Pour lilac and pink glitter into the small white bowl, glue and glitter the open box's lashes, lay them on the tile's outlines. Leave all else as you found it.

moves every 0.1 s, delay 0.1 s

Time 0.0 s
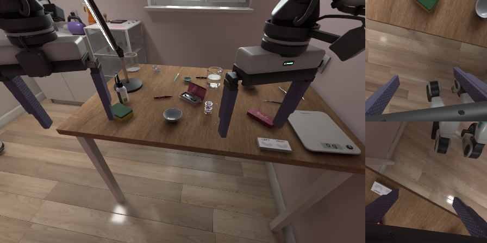C541 R538565320500600500402500480128e607510293 L439564326500600500598500521128e392509268 E488541

hold
L499503499501502500500
L497507498503505501500
L495512496507509501500
L493518494510513501500
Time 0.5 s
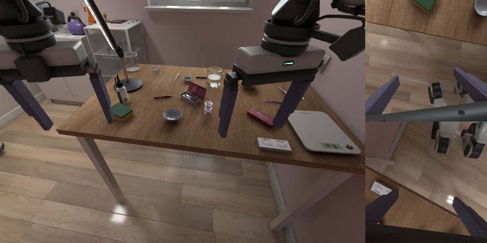C541 R538565320500600500402500480128e607510293 L438566325500600504599500515128e391510267 E488541

L494518494509513500500
L495514496506510500500
L498508498504506500500
L499503499
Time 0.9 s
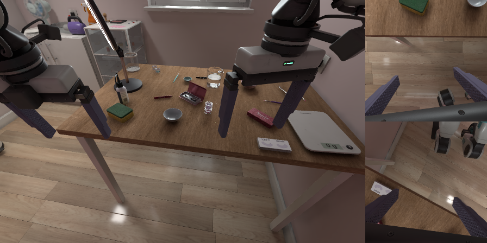C541 R538565320500600500402500480128e607510293 L436573323501599516600499498128e382514260 E488541

hold
hold
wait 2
B501500500
B507500502
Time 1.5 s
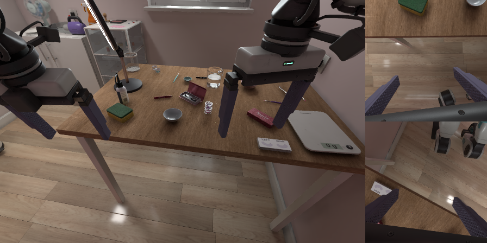C541 R538565320500600500402500480128e607510293 L435573323501599517600499497128e381515259 E488541

L500500500 B518500505
B531500508
B542500510
B551501513
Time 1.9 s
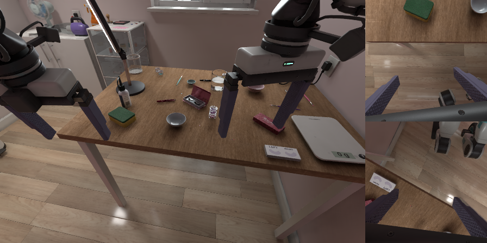C541 R538565320500600500402500480128e608510290 L435573323501599517600499497128e382515258 E488541

B557501515
B561501516
B563501516
B562501516
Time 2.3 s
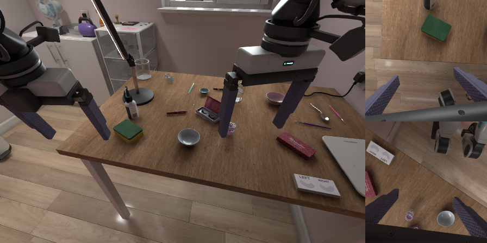C541 R538565320500600500402500480128e608510289 L435573323501599517600499497128e382515256 E488541

B559501515
B553501513
B544500511
B535500509
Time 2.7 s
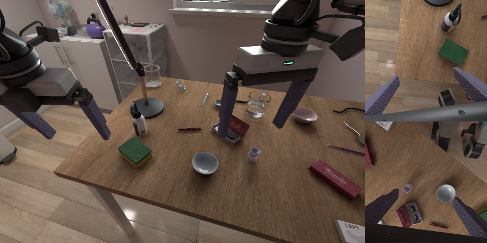C541 R538565320500600500402500480128e607510293 L435573323501599517600499497128e381515259 E488541

B524500507
B512500503
hold
hold
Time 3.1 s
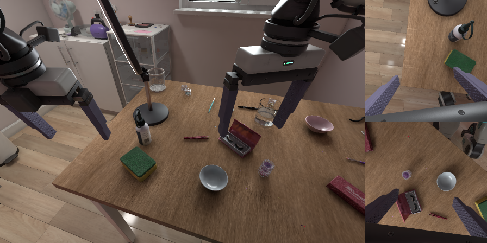C541 R538565320500600500402500480128e607510293 L436573323501599516600499497128e382515259 E488541

hold
hold
hold
R501500500500501500460 L501500500500500500460
R504501500500505500460 L507498503502502500460
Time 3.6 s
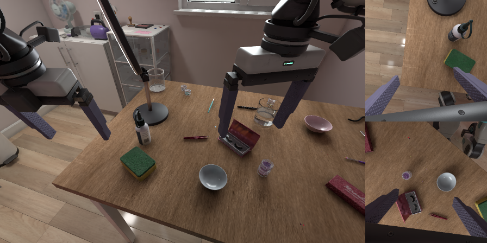C541 R538565320500600500402500480128e607510293 L435573323501599517600499497128e381515259 E488541

R508502500500511500460 L515495506504505500460
R514504499500520500460 L527491509506508500460
R518505499500528500460 L538488513509511499460
R520506500500532500468 L543488513511513498468
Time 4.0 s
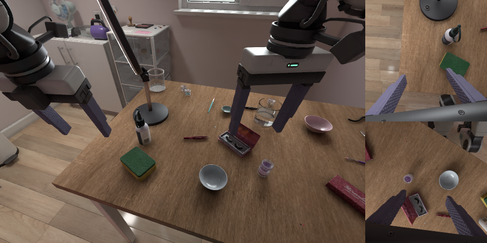C541 R542566320500600500400500498088e610511291 L442571325503598522600500490088e384514262 E488541

R520507499500534500500e514505487 L543489512511514497500e512494510
R519507499500534500500e513505487 L543491510511514497500
R518506499500534500500e512506488 L543491507511514496500
R517506499500534499500e510506490 L541493505511514495500
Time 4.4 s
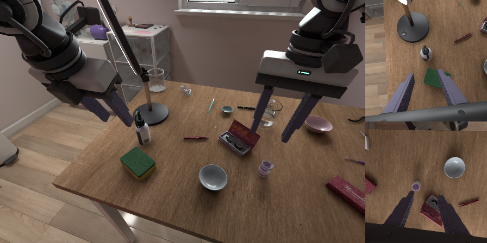C541 R550569319500600500412499547056e617514285 L462566330512592536595500470056e390511267 E488541

R515506500500534499500e509506491 L539495503511513495500
R513507500500535500500e508505491 L539496500510513495500
R512507499500535500500 L539497498510514494500
R510506499500534500500 L537499495510514493500
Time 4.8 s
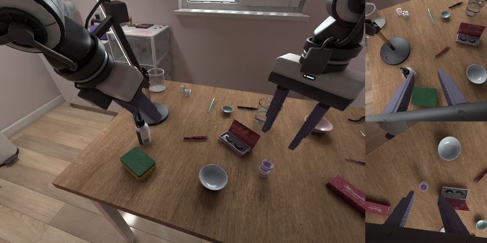C541 R557572319500600500448500585056e621517281 L480563332527584547587500451056e393512270 E488541

R508506499500534500500 L536501493509514493500
R507507499500534500500 L535502491509514492500
R507507499500534500500 L534503489509514492500
R505506500500535500500 L532504486508514492500
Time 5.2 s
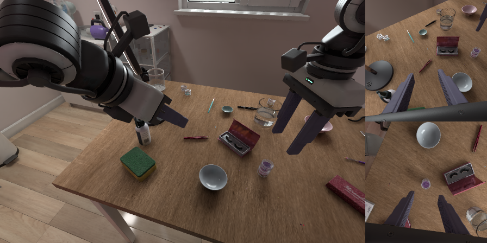C541 R561575318500600500498500600056e623520278 L496564328546573551574500433056e393518273 E488541

R503506500500535500500e501499497 L532506484507514491500
R501507499500534500500 L531508482507514491500
R500506499500534499500 L530510479507514491500
R499507499500535500500 L529511476506513490500
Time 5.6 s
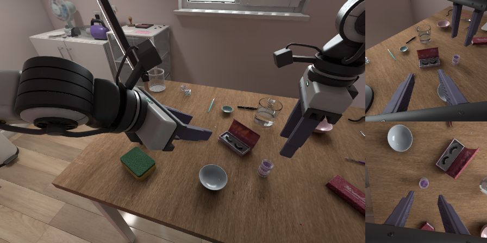C541 R563578318500600500549500587056e625520277 L510566321565560547558500419056e393526275 E488541

R498507500500535500500 L527512474505513489500
R497506500500534500500e498496501 L526514471505514489500
R495506499500534500500 L525516470504514490500
R493506499500533500500 L523516468504513490500
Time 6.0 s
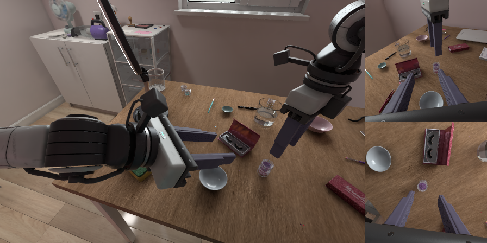C541 R562581318500600500587500550056e624520277 L523572310582545536540500408056e393541277 E488541

R493506500500530500500 L520515469503512490500
R494504500500523500500 L515512476502510492500
R496503500500515500500 L509508484501506495500
R498502500500507500500 L504504492500503498500
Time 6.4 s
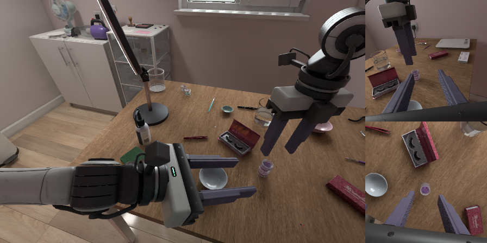C541 R559583318500600500600500507056e623519279 L531578297592531522523500403056e394555276 E488541

hold
hold
R500506500500500500492
R500514500
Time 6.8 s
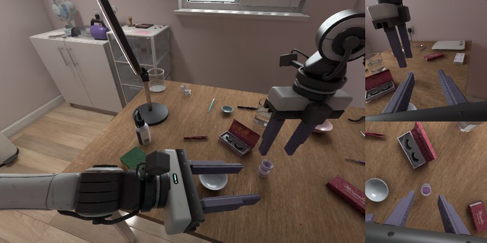C541 R558584318500600500600500501056e623519279 L532579295594529519520500402056e394557275 E488541

R501523500
R501529501
R500525501501500500500
R500517501
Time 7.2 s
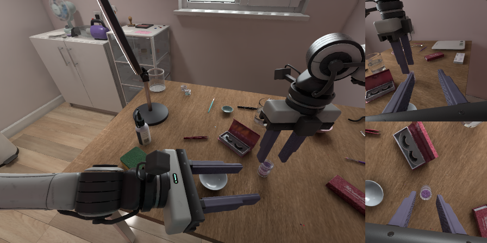C541 R559593318500600499600500501048e623522280 L532579295593530520520500402056e394556276 E488541

R500508500
hold
R500500500
hold
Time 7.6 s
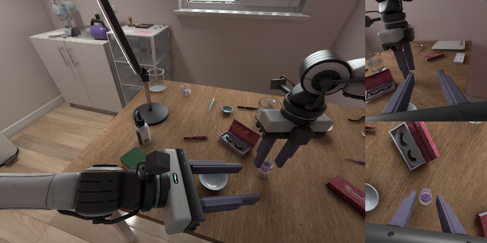C541 R559598318500600500600500501048e623523281 L532579295593530520520500402056e394556276 E488541

R500501500500500500494
R500505500
R500509499
R500511498
R500510498
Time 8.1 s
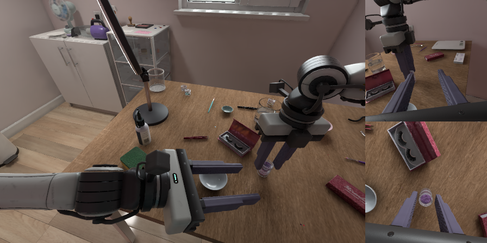C541 R559600318500600500600500501042e623524281 L532579295593530520520500402056e394556276 E488541

R500506499
hold
R500500500500500500497
R500500500500500500494
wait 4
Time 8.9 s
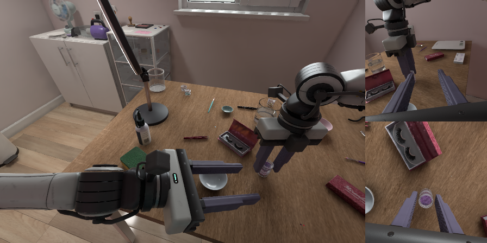C541 R559603318500600500600500501042e623525281 L532579295593530520520500402056e394556276 E488541

hold
R500500500500500500494
hold
R500500500500500500494
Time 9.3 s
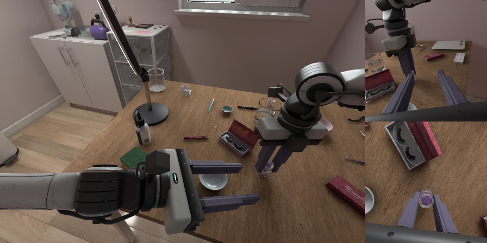C541 R559603318500600500600500501031e623525281 L532579295593530520520500402056e394556276 E488541

hold
R500500500500500500494
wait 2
R500495500
R499488500 L500501499
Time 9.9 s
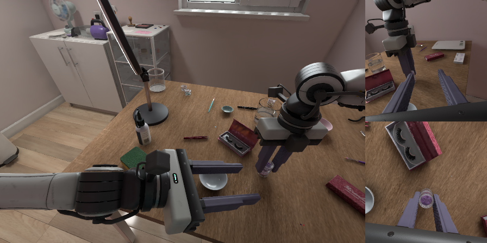C541 R559603317500600500600500501030e623525281 L532579295593530520520500402056e394556276 E488541

R493476499500504500500
R484464496500510500500 L500501499
R472452492500519500500 L499501498
R464446487499528500500 L499501498
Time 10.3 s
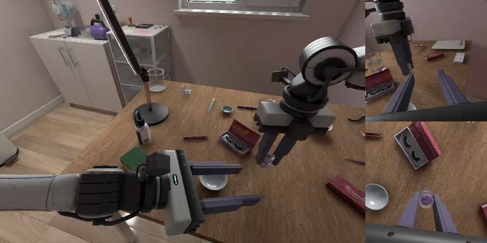C541 R553590316500600501599500489030e622521282 L532579294593530520520500402056e394557275 E488541

R464450484499533500500e474462511 L499501499
R468459483500535500500e476463505 L499501498
R476471482500536500500e483471499 L499501498
R485483481500536501500e490481495 L499501498
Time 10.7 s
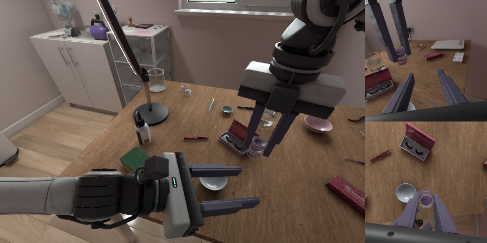C541 R540571310501600501586500448030e611505287 L532580294594530519520500402056e394558275 E488541

R496497481499536501500e500491492 L499501498
R504509480499536501500e507498490 L499501498
R512520480500535500500e514506489
R518526481500532500500e518512488 L499501499
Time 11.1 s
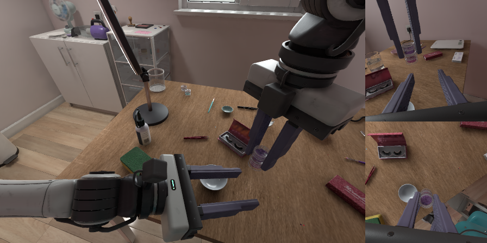C541 R538570301500600500539500408030e610500283 L531580293593530520520500402056e394559274 E488541

R517524485500524500500e517513489
R512518490500515500500 L500501499
R506510495499507500500
hold
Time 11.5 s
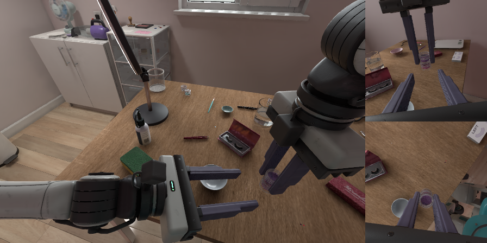C541 R544578295500600501510501400030e617505279 L531581293593530520521500402056e393559274 E488541

hold
hold
L504501501500500500494
L509503502
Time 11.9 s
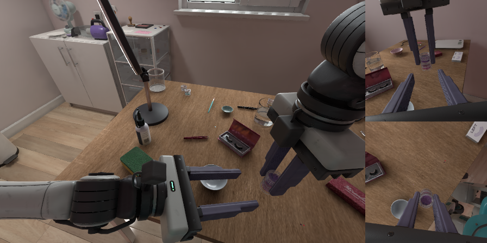C541 R544579295500600500508500400030e617506279 L531581293593530520520500402056e393559274 E488541

L515505503
L520506504500500500494
L521507505
L521506504
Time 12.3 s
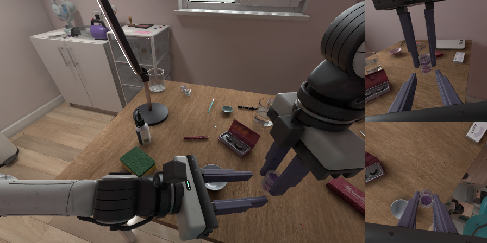C541 R544579295500600500508500400030e617506279 L539583294594530519520500402044e399563277 E488541

L518505503
L513504503
L508503502
L505502501500500500497
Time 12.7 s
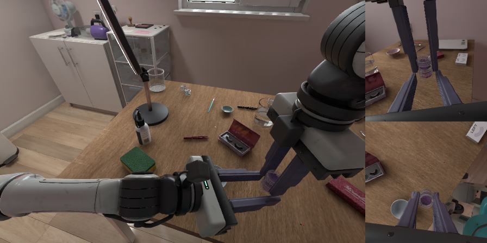C541 R544579295500600500508500400030e617506279 L546585296594530519520500402044e407567280 E488541

hold
hold
L500500500501499500494
L500500500501499500494
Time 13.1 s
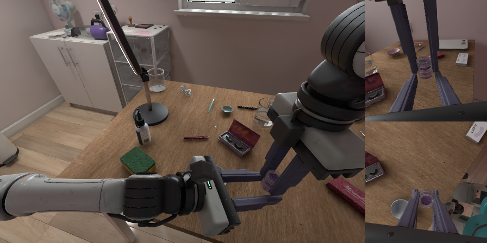C541 R544579295500600500508500400030e617506279 L547585296593530520521500402038e409568280 E488541

L500500500500500500494
L500500500500500500494
L500500501500500500494
L499500501500500500494
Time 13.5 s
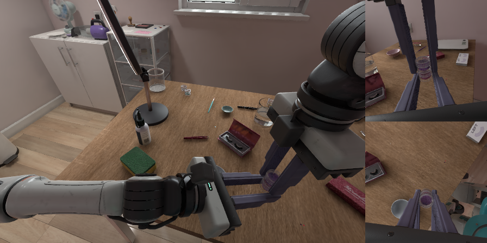C541 R544579295500600500508500400030e617506278 L547585295593529520521500402030e409569280 E488541

hold
L500500501500500500494
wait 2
R501500499500489500500 L499500501500501500500
R501500499500476500500 L499500501500503500500
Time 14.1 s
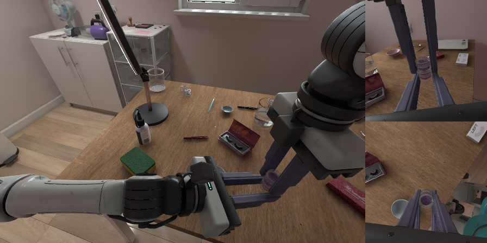C541 R544579295500600500508500400030e617506278 L547585295594529520520500402029e409568280 E488541

R501500498500461499500 L500501500499505500500
R501500499499449499500e499503504 L500501500500507500500
R501500498499444499500 L500501499500508500500
R501500498499444499500 L499500499500508501500
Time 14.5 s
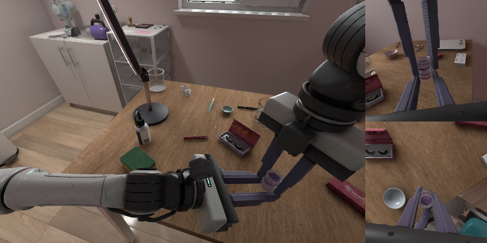C541 R544579295500600501556501417030e618508279 L547585296594529515516500401029e408563282 E488541

R501500499499445499500 L499500500500507501500
R502500500499447499500e501506503 L500500501500506500500
R502500499499447499500 L500500500501506500500
R501499499499447500500 L499500501501505501500
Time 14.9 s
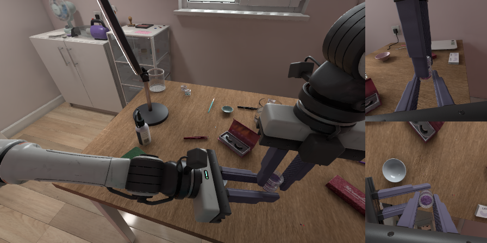C541 R544579295500600501599500487030e618511281 L547586295596529504504499400029e410547286 E488541

R501500500499447500500e501506502 L499500501500505501500
R501500500499447499500 L499501501500506501500
R501500499499447499500 L499500501501506500500
R501500499499446499500e500504503 L499500501501506500500
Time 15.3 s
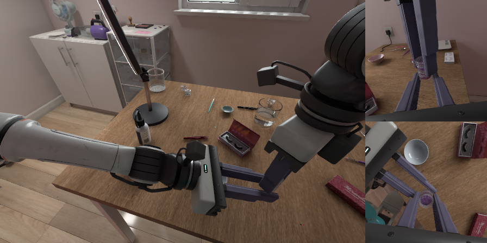C541 R544579295500600501577499563030e619514282 L547585295596529495495500400029e416533289 E488541

R501500499498446499500 L499500501500506501500
R501500500498447499500 L499500502500505501500
R501500500499447499500e499503502 L499501502501505501500
R501500499499447499500 L499501501501506500500
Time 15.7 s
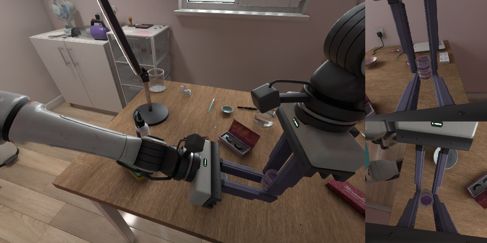C541 R544579295499600501506499600030e619517284 L547586295595529486486500401029e422525289 E488541

R501500499499447499500 L499500501500506500500
R501500499499447499500 L499500502500505501500
R501500499499446499500e498502503 L499500501500505501500
R501500499499446499500 L499500501500505500500
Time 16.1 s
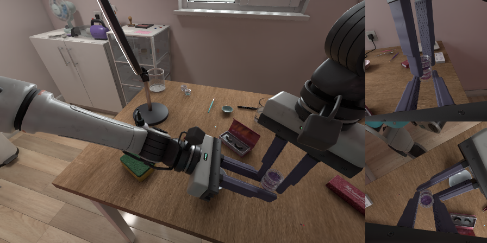C541 R544579295499600501432498573030e619519284 L547585294593529478476500403029e427521290 E488541

R500500499499447498500 L499501502500506500500
R500500499499447498500e497502505 L499501502500506500500
R500500499499447499500 L499500502500505500500
R500500498499447499500 L499500501500505501500
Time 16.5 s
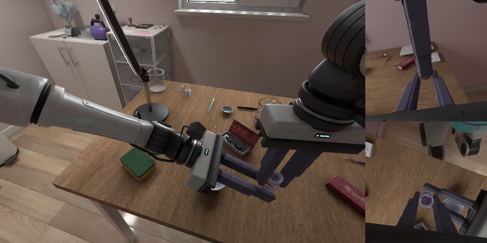C541 R544579295500600501400500500030e618520286 L547585294590529469467500406029e432520290 E488541

R501500498499446499500e499502502 L499500502500506501500
R501500498499447499500 L499501502500506500500
R501500498499453499500 L499501502500505500500
R500499498499462499500 L498501502500505500500
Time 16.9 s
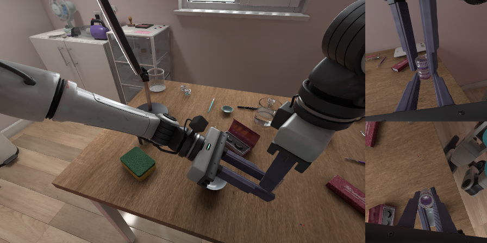C541 R544578295500600501431501427030e618522287 L547585294587529460458500409029e437520291 E488541

R500498498499477500500 L499500502500504500500
R501498498499491500500 L499501502500502501500
L499501502500501501500
L499502502500500500500
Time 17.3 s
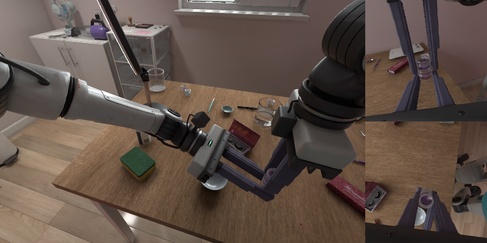C541 R544578295500600501463501407030e618523288 L547585294584530454452500412029e440520291 E488541

hold
hold
R500500500500500500500
hold
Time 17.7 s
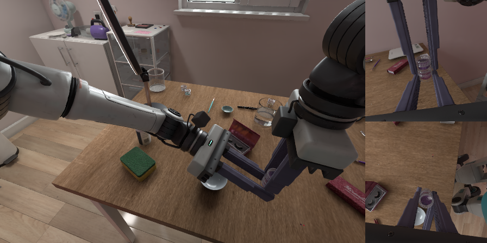C541 R544578295500600501463501407030e618523288 L547585294584529454452500412029e440520291 E488541

hold
hold
R500500500500500500500
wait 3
R500499499500501500510
R500500499500501500507
hold
hold
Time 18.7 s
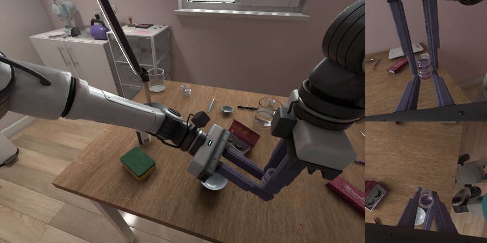C541 R544578295500600502464501407030e618523288 L547585294584530454452500412029e440520291 E488541

L499500501
hold
hold
R500499500499505500500
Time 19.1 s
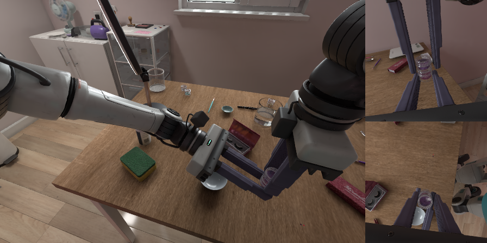C541 R544578295500600501464501407037e618523288 L546585294584530454452500412029e440520291 E488541

R501498499499513500500
R501499498499524500500
R500501499500534500500
R500501500500534500500
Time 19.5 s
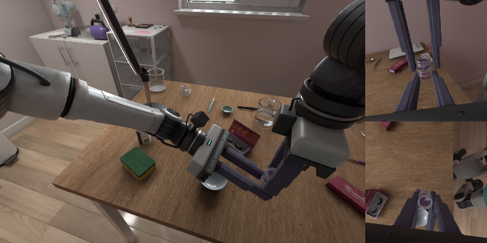C541 R544578295500600500451500413037e618523287 L546585294584530454452500412029e440521291 E488541

R500501500500525500494e499495498
R500501500500515500500
hold
hold
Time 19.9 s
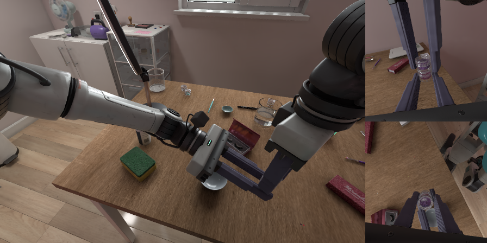C541 R544578295500600500417500444035e618522287 L546585294584530454452500412029e440521291 E488541

R500500500500500500494
hold
hold
hold
R499500500500491500494
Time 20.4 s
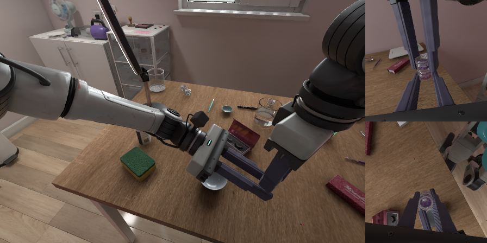C541 R544578295500600500417500444030e618522287 L546585294584530454452500412029e440520291 E488541

R499500500500482500500
R500500500500472500500
R500500499499466500500
R499499499499470500500
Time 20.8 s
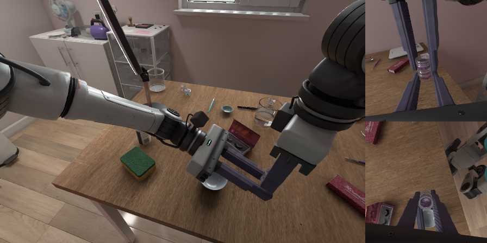C541 R544578295500600501434501425030e618523287 L546585294584529454452500412029e440520291 E488541

R499499499500478500500
R499498499500488501500e501498498
R499498499
hold
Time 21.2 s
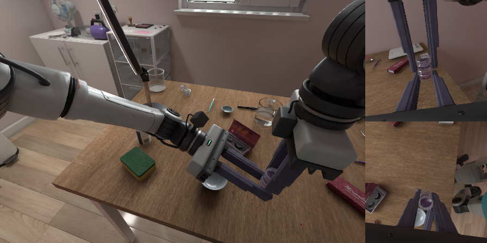C541 R544578295501600501463501407030e618523288 L546585294584529454452500412029e440521291 E488541

hold
R499497499
R500493499
R500488498 L501501501499498501500
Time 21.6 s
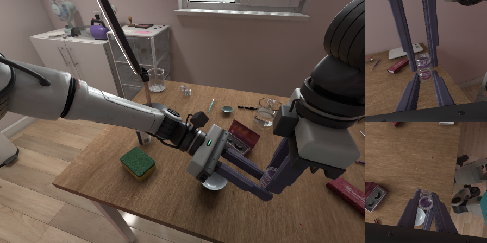C541 R545577295501600501463501407030e618523288 L546585294584529454452500412029e440521291 E488541

R501485498 L501501500498496503500
R502487500 L501502501495491505500
R502490500 L500502503492485507500
L496503504490481508500
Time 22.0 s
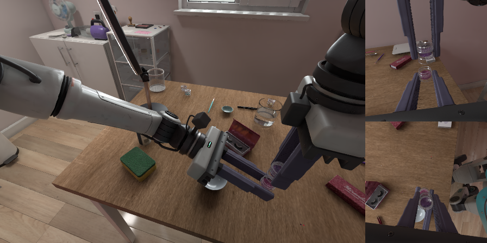C541 R545572294500600500463500407030e618521287 L547586294586531459459495409029e439519290 E488541

R500498500 L492504506489479509500
L486505508487478509500
L481505509487478508500
L475506510487478506500
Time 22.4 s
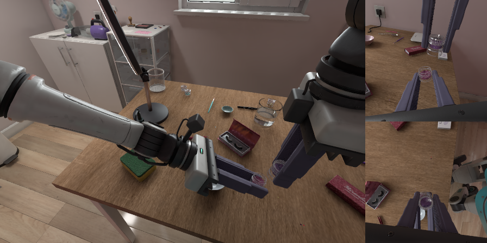C541 R545571294500600500463500407030e618521287 L542588298591539485496472404029e429514288 E488541

L471507512486477506500
L469507513485478505500
L470507512483479503500
L478506508480480501500
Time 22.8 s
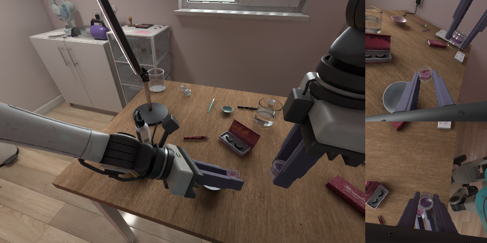C541 R545571294500600500463500407030e618521287 L529591303589545507531453417029e412516284 E488541

L488505504477482499500
L497503500474484497500
L502502499472485496500
L503501499472485496500e495518500
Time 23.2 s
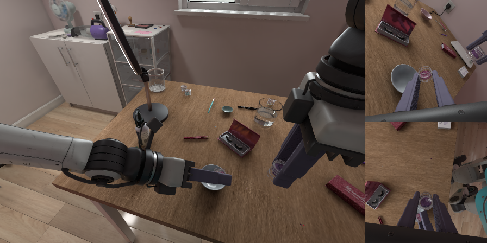C541 R545571294500600500463500407030e618521287 L525593304587548513548427452029e401525281 E488541

L503501500473485495500e487532498
L502501501473485495500
L503500502473485496500e496520499
L503498502472484496500
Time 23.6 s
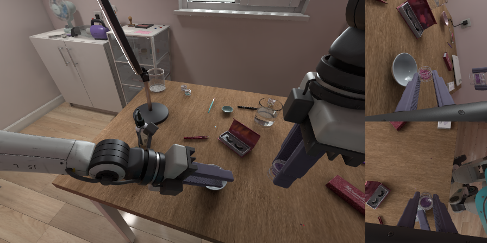C541 R545570294500600500463500407030e618521287 L526593305587548513548412498029e399533281 E488541

L502497503472484495500
L503497504473485495500
L503497505472485496500
L502497505472484496500
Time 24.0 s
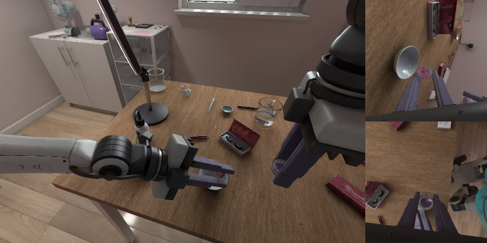C541 R545570294500600500463500407030e618521287 L527592306587547513539417541029e398539280 E488541

L501497506473484496500
L501497506474485496500e501499501
L501498506475487496500e503499502
L501499505481490497500
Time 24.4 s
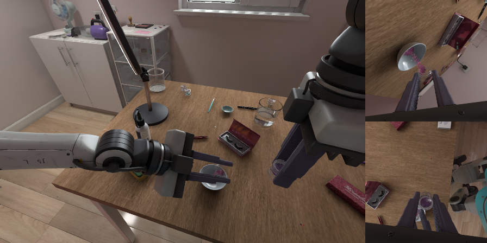C541 R545570294500600500463500407030e618521287 L528591308587548513520442579029e399540281 E488541

L500499503488493498500
hold
L500500501
L500500501500500500500
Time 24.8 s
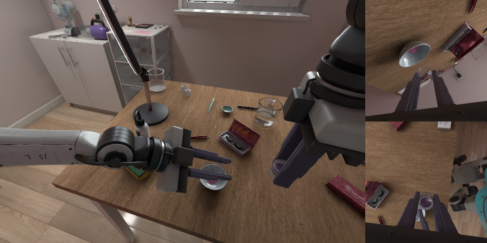C541 R545570294500600500463500407030e618521287 L528590310587548513509458590029e399539281 E488541

hold
hold
hold
Le502491501
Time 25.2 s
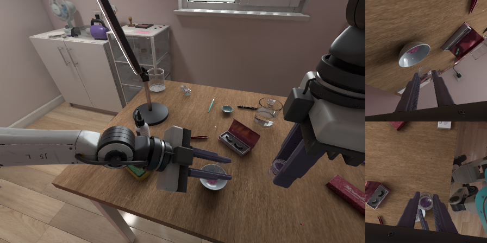C541 R545570294500600500463500407030e618521287 L528590310587548513509459591029e399539281 E488541

Le504484502
Le504481502
Le505486502
hold
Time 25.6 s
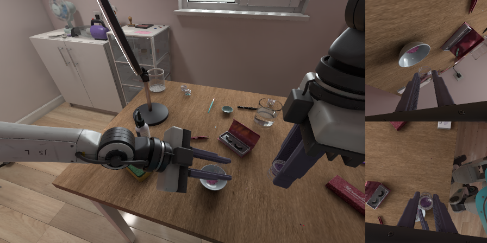C541 R545571294500600500463500407030e618521287 L528591310587548513509459591029e401534282 E488541

hold
L500500498507504501500
L500501496515509502500
L499502493526515504500
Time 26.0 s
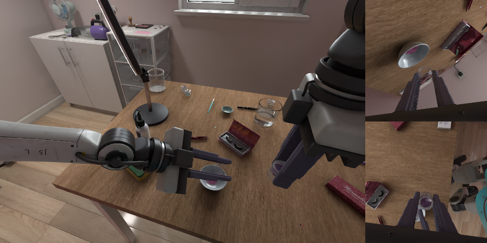C541 R545571294500600500463500407030e618521287 L528591309587548513514452586029e401533282 E488541

L498503491537520505500e500496499
L497504491543523506500e495503497
L497505492544525507500e492518496
L496504495545525507500
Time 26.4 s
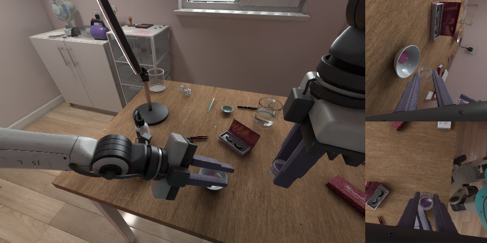C541 R545570294500600500463500407030e618521287 L527592306587547513540417538029e399534281 E488541

L496503496546525507500e502487500
L496501498546525507500e509466502
L498497500545525507500e516457503
L506495498541526505500
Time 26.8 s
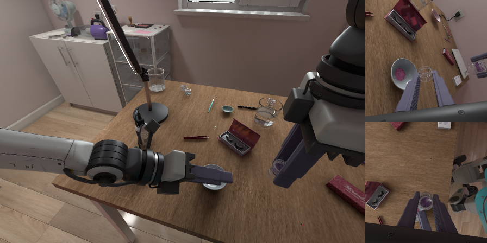C541 R545570294500600500463500407030e618521287 L525592305587547513548422460029e400530281 E488541

L517494494536527502500
L532491488528529497500
L542489483520531493500
L540490482514532491500
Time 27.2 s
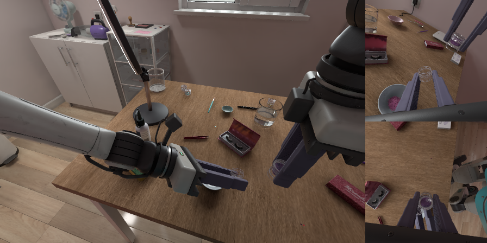C541 R545570294500600500463500407030e618521287 L536589300591542497518455413029e417512284 E488541

L530491484511532490500
R500502500 L516493488508528490500
R500504500 L506495491505522491500
R500507500 L501497496503513494500
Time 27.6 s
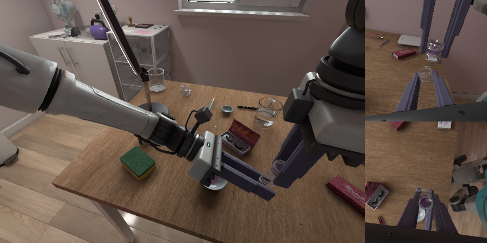C541 R545571294500600500463500407030e618521287 L546586294586532461471470409029e439514289 E488541

R500509499 L500498498502506497500
R500509499
R500506500
R500503500
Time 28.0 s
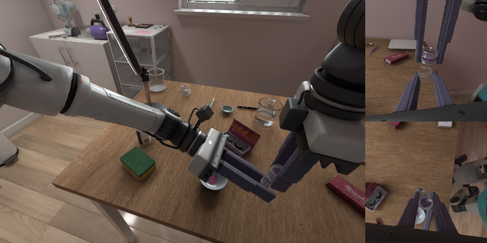C541 R545574294500600500463500407030e618522287 L546585293584530454461474412029e443517290 E488541

hold
hold
hold
R499502502
R498504503
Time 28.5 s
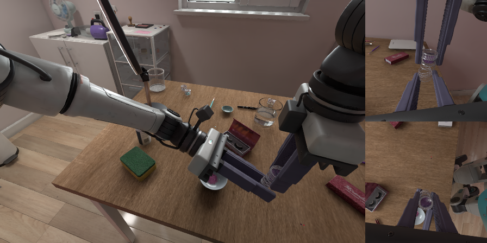C541 R545575294500600500463500407030e618523287 L546585293584530455462474412029e443517290 E488541

R499504502
R499504500
L499500499
R500501500 L498499497500501499500
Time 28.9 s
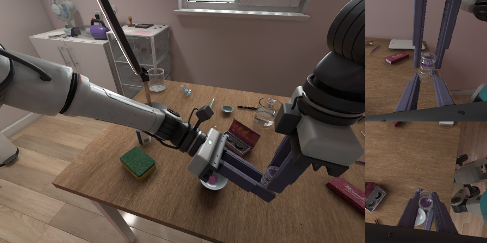C541 R545577295500600500463500407030e618523288 L546585293584530455462474411029e442517290 E488541

L498499497
L499500497
L499500498501500500500
L499500498502501499500
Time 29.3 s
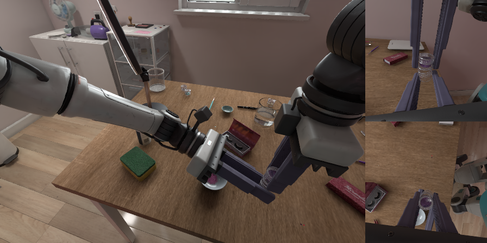C541 R545577295500600500463500407030e618524287 L546585292584529454461474412029e442517290 E488541

L500500499503501498500
R501501501 L500501499504502498500
L500501499504502498500
R501501501 L500501499505503497500
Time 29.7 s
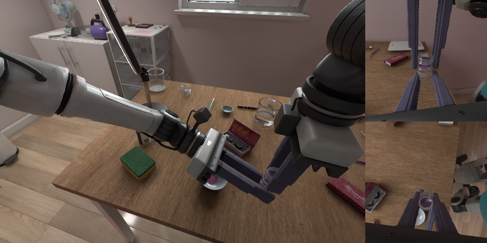C541 R545577295500600500463500407030e618524287 L546585292584530455459480411029e441517290 E488541

R501501501 L500500500506503497500
R501501501 L500500500506503497500
R501501501 L500500500507503496500
R500502501 L501500501507503496500
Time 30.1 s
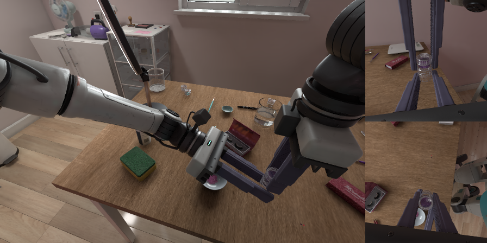C541 R545577295500600500463500407030e618524287 L546585293584530454456488411029e441518290 E488541

R501502501 L501500501506502496500
R501502500 L501500501505502497500
L501501501
R500501500 L501500501502501499500
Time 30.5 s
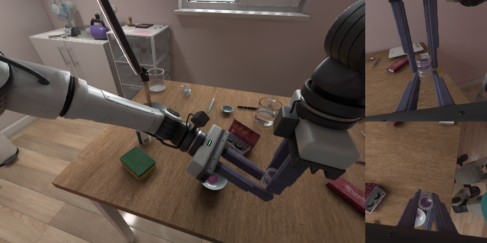C541 R545578295500600501463501407030e618524287 L546585294584530454452499412029e440520291 E488541

hold
hold
R500501499499511500500e501496498 L500499500501499500500
R499501499499524500500 L500500501501497500500
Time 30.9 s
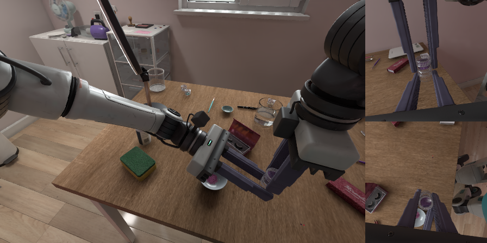C541 R545578295500600501461501408030e618524288 L547585294584530454452499412029e441520291 E488541

R499501499499538501500 L500499501500495499500
R499501499500549501500 L500499501500494499500
R499500498500553500500e499494499 L501499501501493500500
R499500499500553500500 L500499501500493500500
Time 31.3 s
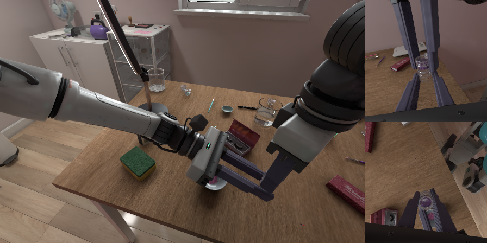C541 R545579294500600501414501449030e618523287 L547586294587530461459500409029e437519290 E488541

R498501499500553500500 L500500501500494500500
R499501499500554500500e500493498 L500500501500494500500
R499501500500554500500 L500500501500493500500
R499501500500554500500 L500499501500493500500
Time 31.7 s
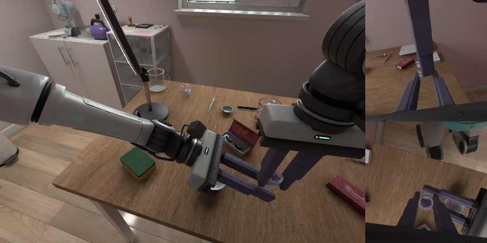C541 R544579294500600501404500528030e618520286 L547586294591529470469500405029e432519290 E488541

R499501500500554500500e499494499 L500500501500494500500
R500501500499554500500 L500500501500494500500
R500501500499554500500 L499500501500493500500
R500501501500554499500e499493499 L499500501500493500500
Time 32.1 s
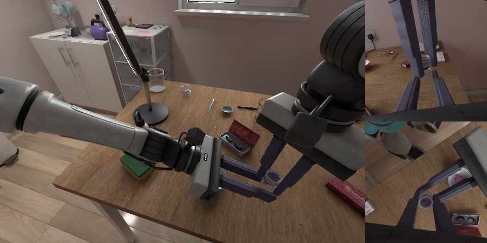C541 R543579295499600501456499590030e618518285 L547586294593529479479500402029e427521290 E488541

R501501501500554499500 L499499501500494500500
R501500500499554500500 L499499501500494500500
R502501500499554500500e499494497 L500500501500494500500
R502501500499554499500 L499500501501493500500
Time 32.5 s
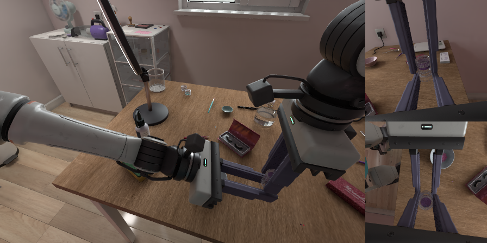C541 R543579295499600501536500593030e618516284 L547586294595529489488499401029e421526289 E488541

R502500500499553499500 L499499502501493500500
R502501500499553499500e499494497 L499500501501494500500
R502501499499554500500 L500500501501494500500
R502500499499554500500 L499499501501494500500
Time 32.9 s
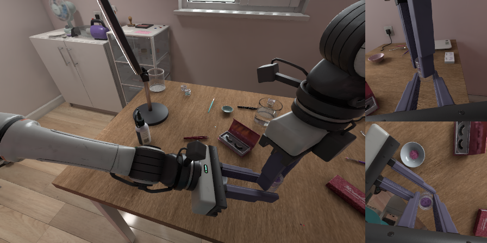C541 R544579296500600501593500537030e618513283 L547585295595530498499499400029e415535288 E488541

R502500499499554500500e499493496 L499500501501494500500
R502501499499554499500 L500500502501493499500
R502501499499554499500 L500500501501493499500
R502500499499554500500 L499500502501493499500
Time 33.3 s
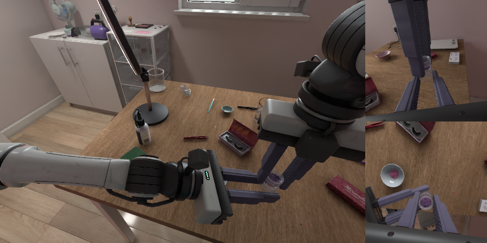C541 R545579296500600501594500466030e618511281 L547586295595530507507499400029e409551286 E488541

R502500498500554500500e500494495 L500499501501494499500
R501500498500552500500 L499499501501494500500
R500500498499542500500 L499499501501495500500
R501500499499531500500 L500500502500495499500
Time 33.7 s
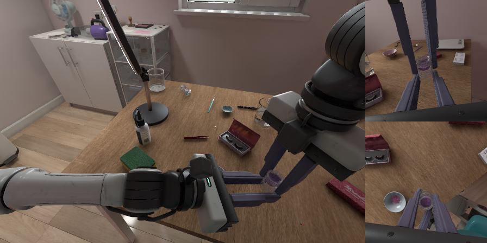C541 R545579295500600501534501406030e619509279 L547585295594530516517500401029e408565282 E488541

R500501500500518500500
R500500500500508500500
hold
hold
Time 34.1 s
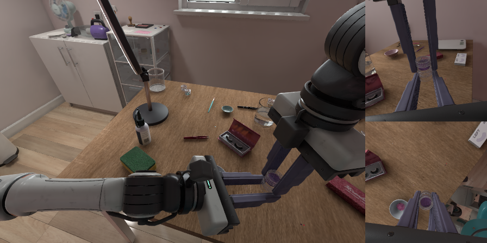C541 R545579295500600500514500401030e618508279 L547585295594529518518500402029e409568280 E488541

R500501500500502500510
R500501499500502500507
R500500499
hold
L500499499500499500500
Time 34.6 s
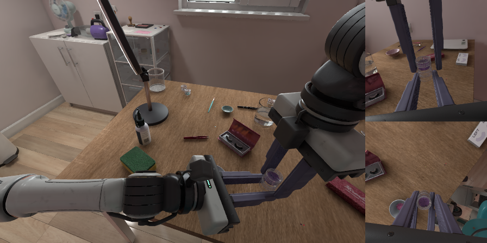C541 R545579294500600500513500401040e618508279 L547585296594530519520500402029e409569280 E488541

R500498500 L500499499
R499496500500502500500
R498493500e498493498
R498491500500502500500
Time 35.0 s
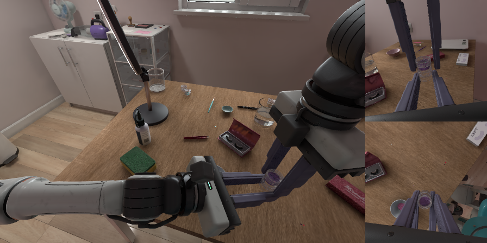C541 R545578295500600500511500401037e618508279 L547585296593530520521500402029e409570279 E488541

R499492500500502500500
R499495500500502500500
R499497500
hold
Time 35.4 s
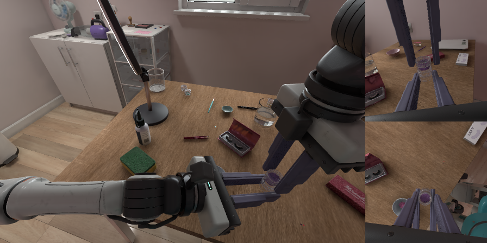C541 R544575294500600500508500400037e618506278 L547585296593530520521500402029e409570279 E488541

hold
R500500500500500500494
hold
hold
hold
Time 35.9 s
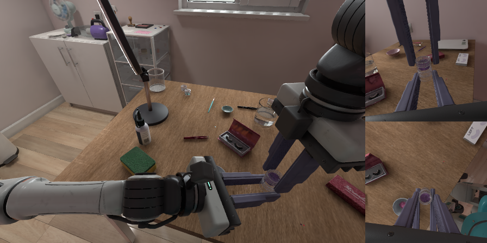C541 R544575295500600501508501400031e617506278 L547585295594529520521500402029e409570279 E488541

R500501500500500500494
hold
R500500499499500500494
hold
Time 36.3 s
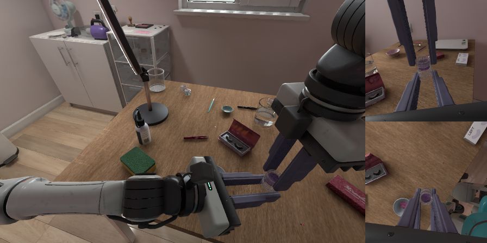C541 R544575295500600501508501400030e617506278 L547585295594529520521500402029e409570279 E488541

hold
L500500501500500500510
L500500501500500500508
hold
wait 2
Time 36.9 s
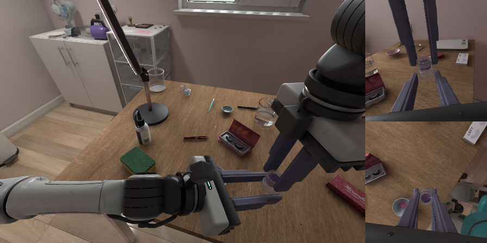C541 R544575294500600500508500400030e617506278 L547585296594529520520500402039e409569280 E488541

L500497499
L500493499
L500491500
L500492500
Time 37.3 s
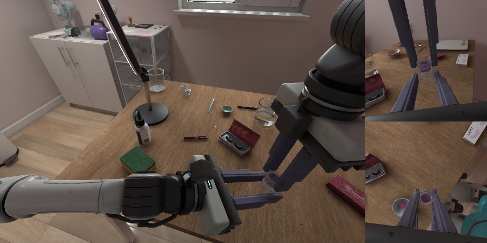C541 R544575294500600500508500400030e617506278 L547584296594529520520500402037e409569280 E488541

hold
L500499500
hold
L500500500500500500494
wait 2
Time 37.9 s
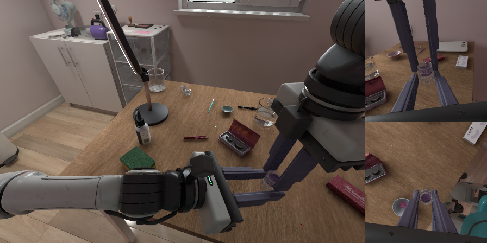C541 R544575294500600500508500400030e617506278 L547582296594529520520500402037e409567281 E488541

hold
L500500501500499500494
hold
R500500499500500500500 L500500501500500500494
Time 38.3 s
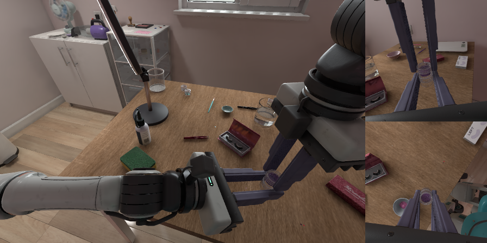C541 R544575295500600500508500400030e617506278 L547582295594529520520500402030e409568280 E488541

hold
hold
hold
R500500500500489500500 L500500501500501500500
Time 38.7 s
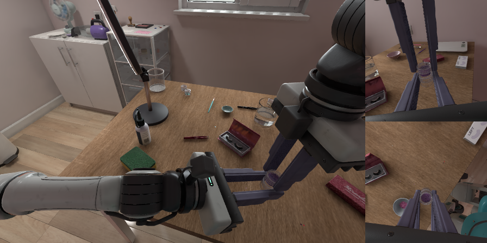C541 R544575295500600501508501400030e617506278 L547582295594529520520500402030e409567281 E488541

R500500500499476500500 L500500501500502500500
R500501499499461500500 L500501499499505500500
R500500499499450500500e501506504 L500501499499507500500
R501500499499446500500 L500500499500507500500
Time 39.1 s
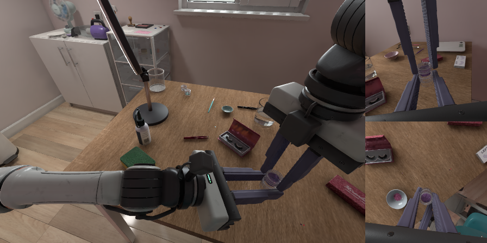C541 R544575295500600501550500413030e618508279 L547582295594529515516500401030e408564282 E488541

R500500499500447500500 L500500500500506500500
R500500499500447500500e501506503 L500500500500506500500
R500499500499447500500 L500500501500506500500
R501499499499447500500 L500500500500506501500
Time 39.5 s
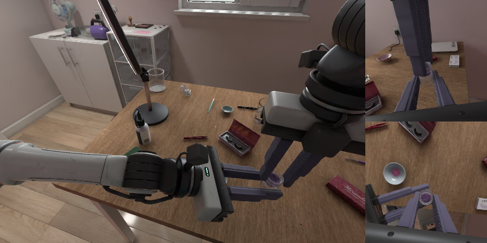C541 R544575295500600501597500477030e618510281 L547582295596529505506500400030e409550285 E488541

R500500499499447500500e500505503 L500500501500505501500
R500500499499446499500 L500500501500505500500
R500500499499446499500 L499500501500506500500
R501500499499447500500e500505502 L499500501500506501500
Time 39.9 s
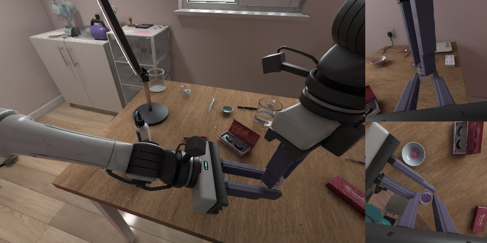C541 R544575295500600501583499556030e618513283 L547582295596528497497500400030e414532288 E488541

R501500499498447499500 L500500501500506501500
R501500498499447499500 L500501501500505501500
R501500499499447499500e500505503 L499501501500505501500
R501500498499447499500 L499501501500506501500
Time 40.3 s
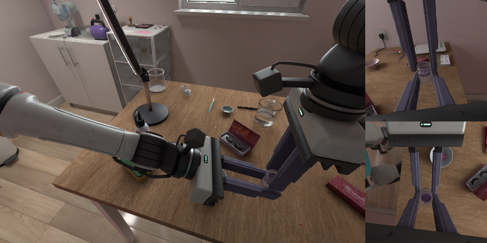C541 R544575295500600501527499596030e618516284 L547582294595529489488500401030e422521288 E488541

R501500498499446499500 L499501501500506500500
R501500499499446499500e499504503 L499501501500505500500
R501500499499447499500 L499501501500505501500
R501500498499447499500 L499500501500506501500
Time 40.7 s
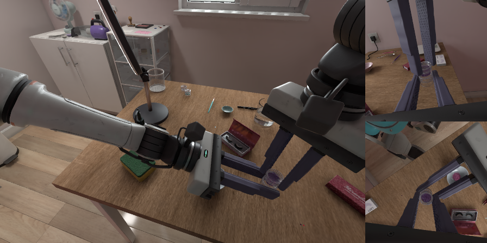C541 R544574295499600501439499579030e618518285 L547582294593529479478501402030e427517288 E488541

R501500498499447499500e498503503 L500501501499506501500
R501501498499447498500 L500501501499505500500
R500500499499447499500 L499501501500505500500
R500500498499446499500e499503503 L499500501500505501500
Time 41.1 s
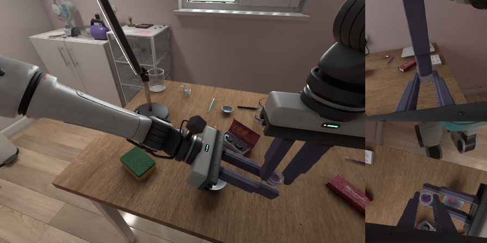C541 R544574295500600501402499521030e618520286 L547581294591529471470501405030e432515289 E488541

R501500498499446499500 L500500501500506501500
R501500498499447499500 L500501501499506500500
R501501499499448499500e499504503 L500501501499505500500
R500500499499453499500 L499501501499505500500
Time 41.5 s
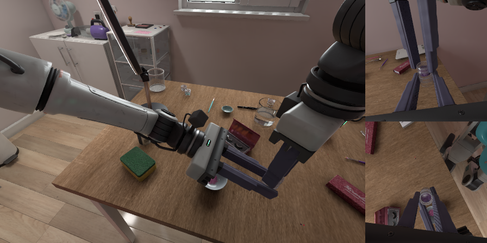C541 R544574295500600501424501435030e618522288 L547581294588529461460501409030e437515289 E488541

R500499498499461500500 L499500501500505500500
R501499498499477500500 L500501501500504501500
R501498498499491500500 L500501501499503501500
hold
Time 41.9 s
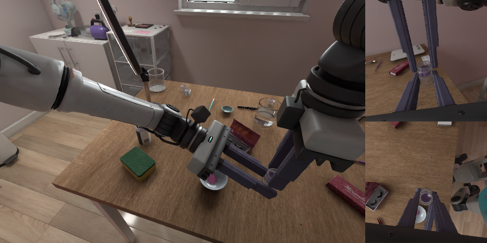C541 R544574295500600501462501407030e617524289 L547581294584530455453500412030e441516289 E488541

L499502502500500500500
hold
hold
hold
hold
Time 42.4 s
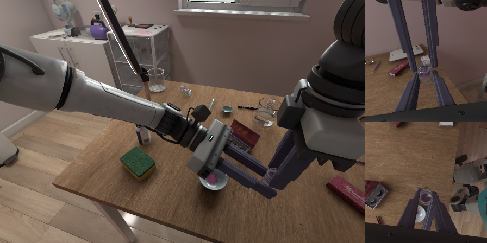C541 R544574295500600501464501407030e617524289 L547581294584530454452501412030e442516290 E488541

hold
R500499499
R500498499
R500497499
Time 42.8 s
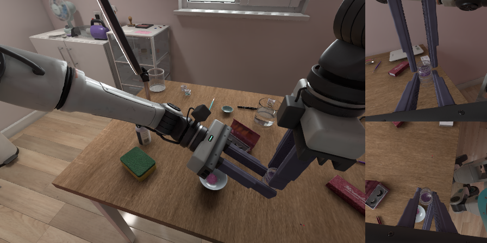C541 R544573295500600500464500407030e617524289 L547581294584530454452501412030e442516290 E488541

R500497499
hold
hold
R500496499
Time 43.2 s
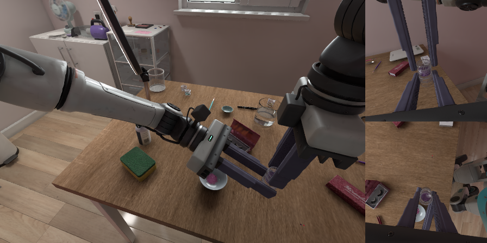C541 R544573295500600500464500407030e617523289 L547581294584530454452501412030e442516290 E488541

R500492499
R500488499 L500501500498498501500
R500487499 L501502499497496502500
R500489499e499492498 L500504500495491505500
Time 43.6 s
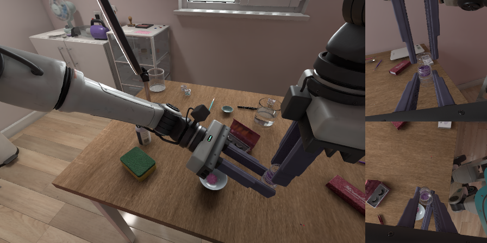C541 R544569295500600500463500407030e617522289 L546582294584530456454498411030e441516290 E488541

R500493500 L499506501493486507500
R500496500 L495507503490481508500
L491508505488479509500
L485510506488478509500
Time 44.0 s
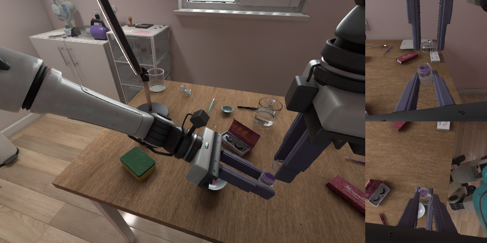C541 R544566294500600500463500407030e616520289 L546584295589534470473485405030e436512288 E488541

L480511507487478508500
L474510510487478506500
L470511512486477506500
L468511512485478505500
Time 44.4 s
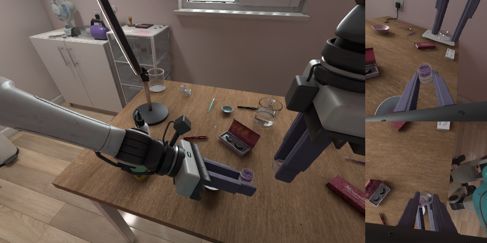C541 R544566294500600500463500407030e616520289 L537588299591541494509465407030e421512285 E488541

L470511510483479503500
L479508506480480501500
L488505502477482499500
L496503500474484497500
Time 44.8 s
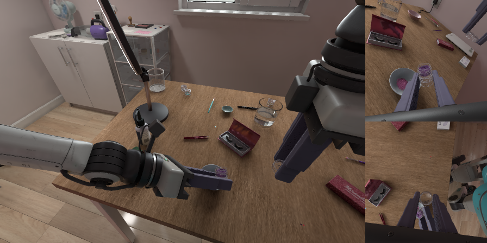C541 R544566294500600500463500407030e616520289 L524593303587547513542440432030e402524281 E488541

L502501498472485496500
L505500499472485496500e493527498
Re500500500 L504500499473485495500e494530497
L503499501473484495500e498521498
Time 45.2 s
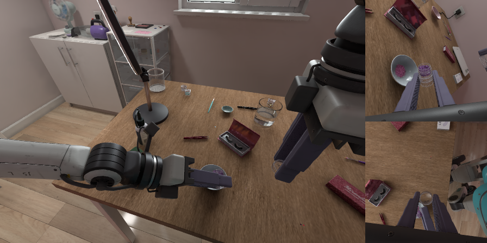C541 R544566294500600500463500407030e616520289 L525594302587548513550417475030e396537279 E488541

L504498501472485496500
L504497502472485496500
L504496503473484495500
L504495505473484495500
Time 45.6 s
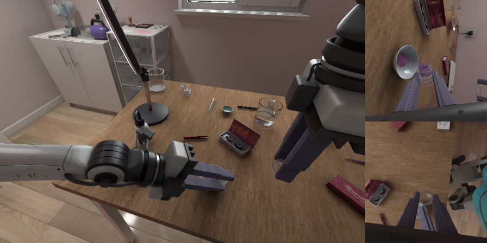C541 R544566294500600500463500407030e616520289 L526592303587548513544413523030e396544279 E488541

L503495506472485496500
L503495506472485496500
L502495507472484495500
L501496508473485495500
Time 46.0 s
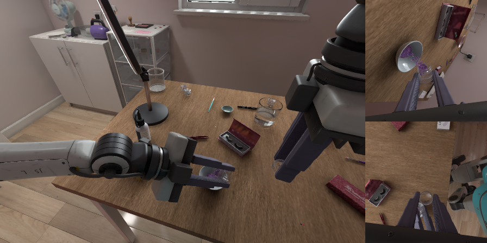C541 R544566294500600500463500407030e616520289 L528590305587548513531428562030e397548279 E488541

L501497508476487496500
L501498506482490497500
L500499504488493498500
hold
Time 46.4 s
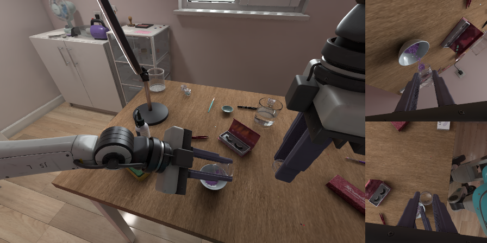C541 R544566294500600500463500407030e616520289 L528589309587547513511456589030e397550279 E488541

L500500500499499500500
hold
hold
hold
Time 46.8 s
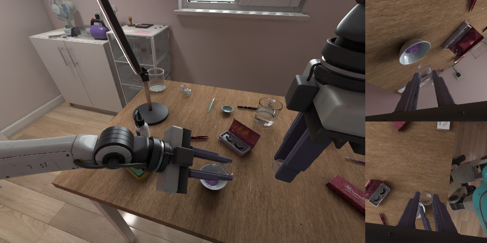C541 R544566294500600500463500407030e616520289 L528589309587547513509458591030e397550279 E488541

hold
hold
Le501495501
Le500487502
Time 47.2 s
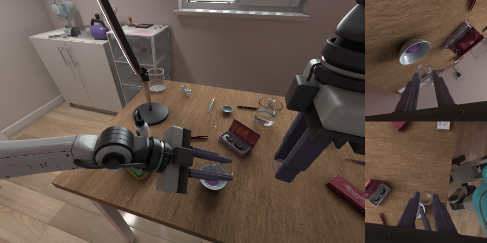C541 R544566294500600500463500407030e616520289 L528589309587547513509458590030e397550279 E488541

Le501482503
Le502483503
L500501498506504501500
L500502496514508502500
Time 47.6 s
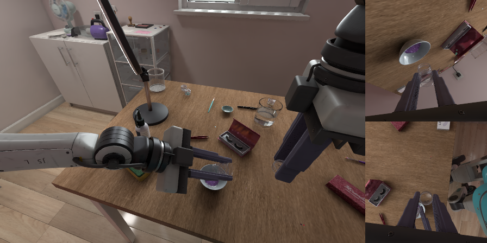C541 R544566294500600500463500407030e616520289 L528589309587547513510457590030e398543280 E488541

L499503493524513504500
L497504490535519506500
L496505489541523506500
L496507491543524507500
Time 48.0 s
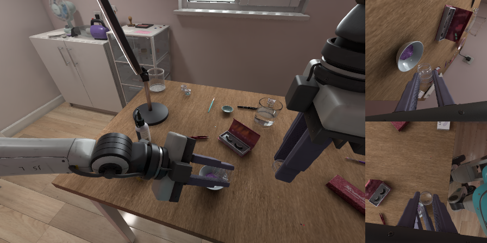C541 R544566294500600500463500407030e616520289 L527590306587548513528430566030e397543280 E488541

L496507493545525507500e500486501
L495506495545525507500e503475502
L494503498545525507500e507466503
L495501501544524507500e510465503
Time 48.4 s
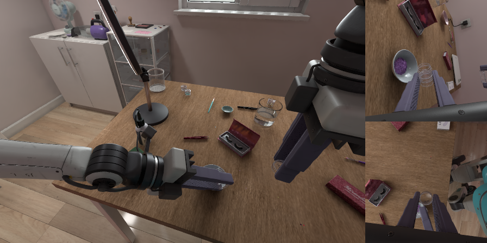C541 R544566294500600500463500407030e616520289 L525594302587547513549414484030e397538280 E488541

L503498500541525505500
L513494497538526503500
L529488491530527499500e542466513
L542483485522529494500e559466515
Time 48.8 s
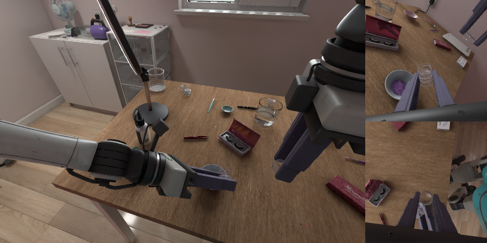C541 R544566294500600500463500407030e616520289 L529591302589545507533447422030e404523282 E488541

L543482484516531491500e561478513
L534482484512531490500e553493510
R499501500 L520485487509527490500e538502507
R500504500 L510488492507521491500
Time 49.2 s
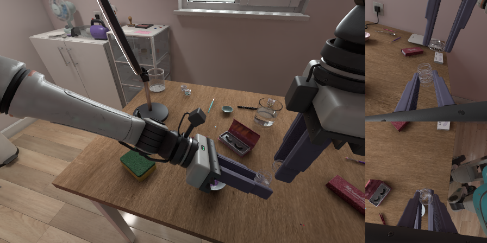C541 R544566294500600500463500407030e616520289 L545584294590535473485467407030e430512287 E488541

R500507500 L503492496504513493500
R500510500 L500497498501506497500
R500509500 L499499499500502499500
R500506500 L500499500
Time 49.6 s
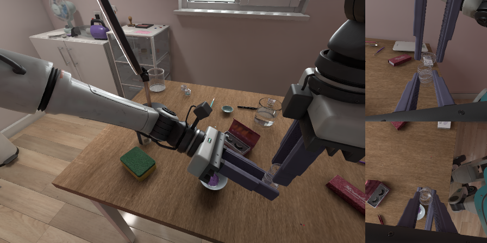C541 R544570294500600500463500407030e617521289 L546582293586530459467473410030e437515289 E488541

R500503500
hold
hold
R500502501
R499504502
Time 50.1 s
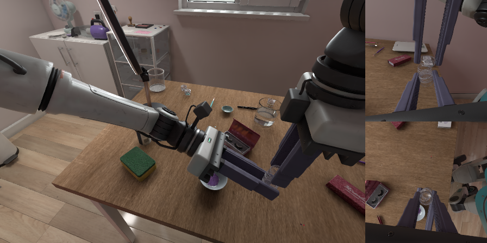C541 R544571295500600500463500407030e617522289 L546581293586530459467473410030e437515289 E488541

R499505502
R500504501
L499500498
R500501500 L498500497501500499500
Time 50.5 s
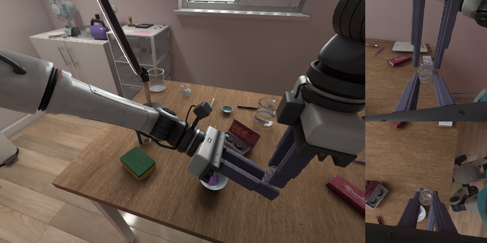C541 R544573295500600500463500407030e617523289 L546581293586530460467473410030e437515289 E488541

L498500497
L499500497500501500500
L499500497501501500500
L499500498502501499500
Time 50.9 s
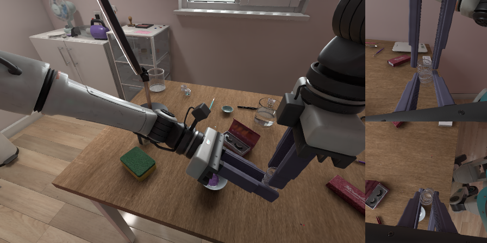C541 R544573295500600500463499407030e617523289 L546581292587529460467474409030e436515289 E488541

L500500499503502498500
R501501502 L500501500504502498500
L500501500505502498500
R501501501 L500500499505503497500
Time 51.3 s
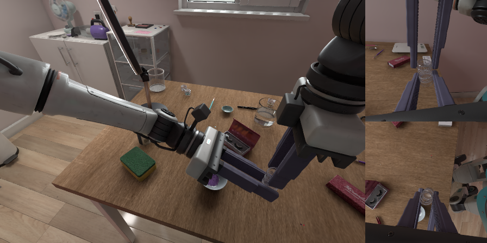C541 R544573295500600499463499407030e617523289 L546581292587529460465478409030e436516289 E488541

R501501501 L500500500506503497500
L500500500507503497500
R501501501 L500500500507503497500
R501502501 L500500501507503496500
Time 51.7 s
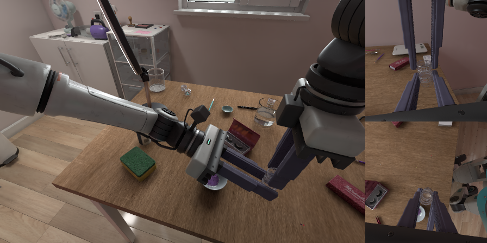C541 R544573295500600499463499407030e617523289 L546582293587530460462488408030e435517290 E488541

L501500501506503496500
R501502501 L501500502505502497500
L501500501504501499500
R500502501 L500500501
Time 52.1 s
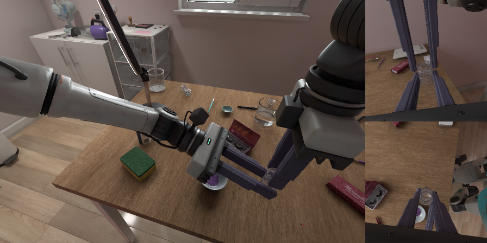C541 R544574295500600500463500407030e617523289 L546582294587529459458498409030e435518290 E488541

hold
hold
R500500500 L500499500
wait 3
R500501500500512500506 L500500500500499500506
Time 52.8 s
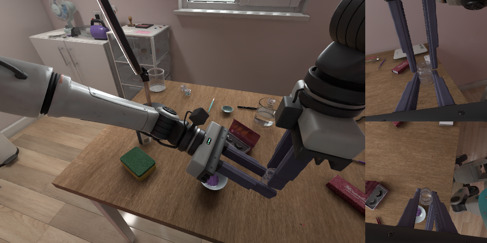C541 R544574295500600500463500407030e617524289 L547582294587530460458500409030e435518290 E488541

R500501500500525500500 L500500500500497500500
R500501500500538499500e501493498 L501499500500495500500
R500500500500548499500 L501499501500494500500
R500500499500553500500 L500499501500494499500
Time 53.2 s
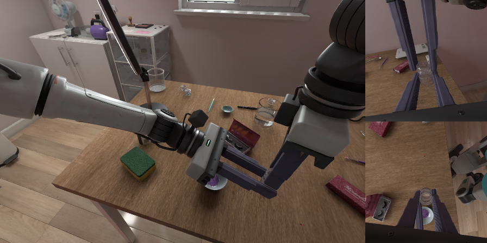C541 R544574295500600500440500420030e617522288 L547582294588530463461500408030e433518290 E488541

R500501499500554500500 L500500500500494500500
R500501499500554500500e500494497 L500500501500494500500
R500501500501553500500 L500500501500494500500
R500501500500553500500 L500500501500493500500
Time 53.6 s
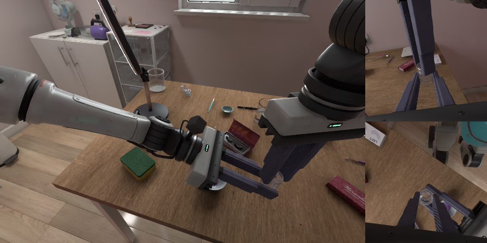C541 R544575295500600500400500498030e618521287 L547582294591529472471500404030e428519289 E488541

R500501499500554500500e500495497 L500500501500493500500
R500500499500554499500 L500499501500494500500
R500500499500554500500 L500499501500494500500
R500501500500554500500e501494497 L500500501500493501500
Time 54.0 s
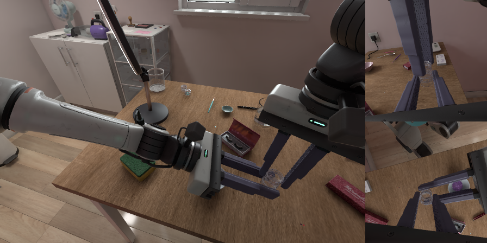C541 R544574295500600501430500572030e618518286 L547582294594529481480500402030e423521289 E488541

R501501499500554500500 L500500501500493501500
R500500499500554500500 L500500501500494500500
R501501499499554500500e499493496 L500500501500494500500
R500501500499554500500 L500500501500493500500
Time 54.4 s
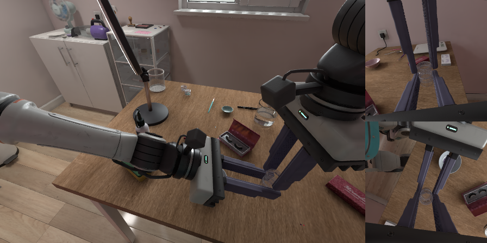C541 R544575295500600501506499600030e618517284 L547582295595530491490500400030e418527289 E488541

R500500499500554499500 L499500501500493500500
R500500499500553499500 L500500501500494499500
R500501499500553500500e500493496 L500500501500494500500
R500501499500554500500 L500500501500494500500
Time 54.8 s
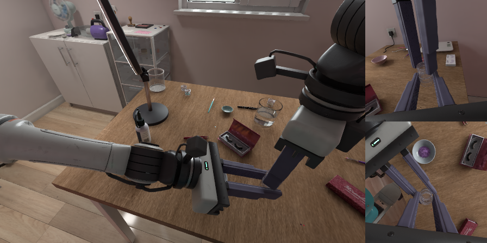C541 R544575295500600501577499563030e618514283 L547582295596529501501500400030e412537288 E488541

R500500499500554500500 L500499501500493500500
R500500499500554500500 L500500501500493500500e494540492
R500500499500554500500 L500500501500494499500
R500501499500554500500e499491495 L500500501500494499500
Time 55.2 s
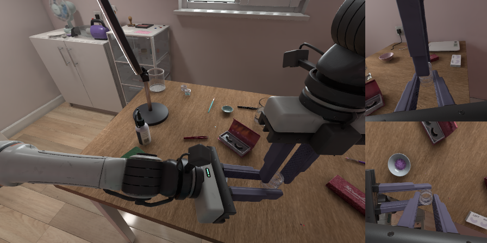C541 R544575295500600501600500496030e618511281 L547582295595530509510500400030e408552285 E488541

R500500500500554500500 L500500502500493500500
R500500499500554500500 L500499501500493500500
R500500499500552500500 L500500501500493500500
R501500499500542500500e500493495 L500500501500495499500
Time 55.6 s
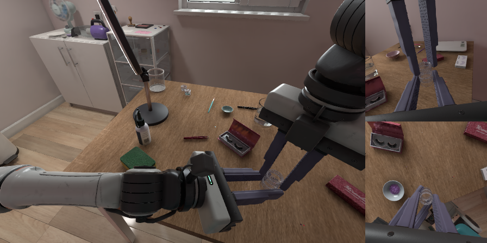C541 R544575295500600501557500418030e618508280 L547582295593530520521500402030e409565282 E488541

R500500499500531500500 L500500502500496500500
R500500500500518500500
L499500502500497500500
hold
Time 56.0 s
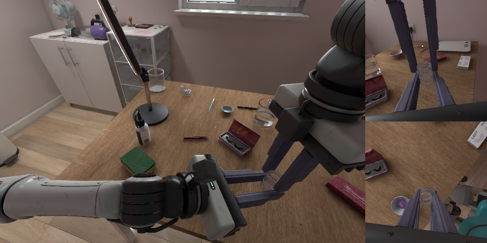C541 R544575295500600501514501401030e617506278 L547582295593530523524500403030e410569280 E488541

hold
L500500501500498500520
hold
hold
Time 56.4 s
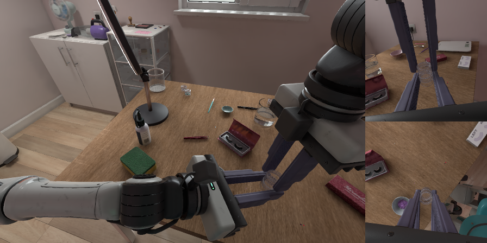C541 R544575295500600501513501401030e618506278 L547582295592530524525500403030e410570280 E488541

hold
R500500500
hold
L499499499
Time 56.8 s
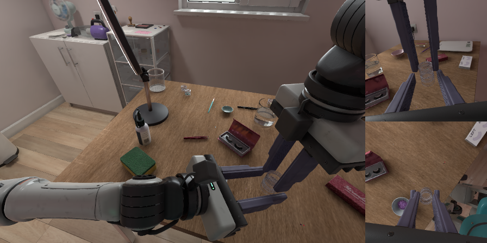C541 R544575294500600500512500401030e618506278 L547582296592530525526500404050e410570280 E488541

L493497498
L485495496
L474492492
L467489490
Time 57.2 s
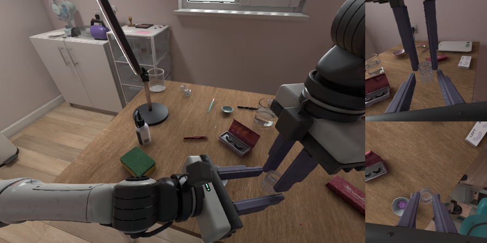C541 R544575294500600500512500401030e618506278 L544581295592530525527500404050e407569279 E488541

L471491492
L481494494
L491497497
hold
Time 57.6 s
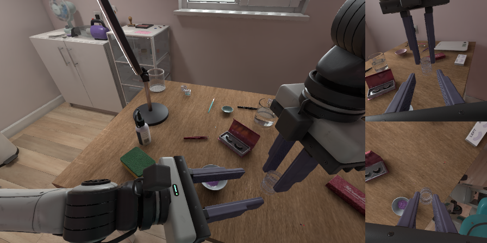C541 R544575294500600500512500401030e618506278 L531577291592530526527500404050e395564273 E488541

hold
hold
R495492504500496500500
R489483509500490500500
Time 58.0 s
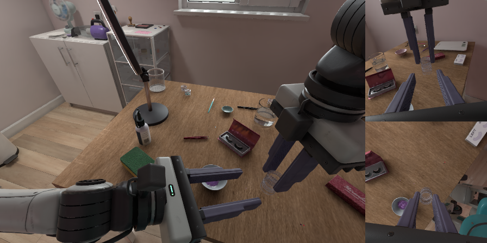C541 R544575295500600500513500401030e618506278 L531577291592530525527500404050e394563273 E488541

R483476515500483500500
R481472520500477500500
R487479523500473500500
R497492523500472500500
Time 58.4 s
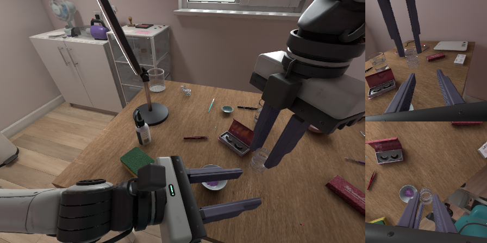C541 R538565301500600500536500407030e610500283 L531577291592530525527500404050e394563273 E488541

R509509522500472500500e504512505
R519524521500471500500e514521501
R531540520501471501500e524533495
R540552518501473500500 L500500500
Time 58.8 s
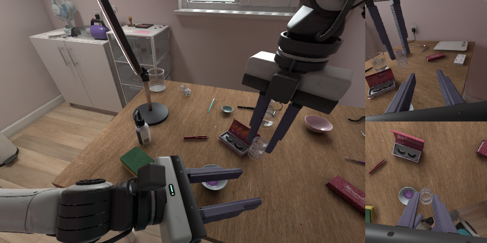C541 R541568311500600500572499431030e611505286 L531576291592530525527500404050e394563273 E488541

R539555514500478500500
R531551510500483500500
R518538505501490499500
R507524502
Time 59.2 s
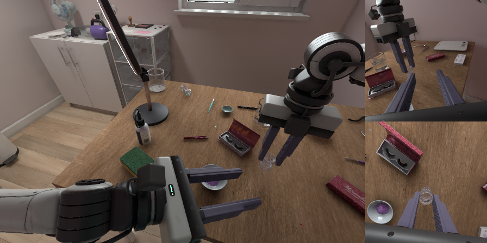C541 R558593317500600499592500461030e622522281 L531576291592530525527500404050e394563273 E488541

R501513500
R500506500
R500502500
hold
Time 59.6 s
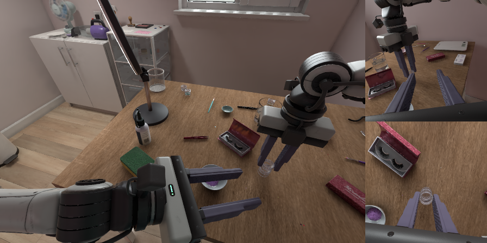C541 R559598318501600500593500462030e623525281 L531576291592530525527500404050e394563273 E488541

hold
R500500500500500500520
hold
hold
hold
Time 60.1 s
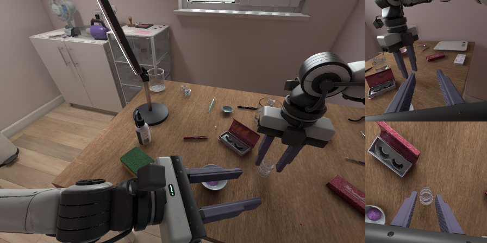C541 R559598318501600500593500462050e624525281 L531576291592530525527500404050e394563273 E488541

R500499500
R500494500
R500488500
R500479500e499491498
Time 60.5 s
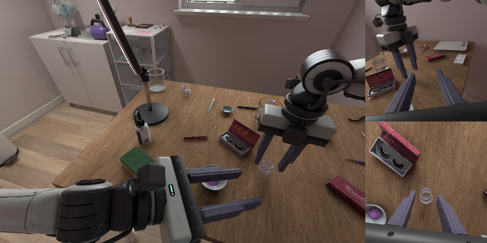C541 R559597318500600500593500462050e624525280 L531576291592530525527500404050e394563273 E488541

R500474500
R500478500
R500485500
R500492500
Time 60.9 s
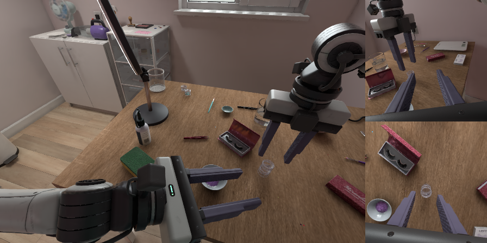C541 R559588318500600500593500462050e623522280 L531577291592530525527500404050e394563273 E488541

hold
hold
R494500498497500501500 L492502506498497504500
R487500496495501502500 L481505514497494510500
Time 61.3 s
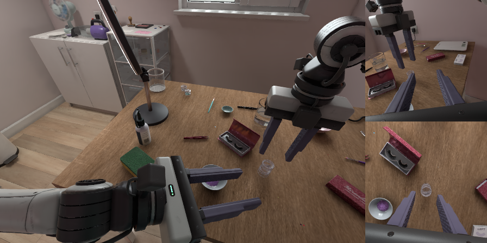C541 R558586317500600500593500462050e623521280 L530577292592531526527500404050e394563273 E488541

R478500493492502504500 L468509524494490517500
R469500490488503506500 L456512533490485523500
R464499489486504506500 L447513537487483527500
R462498489485504507500e479492521 L444513537485483527500
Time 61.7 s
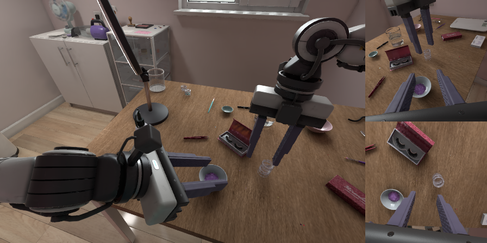C541 R549586314495599488591500460050e618518286 L517580302577553535541500409050e390546274 E488541

R463498489486504507500e481494518 L445512534484483526500
R467499490487503507500e483499516 L450510530484484523500
R475499492490502506500 L462507522487488517500
R483499495494502504500 L476504513491492511500
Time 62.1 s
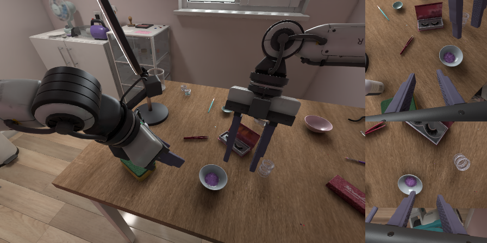C541 R532585309483592465589499454050e609516295 L491585318538587532565500424050e393527275 E488541

R492499497 L489502506495496506500
L497501502
hold
hold
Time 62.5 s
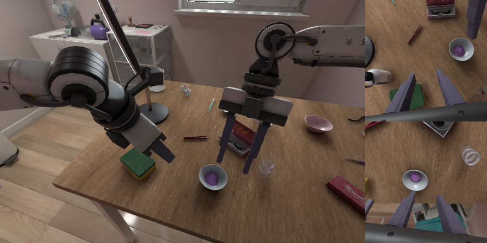C541 R529584308480591462588500453050e607516297 L487586320530591528569500427050e396524277 E488541

B500500495
B501500482
B503500465
R501500500 L501500501 B504500451
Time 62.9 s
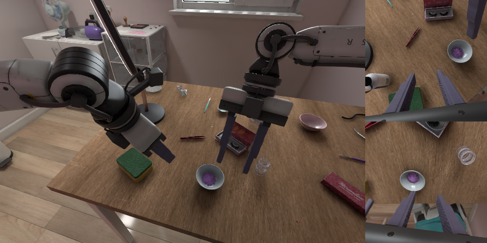C541 R529584308480591463588500453050e606516298 L487586320530591528569500427050e395525275 E488541

B504500442
R501500500 L501500500 B504500440
B504500445
B504500456
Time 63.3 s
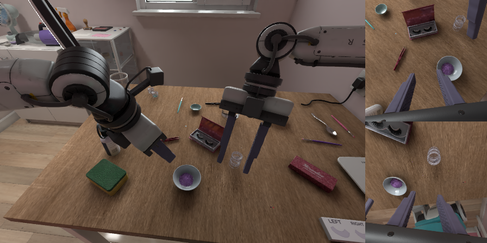C541 R529584308480591463588500453050e607516296 L487586321530591528569500427050e396525277 E488541

B503500472
B501500489
R499500500 L499500499
hold
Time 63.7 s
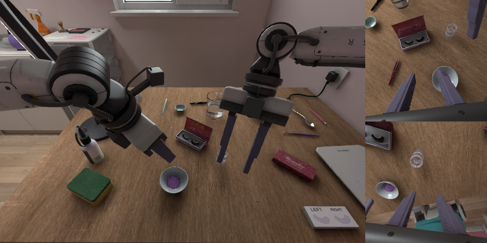C541 R529584308480591463588500453050e607516296 L487586321530591528569500427050e396524277 E488541

R499500500
hold
hold
L499500499500499500525
L494500492498495502500
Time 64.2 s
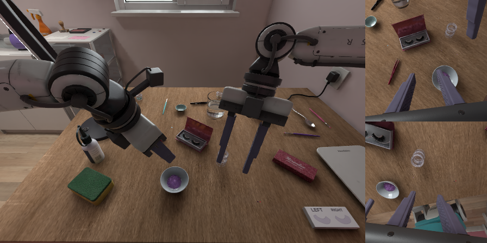C541 R529584308480591463588500453050e607516296 L487586320530591528569500427050e396525277 E488541

L487499482496490504500
L478499469492482506500
L470499459489474508500
L468499457486470508500
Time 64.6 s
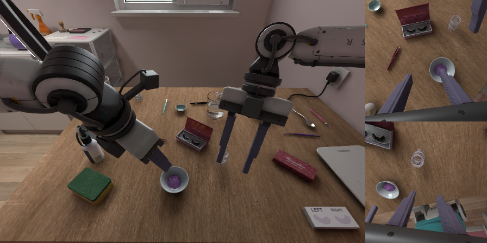C541 R529584308480591463588500453050e607516296 L481586312520594526580499440075e395521275 E488541

L469500458484468507500
L471500462483467505500e494490491
L473499466482467503500e490494489
L475499472481468500500e486501487
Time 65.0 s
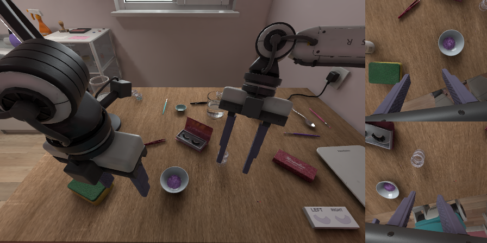C541 R529584308480591463588500453050e607516296 L468586294502600509599500484075e393515272 E488541

L477499479482468498500
L478499485483468496500
L480500489484468494500
L480501495484468493500
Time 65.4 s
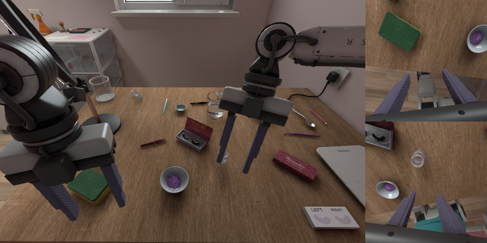C541 R529584308480591463588500453050e607516296 L458585285505599486596499527075e384518264 E488541

L481501500485468491500
L481501505487468489500e476516466
L480501510489468487500e478514462
L480501515491469486500e481516462
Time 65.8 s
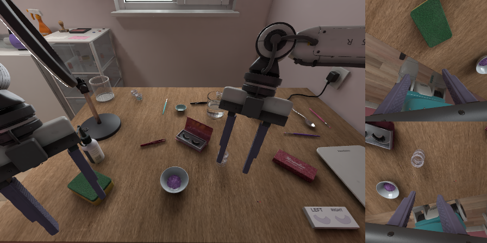C541 R529584308480591463588500453050e607516296 L449586284529591471571500571075e373526251 E488541

L480502518493469485500
L480502521495468485500
L479502524497468484500
L479503528499468483500
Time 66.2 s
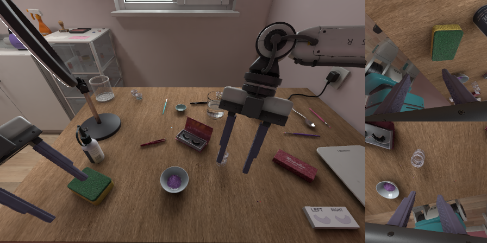C541 R529584308480591463588500453050e607516296 L440586291560578482529500596075e365534233 E488541

L479504531501468483500
L480504533503468484500
L480504534505468484500
L482504534507469485500
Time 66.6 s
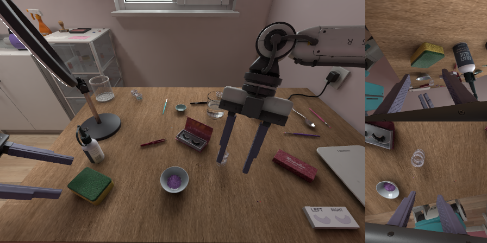C541 R529584308480591463588500453050e607516296 L430588306580556522473500596075e363540217 E488541

L484504533508472487500
L488504526506479491500
L492503516504486495500
L496501508503493498500
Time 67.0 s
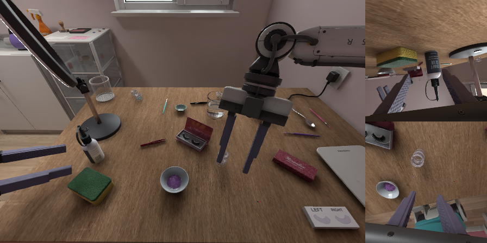C541 R529584308480591463588500453050e607516296 L422590319572537559437501577075e363542209 E488541

hold
L501500500500500500500
hold
L501500500500500500497
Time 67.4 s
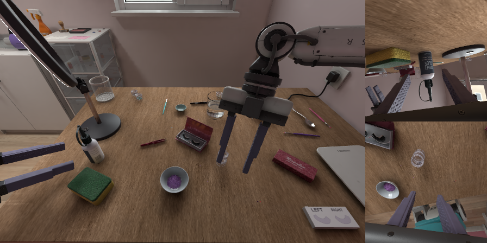C541 R529584308480591463588500453050e607516296 L421590321569534564432500573075e363542208 E488541

L503502503
L507504507
L513507513
L517509517500500500497
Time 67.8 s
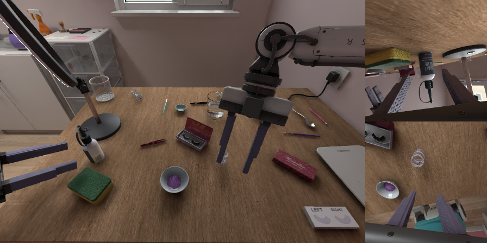C541 R529584308480591463588500453050e607516297 L423591323569534564432500573072e363542210 E488541

L519509519e500503527
L518509518500500500497e501502525
L514507515
L511506510500499500497
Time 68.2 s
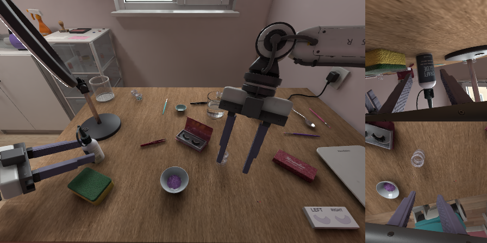C541 R529584308480591463588500453050e607516296 L430595330569534564432500574066e363544221 E488541

L507504507
L504502504500500500497
L502501502
L501500501500500500497
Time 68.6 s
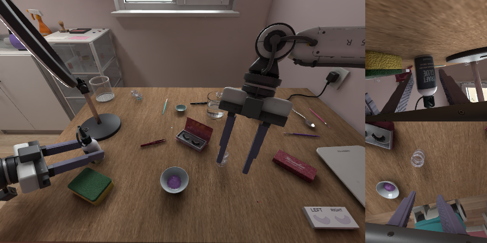C541 R529585308480591463588500453050e607516297 L434597334569534564432500573060e364545226 E488541

L500500500
L500500499500500500497
hold
L500500500500500500497
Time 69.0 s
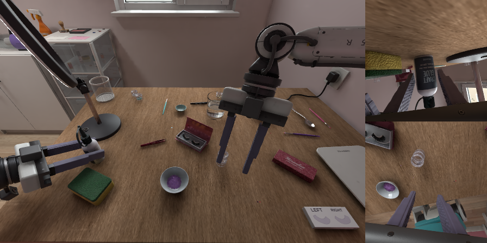C541 R529585308480591463588500453050e607516297 L435597334569534564432500573054e364546226 E488541

hold
L500500500500500500497
hold
L500500500500500500497
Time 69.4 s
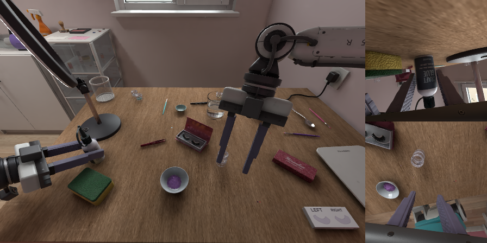C541 R529585308480591463588500453050e607516297 L435597334569534564432500573048e364546226 E488541

hold
L500500500500500500497
hold
L500500500500500500497
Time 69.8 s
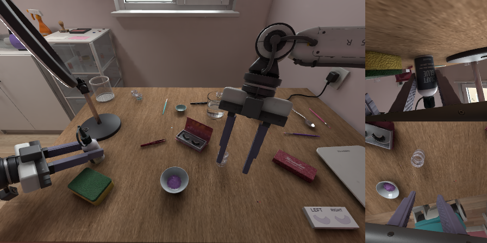C541 R529585308480591463588500453050e607516297 L435597334569534564432500573042e364546226 E488541

hold
L500500500500500500497
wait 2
R498495499499500501486 L500496500
R494489498497501502500 L501491500500500500497
R490481497495502503500 L505484499500502500500
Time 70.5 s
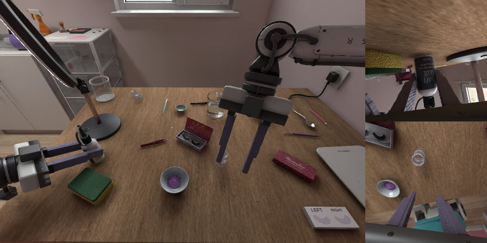C541 R528584308480590462588500453050e607516296 L435597334569534564432500573040e364545226 E488541

R486475496493502503500 L512481497500505500500
R483471497491502504500 L525482494500510500500
R482471498491502505500 L537486491500515500500
R481473501491502506500 L546489487500518500500e505494527
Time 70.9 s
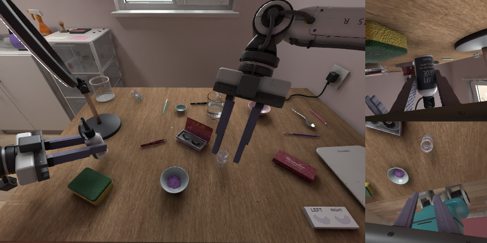C541 R521572307473584452587500450036e604515298 L443589332576534556441500580040e364542228 E488541

R480474503491502506500 L551490484500519500500
R479475506491503505500 L553492482500520500500
R478477508491503505500 L553493480500521500500
R477478510491502506500 L554493479500520500500
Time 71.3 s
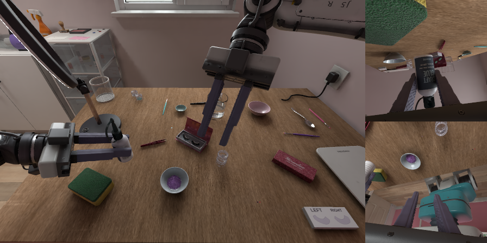C541 R513562308466575444585500447036e598514302 L463585326587534534463500593040e367541241 E488541

R477480512492502506500 L555493478500520500500e518497539
R478482514492503505500 L553495476500519500500e521496539
R479484514492503505500 L549496476500517499500e522498535
R483488511495502504500 L537496482501513499500
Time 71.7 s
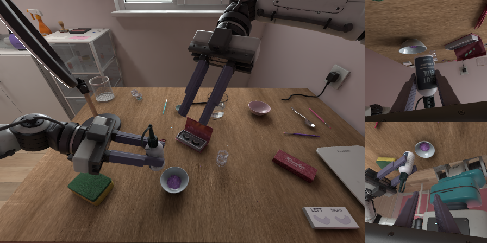C541 R502551314457563435583499444036e588515307 L490582314594535503497500600040e376539258 E488541

R489493508497501503500 L523498489500509500500
R494497504 L511498494500504500500
hold
hold
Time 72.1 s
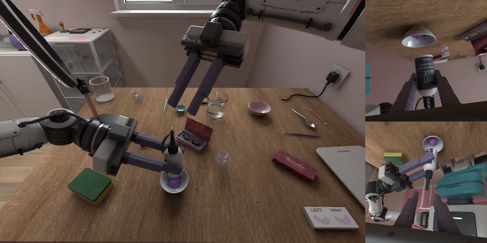C541 R498549317454558433582500443036e583516310 L499582310594534492508500600040e382539266 E488541

hold
R499502498500500500497
R497504495
R495508490
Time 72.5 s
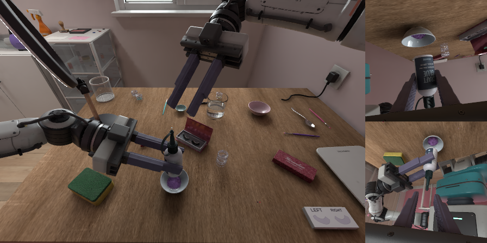C541 R498549317454558433582500443036e583516310 L499582310594534493508500600040e382539266 E488541

R493510487
R492511486500500500497
R492511487
R494509490500500500497
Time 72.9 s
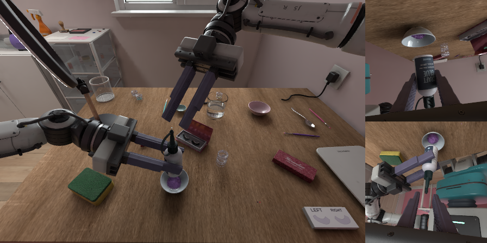C541 R494554311454558433582500443030e585517310 L499582310594534493508500600040e382539266 E488541

R496505494
R498502498500500500497 L500500500
R500501499
R500500500500500500497
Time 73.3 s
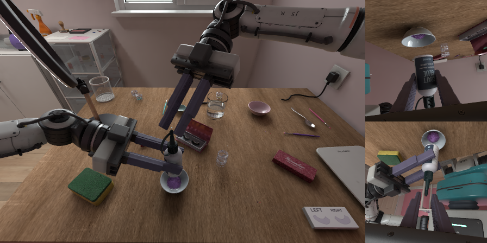C541 R493556309454558433582500443024e585518310 L499582310594534493508500600040e382539266 E488541

R500500500
R500500500500500500497
hold
R500500500500500500497
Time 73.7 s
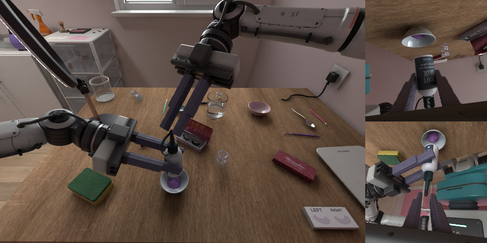C541 R493556309454558433582500443018e585518310 L499582310594534493508500600040e382539266 E488541

hold
R500500500500500500497
hold
R500500500500500500497
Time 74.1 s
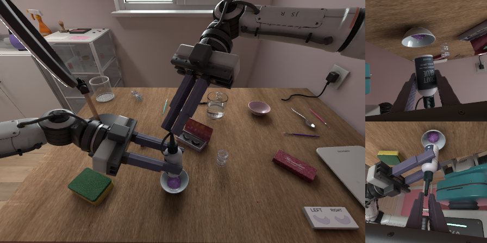C541 R493556309454558433582500443012e585518310 L499582310594534493508500600040e382539266 E488541

hold
R500500500500500500497
hold
hold
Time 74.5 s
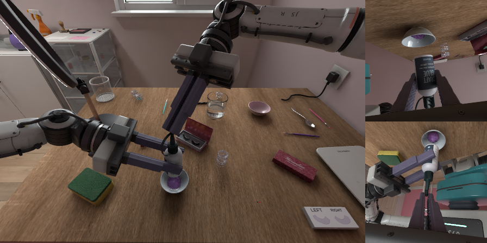C541 R493556309454558433582500443006e585518310 L499582310594534493508500600040e382539266 E488541

hold
R500499499504500497500e499490496
R500499499509500494500
R499497498514500490500
R499496498518500488500
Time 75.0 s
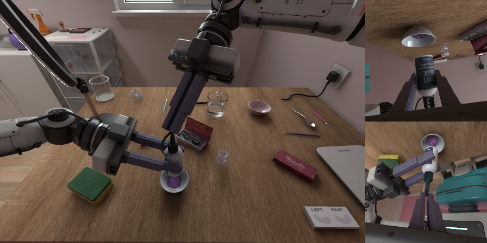C541 R493555308458567439582500443006e584513309 L499581310594534493508500600040e382539266 E488541

R498496497519500487500
R498495497519500487500
R498497497519500487500
R499497497519500486500
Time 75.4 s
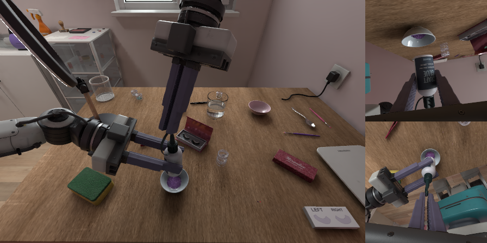C541 R492554307472587460582500443006e579499303 L499581310594534493508500600040e382539266 E488541

R499497497519500486500
R498498497519500487500
R498499497519500487500
R498499497518500487500e471474476
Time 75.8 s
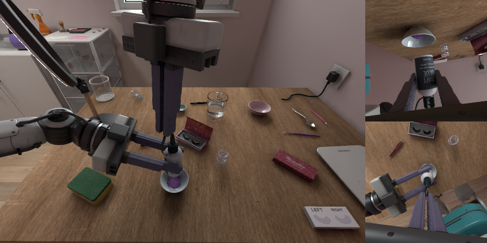C541 R491553306494599492582500443006e570486295 L499581310594534493508500600040e382539266 E488541

R498499497514500489500
R499499498510500493500
R500500499505499497500
R500500499501499499500
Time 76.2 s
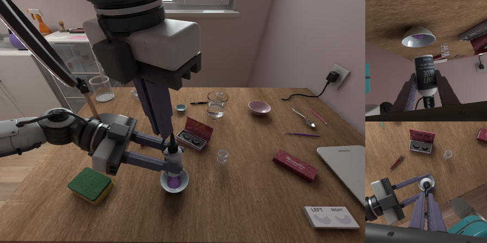C541 R490553305508599512582500443006e559477287 L499581310594534493508500600040e382539266 E488541

R500500500500500500500
hold
R501500500500500500516
hold
hold
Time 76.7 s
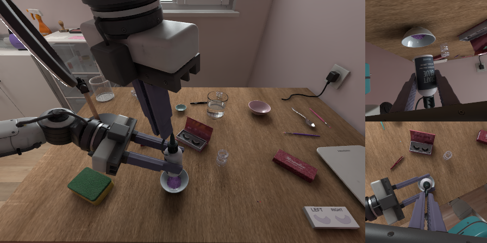C541 R490553305508599513582500443006e558477286 L499581310594534493508500600040e382539266 E488541

hold
hold
hold
R499499500
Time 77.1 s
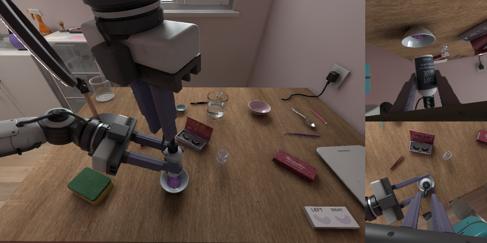C541 R490553305509599512582500443022e559477286 L499581310594534493508500600040e382539266 E488541

R499495499
R499490498
R499482498
R498477497
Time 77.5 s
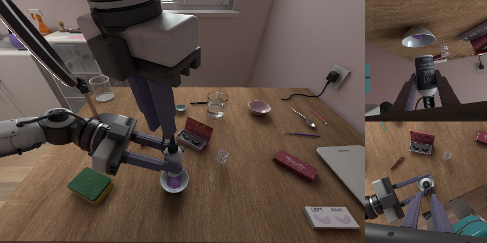C541 R490550305509599513582500443022e558476285 L499581310594534493508500600040e382539266 E488541

R498480497
R498487498 L500500500
R499494499
R500498500
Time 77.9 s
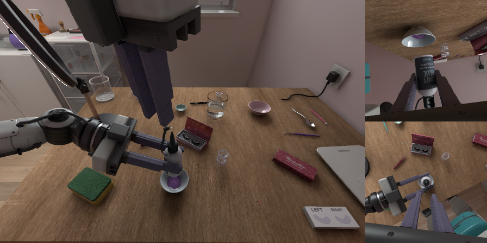C541 R489542304508599512582500443022e558475283 L499581310594534493508500600040e382539266 E488541

hold
hold
L501499508498496500496
L502498518495491500508
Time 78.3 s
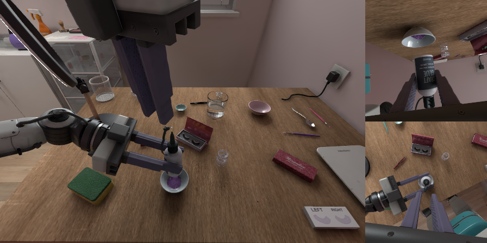C541 R489542304509599512582500443022e558475283 L499581311594534493507500600040e382539266 E488541

L504496532492484499500
L507495544489477499500
L508495551488473498500
L509494555487472496500
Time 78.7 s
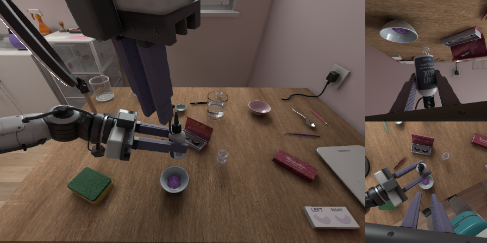C541 R489542304509599512582500443022e558475283 L501579326593533515480514597040e384538268 E488541

L510493558487471495500
L511494559488471494500
L511493561489471493500
L511493563489471492500
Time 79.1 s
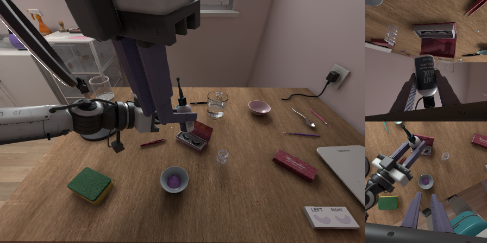C541 R489542304509599512582500443022e558475283 L506577352583532547444535575040e392533275 E488541

L512493565490471491500e543491525
L512493566491472490500e548497524
L512493561490473488500e549503521
L513493552489475484500e546508516
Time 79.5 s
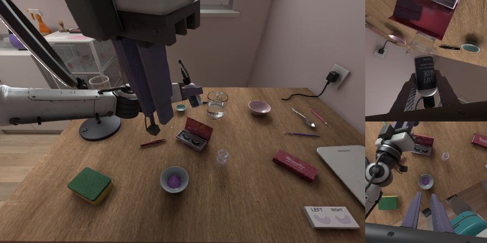C541 R489542304509599513582500443022e558475283 L510574377565531570427552545040e411529286 E488541

L515495534487480479500
L516496517485484473500
L515495507484486470500
L514494502484488468500
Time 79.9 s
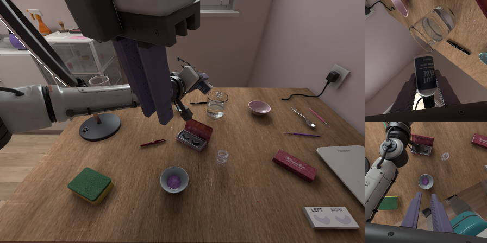C541 R489542304509599512582500443022e558475283 L517572393550530581439579509040e426535292 E488541

L512493502484490468500
L508493504484491469500
L504496505485491471500
L502500506487492473500
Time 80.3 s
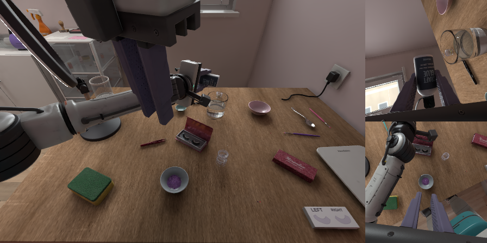C541 R489542304509599512582500443022e558475283 L522569395550527583490596475040e430547292 E488541

L499504507488493474500
L496506507488493475500
L494507508488493476500
L494508508488494477500
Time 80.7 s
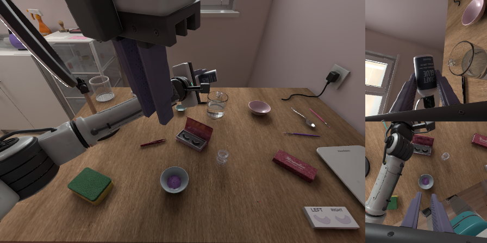C541 R489542304509599512582500443022e558475283 L521571398550523583531585458040e432558290 E488541

L491510509487494476500
L489511509487494476500
L489512509489494477500
L489512509490495479500
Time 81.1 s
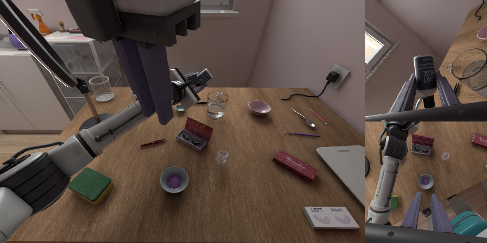C541 R489542304509599512582500443022e558475283 L517575401550522584559562448040e435566288 E488541

L491509507492496484500
L494506504495498490500
L497503502497499496500
hold
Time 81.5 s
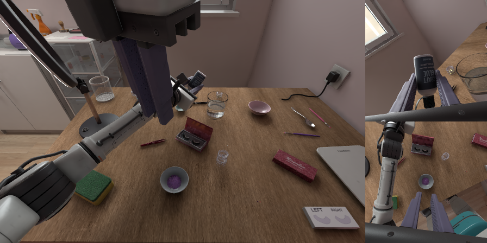C541 R489542304509599512582500443022e558475283 L514580404551520584575538446040e436571286 E488541

hold
hold
hold
hold
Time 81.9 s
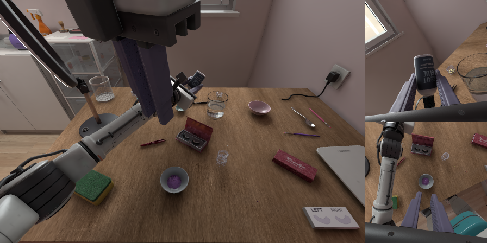C541 R489542304509599512582500443022e558475283 L513580405550520584575537446040e436570287 E488541

hold
hold
hold
hold
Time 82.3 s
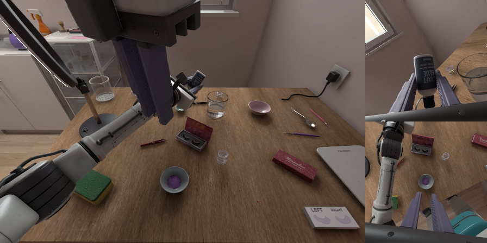C541 R489542304509599512582500443022e558475283 L513580405550520584575537446040e436570287 E488541

hold
hold
hold
hold
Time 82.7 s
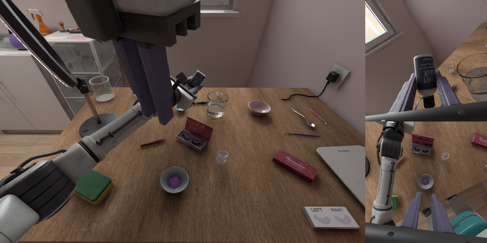C541 R489542304509599512582500443022e558475283 L513580405550520584575537446040e436570287 E488541

hold
hold
hold
hold
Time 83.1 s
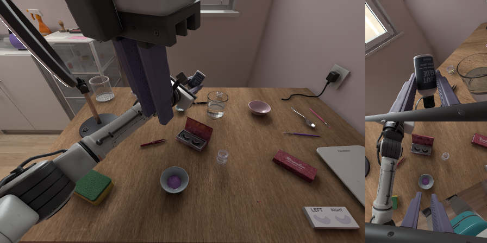C541 R489542304509599512582500443022e558475283 L513580405550520584575537446040e436570287 E488541

hold
hold
hold
hold
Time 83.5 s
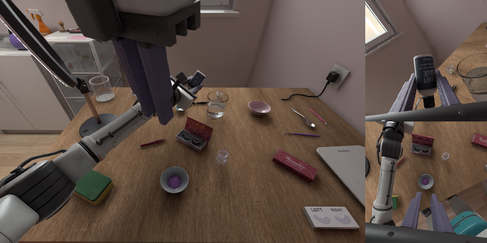C541 R489542304509599512582500443022e558475283 L513580405550520584575537446040e436570287 E488541

hold
hold
hold
hold
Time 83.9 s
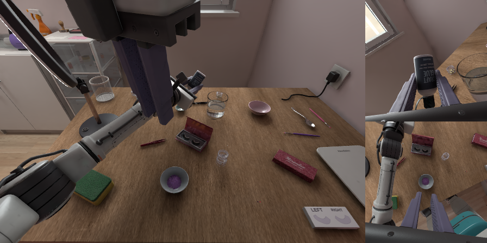C541 R489542304509599512582500443022e558475283 L513580405550520584575537446040e436570287 E488541

hold
hold
hold
hold
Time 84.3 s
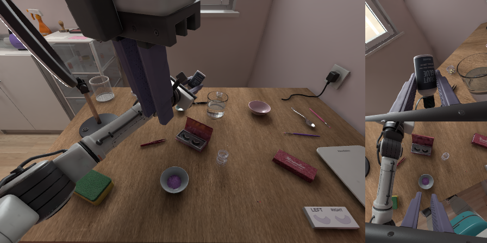C541 R489542304509599512582500443022e558475283 L513580405550520584575537446040e436570287 E488541

hold
hold
hold
hold
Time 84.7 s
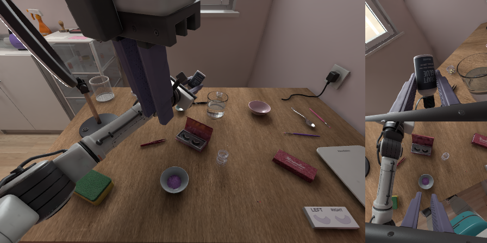C541 R489542304509599512582500443022e558475283 L513580405550520584575537446040e436570287 E488541

hold
hold
hold
hold
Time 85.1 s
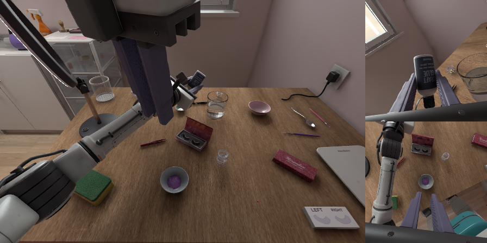C541 R489542304509599512582500443022e558475283 L513580405550520584575537446040e436570287 E488541

hold
hold
hold
hold
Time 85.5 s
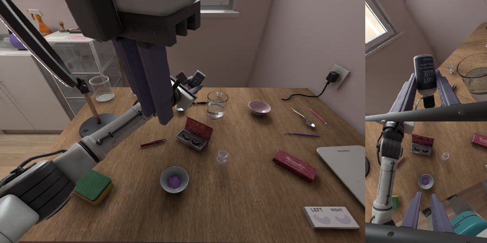C541 R489542304509599512582500443022e558475283 L513580405550520584575537446040e436570287 E488541

hold
hold
hold
hold
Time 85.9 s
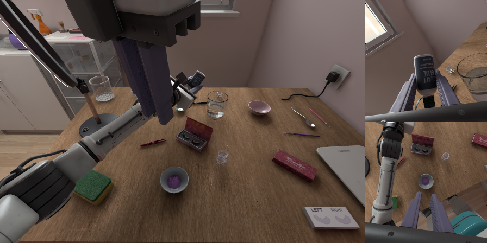C541 R489542304509599512582500443022e558475283 L513580405550520584575537446040e436570287 E488541

hold
hold
hold
hold
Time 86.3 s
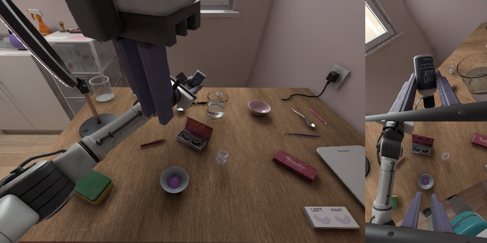C541 R489542304509599512582500443022e558475283 L513580405550520584575537446040e436570287 E488541

hold
hold
hold
hold
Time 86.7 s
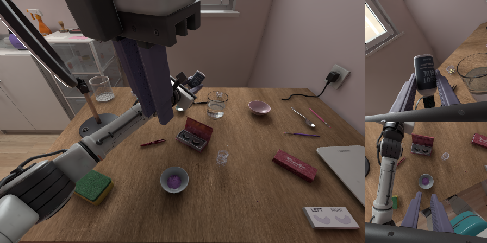C541 R489542304509599512582500443022e558475283 L513580405550520584575537446040e436570287 E488541

hold
hold
hold
hold
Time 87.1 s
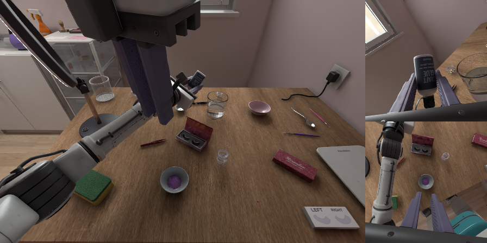C541 R489542304509599512582500443022e558475283 L513580405550520584575537446040e436570287 E488541

hold
hold
hold
hold
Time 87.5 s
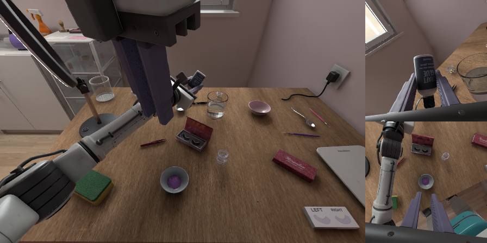C541 R489542304509599512582500443022e558475283 L513580405550520584575537446040e436570287 E488541

hold
hold
hold
hold
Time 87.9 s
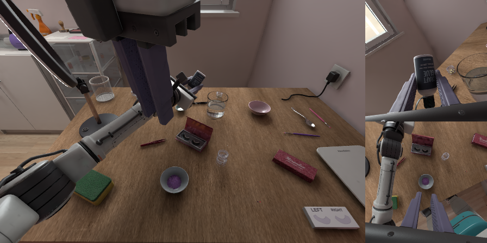C541 R489542304509599512582500443022e558475283 L513580405550520584575537446040e436570287 E488541

hold
hold
hold
hold
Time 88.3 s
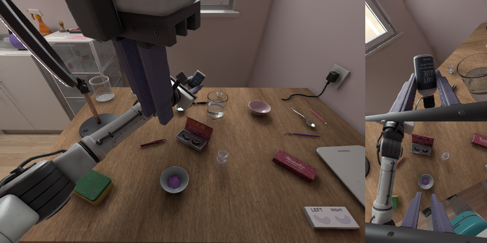C541 R489542304509599512582500443022e558475283 L513580405550520584575537446040e436570287 E488541

hold
hold
hold
hold
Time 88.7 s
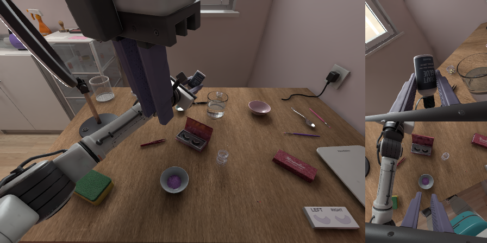C541 R489542304509599512582500443022e558475283 L513580405550520584575537446040e436570287 E488541

hold
hold
hold
hold
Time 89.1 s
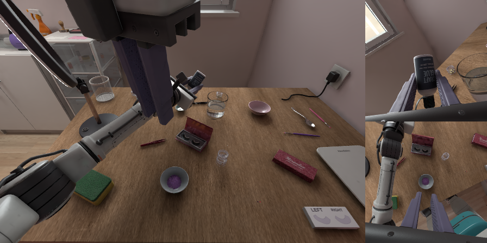C541 R489542304509599512582500443022e558475283 L513580405550520584575537446040e436570287 E488541

hold
hold
hold
hold
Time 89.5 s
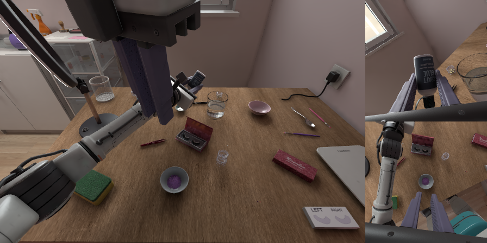C541 R489542304509599512582500443022e558475283 L513580405550520584575537446040e436570287 E488541

hold
hold
hold
hold
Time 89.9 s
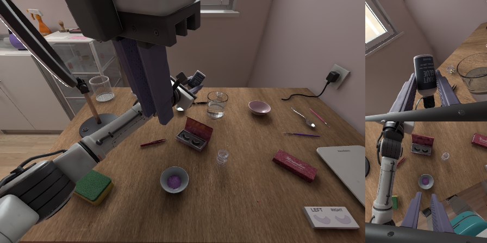C541 R489542304509599512582500443022e558475283 L513580405550520584575537446040e436570287 E488541

hold
hold
hold
hold
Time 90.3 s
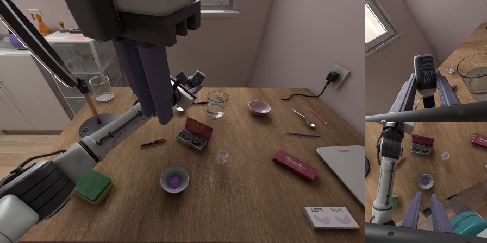C541 R489542304509599512582500443022e558475283 L513580405550520584575537446040e436570287 E488541

hold
hold
hold
hold
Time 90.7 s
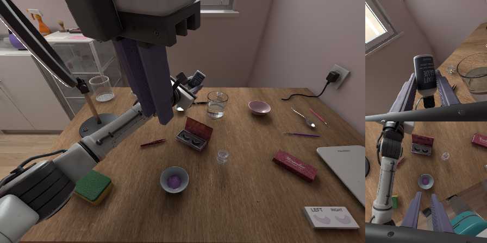C541 R489542304509599512582500443022e558475283 L513580405550520584575537446040e436570287 E488541

hold
hold
hold
hold
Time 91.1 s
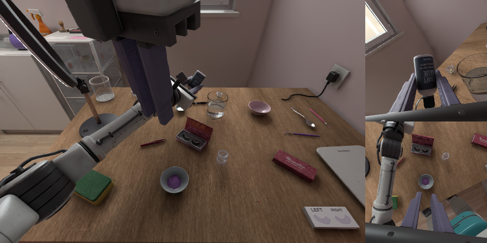C541 R489542304509599512582500443022e558475283 L513580405550520584575537446040e436570287 E488541

L500500500500500499509
hold
L500499499501500501500
L502498498502501503500
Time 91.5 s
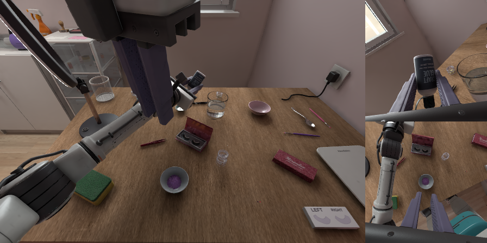C541 R489542304509599512582500443022e558475283 L513580405550520584575537446040e436570287 E488541

L505494496505502509500
L509489493508504516500
L511487489511505523500
L512486487514506527500
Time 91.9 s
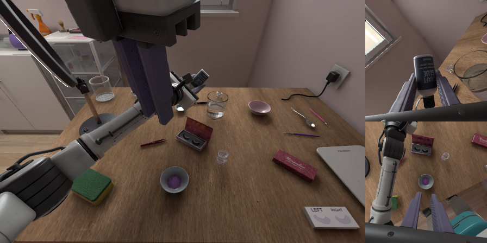C541 R489542304509599512582500443022e558475283 L516577402550521584565555447041e435569287 E488541

L511487487515508528500
L509488488515508529500e490473507
L506490489515508529500e490470507
L504492490515508529500
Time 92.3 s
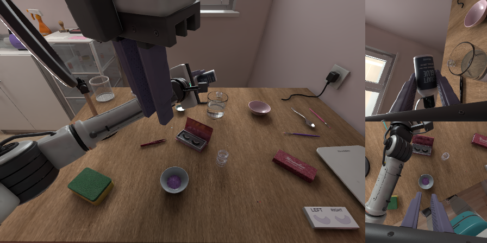C541 R489542304509599512582500443022e558475283 L521571397550523583527587459041e432560290 E488541

L500496491515509529500
L498499492515509530500
L494503494516509530500
L492506496516510531500
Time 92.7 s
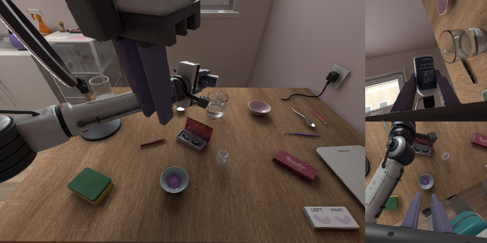C541 R489542304509599512582500443022e558475283 L520570393549526583479596482041e428548292 E488541

L489506498516510531500
L486505498516511531500
L484504493515512529500
L484503485514515525500
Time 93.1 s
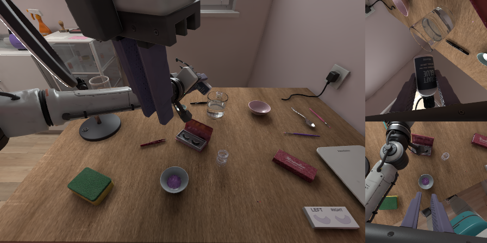C541 R489542304509599512582500443022e558475283 L515572391550529582436576512041e424537291 E488541

L486504467512519520500
L488506450510523515500
L489507440509525512500
L489507437509527510500
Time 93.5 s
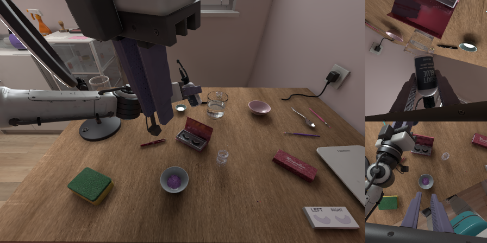C541 R489542304508599512582500443022e558475283 L509574378562531572426553541041e410530286 E488541

L490506437509528508500
L490506438509528507500
L490506440510528507500
L490506442511528506500
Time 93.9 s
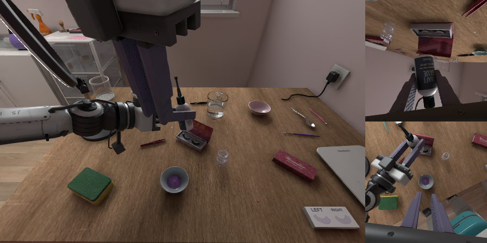C541 R489542304508599512582500443022e558475283 L504577347584532544447532579041e392532275 E488541

L491506444512528504500
L491505446512528503500
L493505449512527502500e492509491
L494505454511525501500
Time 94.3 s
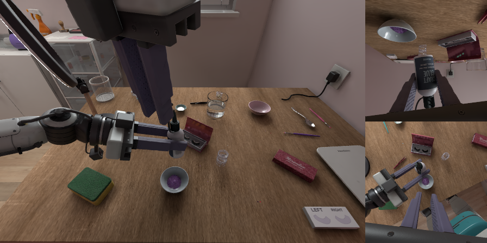C541 R489542304508599512582500443022e558475283 L499580323593533512483512598041e382537267 E488541

L496503465508519501500
L498501478505512500500
L500500490502506500500
L500500498
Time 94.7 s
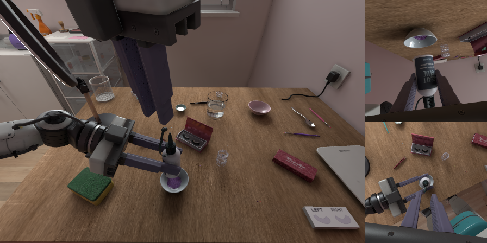C541 R489542304508599512582500443022e558475283 L498581310594534494507501600041e381539265 E488541

hold
hold
R500503500500500500497 L500499500500500499507
R499506500
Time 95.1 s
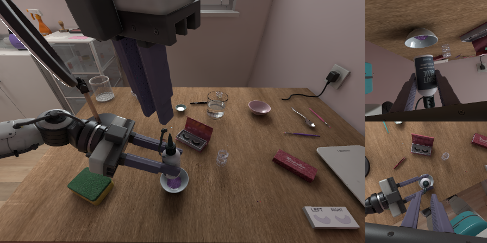C541 R489542304509599512582500443022e558475283 L497581309594534492508500600041e381539265 E488541

R499509500
R500511499
R500511499500500500497
R499511500
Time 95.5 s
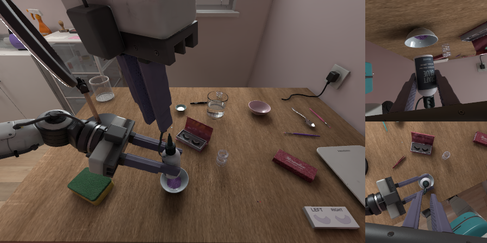C541 R489546303509599512582500443016e558476284 L497581309594534492508500600040e381540265 E488541

R500511501500500500497
R502509503
R504507506500500500497
R506505508
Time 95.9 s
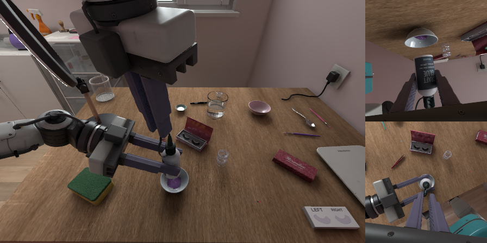C541 R489550304509599512582500443013e558476285 L497581309594534492508500600040e381540265 E488541

R506505509500500500497
R506506509 L500500500
R505507508500500500497
R504508506
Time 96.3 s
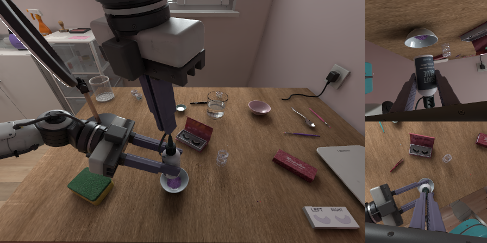C541 R492553308509599512582500443005e560478287 L497581309594534492508500600040e381540265 E488541

R503508504
R502507502
R501507500
R500508500
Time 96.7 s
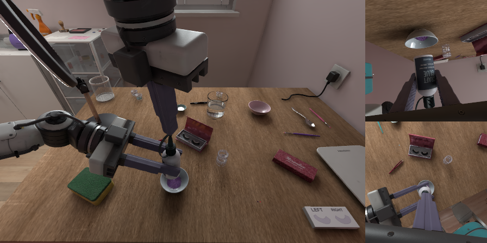C541 R493556310508599512582500443000e561479289 L497582309594534492508501600040e381540265 E488541

R500508500
R500507500
hold
hold
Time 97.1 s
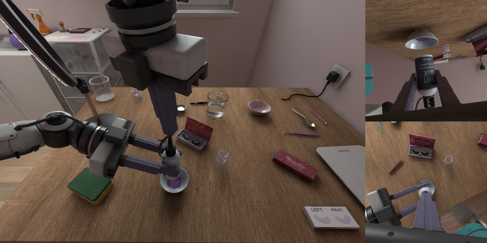C541 R493557310508599513582500443000e561479289 L497582309594534492508501600040e381540265 E488541

R500500499
R500493499
R500482499
R500473499e500492491
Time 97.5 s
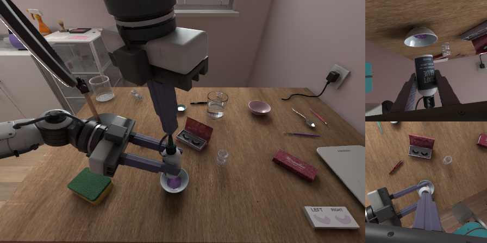C541 R493554310509599512582500443000e561479289 L498581309594533492508500600040e381540265 E488541

R500475499
R500483500
R500492501
hold
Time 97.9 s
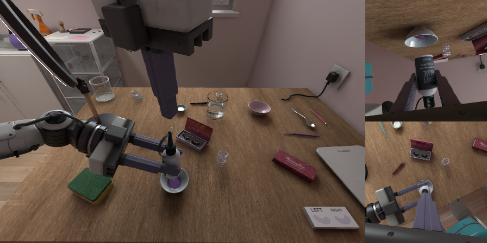C541 R493545310509599512582500443000e561477286 L498581309594534492508500600040e381540265 E488541

hold
L491501505500496501500
L479502511500492500500
L463503518500487500500
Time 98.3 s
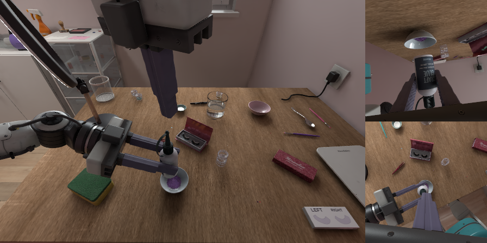C541 R493545310509599512582500443000e561477286 L495582311594534496504500600040e380540264 E488541

L449504525500482500500
L442505527500479500500
L441507527500478500500e481500460
L441508525500478500500e485499462
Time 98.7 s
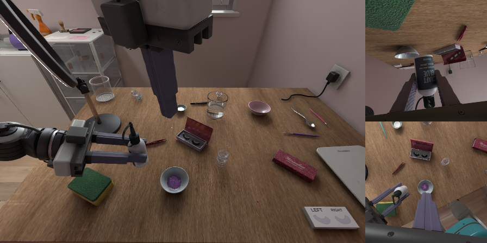C541 R493545310509599512582500443000e561477286 L472584321591534523476500597040e371541249 E488541

L441508523500478500500
L442509520500478500500
L446511517500478500500
L457513513500482500500
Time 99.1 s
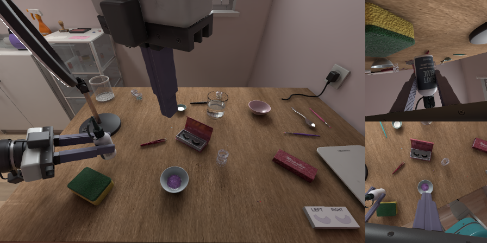C541 R493545310509599512582500443000e561477286 L446588331578534552445500583040e365541232 E488541

L470516509500488500500
R500500500 L484518505500493501500
L495516502
L499511500
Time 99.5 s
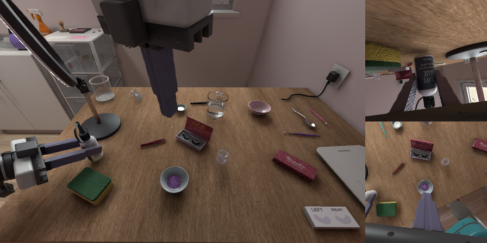C541 R493545310509599512582500443000e561477286 L434594334569534564432500573040e364544225 E488541

L500506500
hold
hold
L501502500499500500526
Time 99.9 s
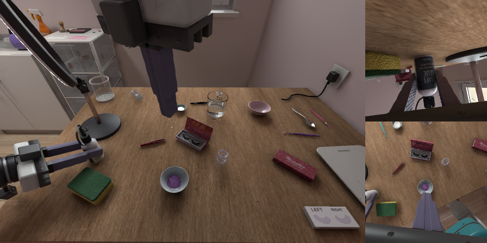C541 R493545310509599512582500443000e561477286 L434597335569534564432500573040e364546226 E488541

hold
L501502500500500500500
hold
hold
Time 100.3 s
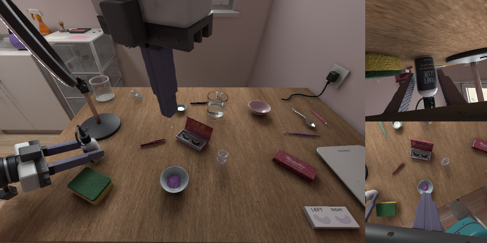C541 R493545310509599512582500443000e561477286 L434597335569534564432500573064e364546226 E488541

hold
L499500499
L496498496
L492496493
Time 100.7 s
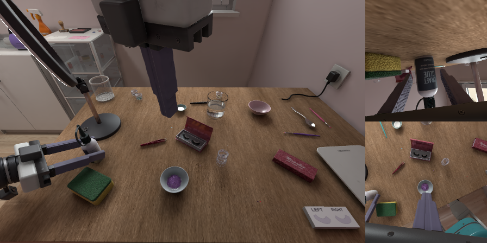C541 R493545310509599512582500443000e561477286 L434597334569534564432500573066e364546226 E488541

L487493487
L481491483
L479490481
L481490481
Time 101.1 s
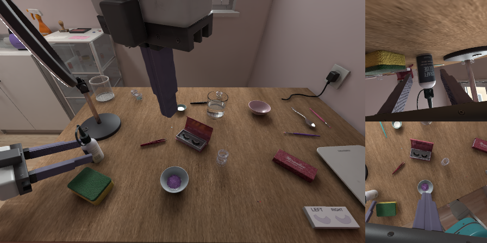C541 R493545310509599512582500443000e561477286 L428594329569534564432500573066e363544218 E488541

L486492485
L491494491
L495497496
hold
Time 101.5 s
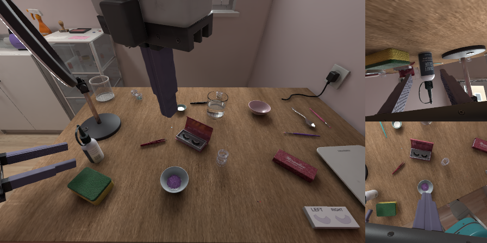C541 R493545310509599512582500443000e561477286 L422591322569534564432500573066e363542210 E488541

hold
hold
R502506504501496499500 L501494500501501499500
R504513509503491498500 L501486498502502498500
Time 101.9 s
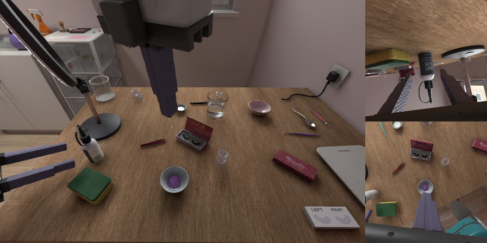C541 R493545310509599512582500443000e561477286 L421591322569534564432500573066e363542209 E488541

R507523517505485497500 L502475496503503496500
R509531523507479497500 L503466495504504495500
R510535525508477497500 L503462494505505494500
R509534524508478498500 L503463494505504494500
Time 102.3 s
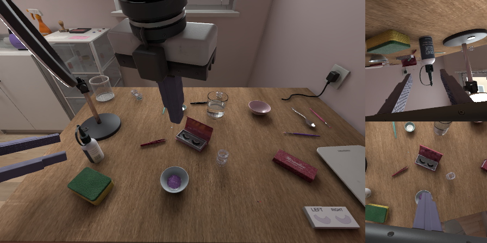C541 R497556318508597523594500467000e564480289 L422578320574526562436500577066e364541207 E488541

R506526518507483499500 L501472495504503495500
R504516511505489499500 L501482497502503497500
R502507505502494500500 L500492499
R501502502 L501498500
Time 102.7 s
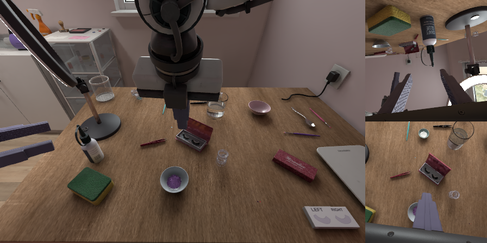C541 R499566325504594533599500489000e568484293 L423567319578519559440500580066e364541205 E488541

R500500500500500500500
L500500500
B500500502
B502500511
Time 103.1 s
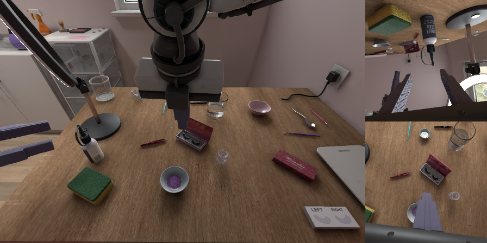C541 R499567325504594533599500490000e569484294 L423567319578519559440500580066e364540205 E488541

B504500528
L498501500 B506500543
R499500500 L498500499 B507500549
R499500500 B506500543
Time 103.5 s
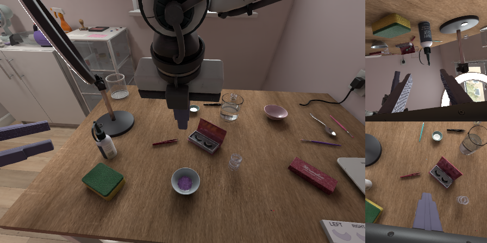C541 R499567325504594533599500490000e571484292 L423567319578519559440500580066e364541207 E488541

Re499497498 B504500528
hold
R502500500 L502500501
hold
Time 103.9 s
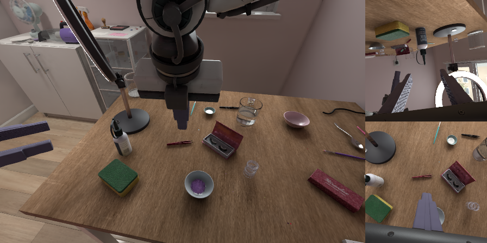C541 R499567325504594533599500490000e568484293 L423567318578519559440500580066e364540205 E488541

hold
hold
R509503507497496501510
R521507516494491501500
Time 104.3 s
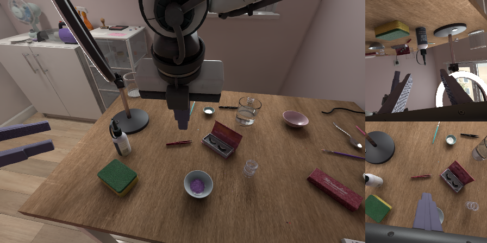C541 R500567326503594533600500491000e569484293 L423567319578519559440500580066e364541205 E488541

R535512525489484501500
R545515531484478501500
R547518530481475500500
R544519524481473498500
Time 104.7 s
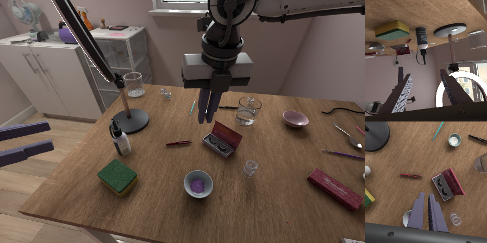C541 R517572337495599513599503517010e586496298 L423567319578519559440500580066e364541205 E488541

R536519514482473496500 L500500500
R528519506482474495500
R519519497483474492500e477512516
R513519491485475491500
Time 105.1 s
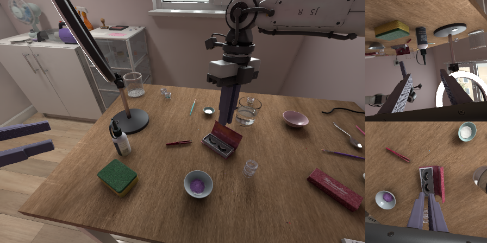C541 R532581342501598483585508553010e589509305 L423567319578519559440500580066e364541205 E488541

R507521489490481491500
R503524489494489492500
R500526493499496494500
R499525497502501496500 L500500500501500500500
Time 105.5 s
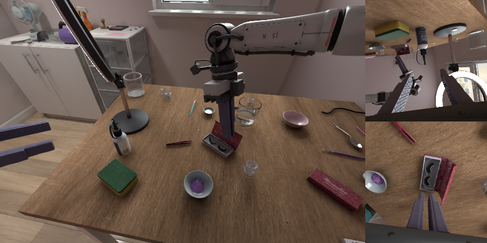C541 R534590338518594471571508570010e580514310 L423567319578519559440500580066e364541205 E488541

R499519499503502497500
R499513500502502498500
R499506500
hold
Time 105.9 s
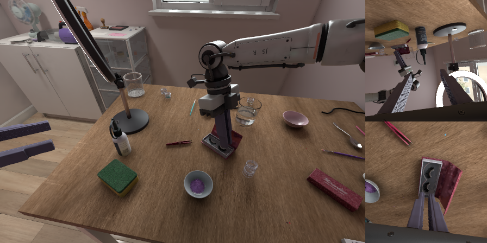C541 R534599337523594473572502569010e577517312 L423567319578518559440500580066e364541205 E488541

hold
hold
R497501504
R494503508
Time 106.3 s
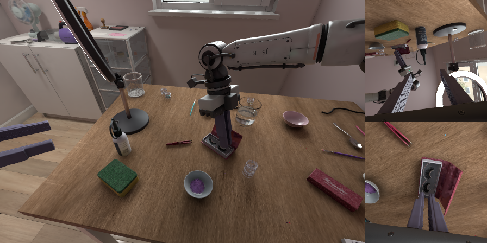C541 R534599337522594474572502569010e578517312 L423567319578518559440500580066e364541205 E488541

R491505511
R488506514500499500500
R489507513
R491507510
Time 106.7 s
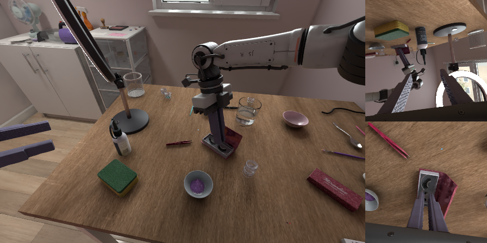C541 R529601343522594473572502569010e572519314 L423567319578518559440500580066e364541205 E488541

R495507506
R498507502501500500500
R500506501
hold
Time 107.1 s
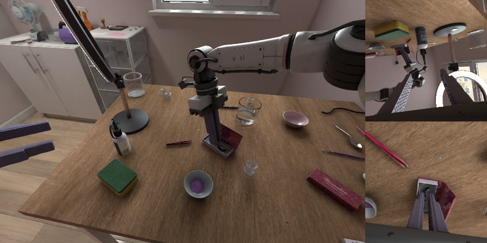C541 R527604345523594474572502570010e568522315 L423567319578518559440500580066e364541205 E488541

R501502500
hold
hold
R500502500500500500497
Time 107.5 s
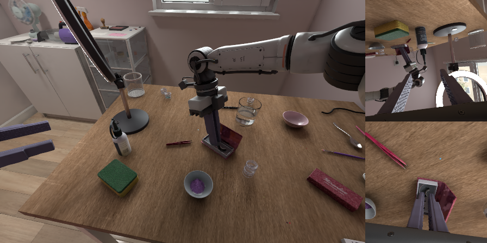C541 R528605345522594474572502570010e568522315 L423567319578518559440500580066e364541205 E488541

hold
hold
hold
hold
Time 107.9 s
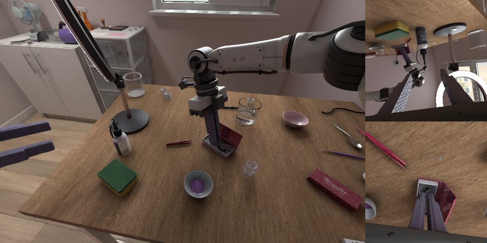C541 R527605345522594474572502570005e568522315 L423567319578518559440500580066e364541205 E488541

hold
R501501500500500500510
hold
hold
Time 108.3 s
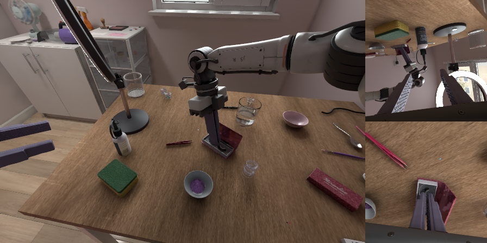C541 R528605345522594474572502570005e568522315 L423567319578518559440500580066e364541205 E488541

hold
hold
hold
hold
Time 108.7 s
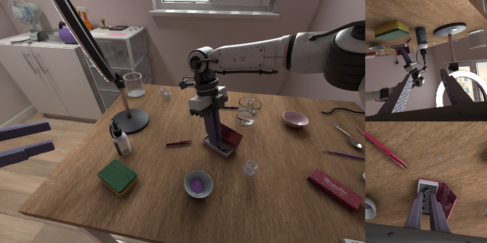C541 R528605345522594474572502570014e568522315 L423567319578518559440500580066e364541205 E488541

hold
R501498500500500499496
R502495498
R505494494
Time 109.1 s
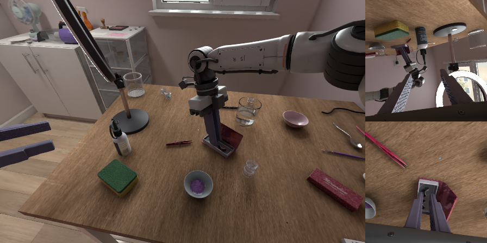C541 R528604345523594474572502570015e568522315 L423567319578518559440500580066e364541205 E488541

R510495489
R513498486e518491494
R513500485
R509503490
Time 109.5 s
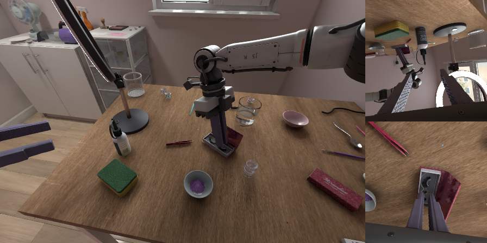C541 R532602341523594475572501570010e573519313 L423567319578518559440500580066e364541205 E488541

R504506496
R501506499
R500504500
hold
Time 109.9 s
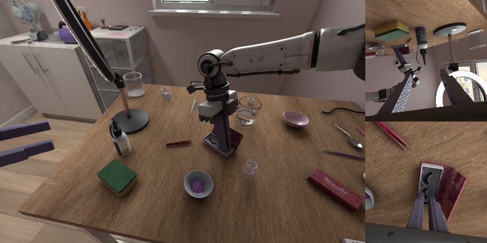C541 R534604338523594474572502570010e577519313 L423567319578518559440500580066e364541205 E488541

R500502501
hold
R500501500
hold
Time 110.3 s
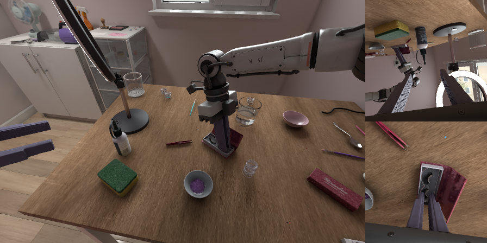C541 R534604338523594474572502570010e576519313 L423567319578518559440500580066e364541205 E488541

hold
R500502500
R500503500500500500497
hold
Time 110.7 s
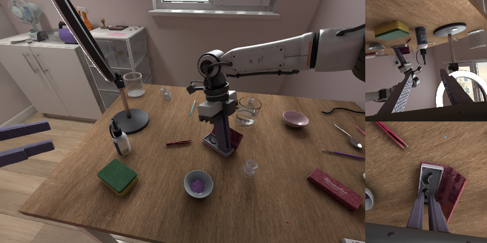C541 R534604338523594474572502570010e576519313 L423567319578518559440500580066e364541205 E488541

hold
hold
hold
R500502500500500500497
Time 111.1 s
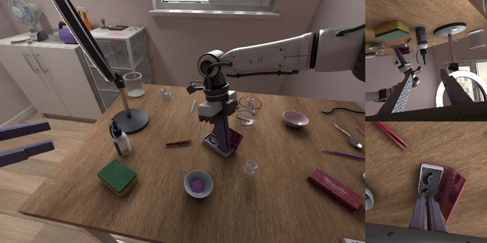C541 R534605338523594474572502570006e576519313 L423567319578518559440500580066e364541205 E488541

hold
R500502500500500500503
hold
hold
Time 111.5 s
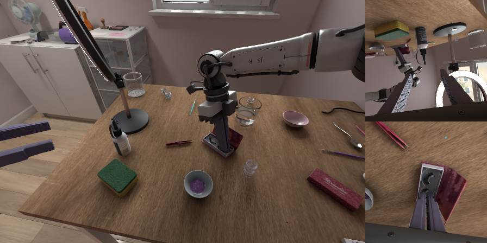C541 R534605338523594474572502570004e576519313 L423567319578518559440500580066e364541205 E488541

hold
R500500500
hold
hold
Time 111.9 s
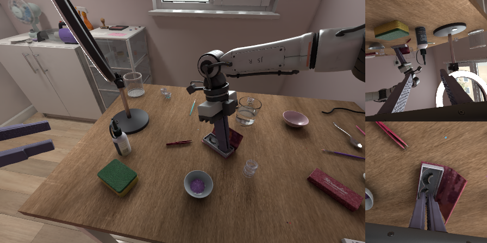C541 R534604338523594474572502570005e576519313 L423567319578518559440500580066e364541205 E488541

hold
hold
R500502500500500500497
R500503500
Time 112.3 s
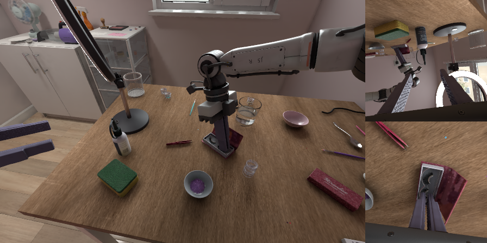C541 R534604338523594474572502570005e576519313 L423567319578518559440500580066e364541205 E488541

hold
R500503500500500500510
hold
hold
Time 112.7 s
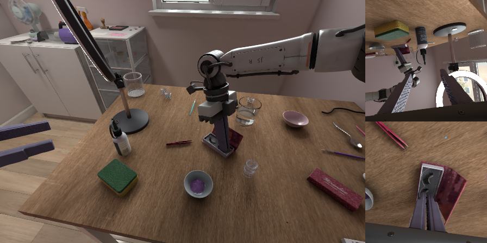C541 R534605338523594474572502570004e576519313 L423567319578518559440500580066e364541205 E488541

hold
hold
hold
hold
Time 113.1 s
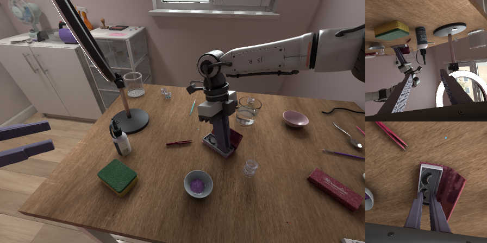C541 R534605338523594474572502570015e576519313 L423567319578518559440500580066e364541205 E488541

hold
R501501500
R500499500500500500509
R498495501
R495492502
R490492504501500499500
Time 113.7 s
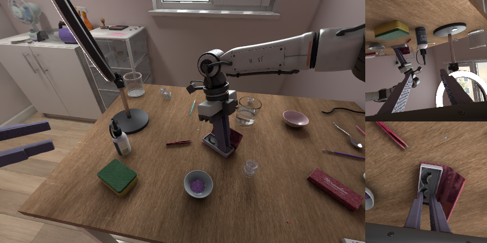C541 R533604338522594474572502570016e576519313 L423567319578518559440500580066e364541205 E488541

R487495506
R488497506
R491499504
R495500502501500499500
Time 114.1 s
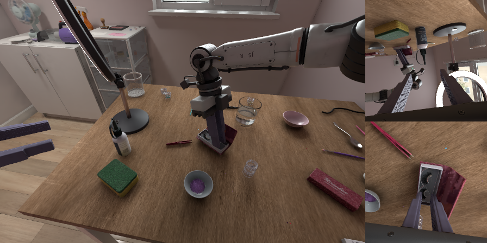C541 R529601340523594475572501570020e571518314 L423567319578518559440500580066e364541205 E488541

hold
R500500500500500500500
hold
R501500500500500500497
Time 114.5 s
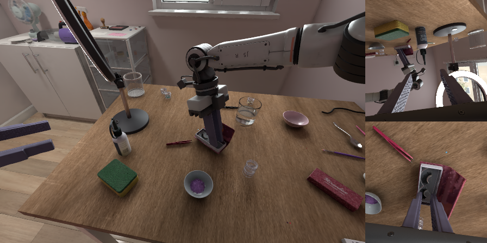C541 R527601341524594475572500570020e569519314 L423567319578518559440500580066e364541205 E488541

R505500498
R509500496500500501500
R513501494499500502496
R515502493499500501491
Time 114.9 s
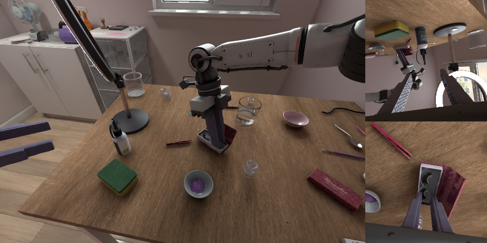C541 R529601340524594475572500570018e572518314 L423567319578518559440500580066e364541205 E488541

R510505495499500500500
R504507498499500500509
R501506499
R500504500
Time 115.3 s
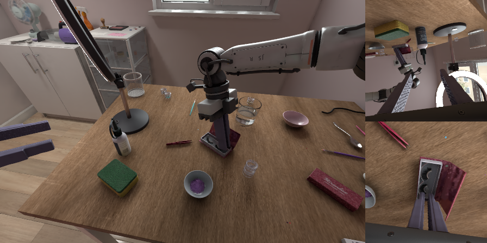C541 R534603338523594474572502570008e577519313 L423567319578518559440500580066e364541205 E488541

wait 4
R500502500500500500494
hold
R500502500500500500494
hold
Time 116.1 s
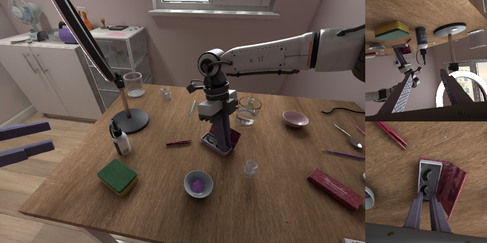C541 R534604338523594474572502570016e577519313 L423567319578518559440500580066e364541205 E488541

hold
hold
R500499500
R500496500
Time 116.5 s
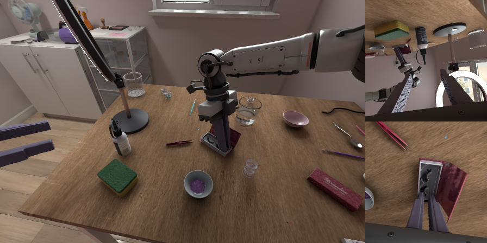C541 R534604338523594474572502570010e577519313 L423567319578518559440500580066e364541205 E488541

R500493500
R500491500
R500493500
hold
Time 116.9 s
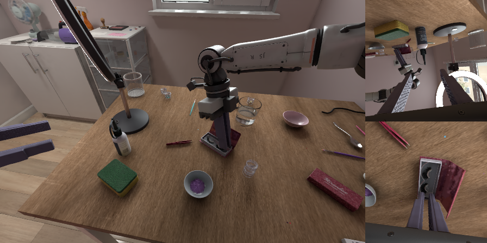C541 R534602338523594474572502570010e577518313 L423567319578518559440500580066e364541205 E488541

hold
hold
R499501500499499501500
R499502501498497502500
R498503503497496503500
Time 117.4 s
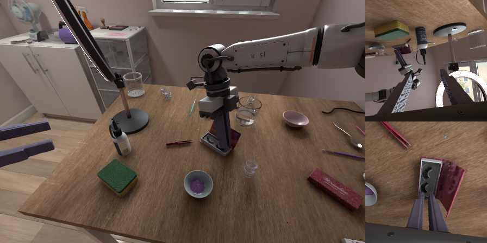C541 R534601338522594473571503570010e577518313 L423567319578518559440500580066e364541205 E488541

R498503503496495504500
R499504502497496503500
R499506502499498501500
R499506501
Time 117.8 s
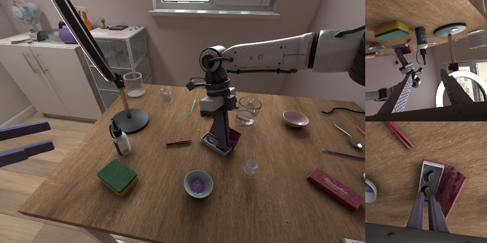C541 R533603339519593470566510574010e577521313 L423567319578518559440500580066e364541205 E488541

R500504500500499500500
hold
R500501500
hold
hold
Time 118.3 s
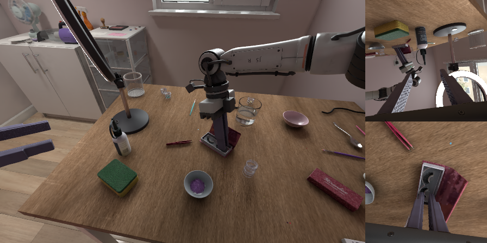C541 R533604339520593470565510575010e576522314 L423567319578518559440500580066e364541205 E488541

R500500500500500500497
hold
hold
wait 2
R500500500500500500497
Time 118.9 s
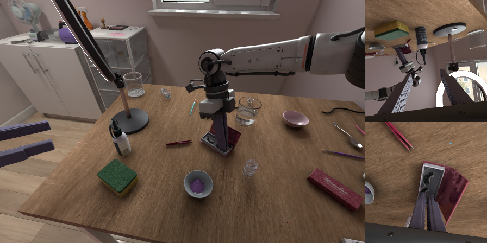C541 R533604339520593470565510575005e576522314 L423567319578518559440500580066e364541205 E488541

hold
hold
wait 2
R500498500500500500508
R500496500
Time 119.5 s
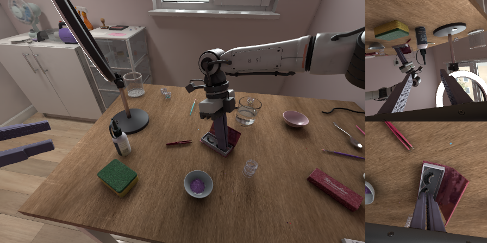C541 R533604339520593470565510575004e576522314 L423567319578518559440500580066e364541205 E488541

R500491500
R500486500499499501500
R499478498498499502500
R498473493497500502508e504487495
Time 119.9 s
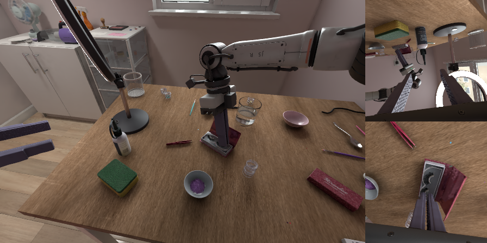C541 R533600339519593470565511575004e576520313 L423567319578518559440500580066e364541205 E488541

R498475482497500502500e510485492
R500479470498500502500
R504487459
R507494452
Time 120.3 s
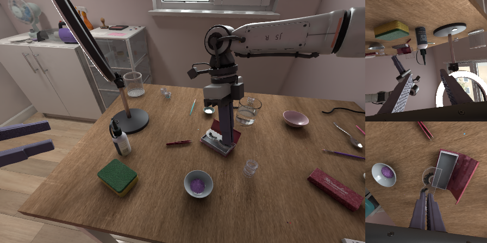C541 R532590331516593467564515575005e581514310 L423567319578518559440500580066e364540205 E488541

R510500451
R512503453499501499500e524496487
R514507456e523497487
R516510459
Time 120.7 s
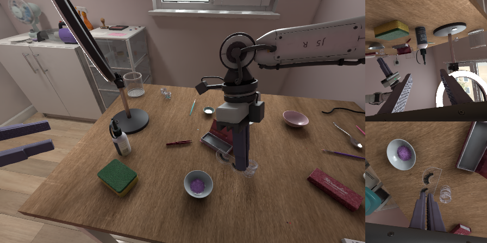C541 R536589310516593467564515575005e593511304 L423567319578518559440500580066e364541205 E488541

R518512464500500500500
R517512469
R514510478
R509508487
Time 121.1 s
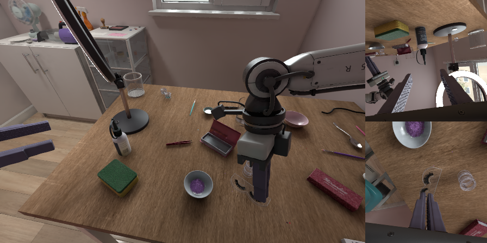C541 R544594294516593468565514575005e604514298 L423567319578518559440500580066e364541205 E488541

R504504494
R501501498500500499500
hold
hold
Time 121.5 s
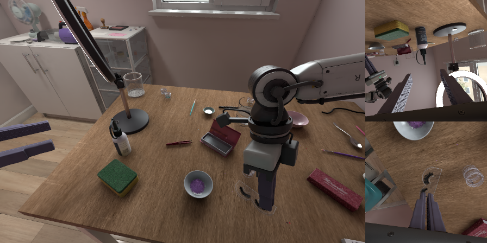C541 R546596290517593468565514575005e606515297 L423567319578518559440500580066e364541205 E488541

R500502500501500499500
R500504500503500498500
R499507500505500495500
R499510500507500493500
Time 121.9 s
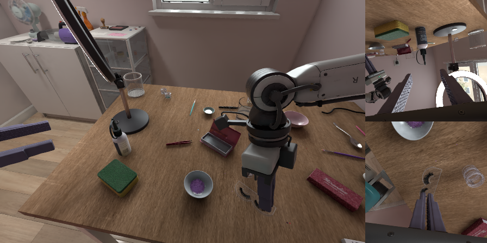C541 R546597290520593470565510575005e605515297 L423567319578518559440500580066e364541205 E488541

R499511499508500492500e479489510
R499509499508500492500
R498506499510500491500
R498505499511500490500
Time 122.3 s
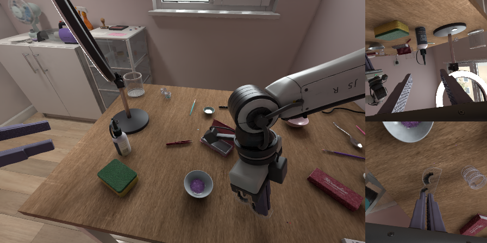C541 R546601290530593480565495576005e595510302 L423567319578518559440500580066e364541205 E488541

R499503499510500490500
R499501498510500490500
R499500499510500491500
R498499499509500491500
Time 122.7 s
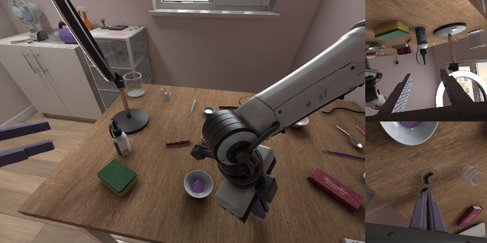C541 R545602289546589497562470572005e579506307 L423567319578518559440500580066e364540205 E488541

R498499498508500492500
R499499498508500492500
R500499500507500493500
R500499501505500495500
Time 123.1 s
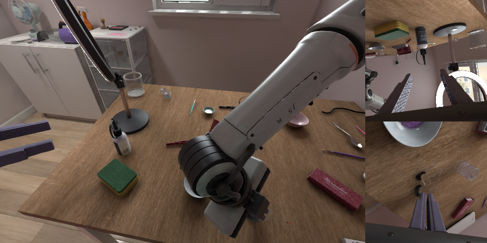C541 R545602289557581508557453567005e563503309 L423567319578518559440500580066e364541205 E488541

R502499502503500497500
R504499503
R503500503
R502500502
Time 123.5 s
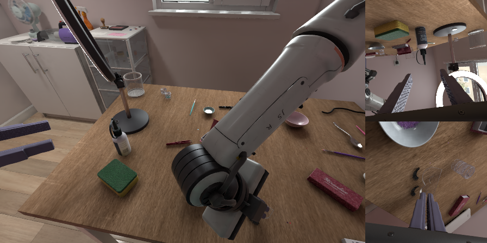C541 R546602290560579511555448565005e558503309 L423567319578518559440500580066e364541205 E488541

hold
hold
hold
R500496501498500502500
R501491502494500506500
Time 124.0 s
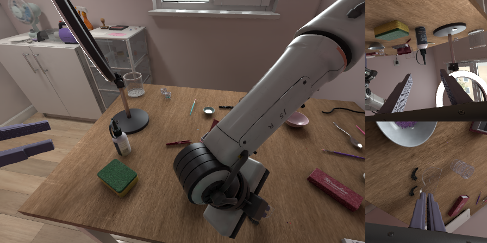C541 R546602290560579511555448566005e559503309 L423567319578518559440500580066e364541205 E488541

R500485506490500510500
R496479513488500513500
R486477527487500513500
R479478540488500511500e521505495
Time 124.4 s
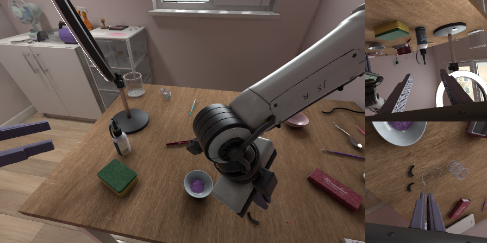C541 R545595293548588500561466571005e578502305 L423567319578518559440500580066e364541205 E488541

R476482549490499509500e503506502
R476486554491499509500e494510508
R481494555492499509500
R487501553492499509500
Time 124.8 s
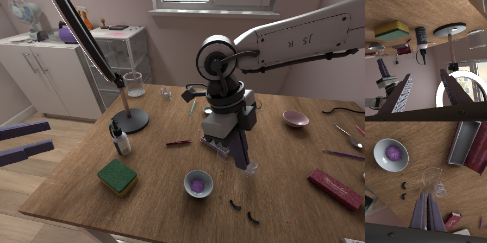C541 R535586314533593484565490575005e583505305 L423567319578518559440500580066e364541205 E488541

R494509546493499508500
R499516539494499506500
R502522527496499503500
R503525515499500501500
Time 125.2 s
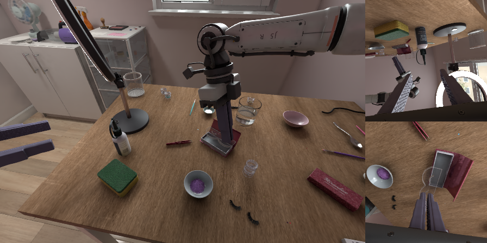C541 R532589335522594472565507576005e578514311 L423567319578518560439500580066e364540205 E488541

R503520507
R502513504
R501507501
hold
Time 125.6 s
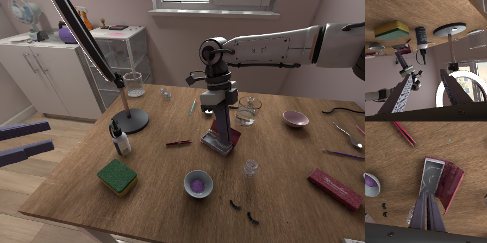C541 R534598339521594471565509576005e577519313 L423567319578518559440500580066e364541205 E488541

hold
hold
R500501501499499499500
R500502501498499498500
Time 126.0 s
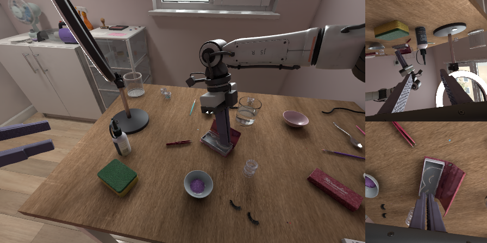C541 R534598339521594471565509576005e577520313 L423567319578518559440500580066e364541205 E488541

R500503500497499497500
R500503501497499497500
R499503502498499497500
R498502502
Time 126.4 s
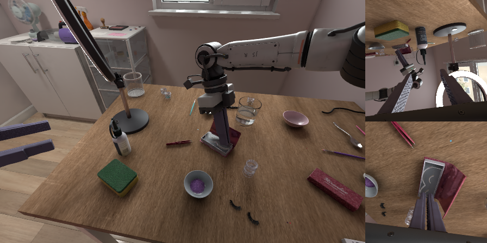C541 R534600339525591468564509576005e573521314 L423567319578518559440500580066e364541205 E488541

R498502502500500500500
R499503502501500502500
R500504501503500503500
R500504499503500503500
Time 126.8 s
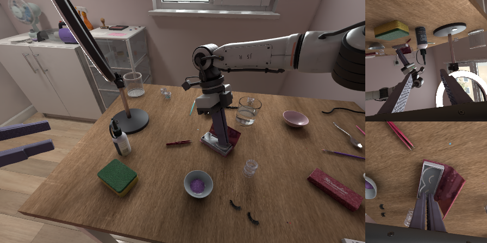C541 R533601340525591468564509577005e572522315 L423567319578518559440500580066e364541205 E488541

R500505499502500503500
R501506500
R501505500501500501500e502497499
R500504500e500496499
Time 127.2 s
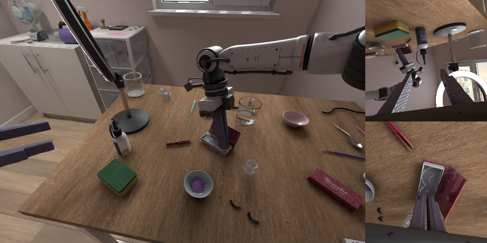C541 R533603340522593471563509577005e575522314 L423567319578518559440500580066e364541205 E488541

hold
hold
hold
R500500500500500500510
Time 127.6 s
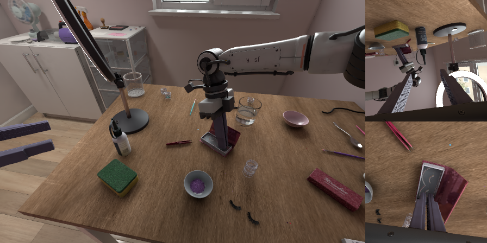C541 R533604340521593472563509577005e575521314 L423567319578518559440500580066e364541205 E488541

R500500500500500500505
hold
hold
hold
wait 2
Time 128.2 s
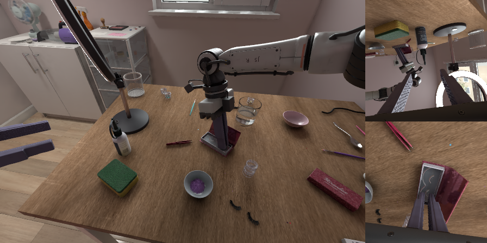C541 R533604340521593472563509577009e575521314 L423567319578518559440500580066e364541205 E488541

R500498500
R500495500
R499488499
R498481498
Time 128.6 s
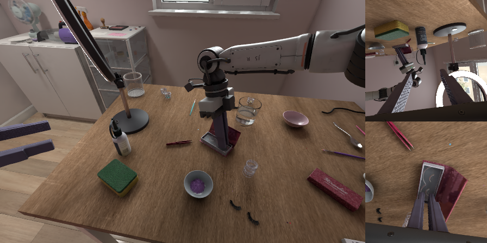C541 R533602340522593472563509577009e575521314 L423567319578518559440500580066e364541205 E488541

R496475496
R495473494
R496478495
R497486497
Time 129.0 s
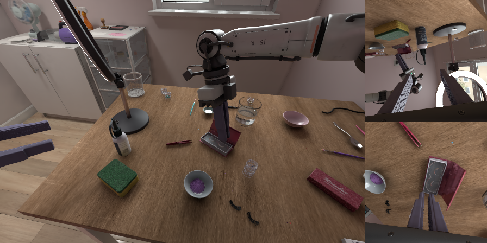C541 R531592338521594472563509577009e576516312 L423567319578518559440500580066e364541205 E488541

R498493498
hold
R500500500
hold
L499500499
L497497491498498502500
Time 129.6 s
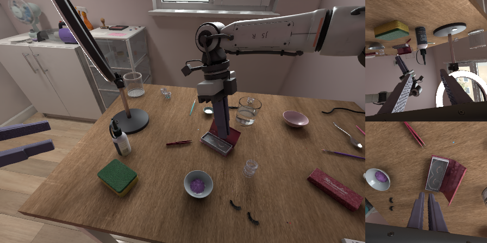C541 R531589337521593472563509577009e576515312 L423567319578518559440500580066e364541205 E488541

L494494481496496505500
L489488466493493509500
L483484453490490512500
L480482445487489513500
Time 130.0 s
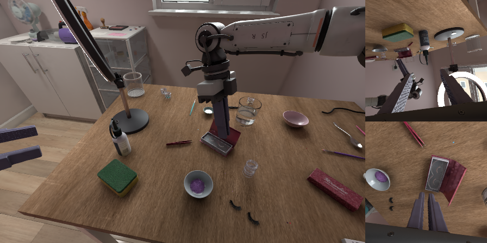C541 R531589337522593472563509577009e576515312 L420564310573528563435500576066e367539193 E488541

L480482442485488513500
L480482443485488512500
L482483447486490510500
L486488460489493507500
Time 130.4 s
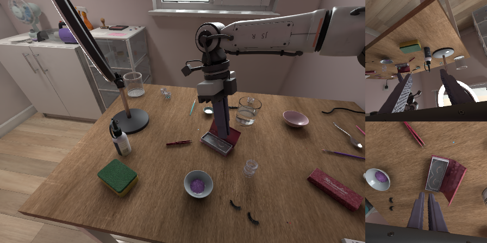C541 R531589338521593472563509577009e575515312 L411556285552554567421499562066e381533167 E488541

L492492474493496504500
L497496487496499502500
hold
L500500500
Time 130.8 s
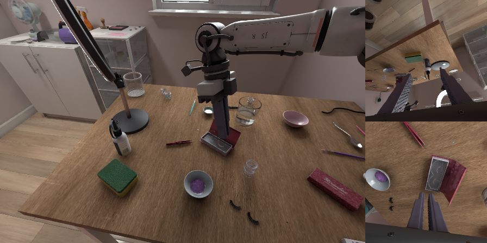C541 R531589338521593472563509577009e575515312 L407552272541565564416499555066e389530158 E488541

hold
hold
B500500497
B499500491
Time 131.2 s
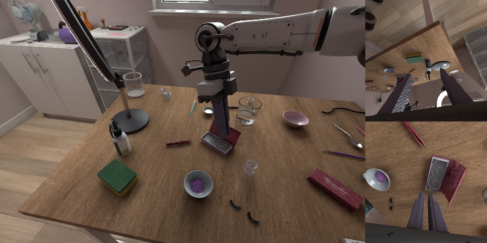C541 R531589337522593472563509577009e576515312 L407552272542565563417500555066e389530159 E488541

B498500484
B497500477
B496500471
R501500500 B495500465
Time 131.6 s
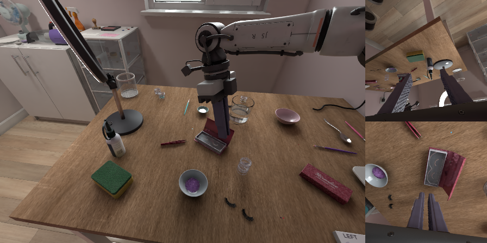C541 R531589338522593472563509577009e576515312 L407552272542565563417500556066e389530159 E488541

B494500460
L501500501 B494500454
B493501448
B492501443
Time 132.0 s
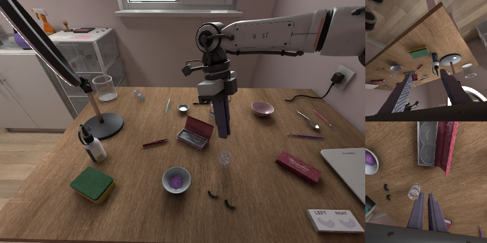C541 R531589338521594472563509577009e576515312 L407552273542565563417500556066e389529159 E488541

B492500439
B491500435
R501500500 B491501431
R501500499500501499500 B490501428
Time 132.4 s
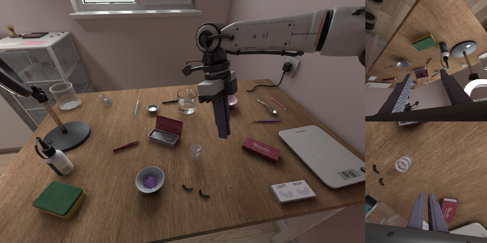C541 R531589337521594472563509577009e576515311 L407552273542565563417500556066e388529159 E488541

R500500500 B490501425
R500500500500500500500 B489501422
B489501420
L500499500 B489500419
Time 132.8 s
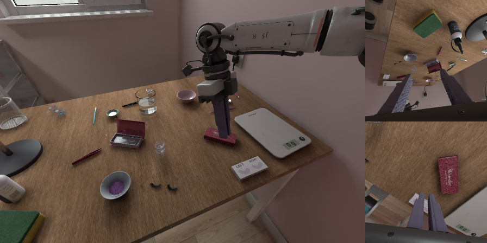C541 R531589337522593472564508576009e576515312 L407552273542565563417500556066e388529159 E488541

B489500418
B489501418
B489501418
B489501418
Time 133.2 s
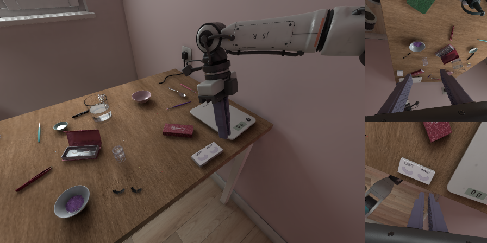C541 R531589337521593472564509577009e579514308 L407552273542566563417500556066e387529162 E488541

B489501419
B490501421
B490501423
B490501426
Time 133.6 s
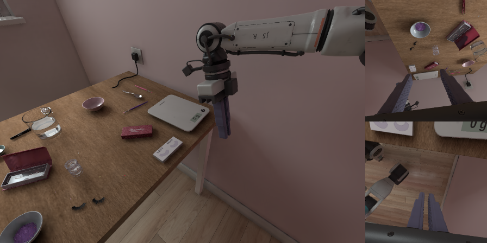C541 R531589337521594472564509577009e576515312 L407552273542565563417500556066e388529159 E488541

B490500429
B491500433
B492501437
B492501441
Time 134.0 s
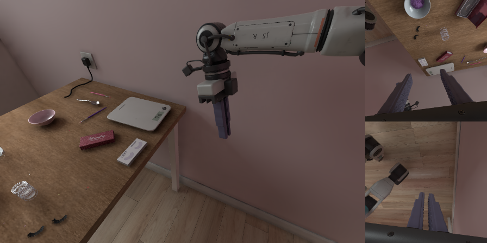C541 R531589337521593472564509577009e579514309 L407552273542565563417500556066e387529162 E488541

B492500446
R500500500 B493500451
B494500457
L499501500 B495500462
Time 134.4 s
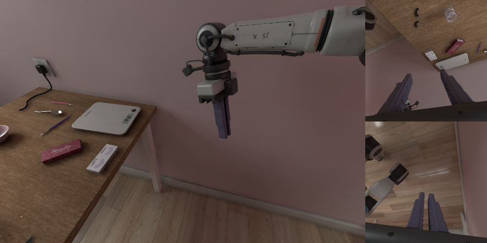C541 R531589337521594472564509577009e576514312 L407552273542565563417500556066e388529159 E488541

R499500500 B496500468
L500500499 B497500474
B498500481
B498500487
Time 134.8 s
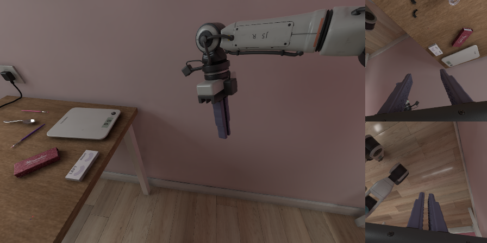C541 R531589337521593472564509577009e576515311 L407552273542565563417500556066e388529160 E488541

R499500500 L499500500 B499500494
hold
hold
hold
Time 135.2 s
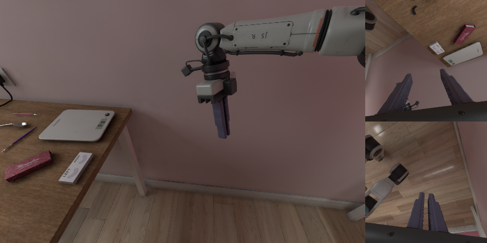C541 R531589337522593472564508577009e575515312 L407552272542565563417500555066e389529159 E488541

hold
E509498
E533494
E565487
E597481
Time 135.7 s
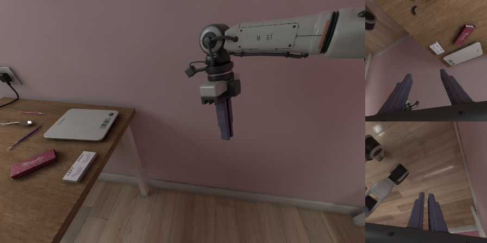C540 R533589337521593471565508575009e577515310 L408552274543565562418500557066e387530161 E489541

E620477
E630475
E625476
E604480
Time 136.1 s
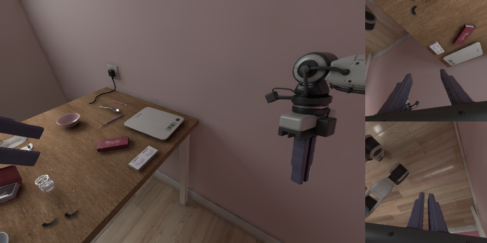C535 R578591307505593465593508535009e604516263 L438554312568565534455500589066e367531222 E518535

E572487
hold
hold
hold
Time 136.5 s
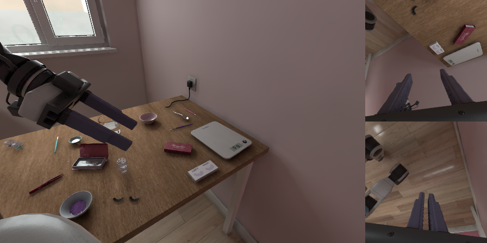C531 R600592274492593465600508500009e609518223 L470555328575565508489500599066e371532269 E538532

hold
hold
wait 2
L494500510500496502460
L486499522500492503460
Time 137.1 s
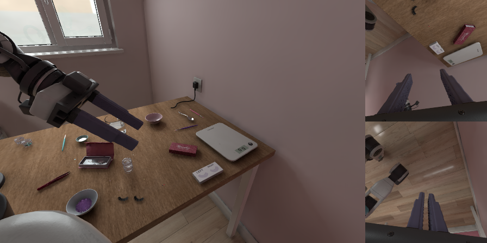C531 R601592270491593466600508497009e608518220 L474555328575565506493500600066e373533273 E540531

L475499537499486505460
L465500550498480508500
L460501555497477509500
L458502555496476510475
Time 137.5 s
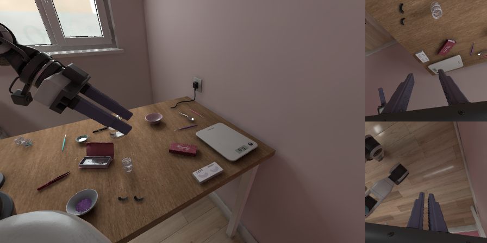C531 R601592271491593466600508497009e608518220 L463555344567571519472500596047e374527274 E540531

L457505552496475510500
L456507548496475509500
L456509544495475508500
L456511540493475508500
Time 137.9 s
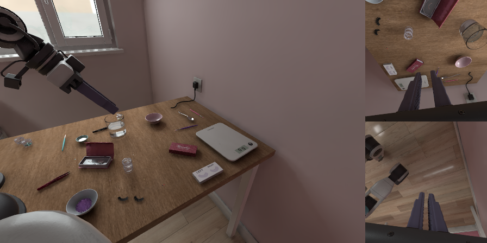C531 R601592270491593466600508497009e608518220 L447556364549581533444500583022e377516279 E540531

L456514535493475507500
L455516531493475506500
L455518527492475506500
L455520524491475505500
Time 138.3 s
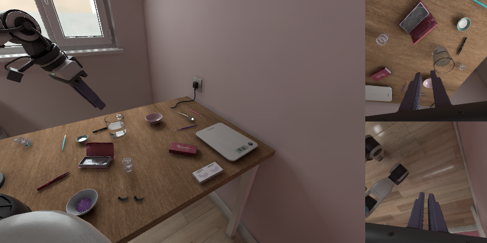C531 R601592271491593466600508497009e608518220 L424563383524590538415501552022e383509287 E540531

L455523520491475504500
L454525515491475503500
L454527510491476502500
L455529506490476501500
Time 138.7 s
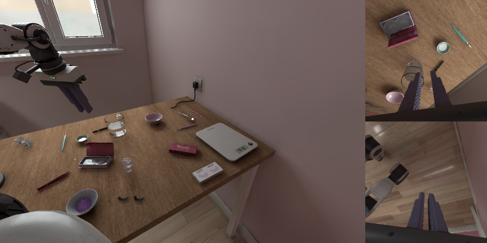C531 R601592270491593466600508497009e608518219 L404572392506595529401501516022e388507298 E540531

L455531503490476500500
L454533499491476500500
L455534495491477499500
L459532493492479498500
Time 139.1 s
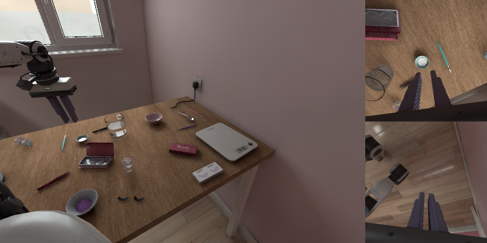C531 R601592270491593466600508497009e608518219 L384586393498599515402501479022e391514308 E540531

L470525494494484499500
L482516496496490499500
L491508498498495500500
hold
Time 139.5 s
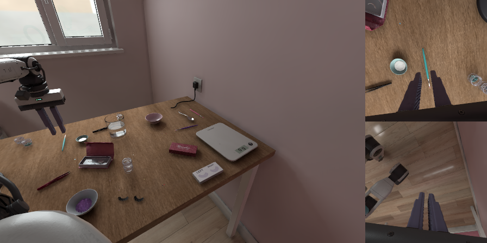C531 R601592270491593466600508497009e608518219 L370597390499600504410501456022e392525316 E540531

hold
hold
L501504500500500500496
L502510501
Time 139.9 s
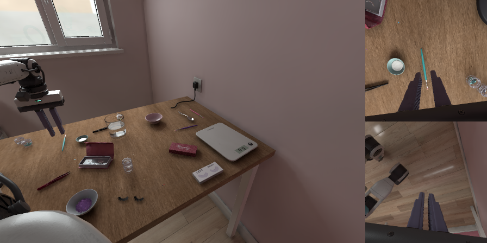C531 R601592270491593466600508497009e608518220 L369598390498600504411500454022e392525316 E540531

L503518502
L503522502500501500500
L502521502
L501517501
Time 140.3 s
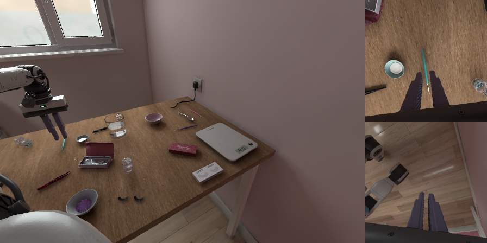C531 R601592270491593465600508497009e608518219 L370605391498600503411500455018e392528317 E540531

L500511501
L500505500
L500502500
L500500500500500500497
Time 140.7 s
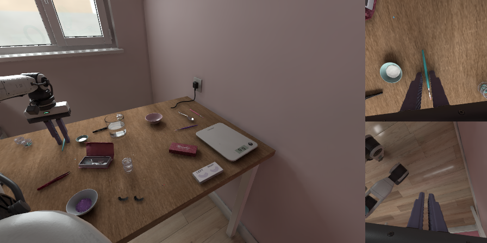C531 R601592270491593465600508497009e608518220 L371610391498600503411500455018e392530317 E540531

hold
L500500500500500500496
L500500500500500500496
hold
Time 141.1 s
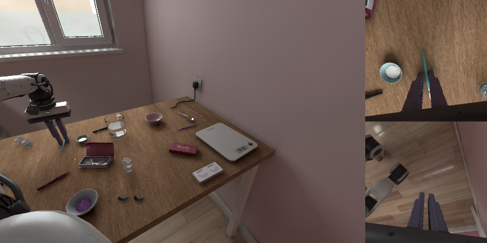C531 R601592270491593465600508497009e608518220 L371610391498600504411500455011e392531317 E540531

L500500500500500500497
hold
L500500500500500500497
hold
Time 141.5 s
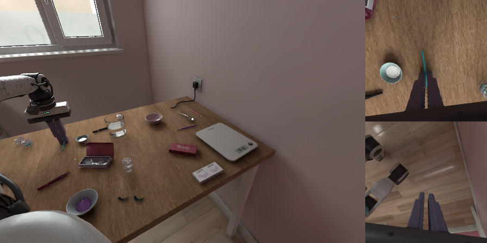C531 R601592271491593466600508497009e608518220 L371610391498600504411500455005e392531317 E540531

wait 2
L500496500
L501490499500501500506
L502483495499504500500
L505479489498509499500
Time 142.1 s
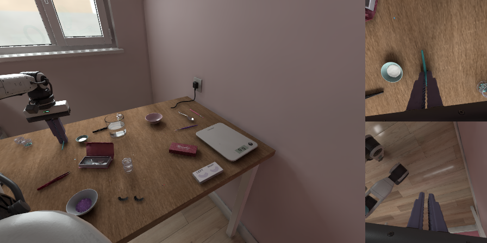C531 R601592270491593465600508497009e608518220 L371608391498600504410500456005e392529317 E540531

L509479479496518498500
L512481470494526498500
L512484469492531498500
L511487472491533499500e496491490
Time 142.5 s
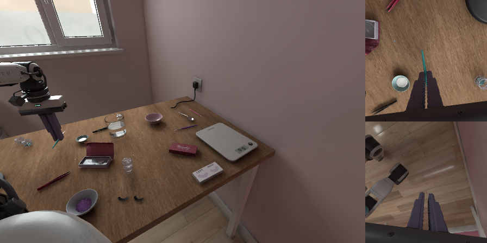C531 R601592270491593465600508497009e608518220 L374600382500600498402500480005e390519311 E540531

L510490478490534500500
L508490484491534501500
L506491491492534503500
L505492497492534504500
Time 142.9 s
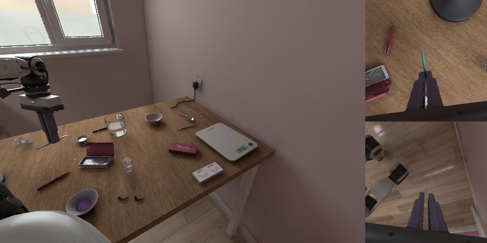C531 R601592271491593465600508497009e608518220 L378595373496599487403500526005e390516308 E540531

L505494503492533505500
L504496508493533505500
L504497514495534506500
L504498519496534507500
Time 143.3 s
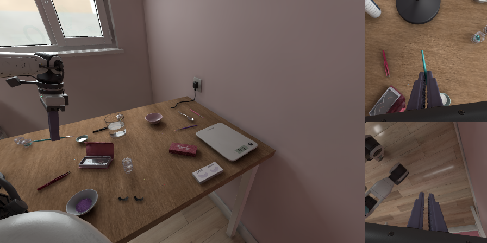C531 R601592270491593465600508497009e608518220 L381591373479596481434500575005e392516312 E540531

L504500524497534507500
L504501528498533507500
L505502530499532508500
L505502530500530507500
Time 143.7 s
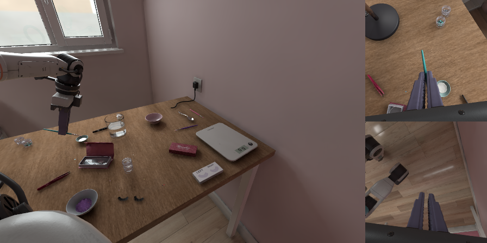C531 R601592270491593465600508497009e608518220 L383591383461592492480500598005e396517316 E540531

L504502524500523505500
L502502517501515503500
L501501509501507502500
hold
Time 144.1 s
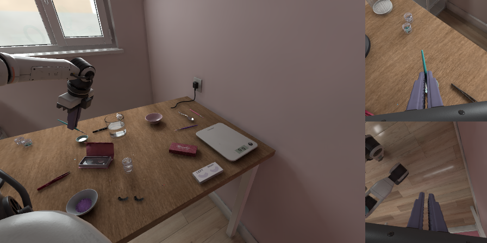C531 R601592270491593465600508497009e608518220 L384592394453588508516500599005e397517318 E540531

L500500500500500500500
hold
hold
L496502500501500503500
L493503501501500507500
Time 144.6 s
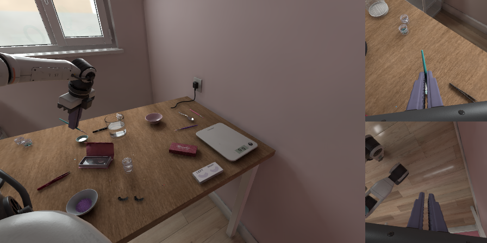C531 R601592271491593466600508497009e608518220 L384592395452587509518500598005e397517318 E540531

L489505502502500510500
L487508503502500512500
L490511502502500510500
L495514501501500506500
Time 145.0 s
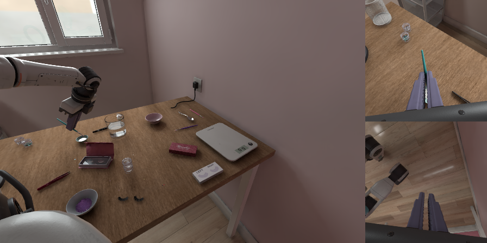C531 R601592271491593466600508497009e608518220 L380594395440579511518500598005e399517320 E540531

L498511500
L500506500
L501497500
L500488500
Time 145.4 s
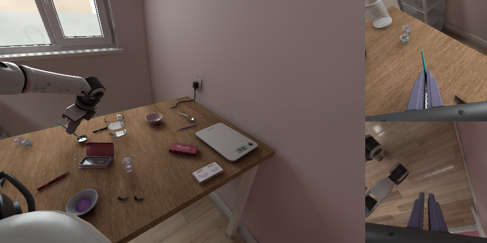C531 R601592270491593465600508497009e608518219 L378599396436576511518500598005e400519322 E540531

L500480499
L501477496500498500500
L504482484500492499500
L507490468500485497500
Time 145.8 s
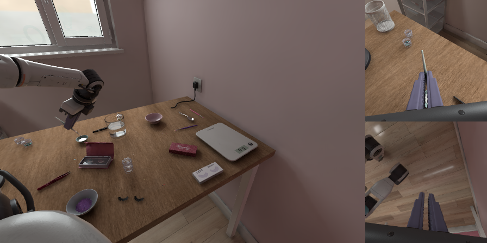C531 R601592270491593466600508497009e608518220 L379591395436576511517500599005e400515320 E540531

L512497455500478496500
L518502447499473495500
L524504445500472495500
L529504446501471495500
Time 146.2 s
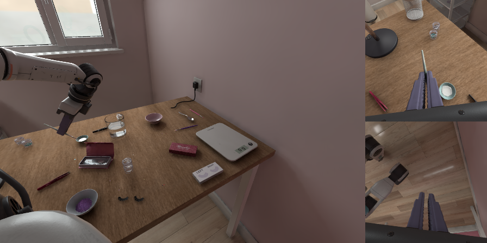C531 R601592271491593465600508497009e608518220 L384589377440580492486499599005e398511316 E540531

L533504448501471495500
L538504449501471495500
L543504451502471495500
L547504454503471495500
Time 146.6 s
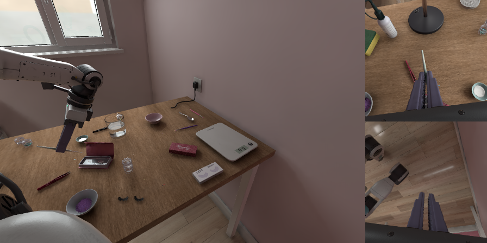C531 R601592270491593465600508497009e608518220 L398591354454584472446499584005e396508311 E540531

L552505457503472496500
L557505459503472496500
L562504462504471496500
L566504465505471497500
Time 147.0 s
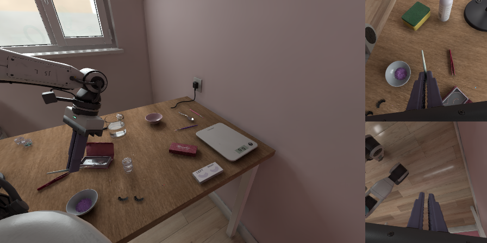C531 R601592270491593465600508497009e608518220 L417593337471588462419499559005e395505307 E540531

L570505468505471497500
L571505471504472497500e509496508
L560503478503477498500
L544502485503483499500
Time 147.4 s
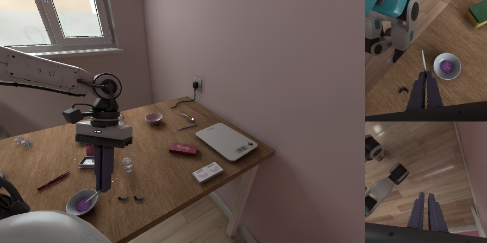C531 R601592271491593465600508497009e608518220 L446595321491592461402499520005e397503308 E540531

L525502493502491498500
L509501498500497498500
hold
hold
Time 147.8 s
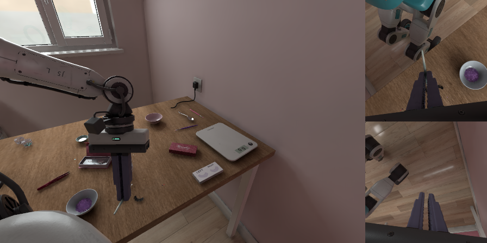C531 R601592271491593465600508497009e608518220 L462595316500593463400500500005e400502311 E540531

L505500499496500500500
L509500497491500500500
L514501495486500500500
L517501494484499500500
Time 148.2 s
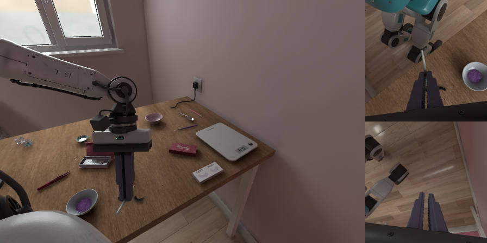C531 R601592271491593466600508497009e608518220 L464595315501591459400500499005e402504315 E540531

L514504496487499500500
L509507497491500499500
L504508498496500499500
L501507500
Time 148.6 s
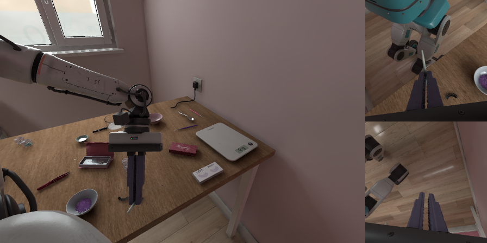C531 R601592270491593466600508497009e608518219 L470597313500580439400500499005e409510324 E540531

hold
L500502500
L500504500
L500507500
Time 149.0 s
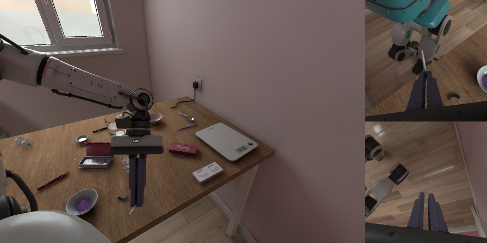C531 R601592270491593466600508497009e608518220 L470599313501579439400500499005e410511325 E540531

L500501500
L500495500
L498495498
L496499497
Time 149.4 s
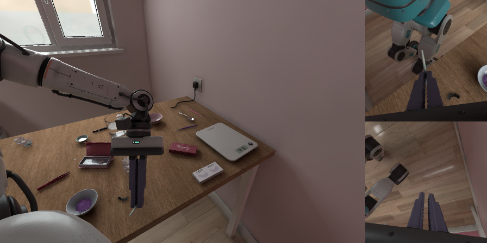C531 R601592270491593465600508497009e608518220 L470600313501579439400500499005e410511325 E540531

L497504498
L499507500
L500501500
L500495500
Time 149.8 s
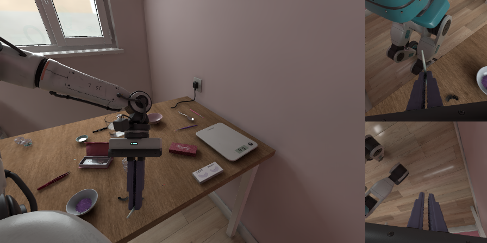C531 R601592271491593465600508497009e608518220 L469601312501579439400500499005e409511325 E540531

L498495499
L496499499
L497504499
L499507499
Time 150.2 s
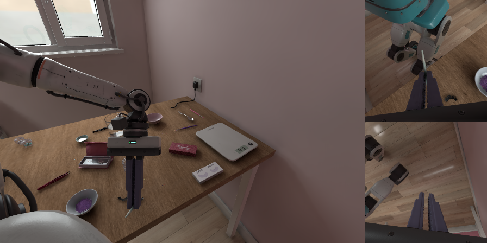C531 R601592271491593465600508497009e608518220 L468599312501579439400500499005e407511324 E540531

L500501500
L499495500
L497495500
L496499500
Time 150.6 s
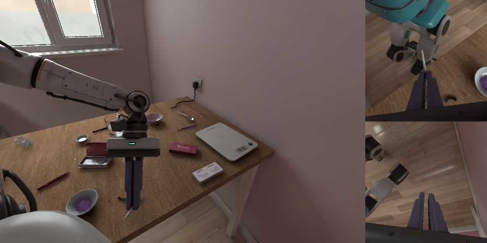C531 R601592270491593465600508497009e608518219 L468600312501579439400500499005e407511324 E540531

L497504500
L499506500
L500501500
L500495500
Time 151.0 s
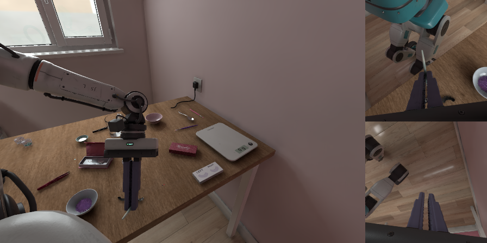C531 R601592270491593466600508497009e608518220 L467601312501579439400500499005e406512323 E540531

L497495500
L496499501
L497504501
L499507501
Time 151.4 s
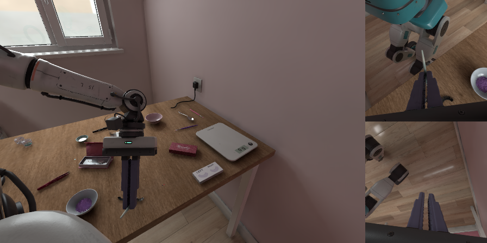C531 R601592271491593466600508497009e608518220 L466599312501579439400500499005e405512322 E540531

L500502500
L500495501
L498495501
L497498502
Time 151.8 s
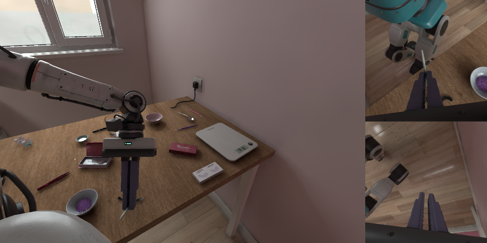C531 R601592270491593465600508497009e608518220 L465600312501579439400500499005e405512322 E540531

L498504502
L499507501
L500501500
L500495501
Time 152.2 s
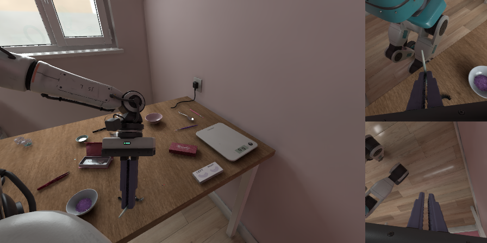C531 R601592270491593466600508497009e608518220 L464600313501579439400500499005e405513323 E540531

L499495502
L498499503
L498504503
L499507501
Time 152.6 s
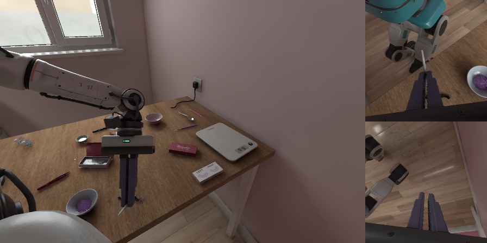C531 R601592270491593466600508497009e608518220 L464599314501579439400500499005e405512322 E540531

L500501500
L498494499
L490494499
L484497498
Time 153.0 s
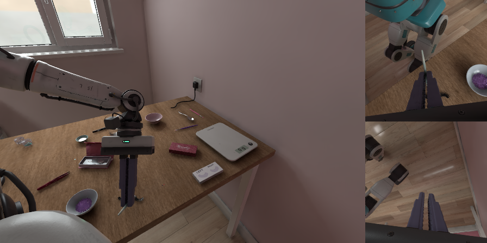C531 R601592270491593465600508497009e608518220 L463600314501579439400500499005e404512322 E540531

L488500498
hold
L499500500
hold
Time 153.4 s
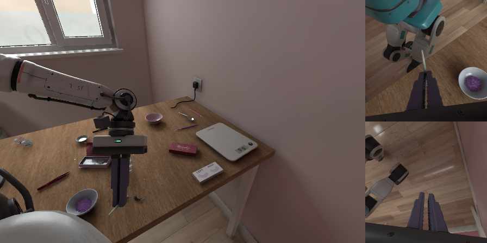C531 R601592271491593466600508497009e608518220 L459599313501579439400500498005e401512319 E540531

hold
hold
hold
L500501501
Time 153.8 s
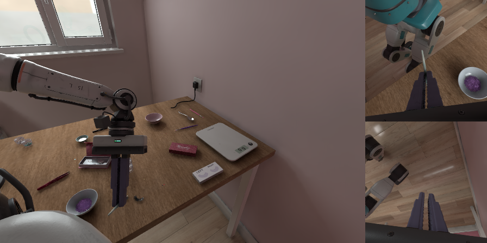C531 R601592270491593465600508497009e608518220 L459599313501579439400500499005e401512319 E540531

L500505501
L500507500
L500501500
L500495500
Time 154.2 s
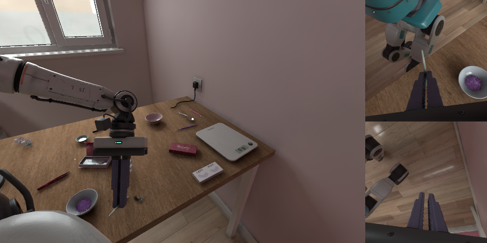C531 R601592270491593465600508497009e608518219 L459601313501579439400500499005e401513320 E540531

L498495498
L497499496
L498504497
L499507499
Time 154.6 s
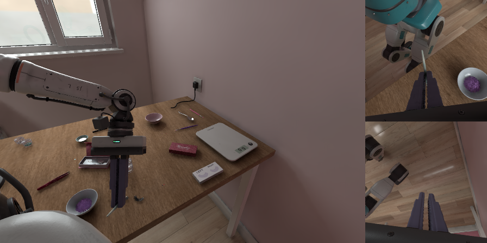C531 R601592271491593466600508497009e608518220 L458599313501579439400500499005e400512318 E540531

L499502500
L500495500
L498495499
L496498498
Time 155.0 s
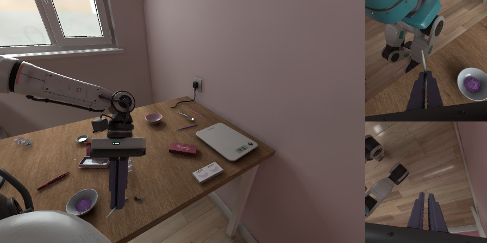C531 R601592270491593466600508497009e608518220 L458600312501579439400500499005e400512318 E540531

L497504498
L499507499
L500501500
L500495501
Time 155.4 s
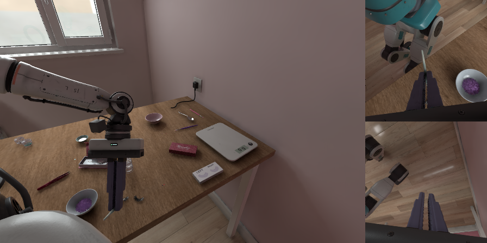C531 R601592270491593465600508497009e608518220 L457601312501579439400500499005e400512318 E540531

L498495500
L496499499
L497504499
L499507500
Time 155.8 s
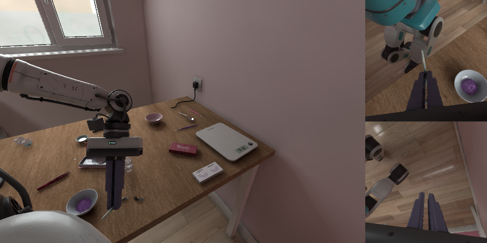C531 R601592270491593465600508497009e608518220 L456599312501579439400500499005e399511317 E540531

L500501500
L500495500
L498495500
L496499500
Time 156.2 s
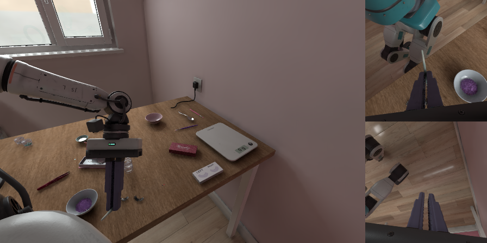C531 R601592270491593466600508497009e608518220 L455600311501579439400500499005e399511316 E540531

L496504500
L498507500
L500501500
L500494501
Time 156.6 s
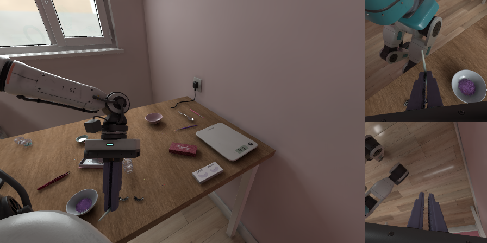C531 R601592271491593466600508497009e608518220 L454601311501579439400500499005e399511316 E540531

L498495501
L496499502
L497504501
L499507500
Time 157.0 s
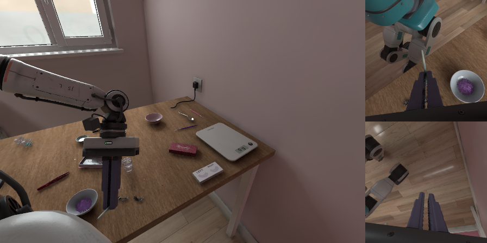C531 R601592270491593466600508497009e608518220 L453600312501579439400500498005e399510315 E540531

L500502500
L500495501
L499495502
L497498503
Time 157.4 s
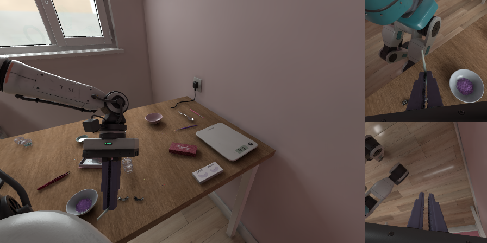C531 R601592270491593466600508497009e608518220 L453600312501579439400500499005e399510315 E540531

L498504502
L499507500
L498505500
L497500501
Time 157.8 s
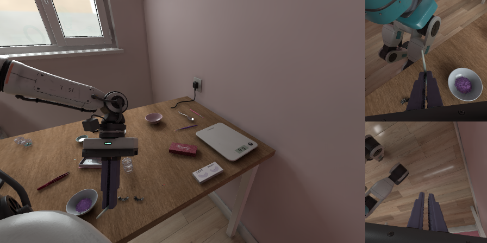C531 R601592271491593466600508497009e608518220 L452601313501579439400500499005e398511316 E540531

L496496501
L498493500
L501491501501500500500
L505491501503500500500
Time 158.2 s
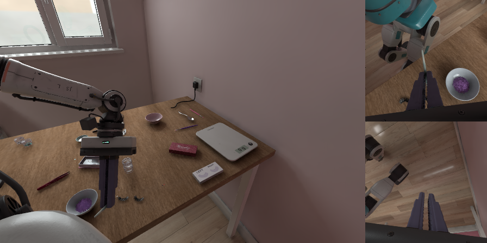C531 R601592270491593465600508497009e608518220 L451600313501579439400500498005e398509314 E540531

L515492504510500500500
L525493507517500500500
L525496507517500500500
L520498506513500500500
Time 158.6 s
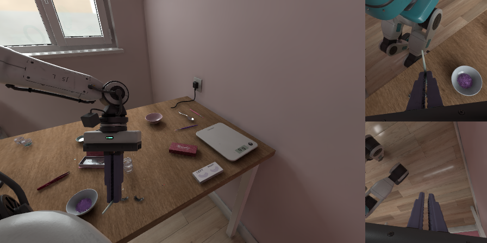C531 R601592271491593465600508497009e608518220 L457596315500588452400500499005e400504312 E540531

L511500504507499499500
L504500501
hold
L500500500
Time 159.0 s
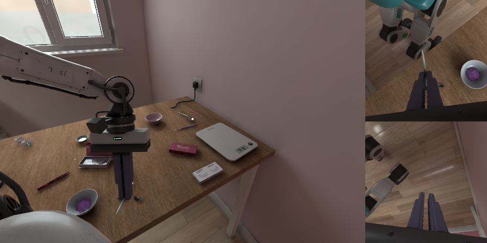C531 R601592271491593465600508497009e608518220 L463596317501593463400500498005e401501311 E540531

hold
L502500497496500500500
L505500494491500500500
L508501491486501500500
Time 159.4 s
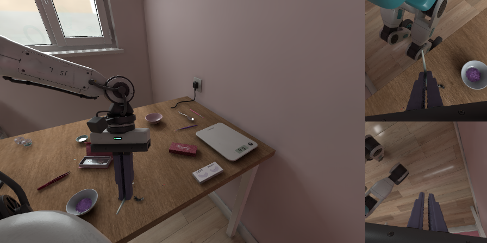C531 R601592271491593466600508497009e608518220 L463596316501592461400501498005e402502312 E540531

L509502490483500500500
L508505492486500500500
L505508495491500499500
L502508497
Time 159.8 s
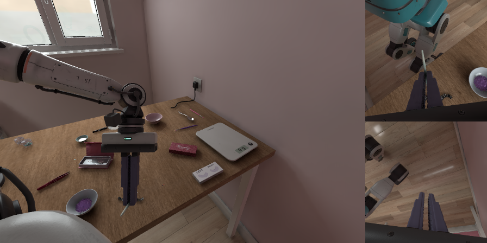C531 R601592270491593466600508497009e608518219 L466596313501582443400500499005e406508321 E540531

L501507499
hold
L500502500
L500505500
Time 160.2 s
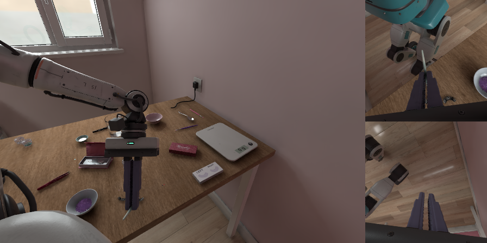C531 R601592270491593466600508497009e608518219 L467600311501579439400500499005e407510323 E540531

L500507500
L500501500
L500494500
L497495500
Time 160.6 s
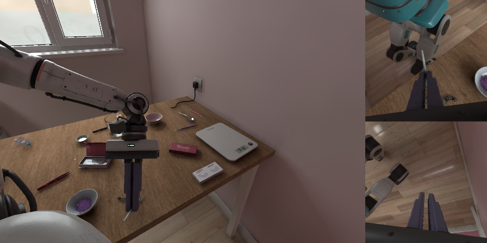C531 R601592270491593466600508497009e608518220 L467601311501579439400500499005e407511324 E540531

L495499501
L497504501
L499507500
L500501500
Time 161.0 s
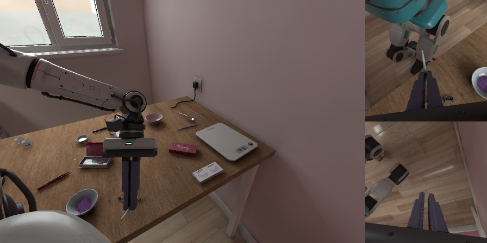C531 R601592271491593465600508497009e608518220 L466600312501579439400501498005e406511323 E540531

L499494500
L498495501
L496499502
L497504502499500501500
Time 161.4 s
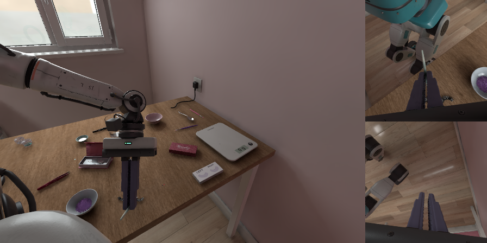C531 R601592271491593466600508497009e608518220 L466600312501580439400501499005e406511322 E540531

L499507501
L500502500
L498494500
L486494499
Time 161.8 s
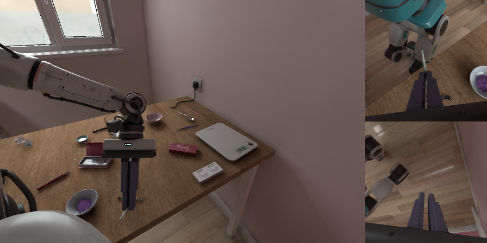C531 R601592270491593465600508497009e608518219 L465601312501579439400500498005e406511323 E540531

L476498499
L482500499
L494501500
L499505500
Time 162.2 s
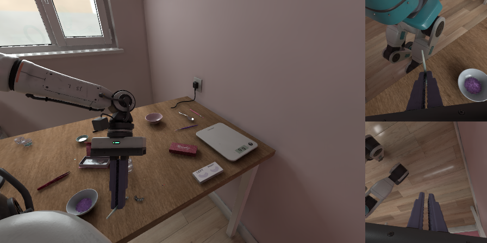C531 R601592271491593466600508497009e608518220 L458600312502579439400500498005e401511318 E540531

L500507500
L500501500
L499495500
L493495499
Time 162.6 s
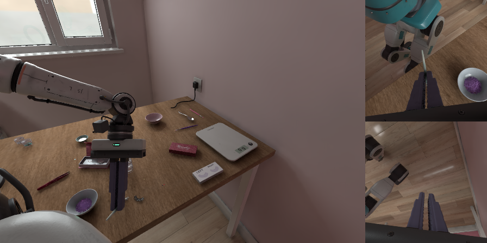C531 R601592270491593465600508497009e608518220 L458601312501579439400500499005e401512319 E540531

L487499499
L490504499
L497507500
L500501500
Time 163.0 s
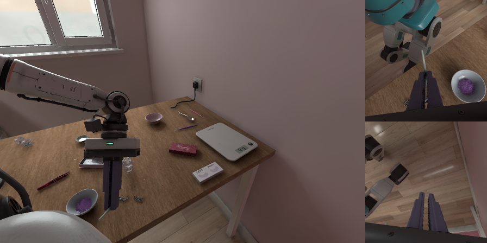C531 R601592271491593466600508497009e608518220 L454600312501579439400500498005e399510316 E540531

L500494500
L501491500501500500500
L503490502503500500500
L512491506510500500500
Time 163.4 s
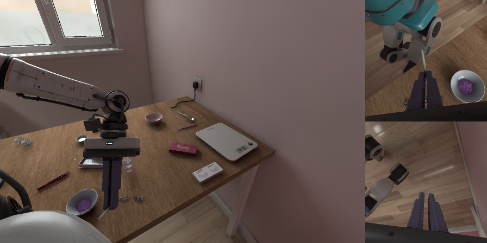C531 R601592270491593465600508497009e608518220 L454600312501579439400500498005e399509315 E540531

L520493510517500500500
L520495510517500500500
L515497508513500499500
L508499505508500499500
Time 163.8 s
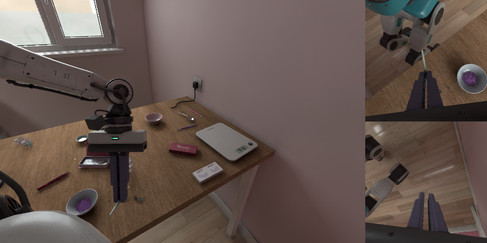C531 R601592271491593465600508497009e608518220 L461596315500590457400500499005e401502312 E540531

hold
L501500501
hold
L499499501
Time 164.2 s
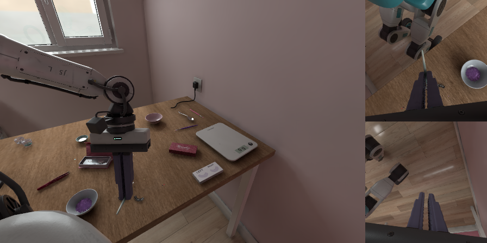C531 R601592271491593465600508497009e608518220 L463596317501593464400501499005e402500311 E540531

L493496509500499500500
L486493519502498501500
L475488533503496501500
L465483546505495501500
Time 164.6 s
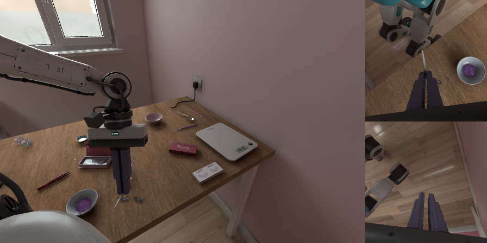C531 R601592270491593465600508497009e608518219 L460594321501593465400500497005e400500309 E540531

L460483551505495501500
L458485551506494501500
L457487549506494501500
L456490547506495502500
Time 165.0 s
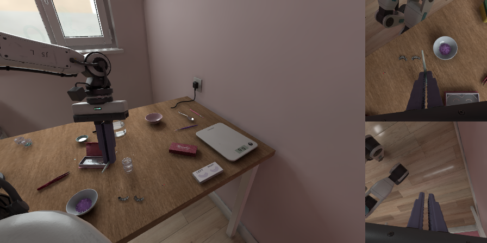C531 R601592270491593466600508497009e608518220 L446587340504595470401501490005e396500304 E540531

L457494544506494502500
L458497541506494502500
L457499539506494502500
L457503536506494502500
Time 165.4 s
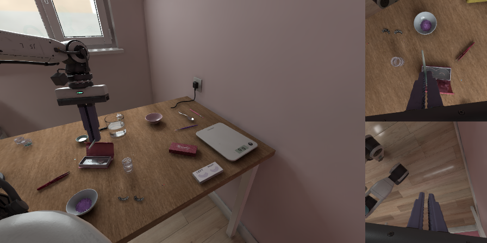C531 R601592270491593466600508497009e608518219 L424583362505598480402501479005e395503306 E540531

L457507533506494503500
L457509530506494503500
L457512528506494503500
L458515526506494502500
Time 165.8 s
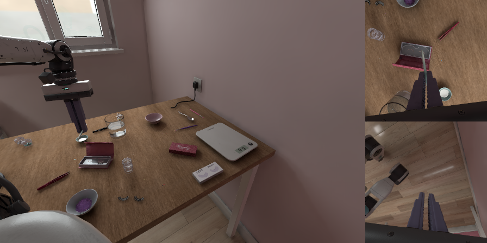C531 R601592270491593466600508497009e608518219 L405585377504599489405501470005e395509310 E540531

L458519522505494503500
L457522519505494503500
L458524517506494503500
L460526514506495503500
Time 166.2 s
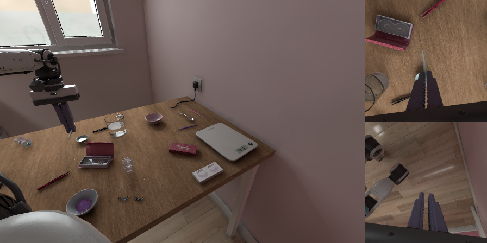C531 R601592270491593466600508497009e608518219 L386593386502600497408500461005e394517314 E540531

L468527510504496503500
L477527507503497502500
L487524504502498501500
L496518501
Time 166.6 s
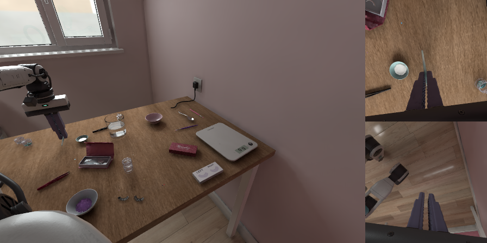C531 R601592270491593466600508497009e608518219 L372604391499600503410500455005e393526317 E540531

L500511500
L500506501
hold
L500501500
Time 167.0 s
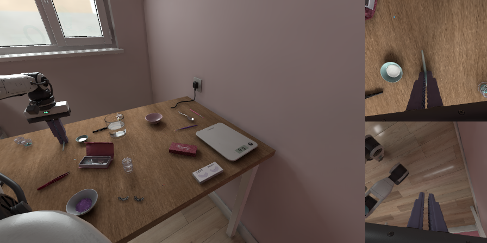C531 R601592271491593466600508497009e608518220 L371610391499600504411500455005e393530318 E540531

hold
hold
L500501501500500501515
hold
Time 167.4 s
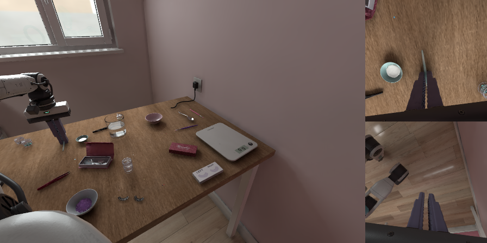C531 R601592271491593466600508497009e608518220 L371610391499600504411500455005e393530318 E540531

hold
hold
hold
hold
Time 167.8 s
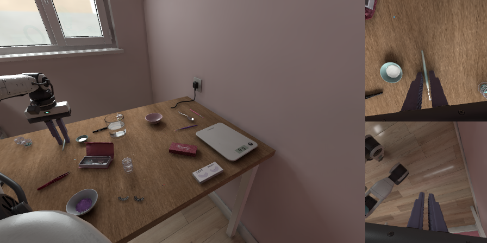C531 R601592270491593465600508497009e608518220 L371610391498600503411500455020e393530318 E540531

L500499500
L500494500
L500488500
L500479500
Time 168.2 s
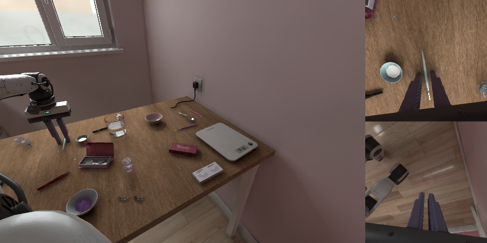C531 R601592270491593465600508497009e608518220 L371609391498600504411500455020e393529318 E540531

L500474500
L500478500
L500485500
L500493500
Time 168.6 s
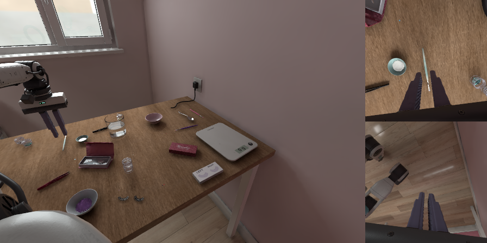C531 R601592271491593466600508497009e608518220 L371600391498600504411500455020e393525317 E540531

hold
hold
R499500504502502500500 L508498495500505499500
R498500508503505500500 L517496489499512499500
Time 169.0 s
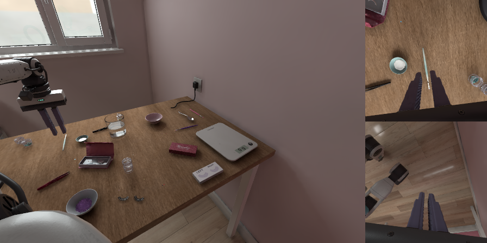C531 R601592270491593465600508497009e608518220 L371598391498600504411500455020e393524317 E540531

R497500513506509500500 L530491482498521499500
R496500519508512499500 L542490474497528499500
R496500522509514499500 L548488469497532499500
R496500523510515498500 L550487468496535500500
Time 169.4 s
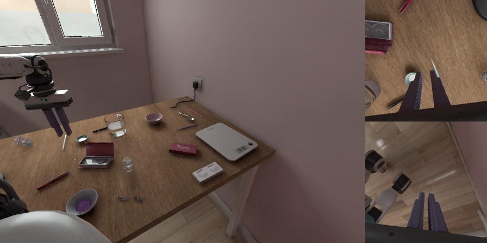C531 R600592276488596475598508485009e609518219 L383595384499600502401500483020e391514309 E540531

R497500523510515497500 L552487468496535500500
R497499524510515497500 L552487468496535500500
R497499524510515496500 L551486468496536500500
R498499523510515496500 L551486469496536501500
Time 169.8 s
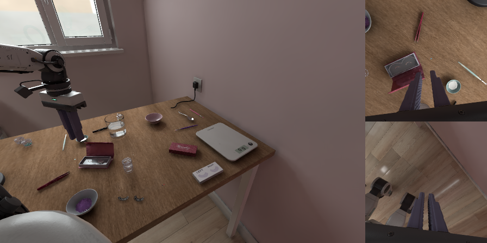C531 R598592287488599492593509464009e609517218 L406589369498600497407499536020e391505300 E540531

R498499523510515496500 L551487469497535501500
R498500523509515495500 L551487469497535502500
R498499522508515494500 L550486470497535502500
R499498522508515493500 L550487471497535502500
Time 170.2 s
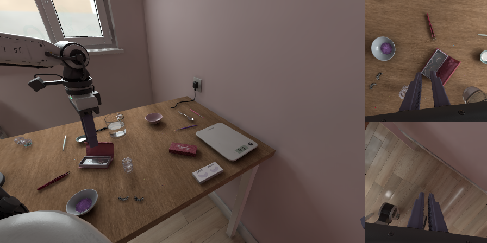C531 R597592296493600507584509446009e608515217 L425584357493600495433499575020e392501298 E540531

R499499522508514493500e491488508 L549488472498534502500
R500499520507513494500 L545489474498531502500
R500499514505510496500 L534491481499524501500
R500499509503506497500 L523494488499515500500
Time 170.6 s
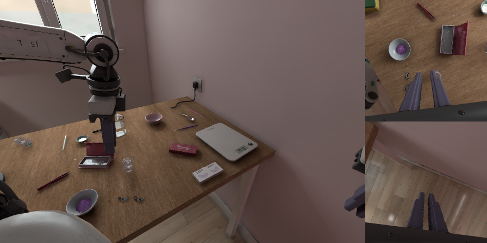C531 R597591307508598520569509429009e604511221 L449578342485599499486499599020e396500304 E540531

L512497494499507500500
R500500501
hold
hold
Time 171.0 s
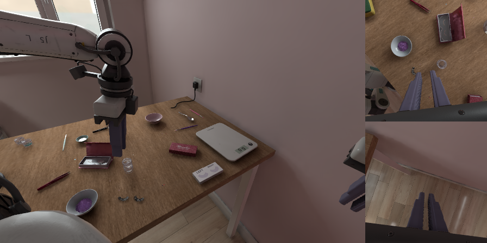C531 R597591309512597522566509425009e603509222 L455577339483599500500500600020e399499306 E540531

hold
hold
B500500502
B498500508
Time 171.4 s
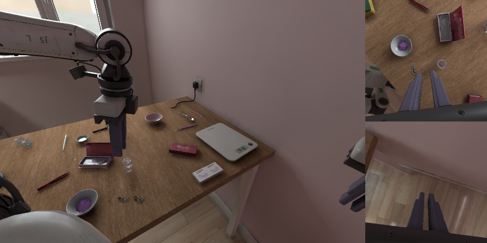C531 R597591309512597522566509425009e603510222 L455577339484599500500500600020e399499306 E540531

B497500518
B495500528
R499500501 L499500500 B493500536
B492500544
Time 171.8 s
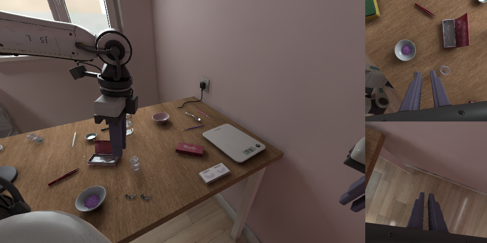C531 R597591309511597522566509425009e603510222 L455577339484599500500500600020e399499306 E540531

B491499551
R499500501 B489499558
B488499564
L499500500 B487499570
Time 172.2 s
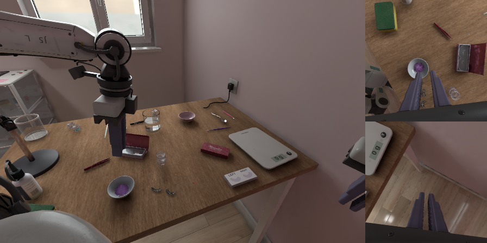C531 R597591309511597521566509425009e602510225 L455577339484599500500500600020e396499303 E540531

L499500500 B487499574
B486499576
B486499578
B486499579
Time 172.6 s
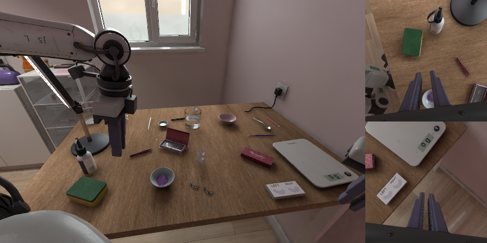C531 R596591309511597521566509425009e602510226 L455577339484599500500500600020e395499303 E540531

B486499578
B486499577
B486499575
B487499571
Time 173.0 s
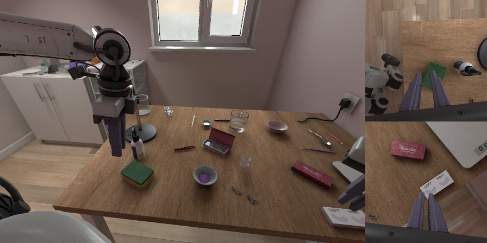C531 R596591309512597521566509425009e602510226 L455577339484599500500500600020e395499302 E540531

B488500566
B489500561
B490500555
B491499547
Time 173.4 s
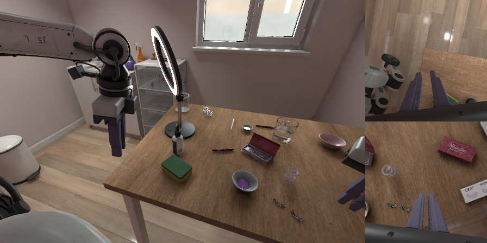C531 R596591309512597521566509425009e603510223 L455577339484599500500500600020e398499306 E540531

L501500500 B493499539
R501500499 B494500531
B496500522
B498500512
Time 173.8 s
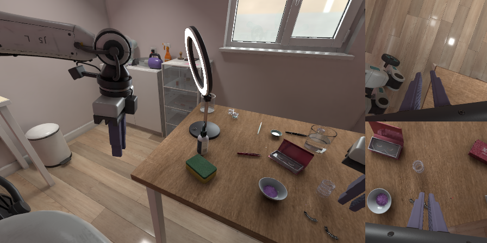C531 R596591309512597521566509425009e603510224 L455577339484599500500500600020e397499305 E540531

R501500499 L502499500
hold
L500500500
hold
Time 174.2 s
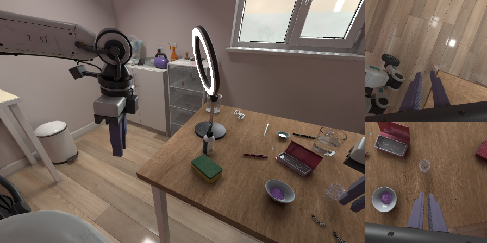C531 R597591309512597521566509425009e603509222 L455576339484599500500500600020e399499306 E540531

hold
hold
E489502
E465506
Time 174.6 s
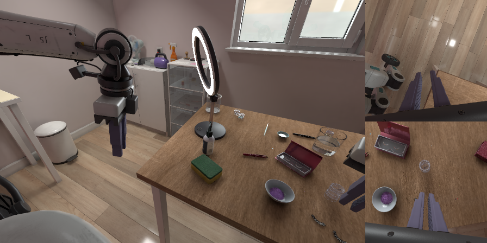C531 R597591309512597522566509425009e603510222 L455576339484599500500500600020e399499306 E540531

E432513
E399519
E375524
E363526
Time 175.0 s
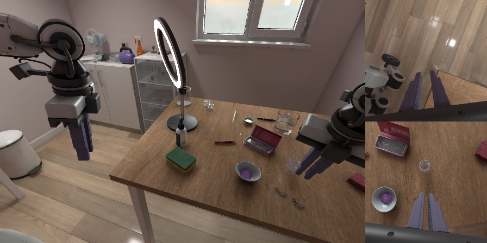C533 R575590331506597524582509443009e602509248 L430576325485599496475500597020e384498280 E526534

E365525
E380523
E408518
E443511
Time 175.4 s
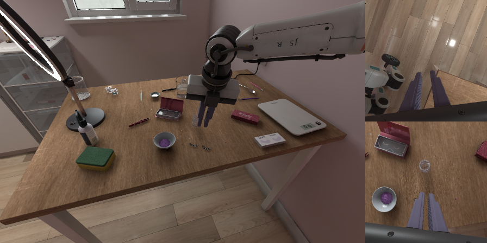C540 R508588357492597523600509498009e576507303 L390574273489599488426500567020e376496209 E493540

hold
hold
hold
hold
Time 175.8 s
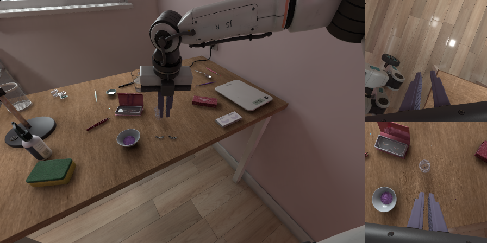C542 R484587357488597521598509517009e561506317 L384573252492599487415500552020e383496187 E482542

hold
hold
R498504496497502498529
R495509491494504497500
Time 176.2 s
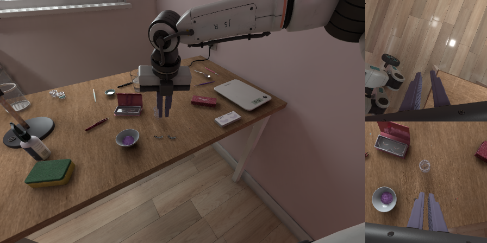C542 R483587357487597521598509518009e560506318 L384573251492599486414500551020e383496186 E481542

R492516484490507495500
R490520480487509493500
R491518483489507494500
R494512488492505496500
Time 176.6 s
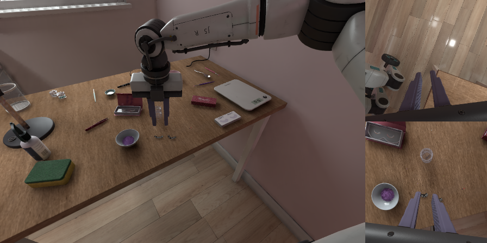C542 R480594351496600507600503507037e551510319 L384573251492599486414500551020e383496186 E481542

R497506493
hold
hold
hold
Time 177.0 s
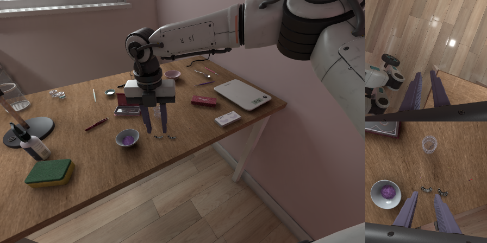C542 R478597347500600500600500502038e546513320 L384573251492599486414500551020e383496186 E481542

hold
R500505499
R500510497
R500515496499501500500
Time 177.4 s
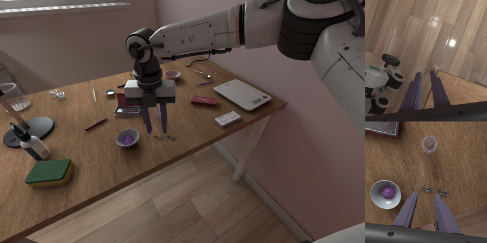C542 R478598347500600501600500502038e546513320 L384573251492599486414500551020e383496186 E481542

R500518495
R500517496500501500500
R500512498
R500507500
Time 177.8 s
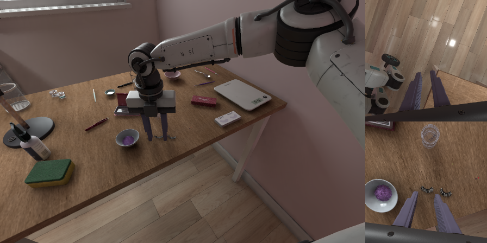C542 R478605345500600500600500501038e546516321 L384573251492599486414500551020e383496186 E481542

R500504502
R500502504
R500501506
R500500507
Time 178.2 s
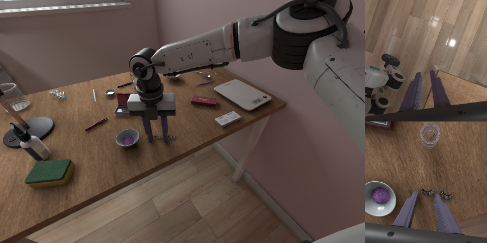C542 R478607346500600500600500501038e545518321 L384573251492599486414500551020e383496186 E481542

R500500508
R500500508
R500500508
R500500506
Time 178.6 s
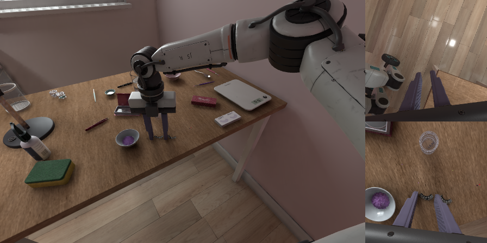C542 R478607349500600500600500501038e544519321 L384573251492599486414500551020e383496186 E481542

R500500504
R500501502
hold
hold
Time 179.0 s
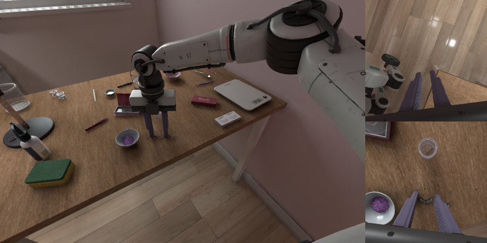C542 R478607351500600500600500501038e544520321 L384573251492599486414500551020e383496186 E481542

hold
hold
hold
R500502500500500500497
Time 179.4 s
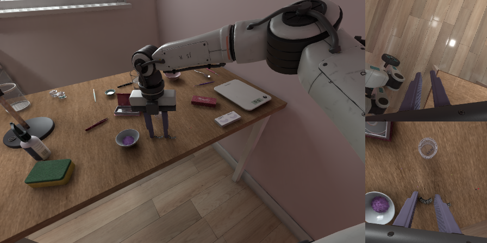C542 R478607351500600500600500501038e544520321 L384573251492599486414500551020e383496186 E481542

hold
hold
hold
R500502500500500500497
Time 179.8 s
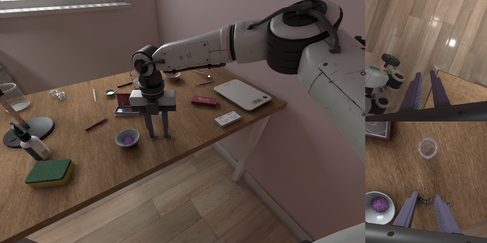C542 R478607351500600500600500501038e544520321 L384573251492599486414500551020e383496186 E481542

hold
hold
hold
hold
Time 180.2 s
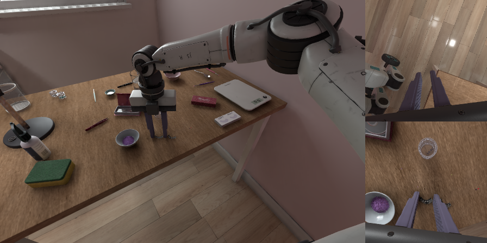C542 R478607351500600500600500501033e544520321 L384573251492599486414500551020e383496186 E481542

hold
R500499500
R500496500
R499489500
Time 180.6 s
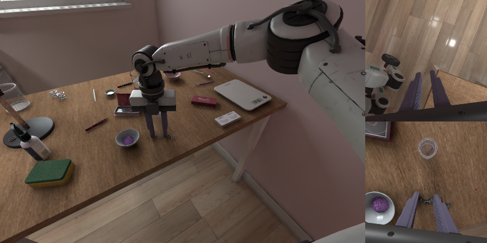C542 R478607351500600500600500501033e544520321 L384573251492599486414500551020e383496186 E481542

R499483499500499500500
R495478497501494500500
R490475495502487500500
R483477491502478500500
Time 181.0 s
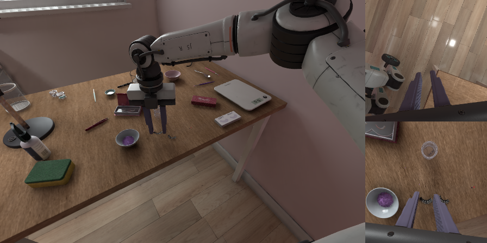C542 R478602351500600500600500503033e544516320 L384573251492599486414500551020e383496186 E481542

R477482489503472501500
R475489489503469501500
R473494490503468502500
R472500491503469502500e485502496
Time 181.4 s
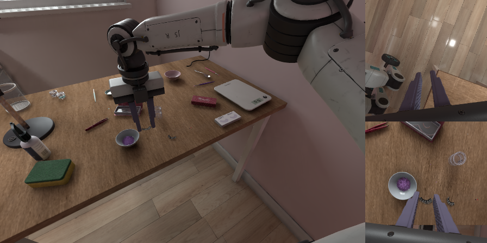C542 R469593347498600504593500538033e540514319 L384573251492599486414500551020e383496186 E481542

R474504492503472502500
R480505494502479502500
R487504497501486502500
R494502499
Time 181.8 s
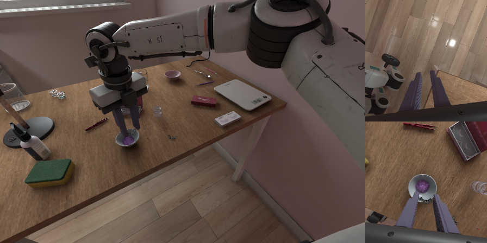C542 R457593343493600507565500576033e533516317 L384573251492599486414500551020e383496186 E481542

hold
R500500500500500500500
hold
R500501500500500501500
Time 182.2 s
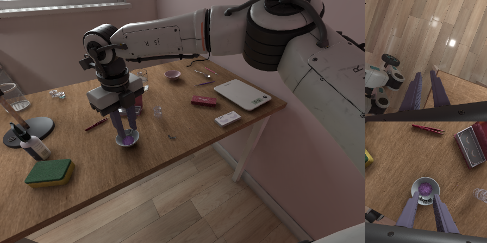C542 R455594342492599507560500580033e533516317 L384573251492599486414500551020e383496186 E481542

R498505502502500503500
R495510503503500506500
R493514504504500508500
R492516505506500509500
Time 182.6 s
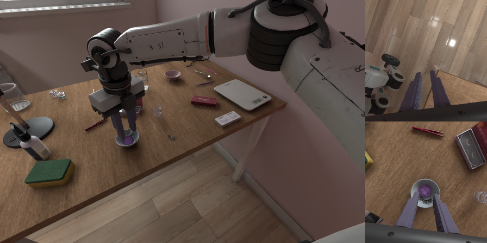C542 R454596343487599509560501580033e535517318 L384573251492599486414500551020e383496186 E481542

R494514503505500506500
R498510501503500501500
R500505501505502497500
R501502502508503495500
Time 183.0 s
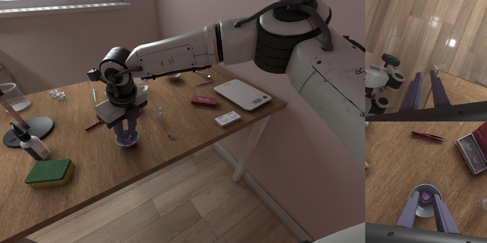C542 R452602345479597516560500580033e538519320 L384573251492599486414500551020e383496186 E481542

R502500502511503492500
R502500502513504490500
R502499502513505490500
R502499503513505491500
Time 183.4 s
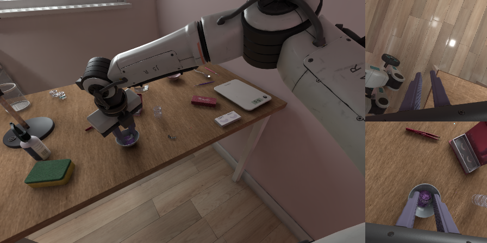C542 R453602345491594532563481575033e529514315 L384573251492599486414500551020e383496186 E481542

R502498503512504492500
R502498502509503493500
R501497501505502496500
R500496500
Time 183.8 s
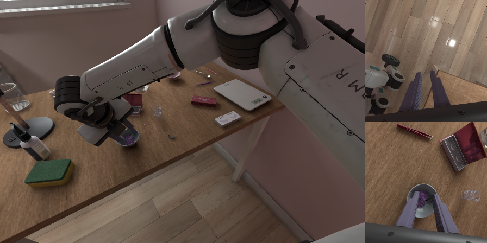C542 R454602347505588548564460566033e519513309 L384573251492599486414500551020e383496186 E481542

R500496500497499502500
R499497499493497505500
R498500498490496507500
R498502497488496509500
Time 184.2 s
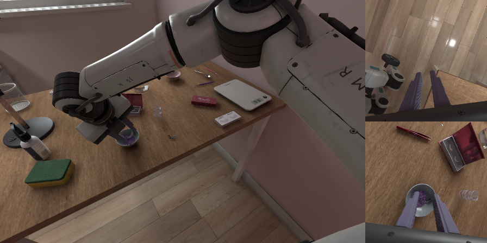C542 R453600346502589545564464568033e521512310 L384573251492599486414500551020e383496186 E481542

R498503497486496510500
R498503497486495510500
R498503497487495510500
R498503497487495510500
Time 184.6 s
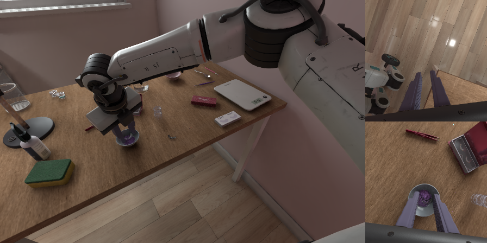C542 R452601345487596526562488577033e533515317 L384573251492599486414500551020e383496186 E481542

R498503497486496510500
R497502498486496510500
R498501498487495510500
R498500497487495510500
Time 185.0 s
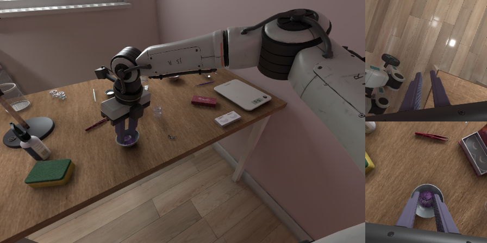C542 R451602344471595504557514581033e543524322 L384573251492599487414500551020e383496186 E481542

R498499497487496510500
R499499498488496509500
R499498499492497506500
R499497499496499503500
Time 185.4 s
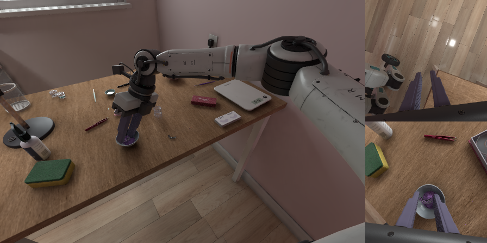C542 R451602343457589484547537580033e548533324 L384573251492599487414500551020e383496186 E481542

R499492499
R502488500501501499500
R509481504504503496500
R518478509506506493500
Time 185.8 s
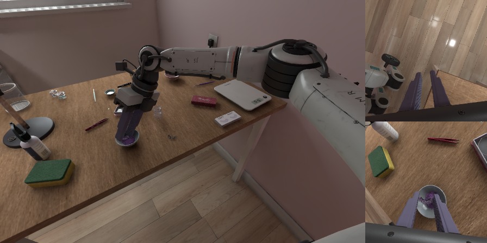C542 R451598343455587481546541579033e549533324 L384573251492599486414500551020e383496186 E481542

R534481516505509492500e519472497
R549486522503511491500
R556490523501512491500
R557493521501513491500
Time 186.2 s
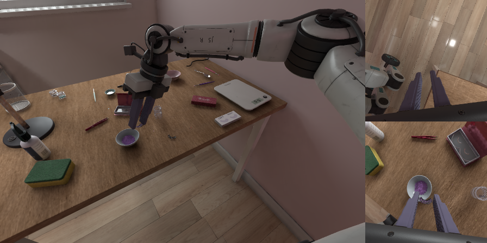C542 R465590349464593493560529575033e558522323 L384573251492599486414500551020e383496186 E481542

R558496519501512491500
R558498518500512491500
R557500516499512491500
R558502515500512491500e525493492
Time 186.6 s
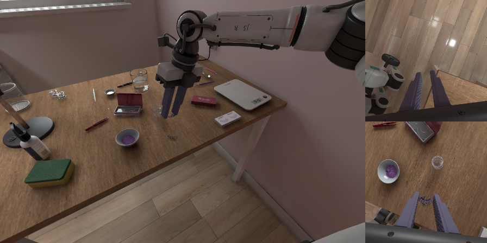C542 R491588358476597500576519562033e572518321 L384573251492599486414500551020e383496186 E481542

R558506513500512491500e526495491
R558508511499512491500e523499492
R558510510498512491500e522501492
R557512508498511491500
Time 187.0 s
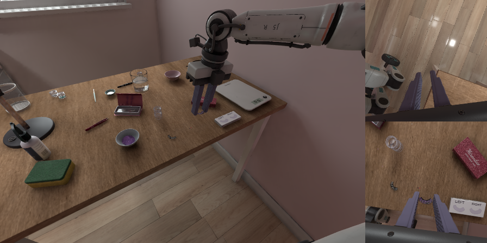C542 R514590363487599502587510548033e584517317 L384573251492599487414500551020e383496186 E481542

R546511505498509493500
R532509503499506495500
R517505502499503497500
R505501500
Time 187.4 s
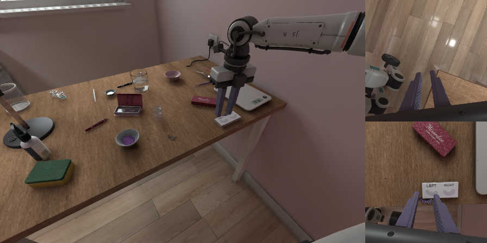C542 R538595366499600500594501533033e592518314 L384573251492599486414500551020e383496186 E481542

hold
hold
R500504502
R500509504
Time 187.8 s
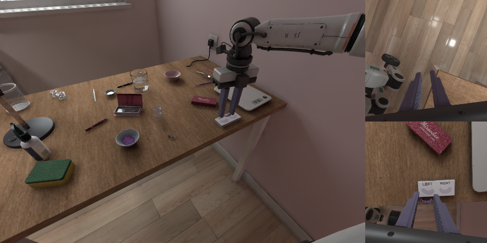C542 R539595366500600500595500532033e592519314 L384573251492599486414500551020e383496186 E481542

R500513505
R500515506
R500514505
R500511503
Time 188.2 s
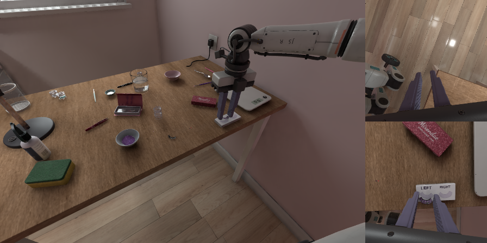C542 R539601368500600499595500532033e591521315 L384573251492599486414500551020e383496186 E481542

R500506501
R500504500
hold
hold
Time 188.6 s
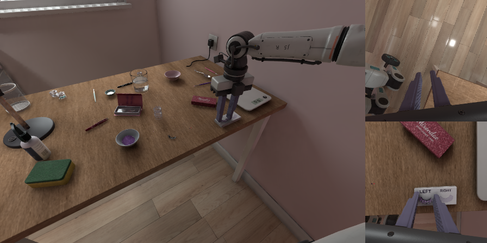C542 R539604369500600500595500532033e590522316 L384573251492599486414500551020e383496186 E481542

hold
R500500500500500500503
hold
R500499500
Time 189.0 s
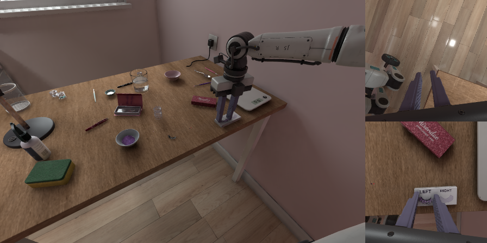C542 R539604369500600500595500532033e590523316 L384573251492599486414500551020e383496186 E481542

R500497500
R500493499
R500489498
R501484497
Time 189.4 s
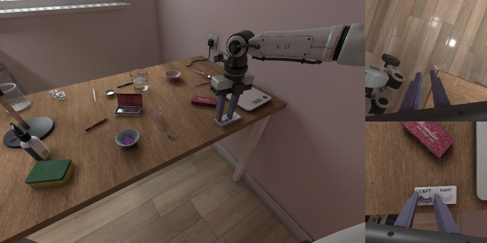C542 R539603369500600500595500532036e590522316 L384573251492599486414500551020e383496186 E481542

R502478495
R502478494
R502484495e503490495
R501491497
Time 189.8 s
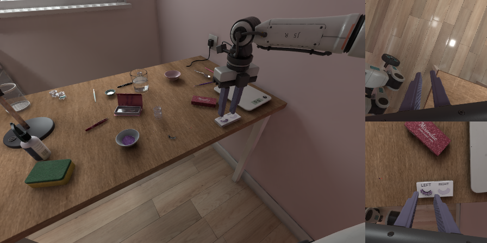C542 R540595367500600500595500532036e592519314 L384573251492599486414500551020e383496186 E481542

R500496499
R500499500
hold
hold
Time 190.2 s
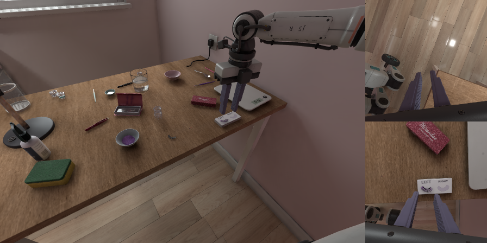C542 R540591366500600500595500532036e592517313 L384573251492599486414500551020e383496186 E481542

R493500499500502500503
R483500497500505500500
R470500493501509500500
R459500490500513500500
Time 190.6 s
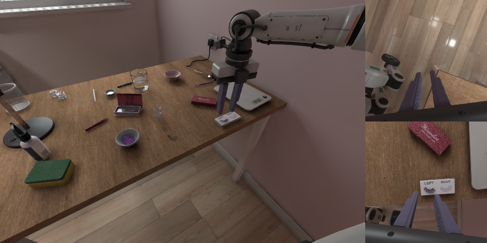C542 R538591366500600500595500530037e590516314 L384573251492599486414500551020e383496186 E481542

R453501488500515500500
R450503486500515500500
R450505484500515500500
R451507484500516500500e463495506
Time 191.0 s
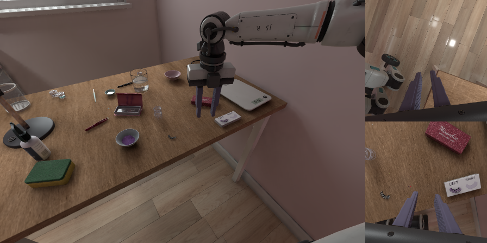C542 R516592360500600500600500508039e577514318 L384573251492599486414500551020e383496186 E481542

R453509483500515500500
R457510483500514501500
R467508486500510501500
R479505491500506500500
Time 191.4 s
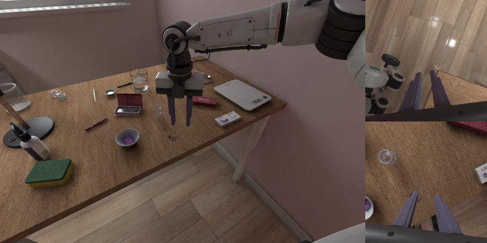C542 R495596353500600500599500485039e561513321 L384573251492599486414500551020e383496186 E481542

R490503496500503500500
hold
hold
R500500500500500501500
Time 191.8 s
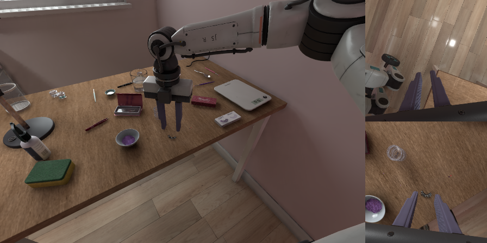C542 R490597351501600500598499479039e556514321 L384573251492599486414500551020e383496186 E481542

hold
hold
R501504500500501500500
R501510500500502500500
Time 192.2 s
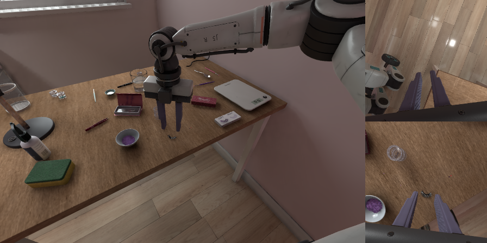C542 R490597351500600500598500479039e557514321 L384573251492599486414500551020e383496186 E481542

R500515501500503500500
R500518501500504500500
R500516500
R500512499500501500500
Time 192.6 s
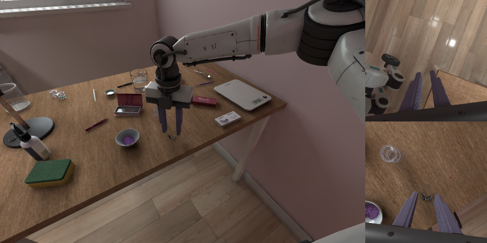C542 R490603351500600500597500474039e556517322 L384573251492599486414500551020e383496186 E481542

R500508500
R500505500
R500502500
hold
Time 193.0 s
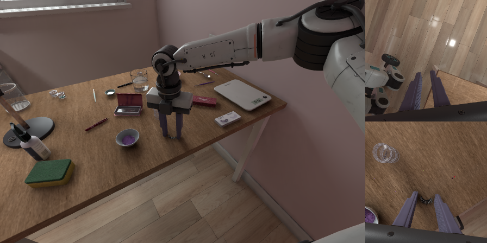C542 R490607351500600500596500474039e556519322 L384573251492599486414500551020e383496186 E481542

hold
R500501500
R500501500500500500497
hold
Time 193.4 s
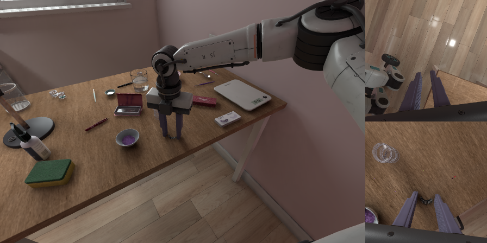C542 R490607351500600500596500474039e556519322 L384573251492599486414500551020e383496186 E481542

hold
hold
R500501500500500500497
hold
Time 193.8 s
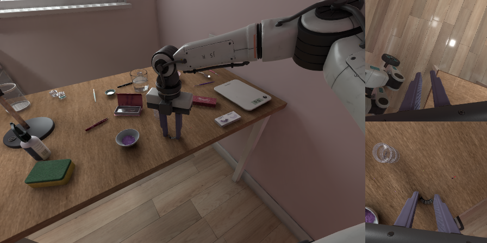C542 R490607351500600500596500474036e556518322 L384573251492599486414500551020e383496186 E481542

R500501500500500500497
hold
hold
R500499500
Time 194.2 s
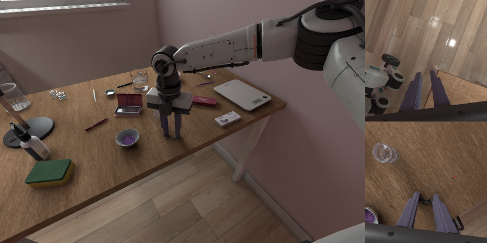C542 R490607351500600500596500474031e556518322 L384573251492599486414500551020e383496186 E481542

R500496500
R500489500500500500496
R498483499500499500509
R491478497501494500500
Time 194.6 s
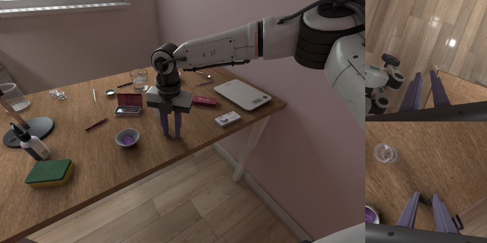C542 R490605351500600500596500474031e556517322 L384573251492599486414500551020e383496186 E481542

R482476495501487499500
R473479492502478499500
R466483490503472500500
R464487490503469501500
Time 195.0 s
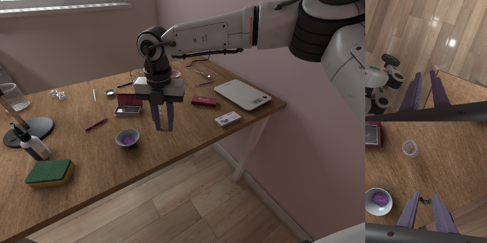C542 R482596348500600502600500494031e551514321 L384573251492599486414500551020e383496186 E481542

R464491491503468501500e474499495
R467496492503468501500e477501495
R469499493503468502500
R472503495502469502500
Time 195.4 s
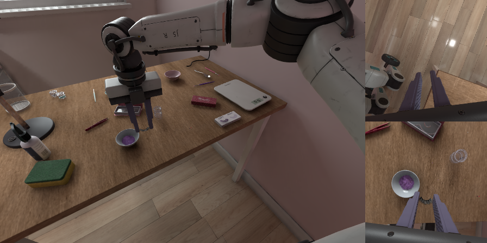C542 R468591345498600506594499535031e539514318 L384573251492599486414500551020e383496186 E481542

R476506496502472502500
R483506497501479502500
R490505498501486501500
R495502499501493501500
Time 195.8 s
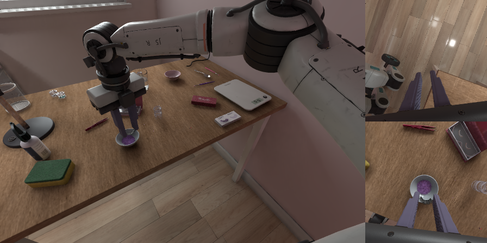C542 R457593342493600507569500572031e533518318 L384573251492599486414500551020e383496186 E481542

hold
hold
hold
hold
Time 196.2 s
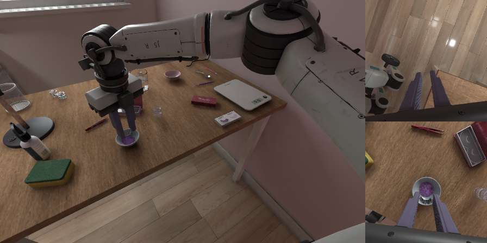C542 R455594342492599507562500578031e533518318 L384573251492599486414500551020e383496186 E481542

R498505502501500503500
R496510504503500506500
R494515506505500508500
R493517507506500509500
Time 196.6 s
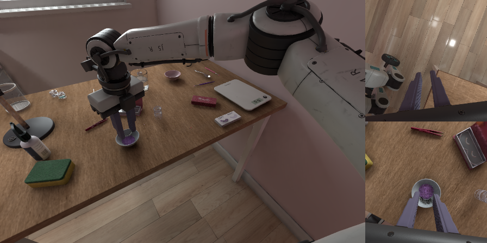C542 R454596343487599509562501578031e535519319 L384573251492599486414500551020e383496186 E481542

R495515504505500506500
R498510502504500501500
R500505501505502497500
R501502502508503494500
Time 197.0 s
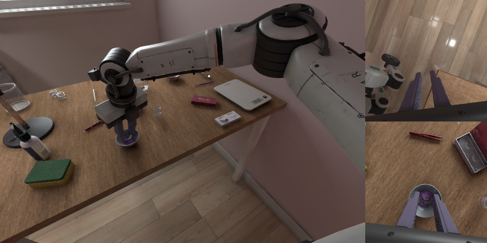C542 R452602345479596517562500578031e538521320 L384573251492599486414500551020e383496186 E481542

R502500502510504492500
R503500502512504490500
R502499503513504489500
R502498503513505490500
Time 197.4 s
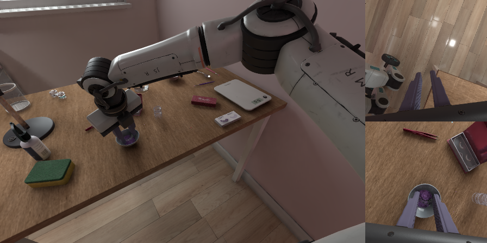C542 R453603346492595532565481574031e530517316 L384573251492599486414500551020e383496186 E481542

R502498502512504491500
R502498502509503493500
R501497501505502496500
R501496500
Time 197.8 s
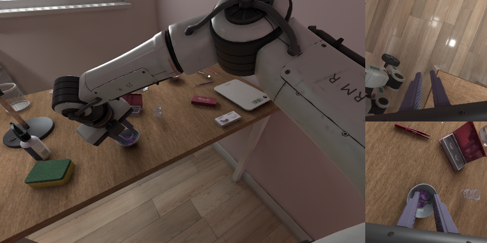C542 R454602347507588547565460564031e519515310 L384573251492599486414500551020e383496186 E481542

R500496499497499502500
R499497499493497505500
R498500499490496508500
R497503497488496510500
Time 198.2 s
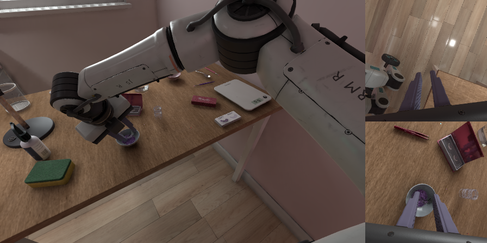C542 R454600347506589546565462565031e521514312 L384573251492599486414500551020e383496186 E481542

R498504497487496510500e526506514
R498503497486495510500e526508513
R497502497486495511500
R498503497487496511500
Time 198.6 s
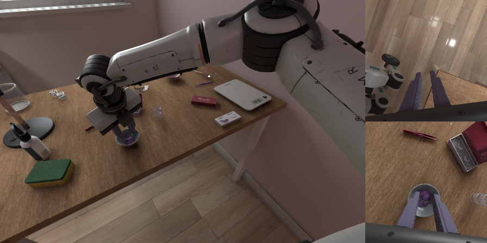C542 R453601345488596526564487576031e533517318 L384573251492599487414500551020e383496186 E481542

R498502498487496510500
R498502497487495510500
R498502497487495510500
R498500498487496510500
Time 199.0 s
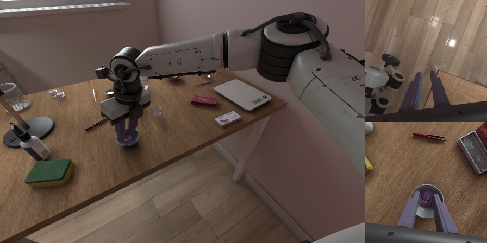C542 R452602344471596505559513580031e543525322 L384573251492599487414500551020e383496186 E481542

R498499498487496510500
R498499498489496510500
R499499498492497507500
R500497499495498503500
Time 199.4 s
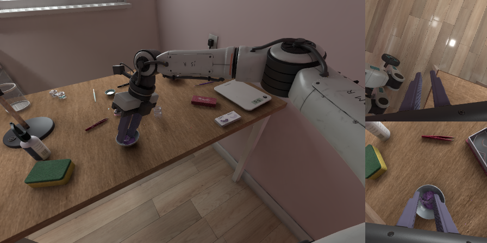C542 R451602343458590487551535579031e549534324 L384573251492599487414500551020e383496186 E481542

R499492499499499501500
R500487500502501499500
R508481504504503496500
R517478509506504493500
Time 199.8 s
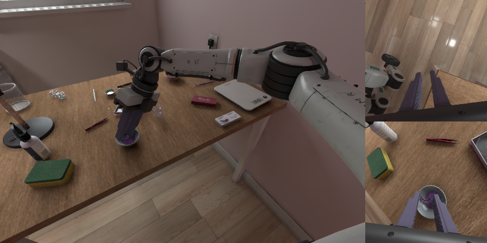C542 R451599343455587482548540578031e550534324 L384573251492599486414500551020e383496186 E481542

R531481517505504492500
R545487523503505492500
R552491525501505493500
R554493523501505493500
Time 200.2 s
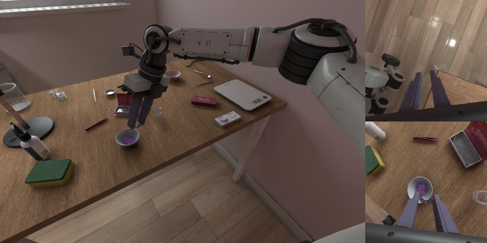C542 R461591349462592491555530578031e557526324 L384573251492599486414500551020e383496186 E481542

R554495522501505492500e528489495
R555497520501505492500
R556498519501505492500
R558501518501505492500
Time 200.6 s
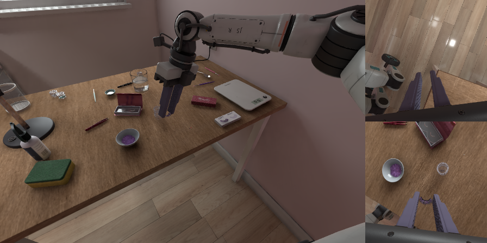C542 R488588360473596496565522572031e570522322 L384573251492599487414500551020e383496186 E481542

R558502516501505492500
R559504515501504492500
R559506514500504492500
R560508512500505492500e523499491
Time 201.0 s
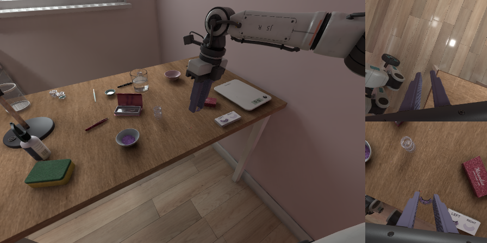C542 R514589367484599499572512568031e582522319 L384573251492599486414500551020e383496186 E481542

R562510511501505492500
R560511509501504492500
R549510506500503493500
R535507504500502495500
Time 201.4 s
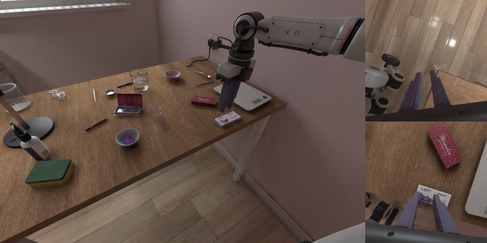C542 R538593371494600500578504563031e593523314 L384573251492599487414500551020e383496186 E481542

R518504502
hold
R500500500
hold
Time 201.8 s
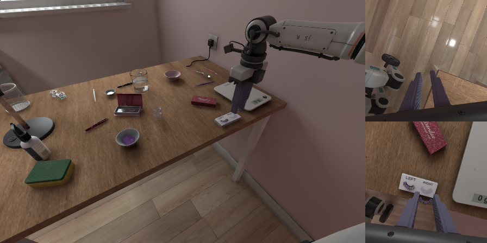C542 R551595373500600500579500561031e596524313 L384573251492599486414500551020e383496186 E481542

R500500501
R499504502
R497509503
R496513505
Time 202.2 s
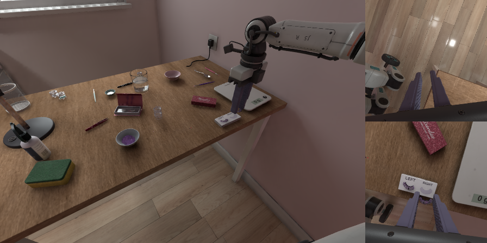C542 R551596373500600500579500561031e596524313 L384573251492599486414500551020e383496186 E481542

R496515505
R497514504
R499511502
R500506501
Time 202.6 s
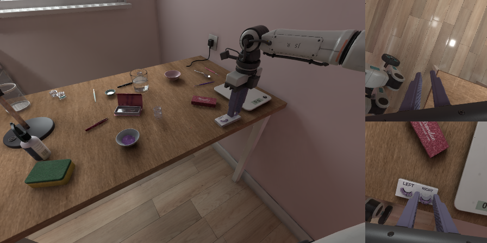C542 R549602375500600500579500561031e594527315 L384573251492599486414500551020e383496186 E481542

R500504500
hold
hold
hold
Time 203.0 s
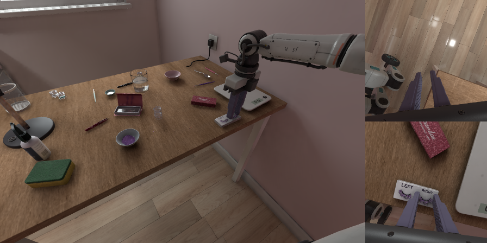C542 R549604375500600500579500561031e594527315 L384573251492599486414500551020e383496186 E481542

R500500500500500500510
R500500500500500500503
R500499500
R500497500
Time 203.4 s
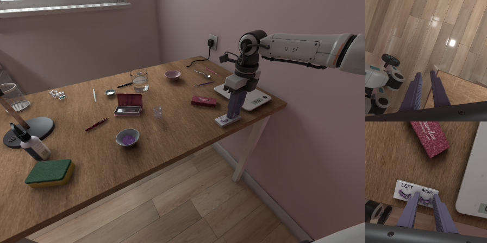C542 R549604375500600500579500561031e594527315 L384573251492599486414500551020e383496186 E481542

R500491500
R501483499
R502473498
R502465497e501484496
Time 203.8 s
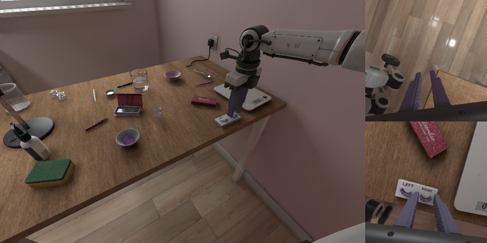C542 R549601375500600500579500561034e594526315 L384573251492599486414500551020e383496186 E481542

R502461496e501483495
R503460496e500485496
R503467497e499487497
R501477498
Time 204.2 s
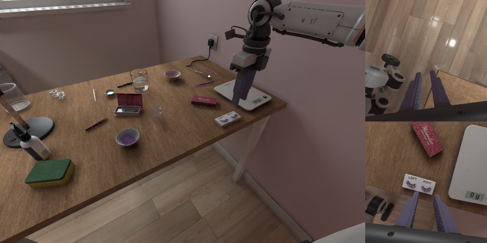C542 R550585374500600500579500561034e595519312 L384573251492599486414500551020e383496186 E481542

R501487499
hold
R500499500
hold
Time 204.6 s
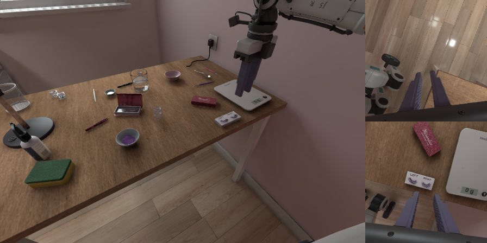C542 R551577373500600500579500561034e595517312 L384573251492599486414500551020e383496186 E481542

hold
hold
hold
hold
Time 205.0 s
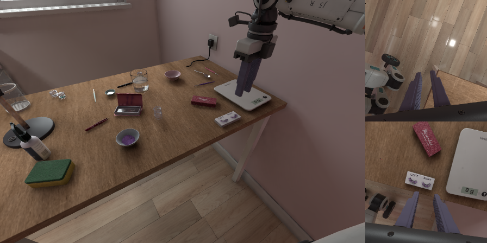C542 R551577373500600500579500561034e595517312 L384573251492599486414500551020e383496186 E481542

hold
hold
hold
hold
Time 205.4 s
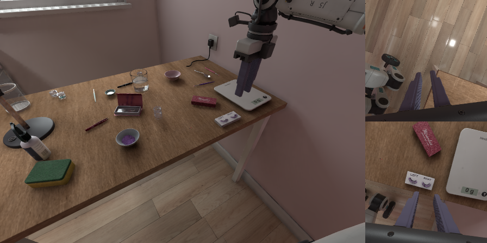C542 R551577373500600500579500561034e595517312 L384573251492599486414500551020e383496186 E481542

hold
hold
hold
hold
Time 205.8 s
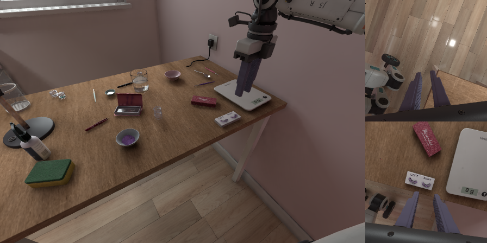C542 R551577373500600500579500561034e595517312 L384573251492599486414500551020e383496186 E481542

hold
hold
hold
hold
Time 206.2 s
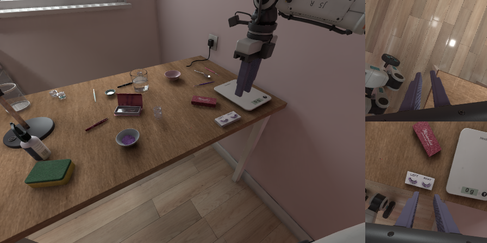C542 R551577373500600500579500561034e595517312 L384573251492599486414500551020e383496186 E481542

done
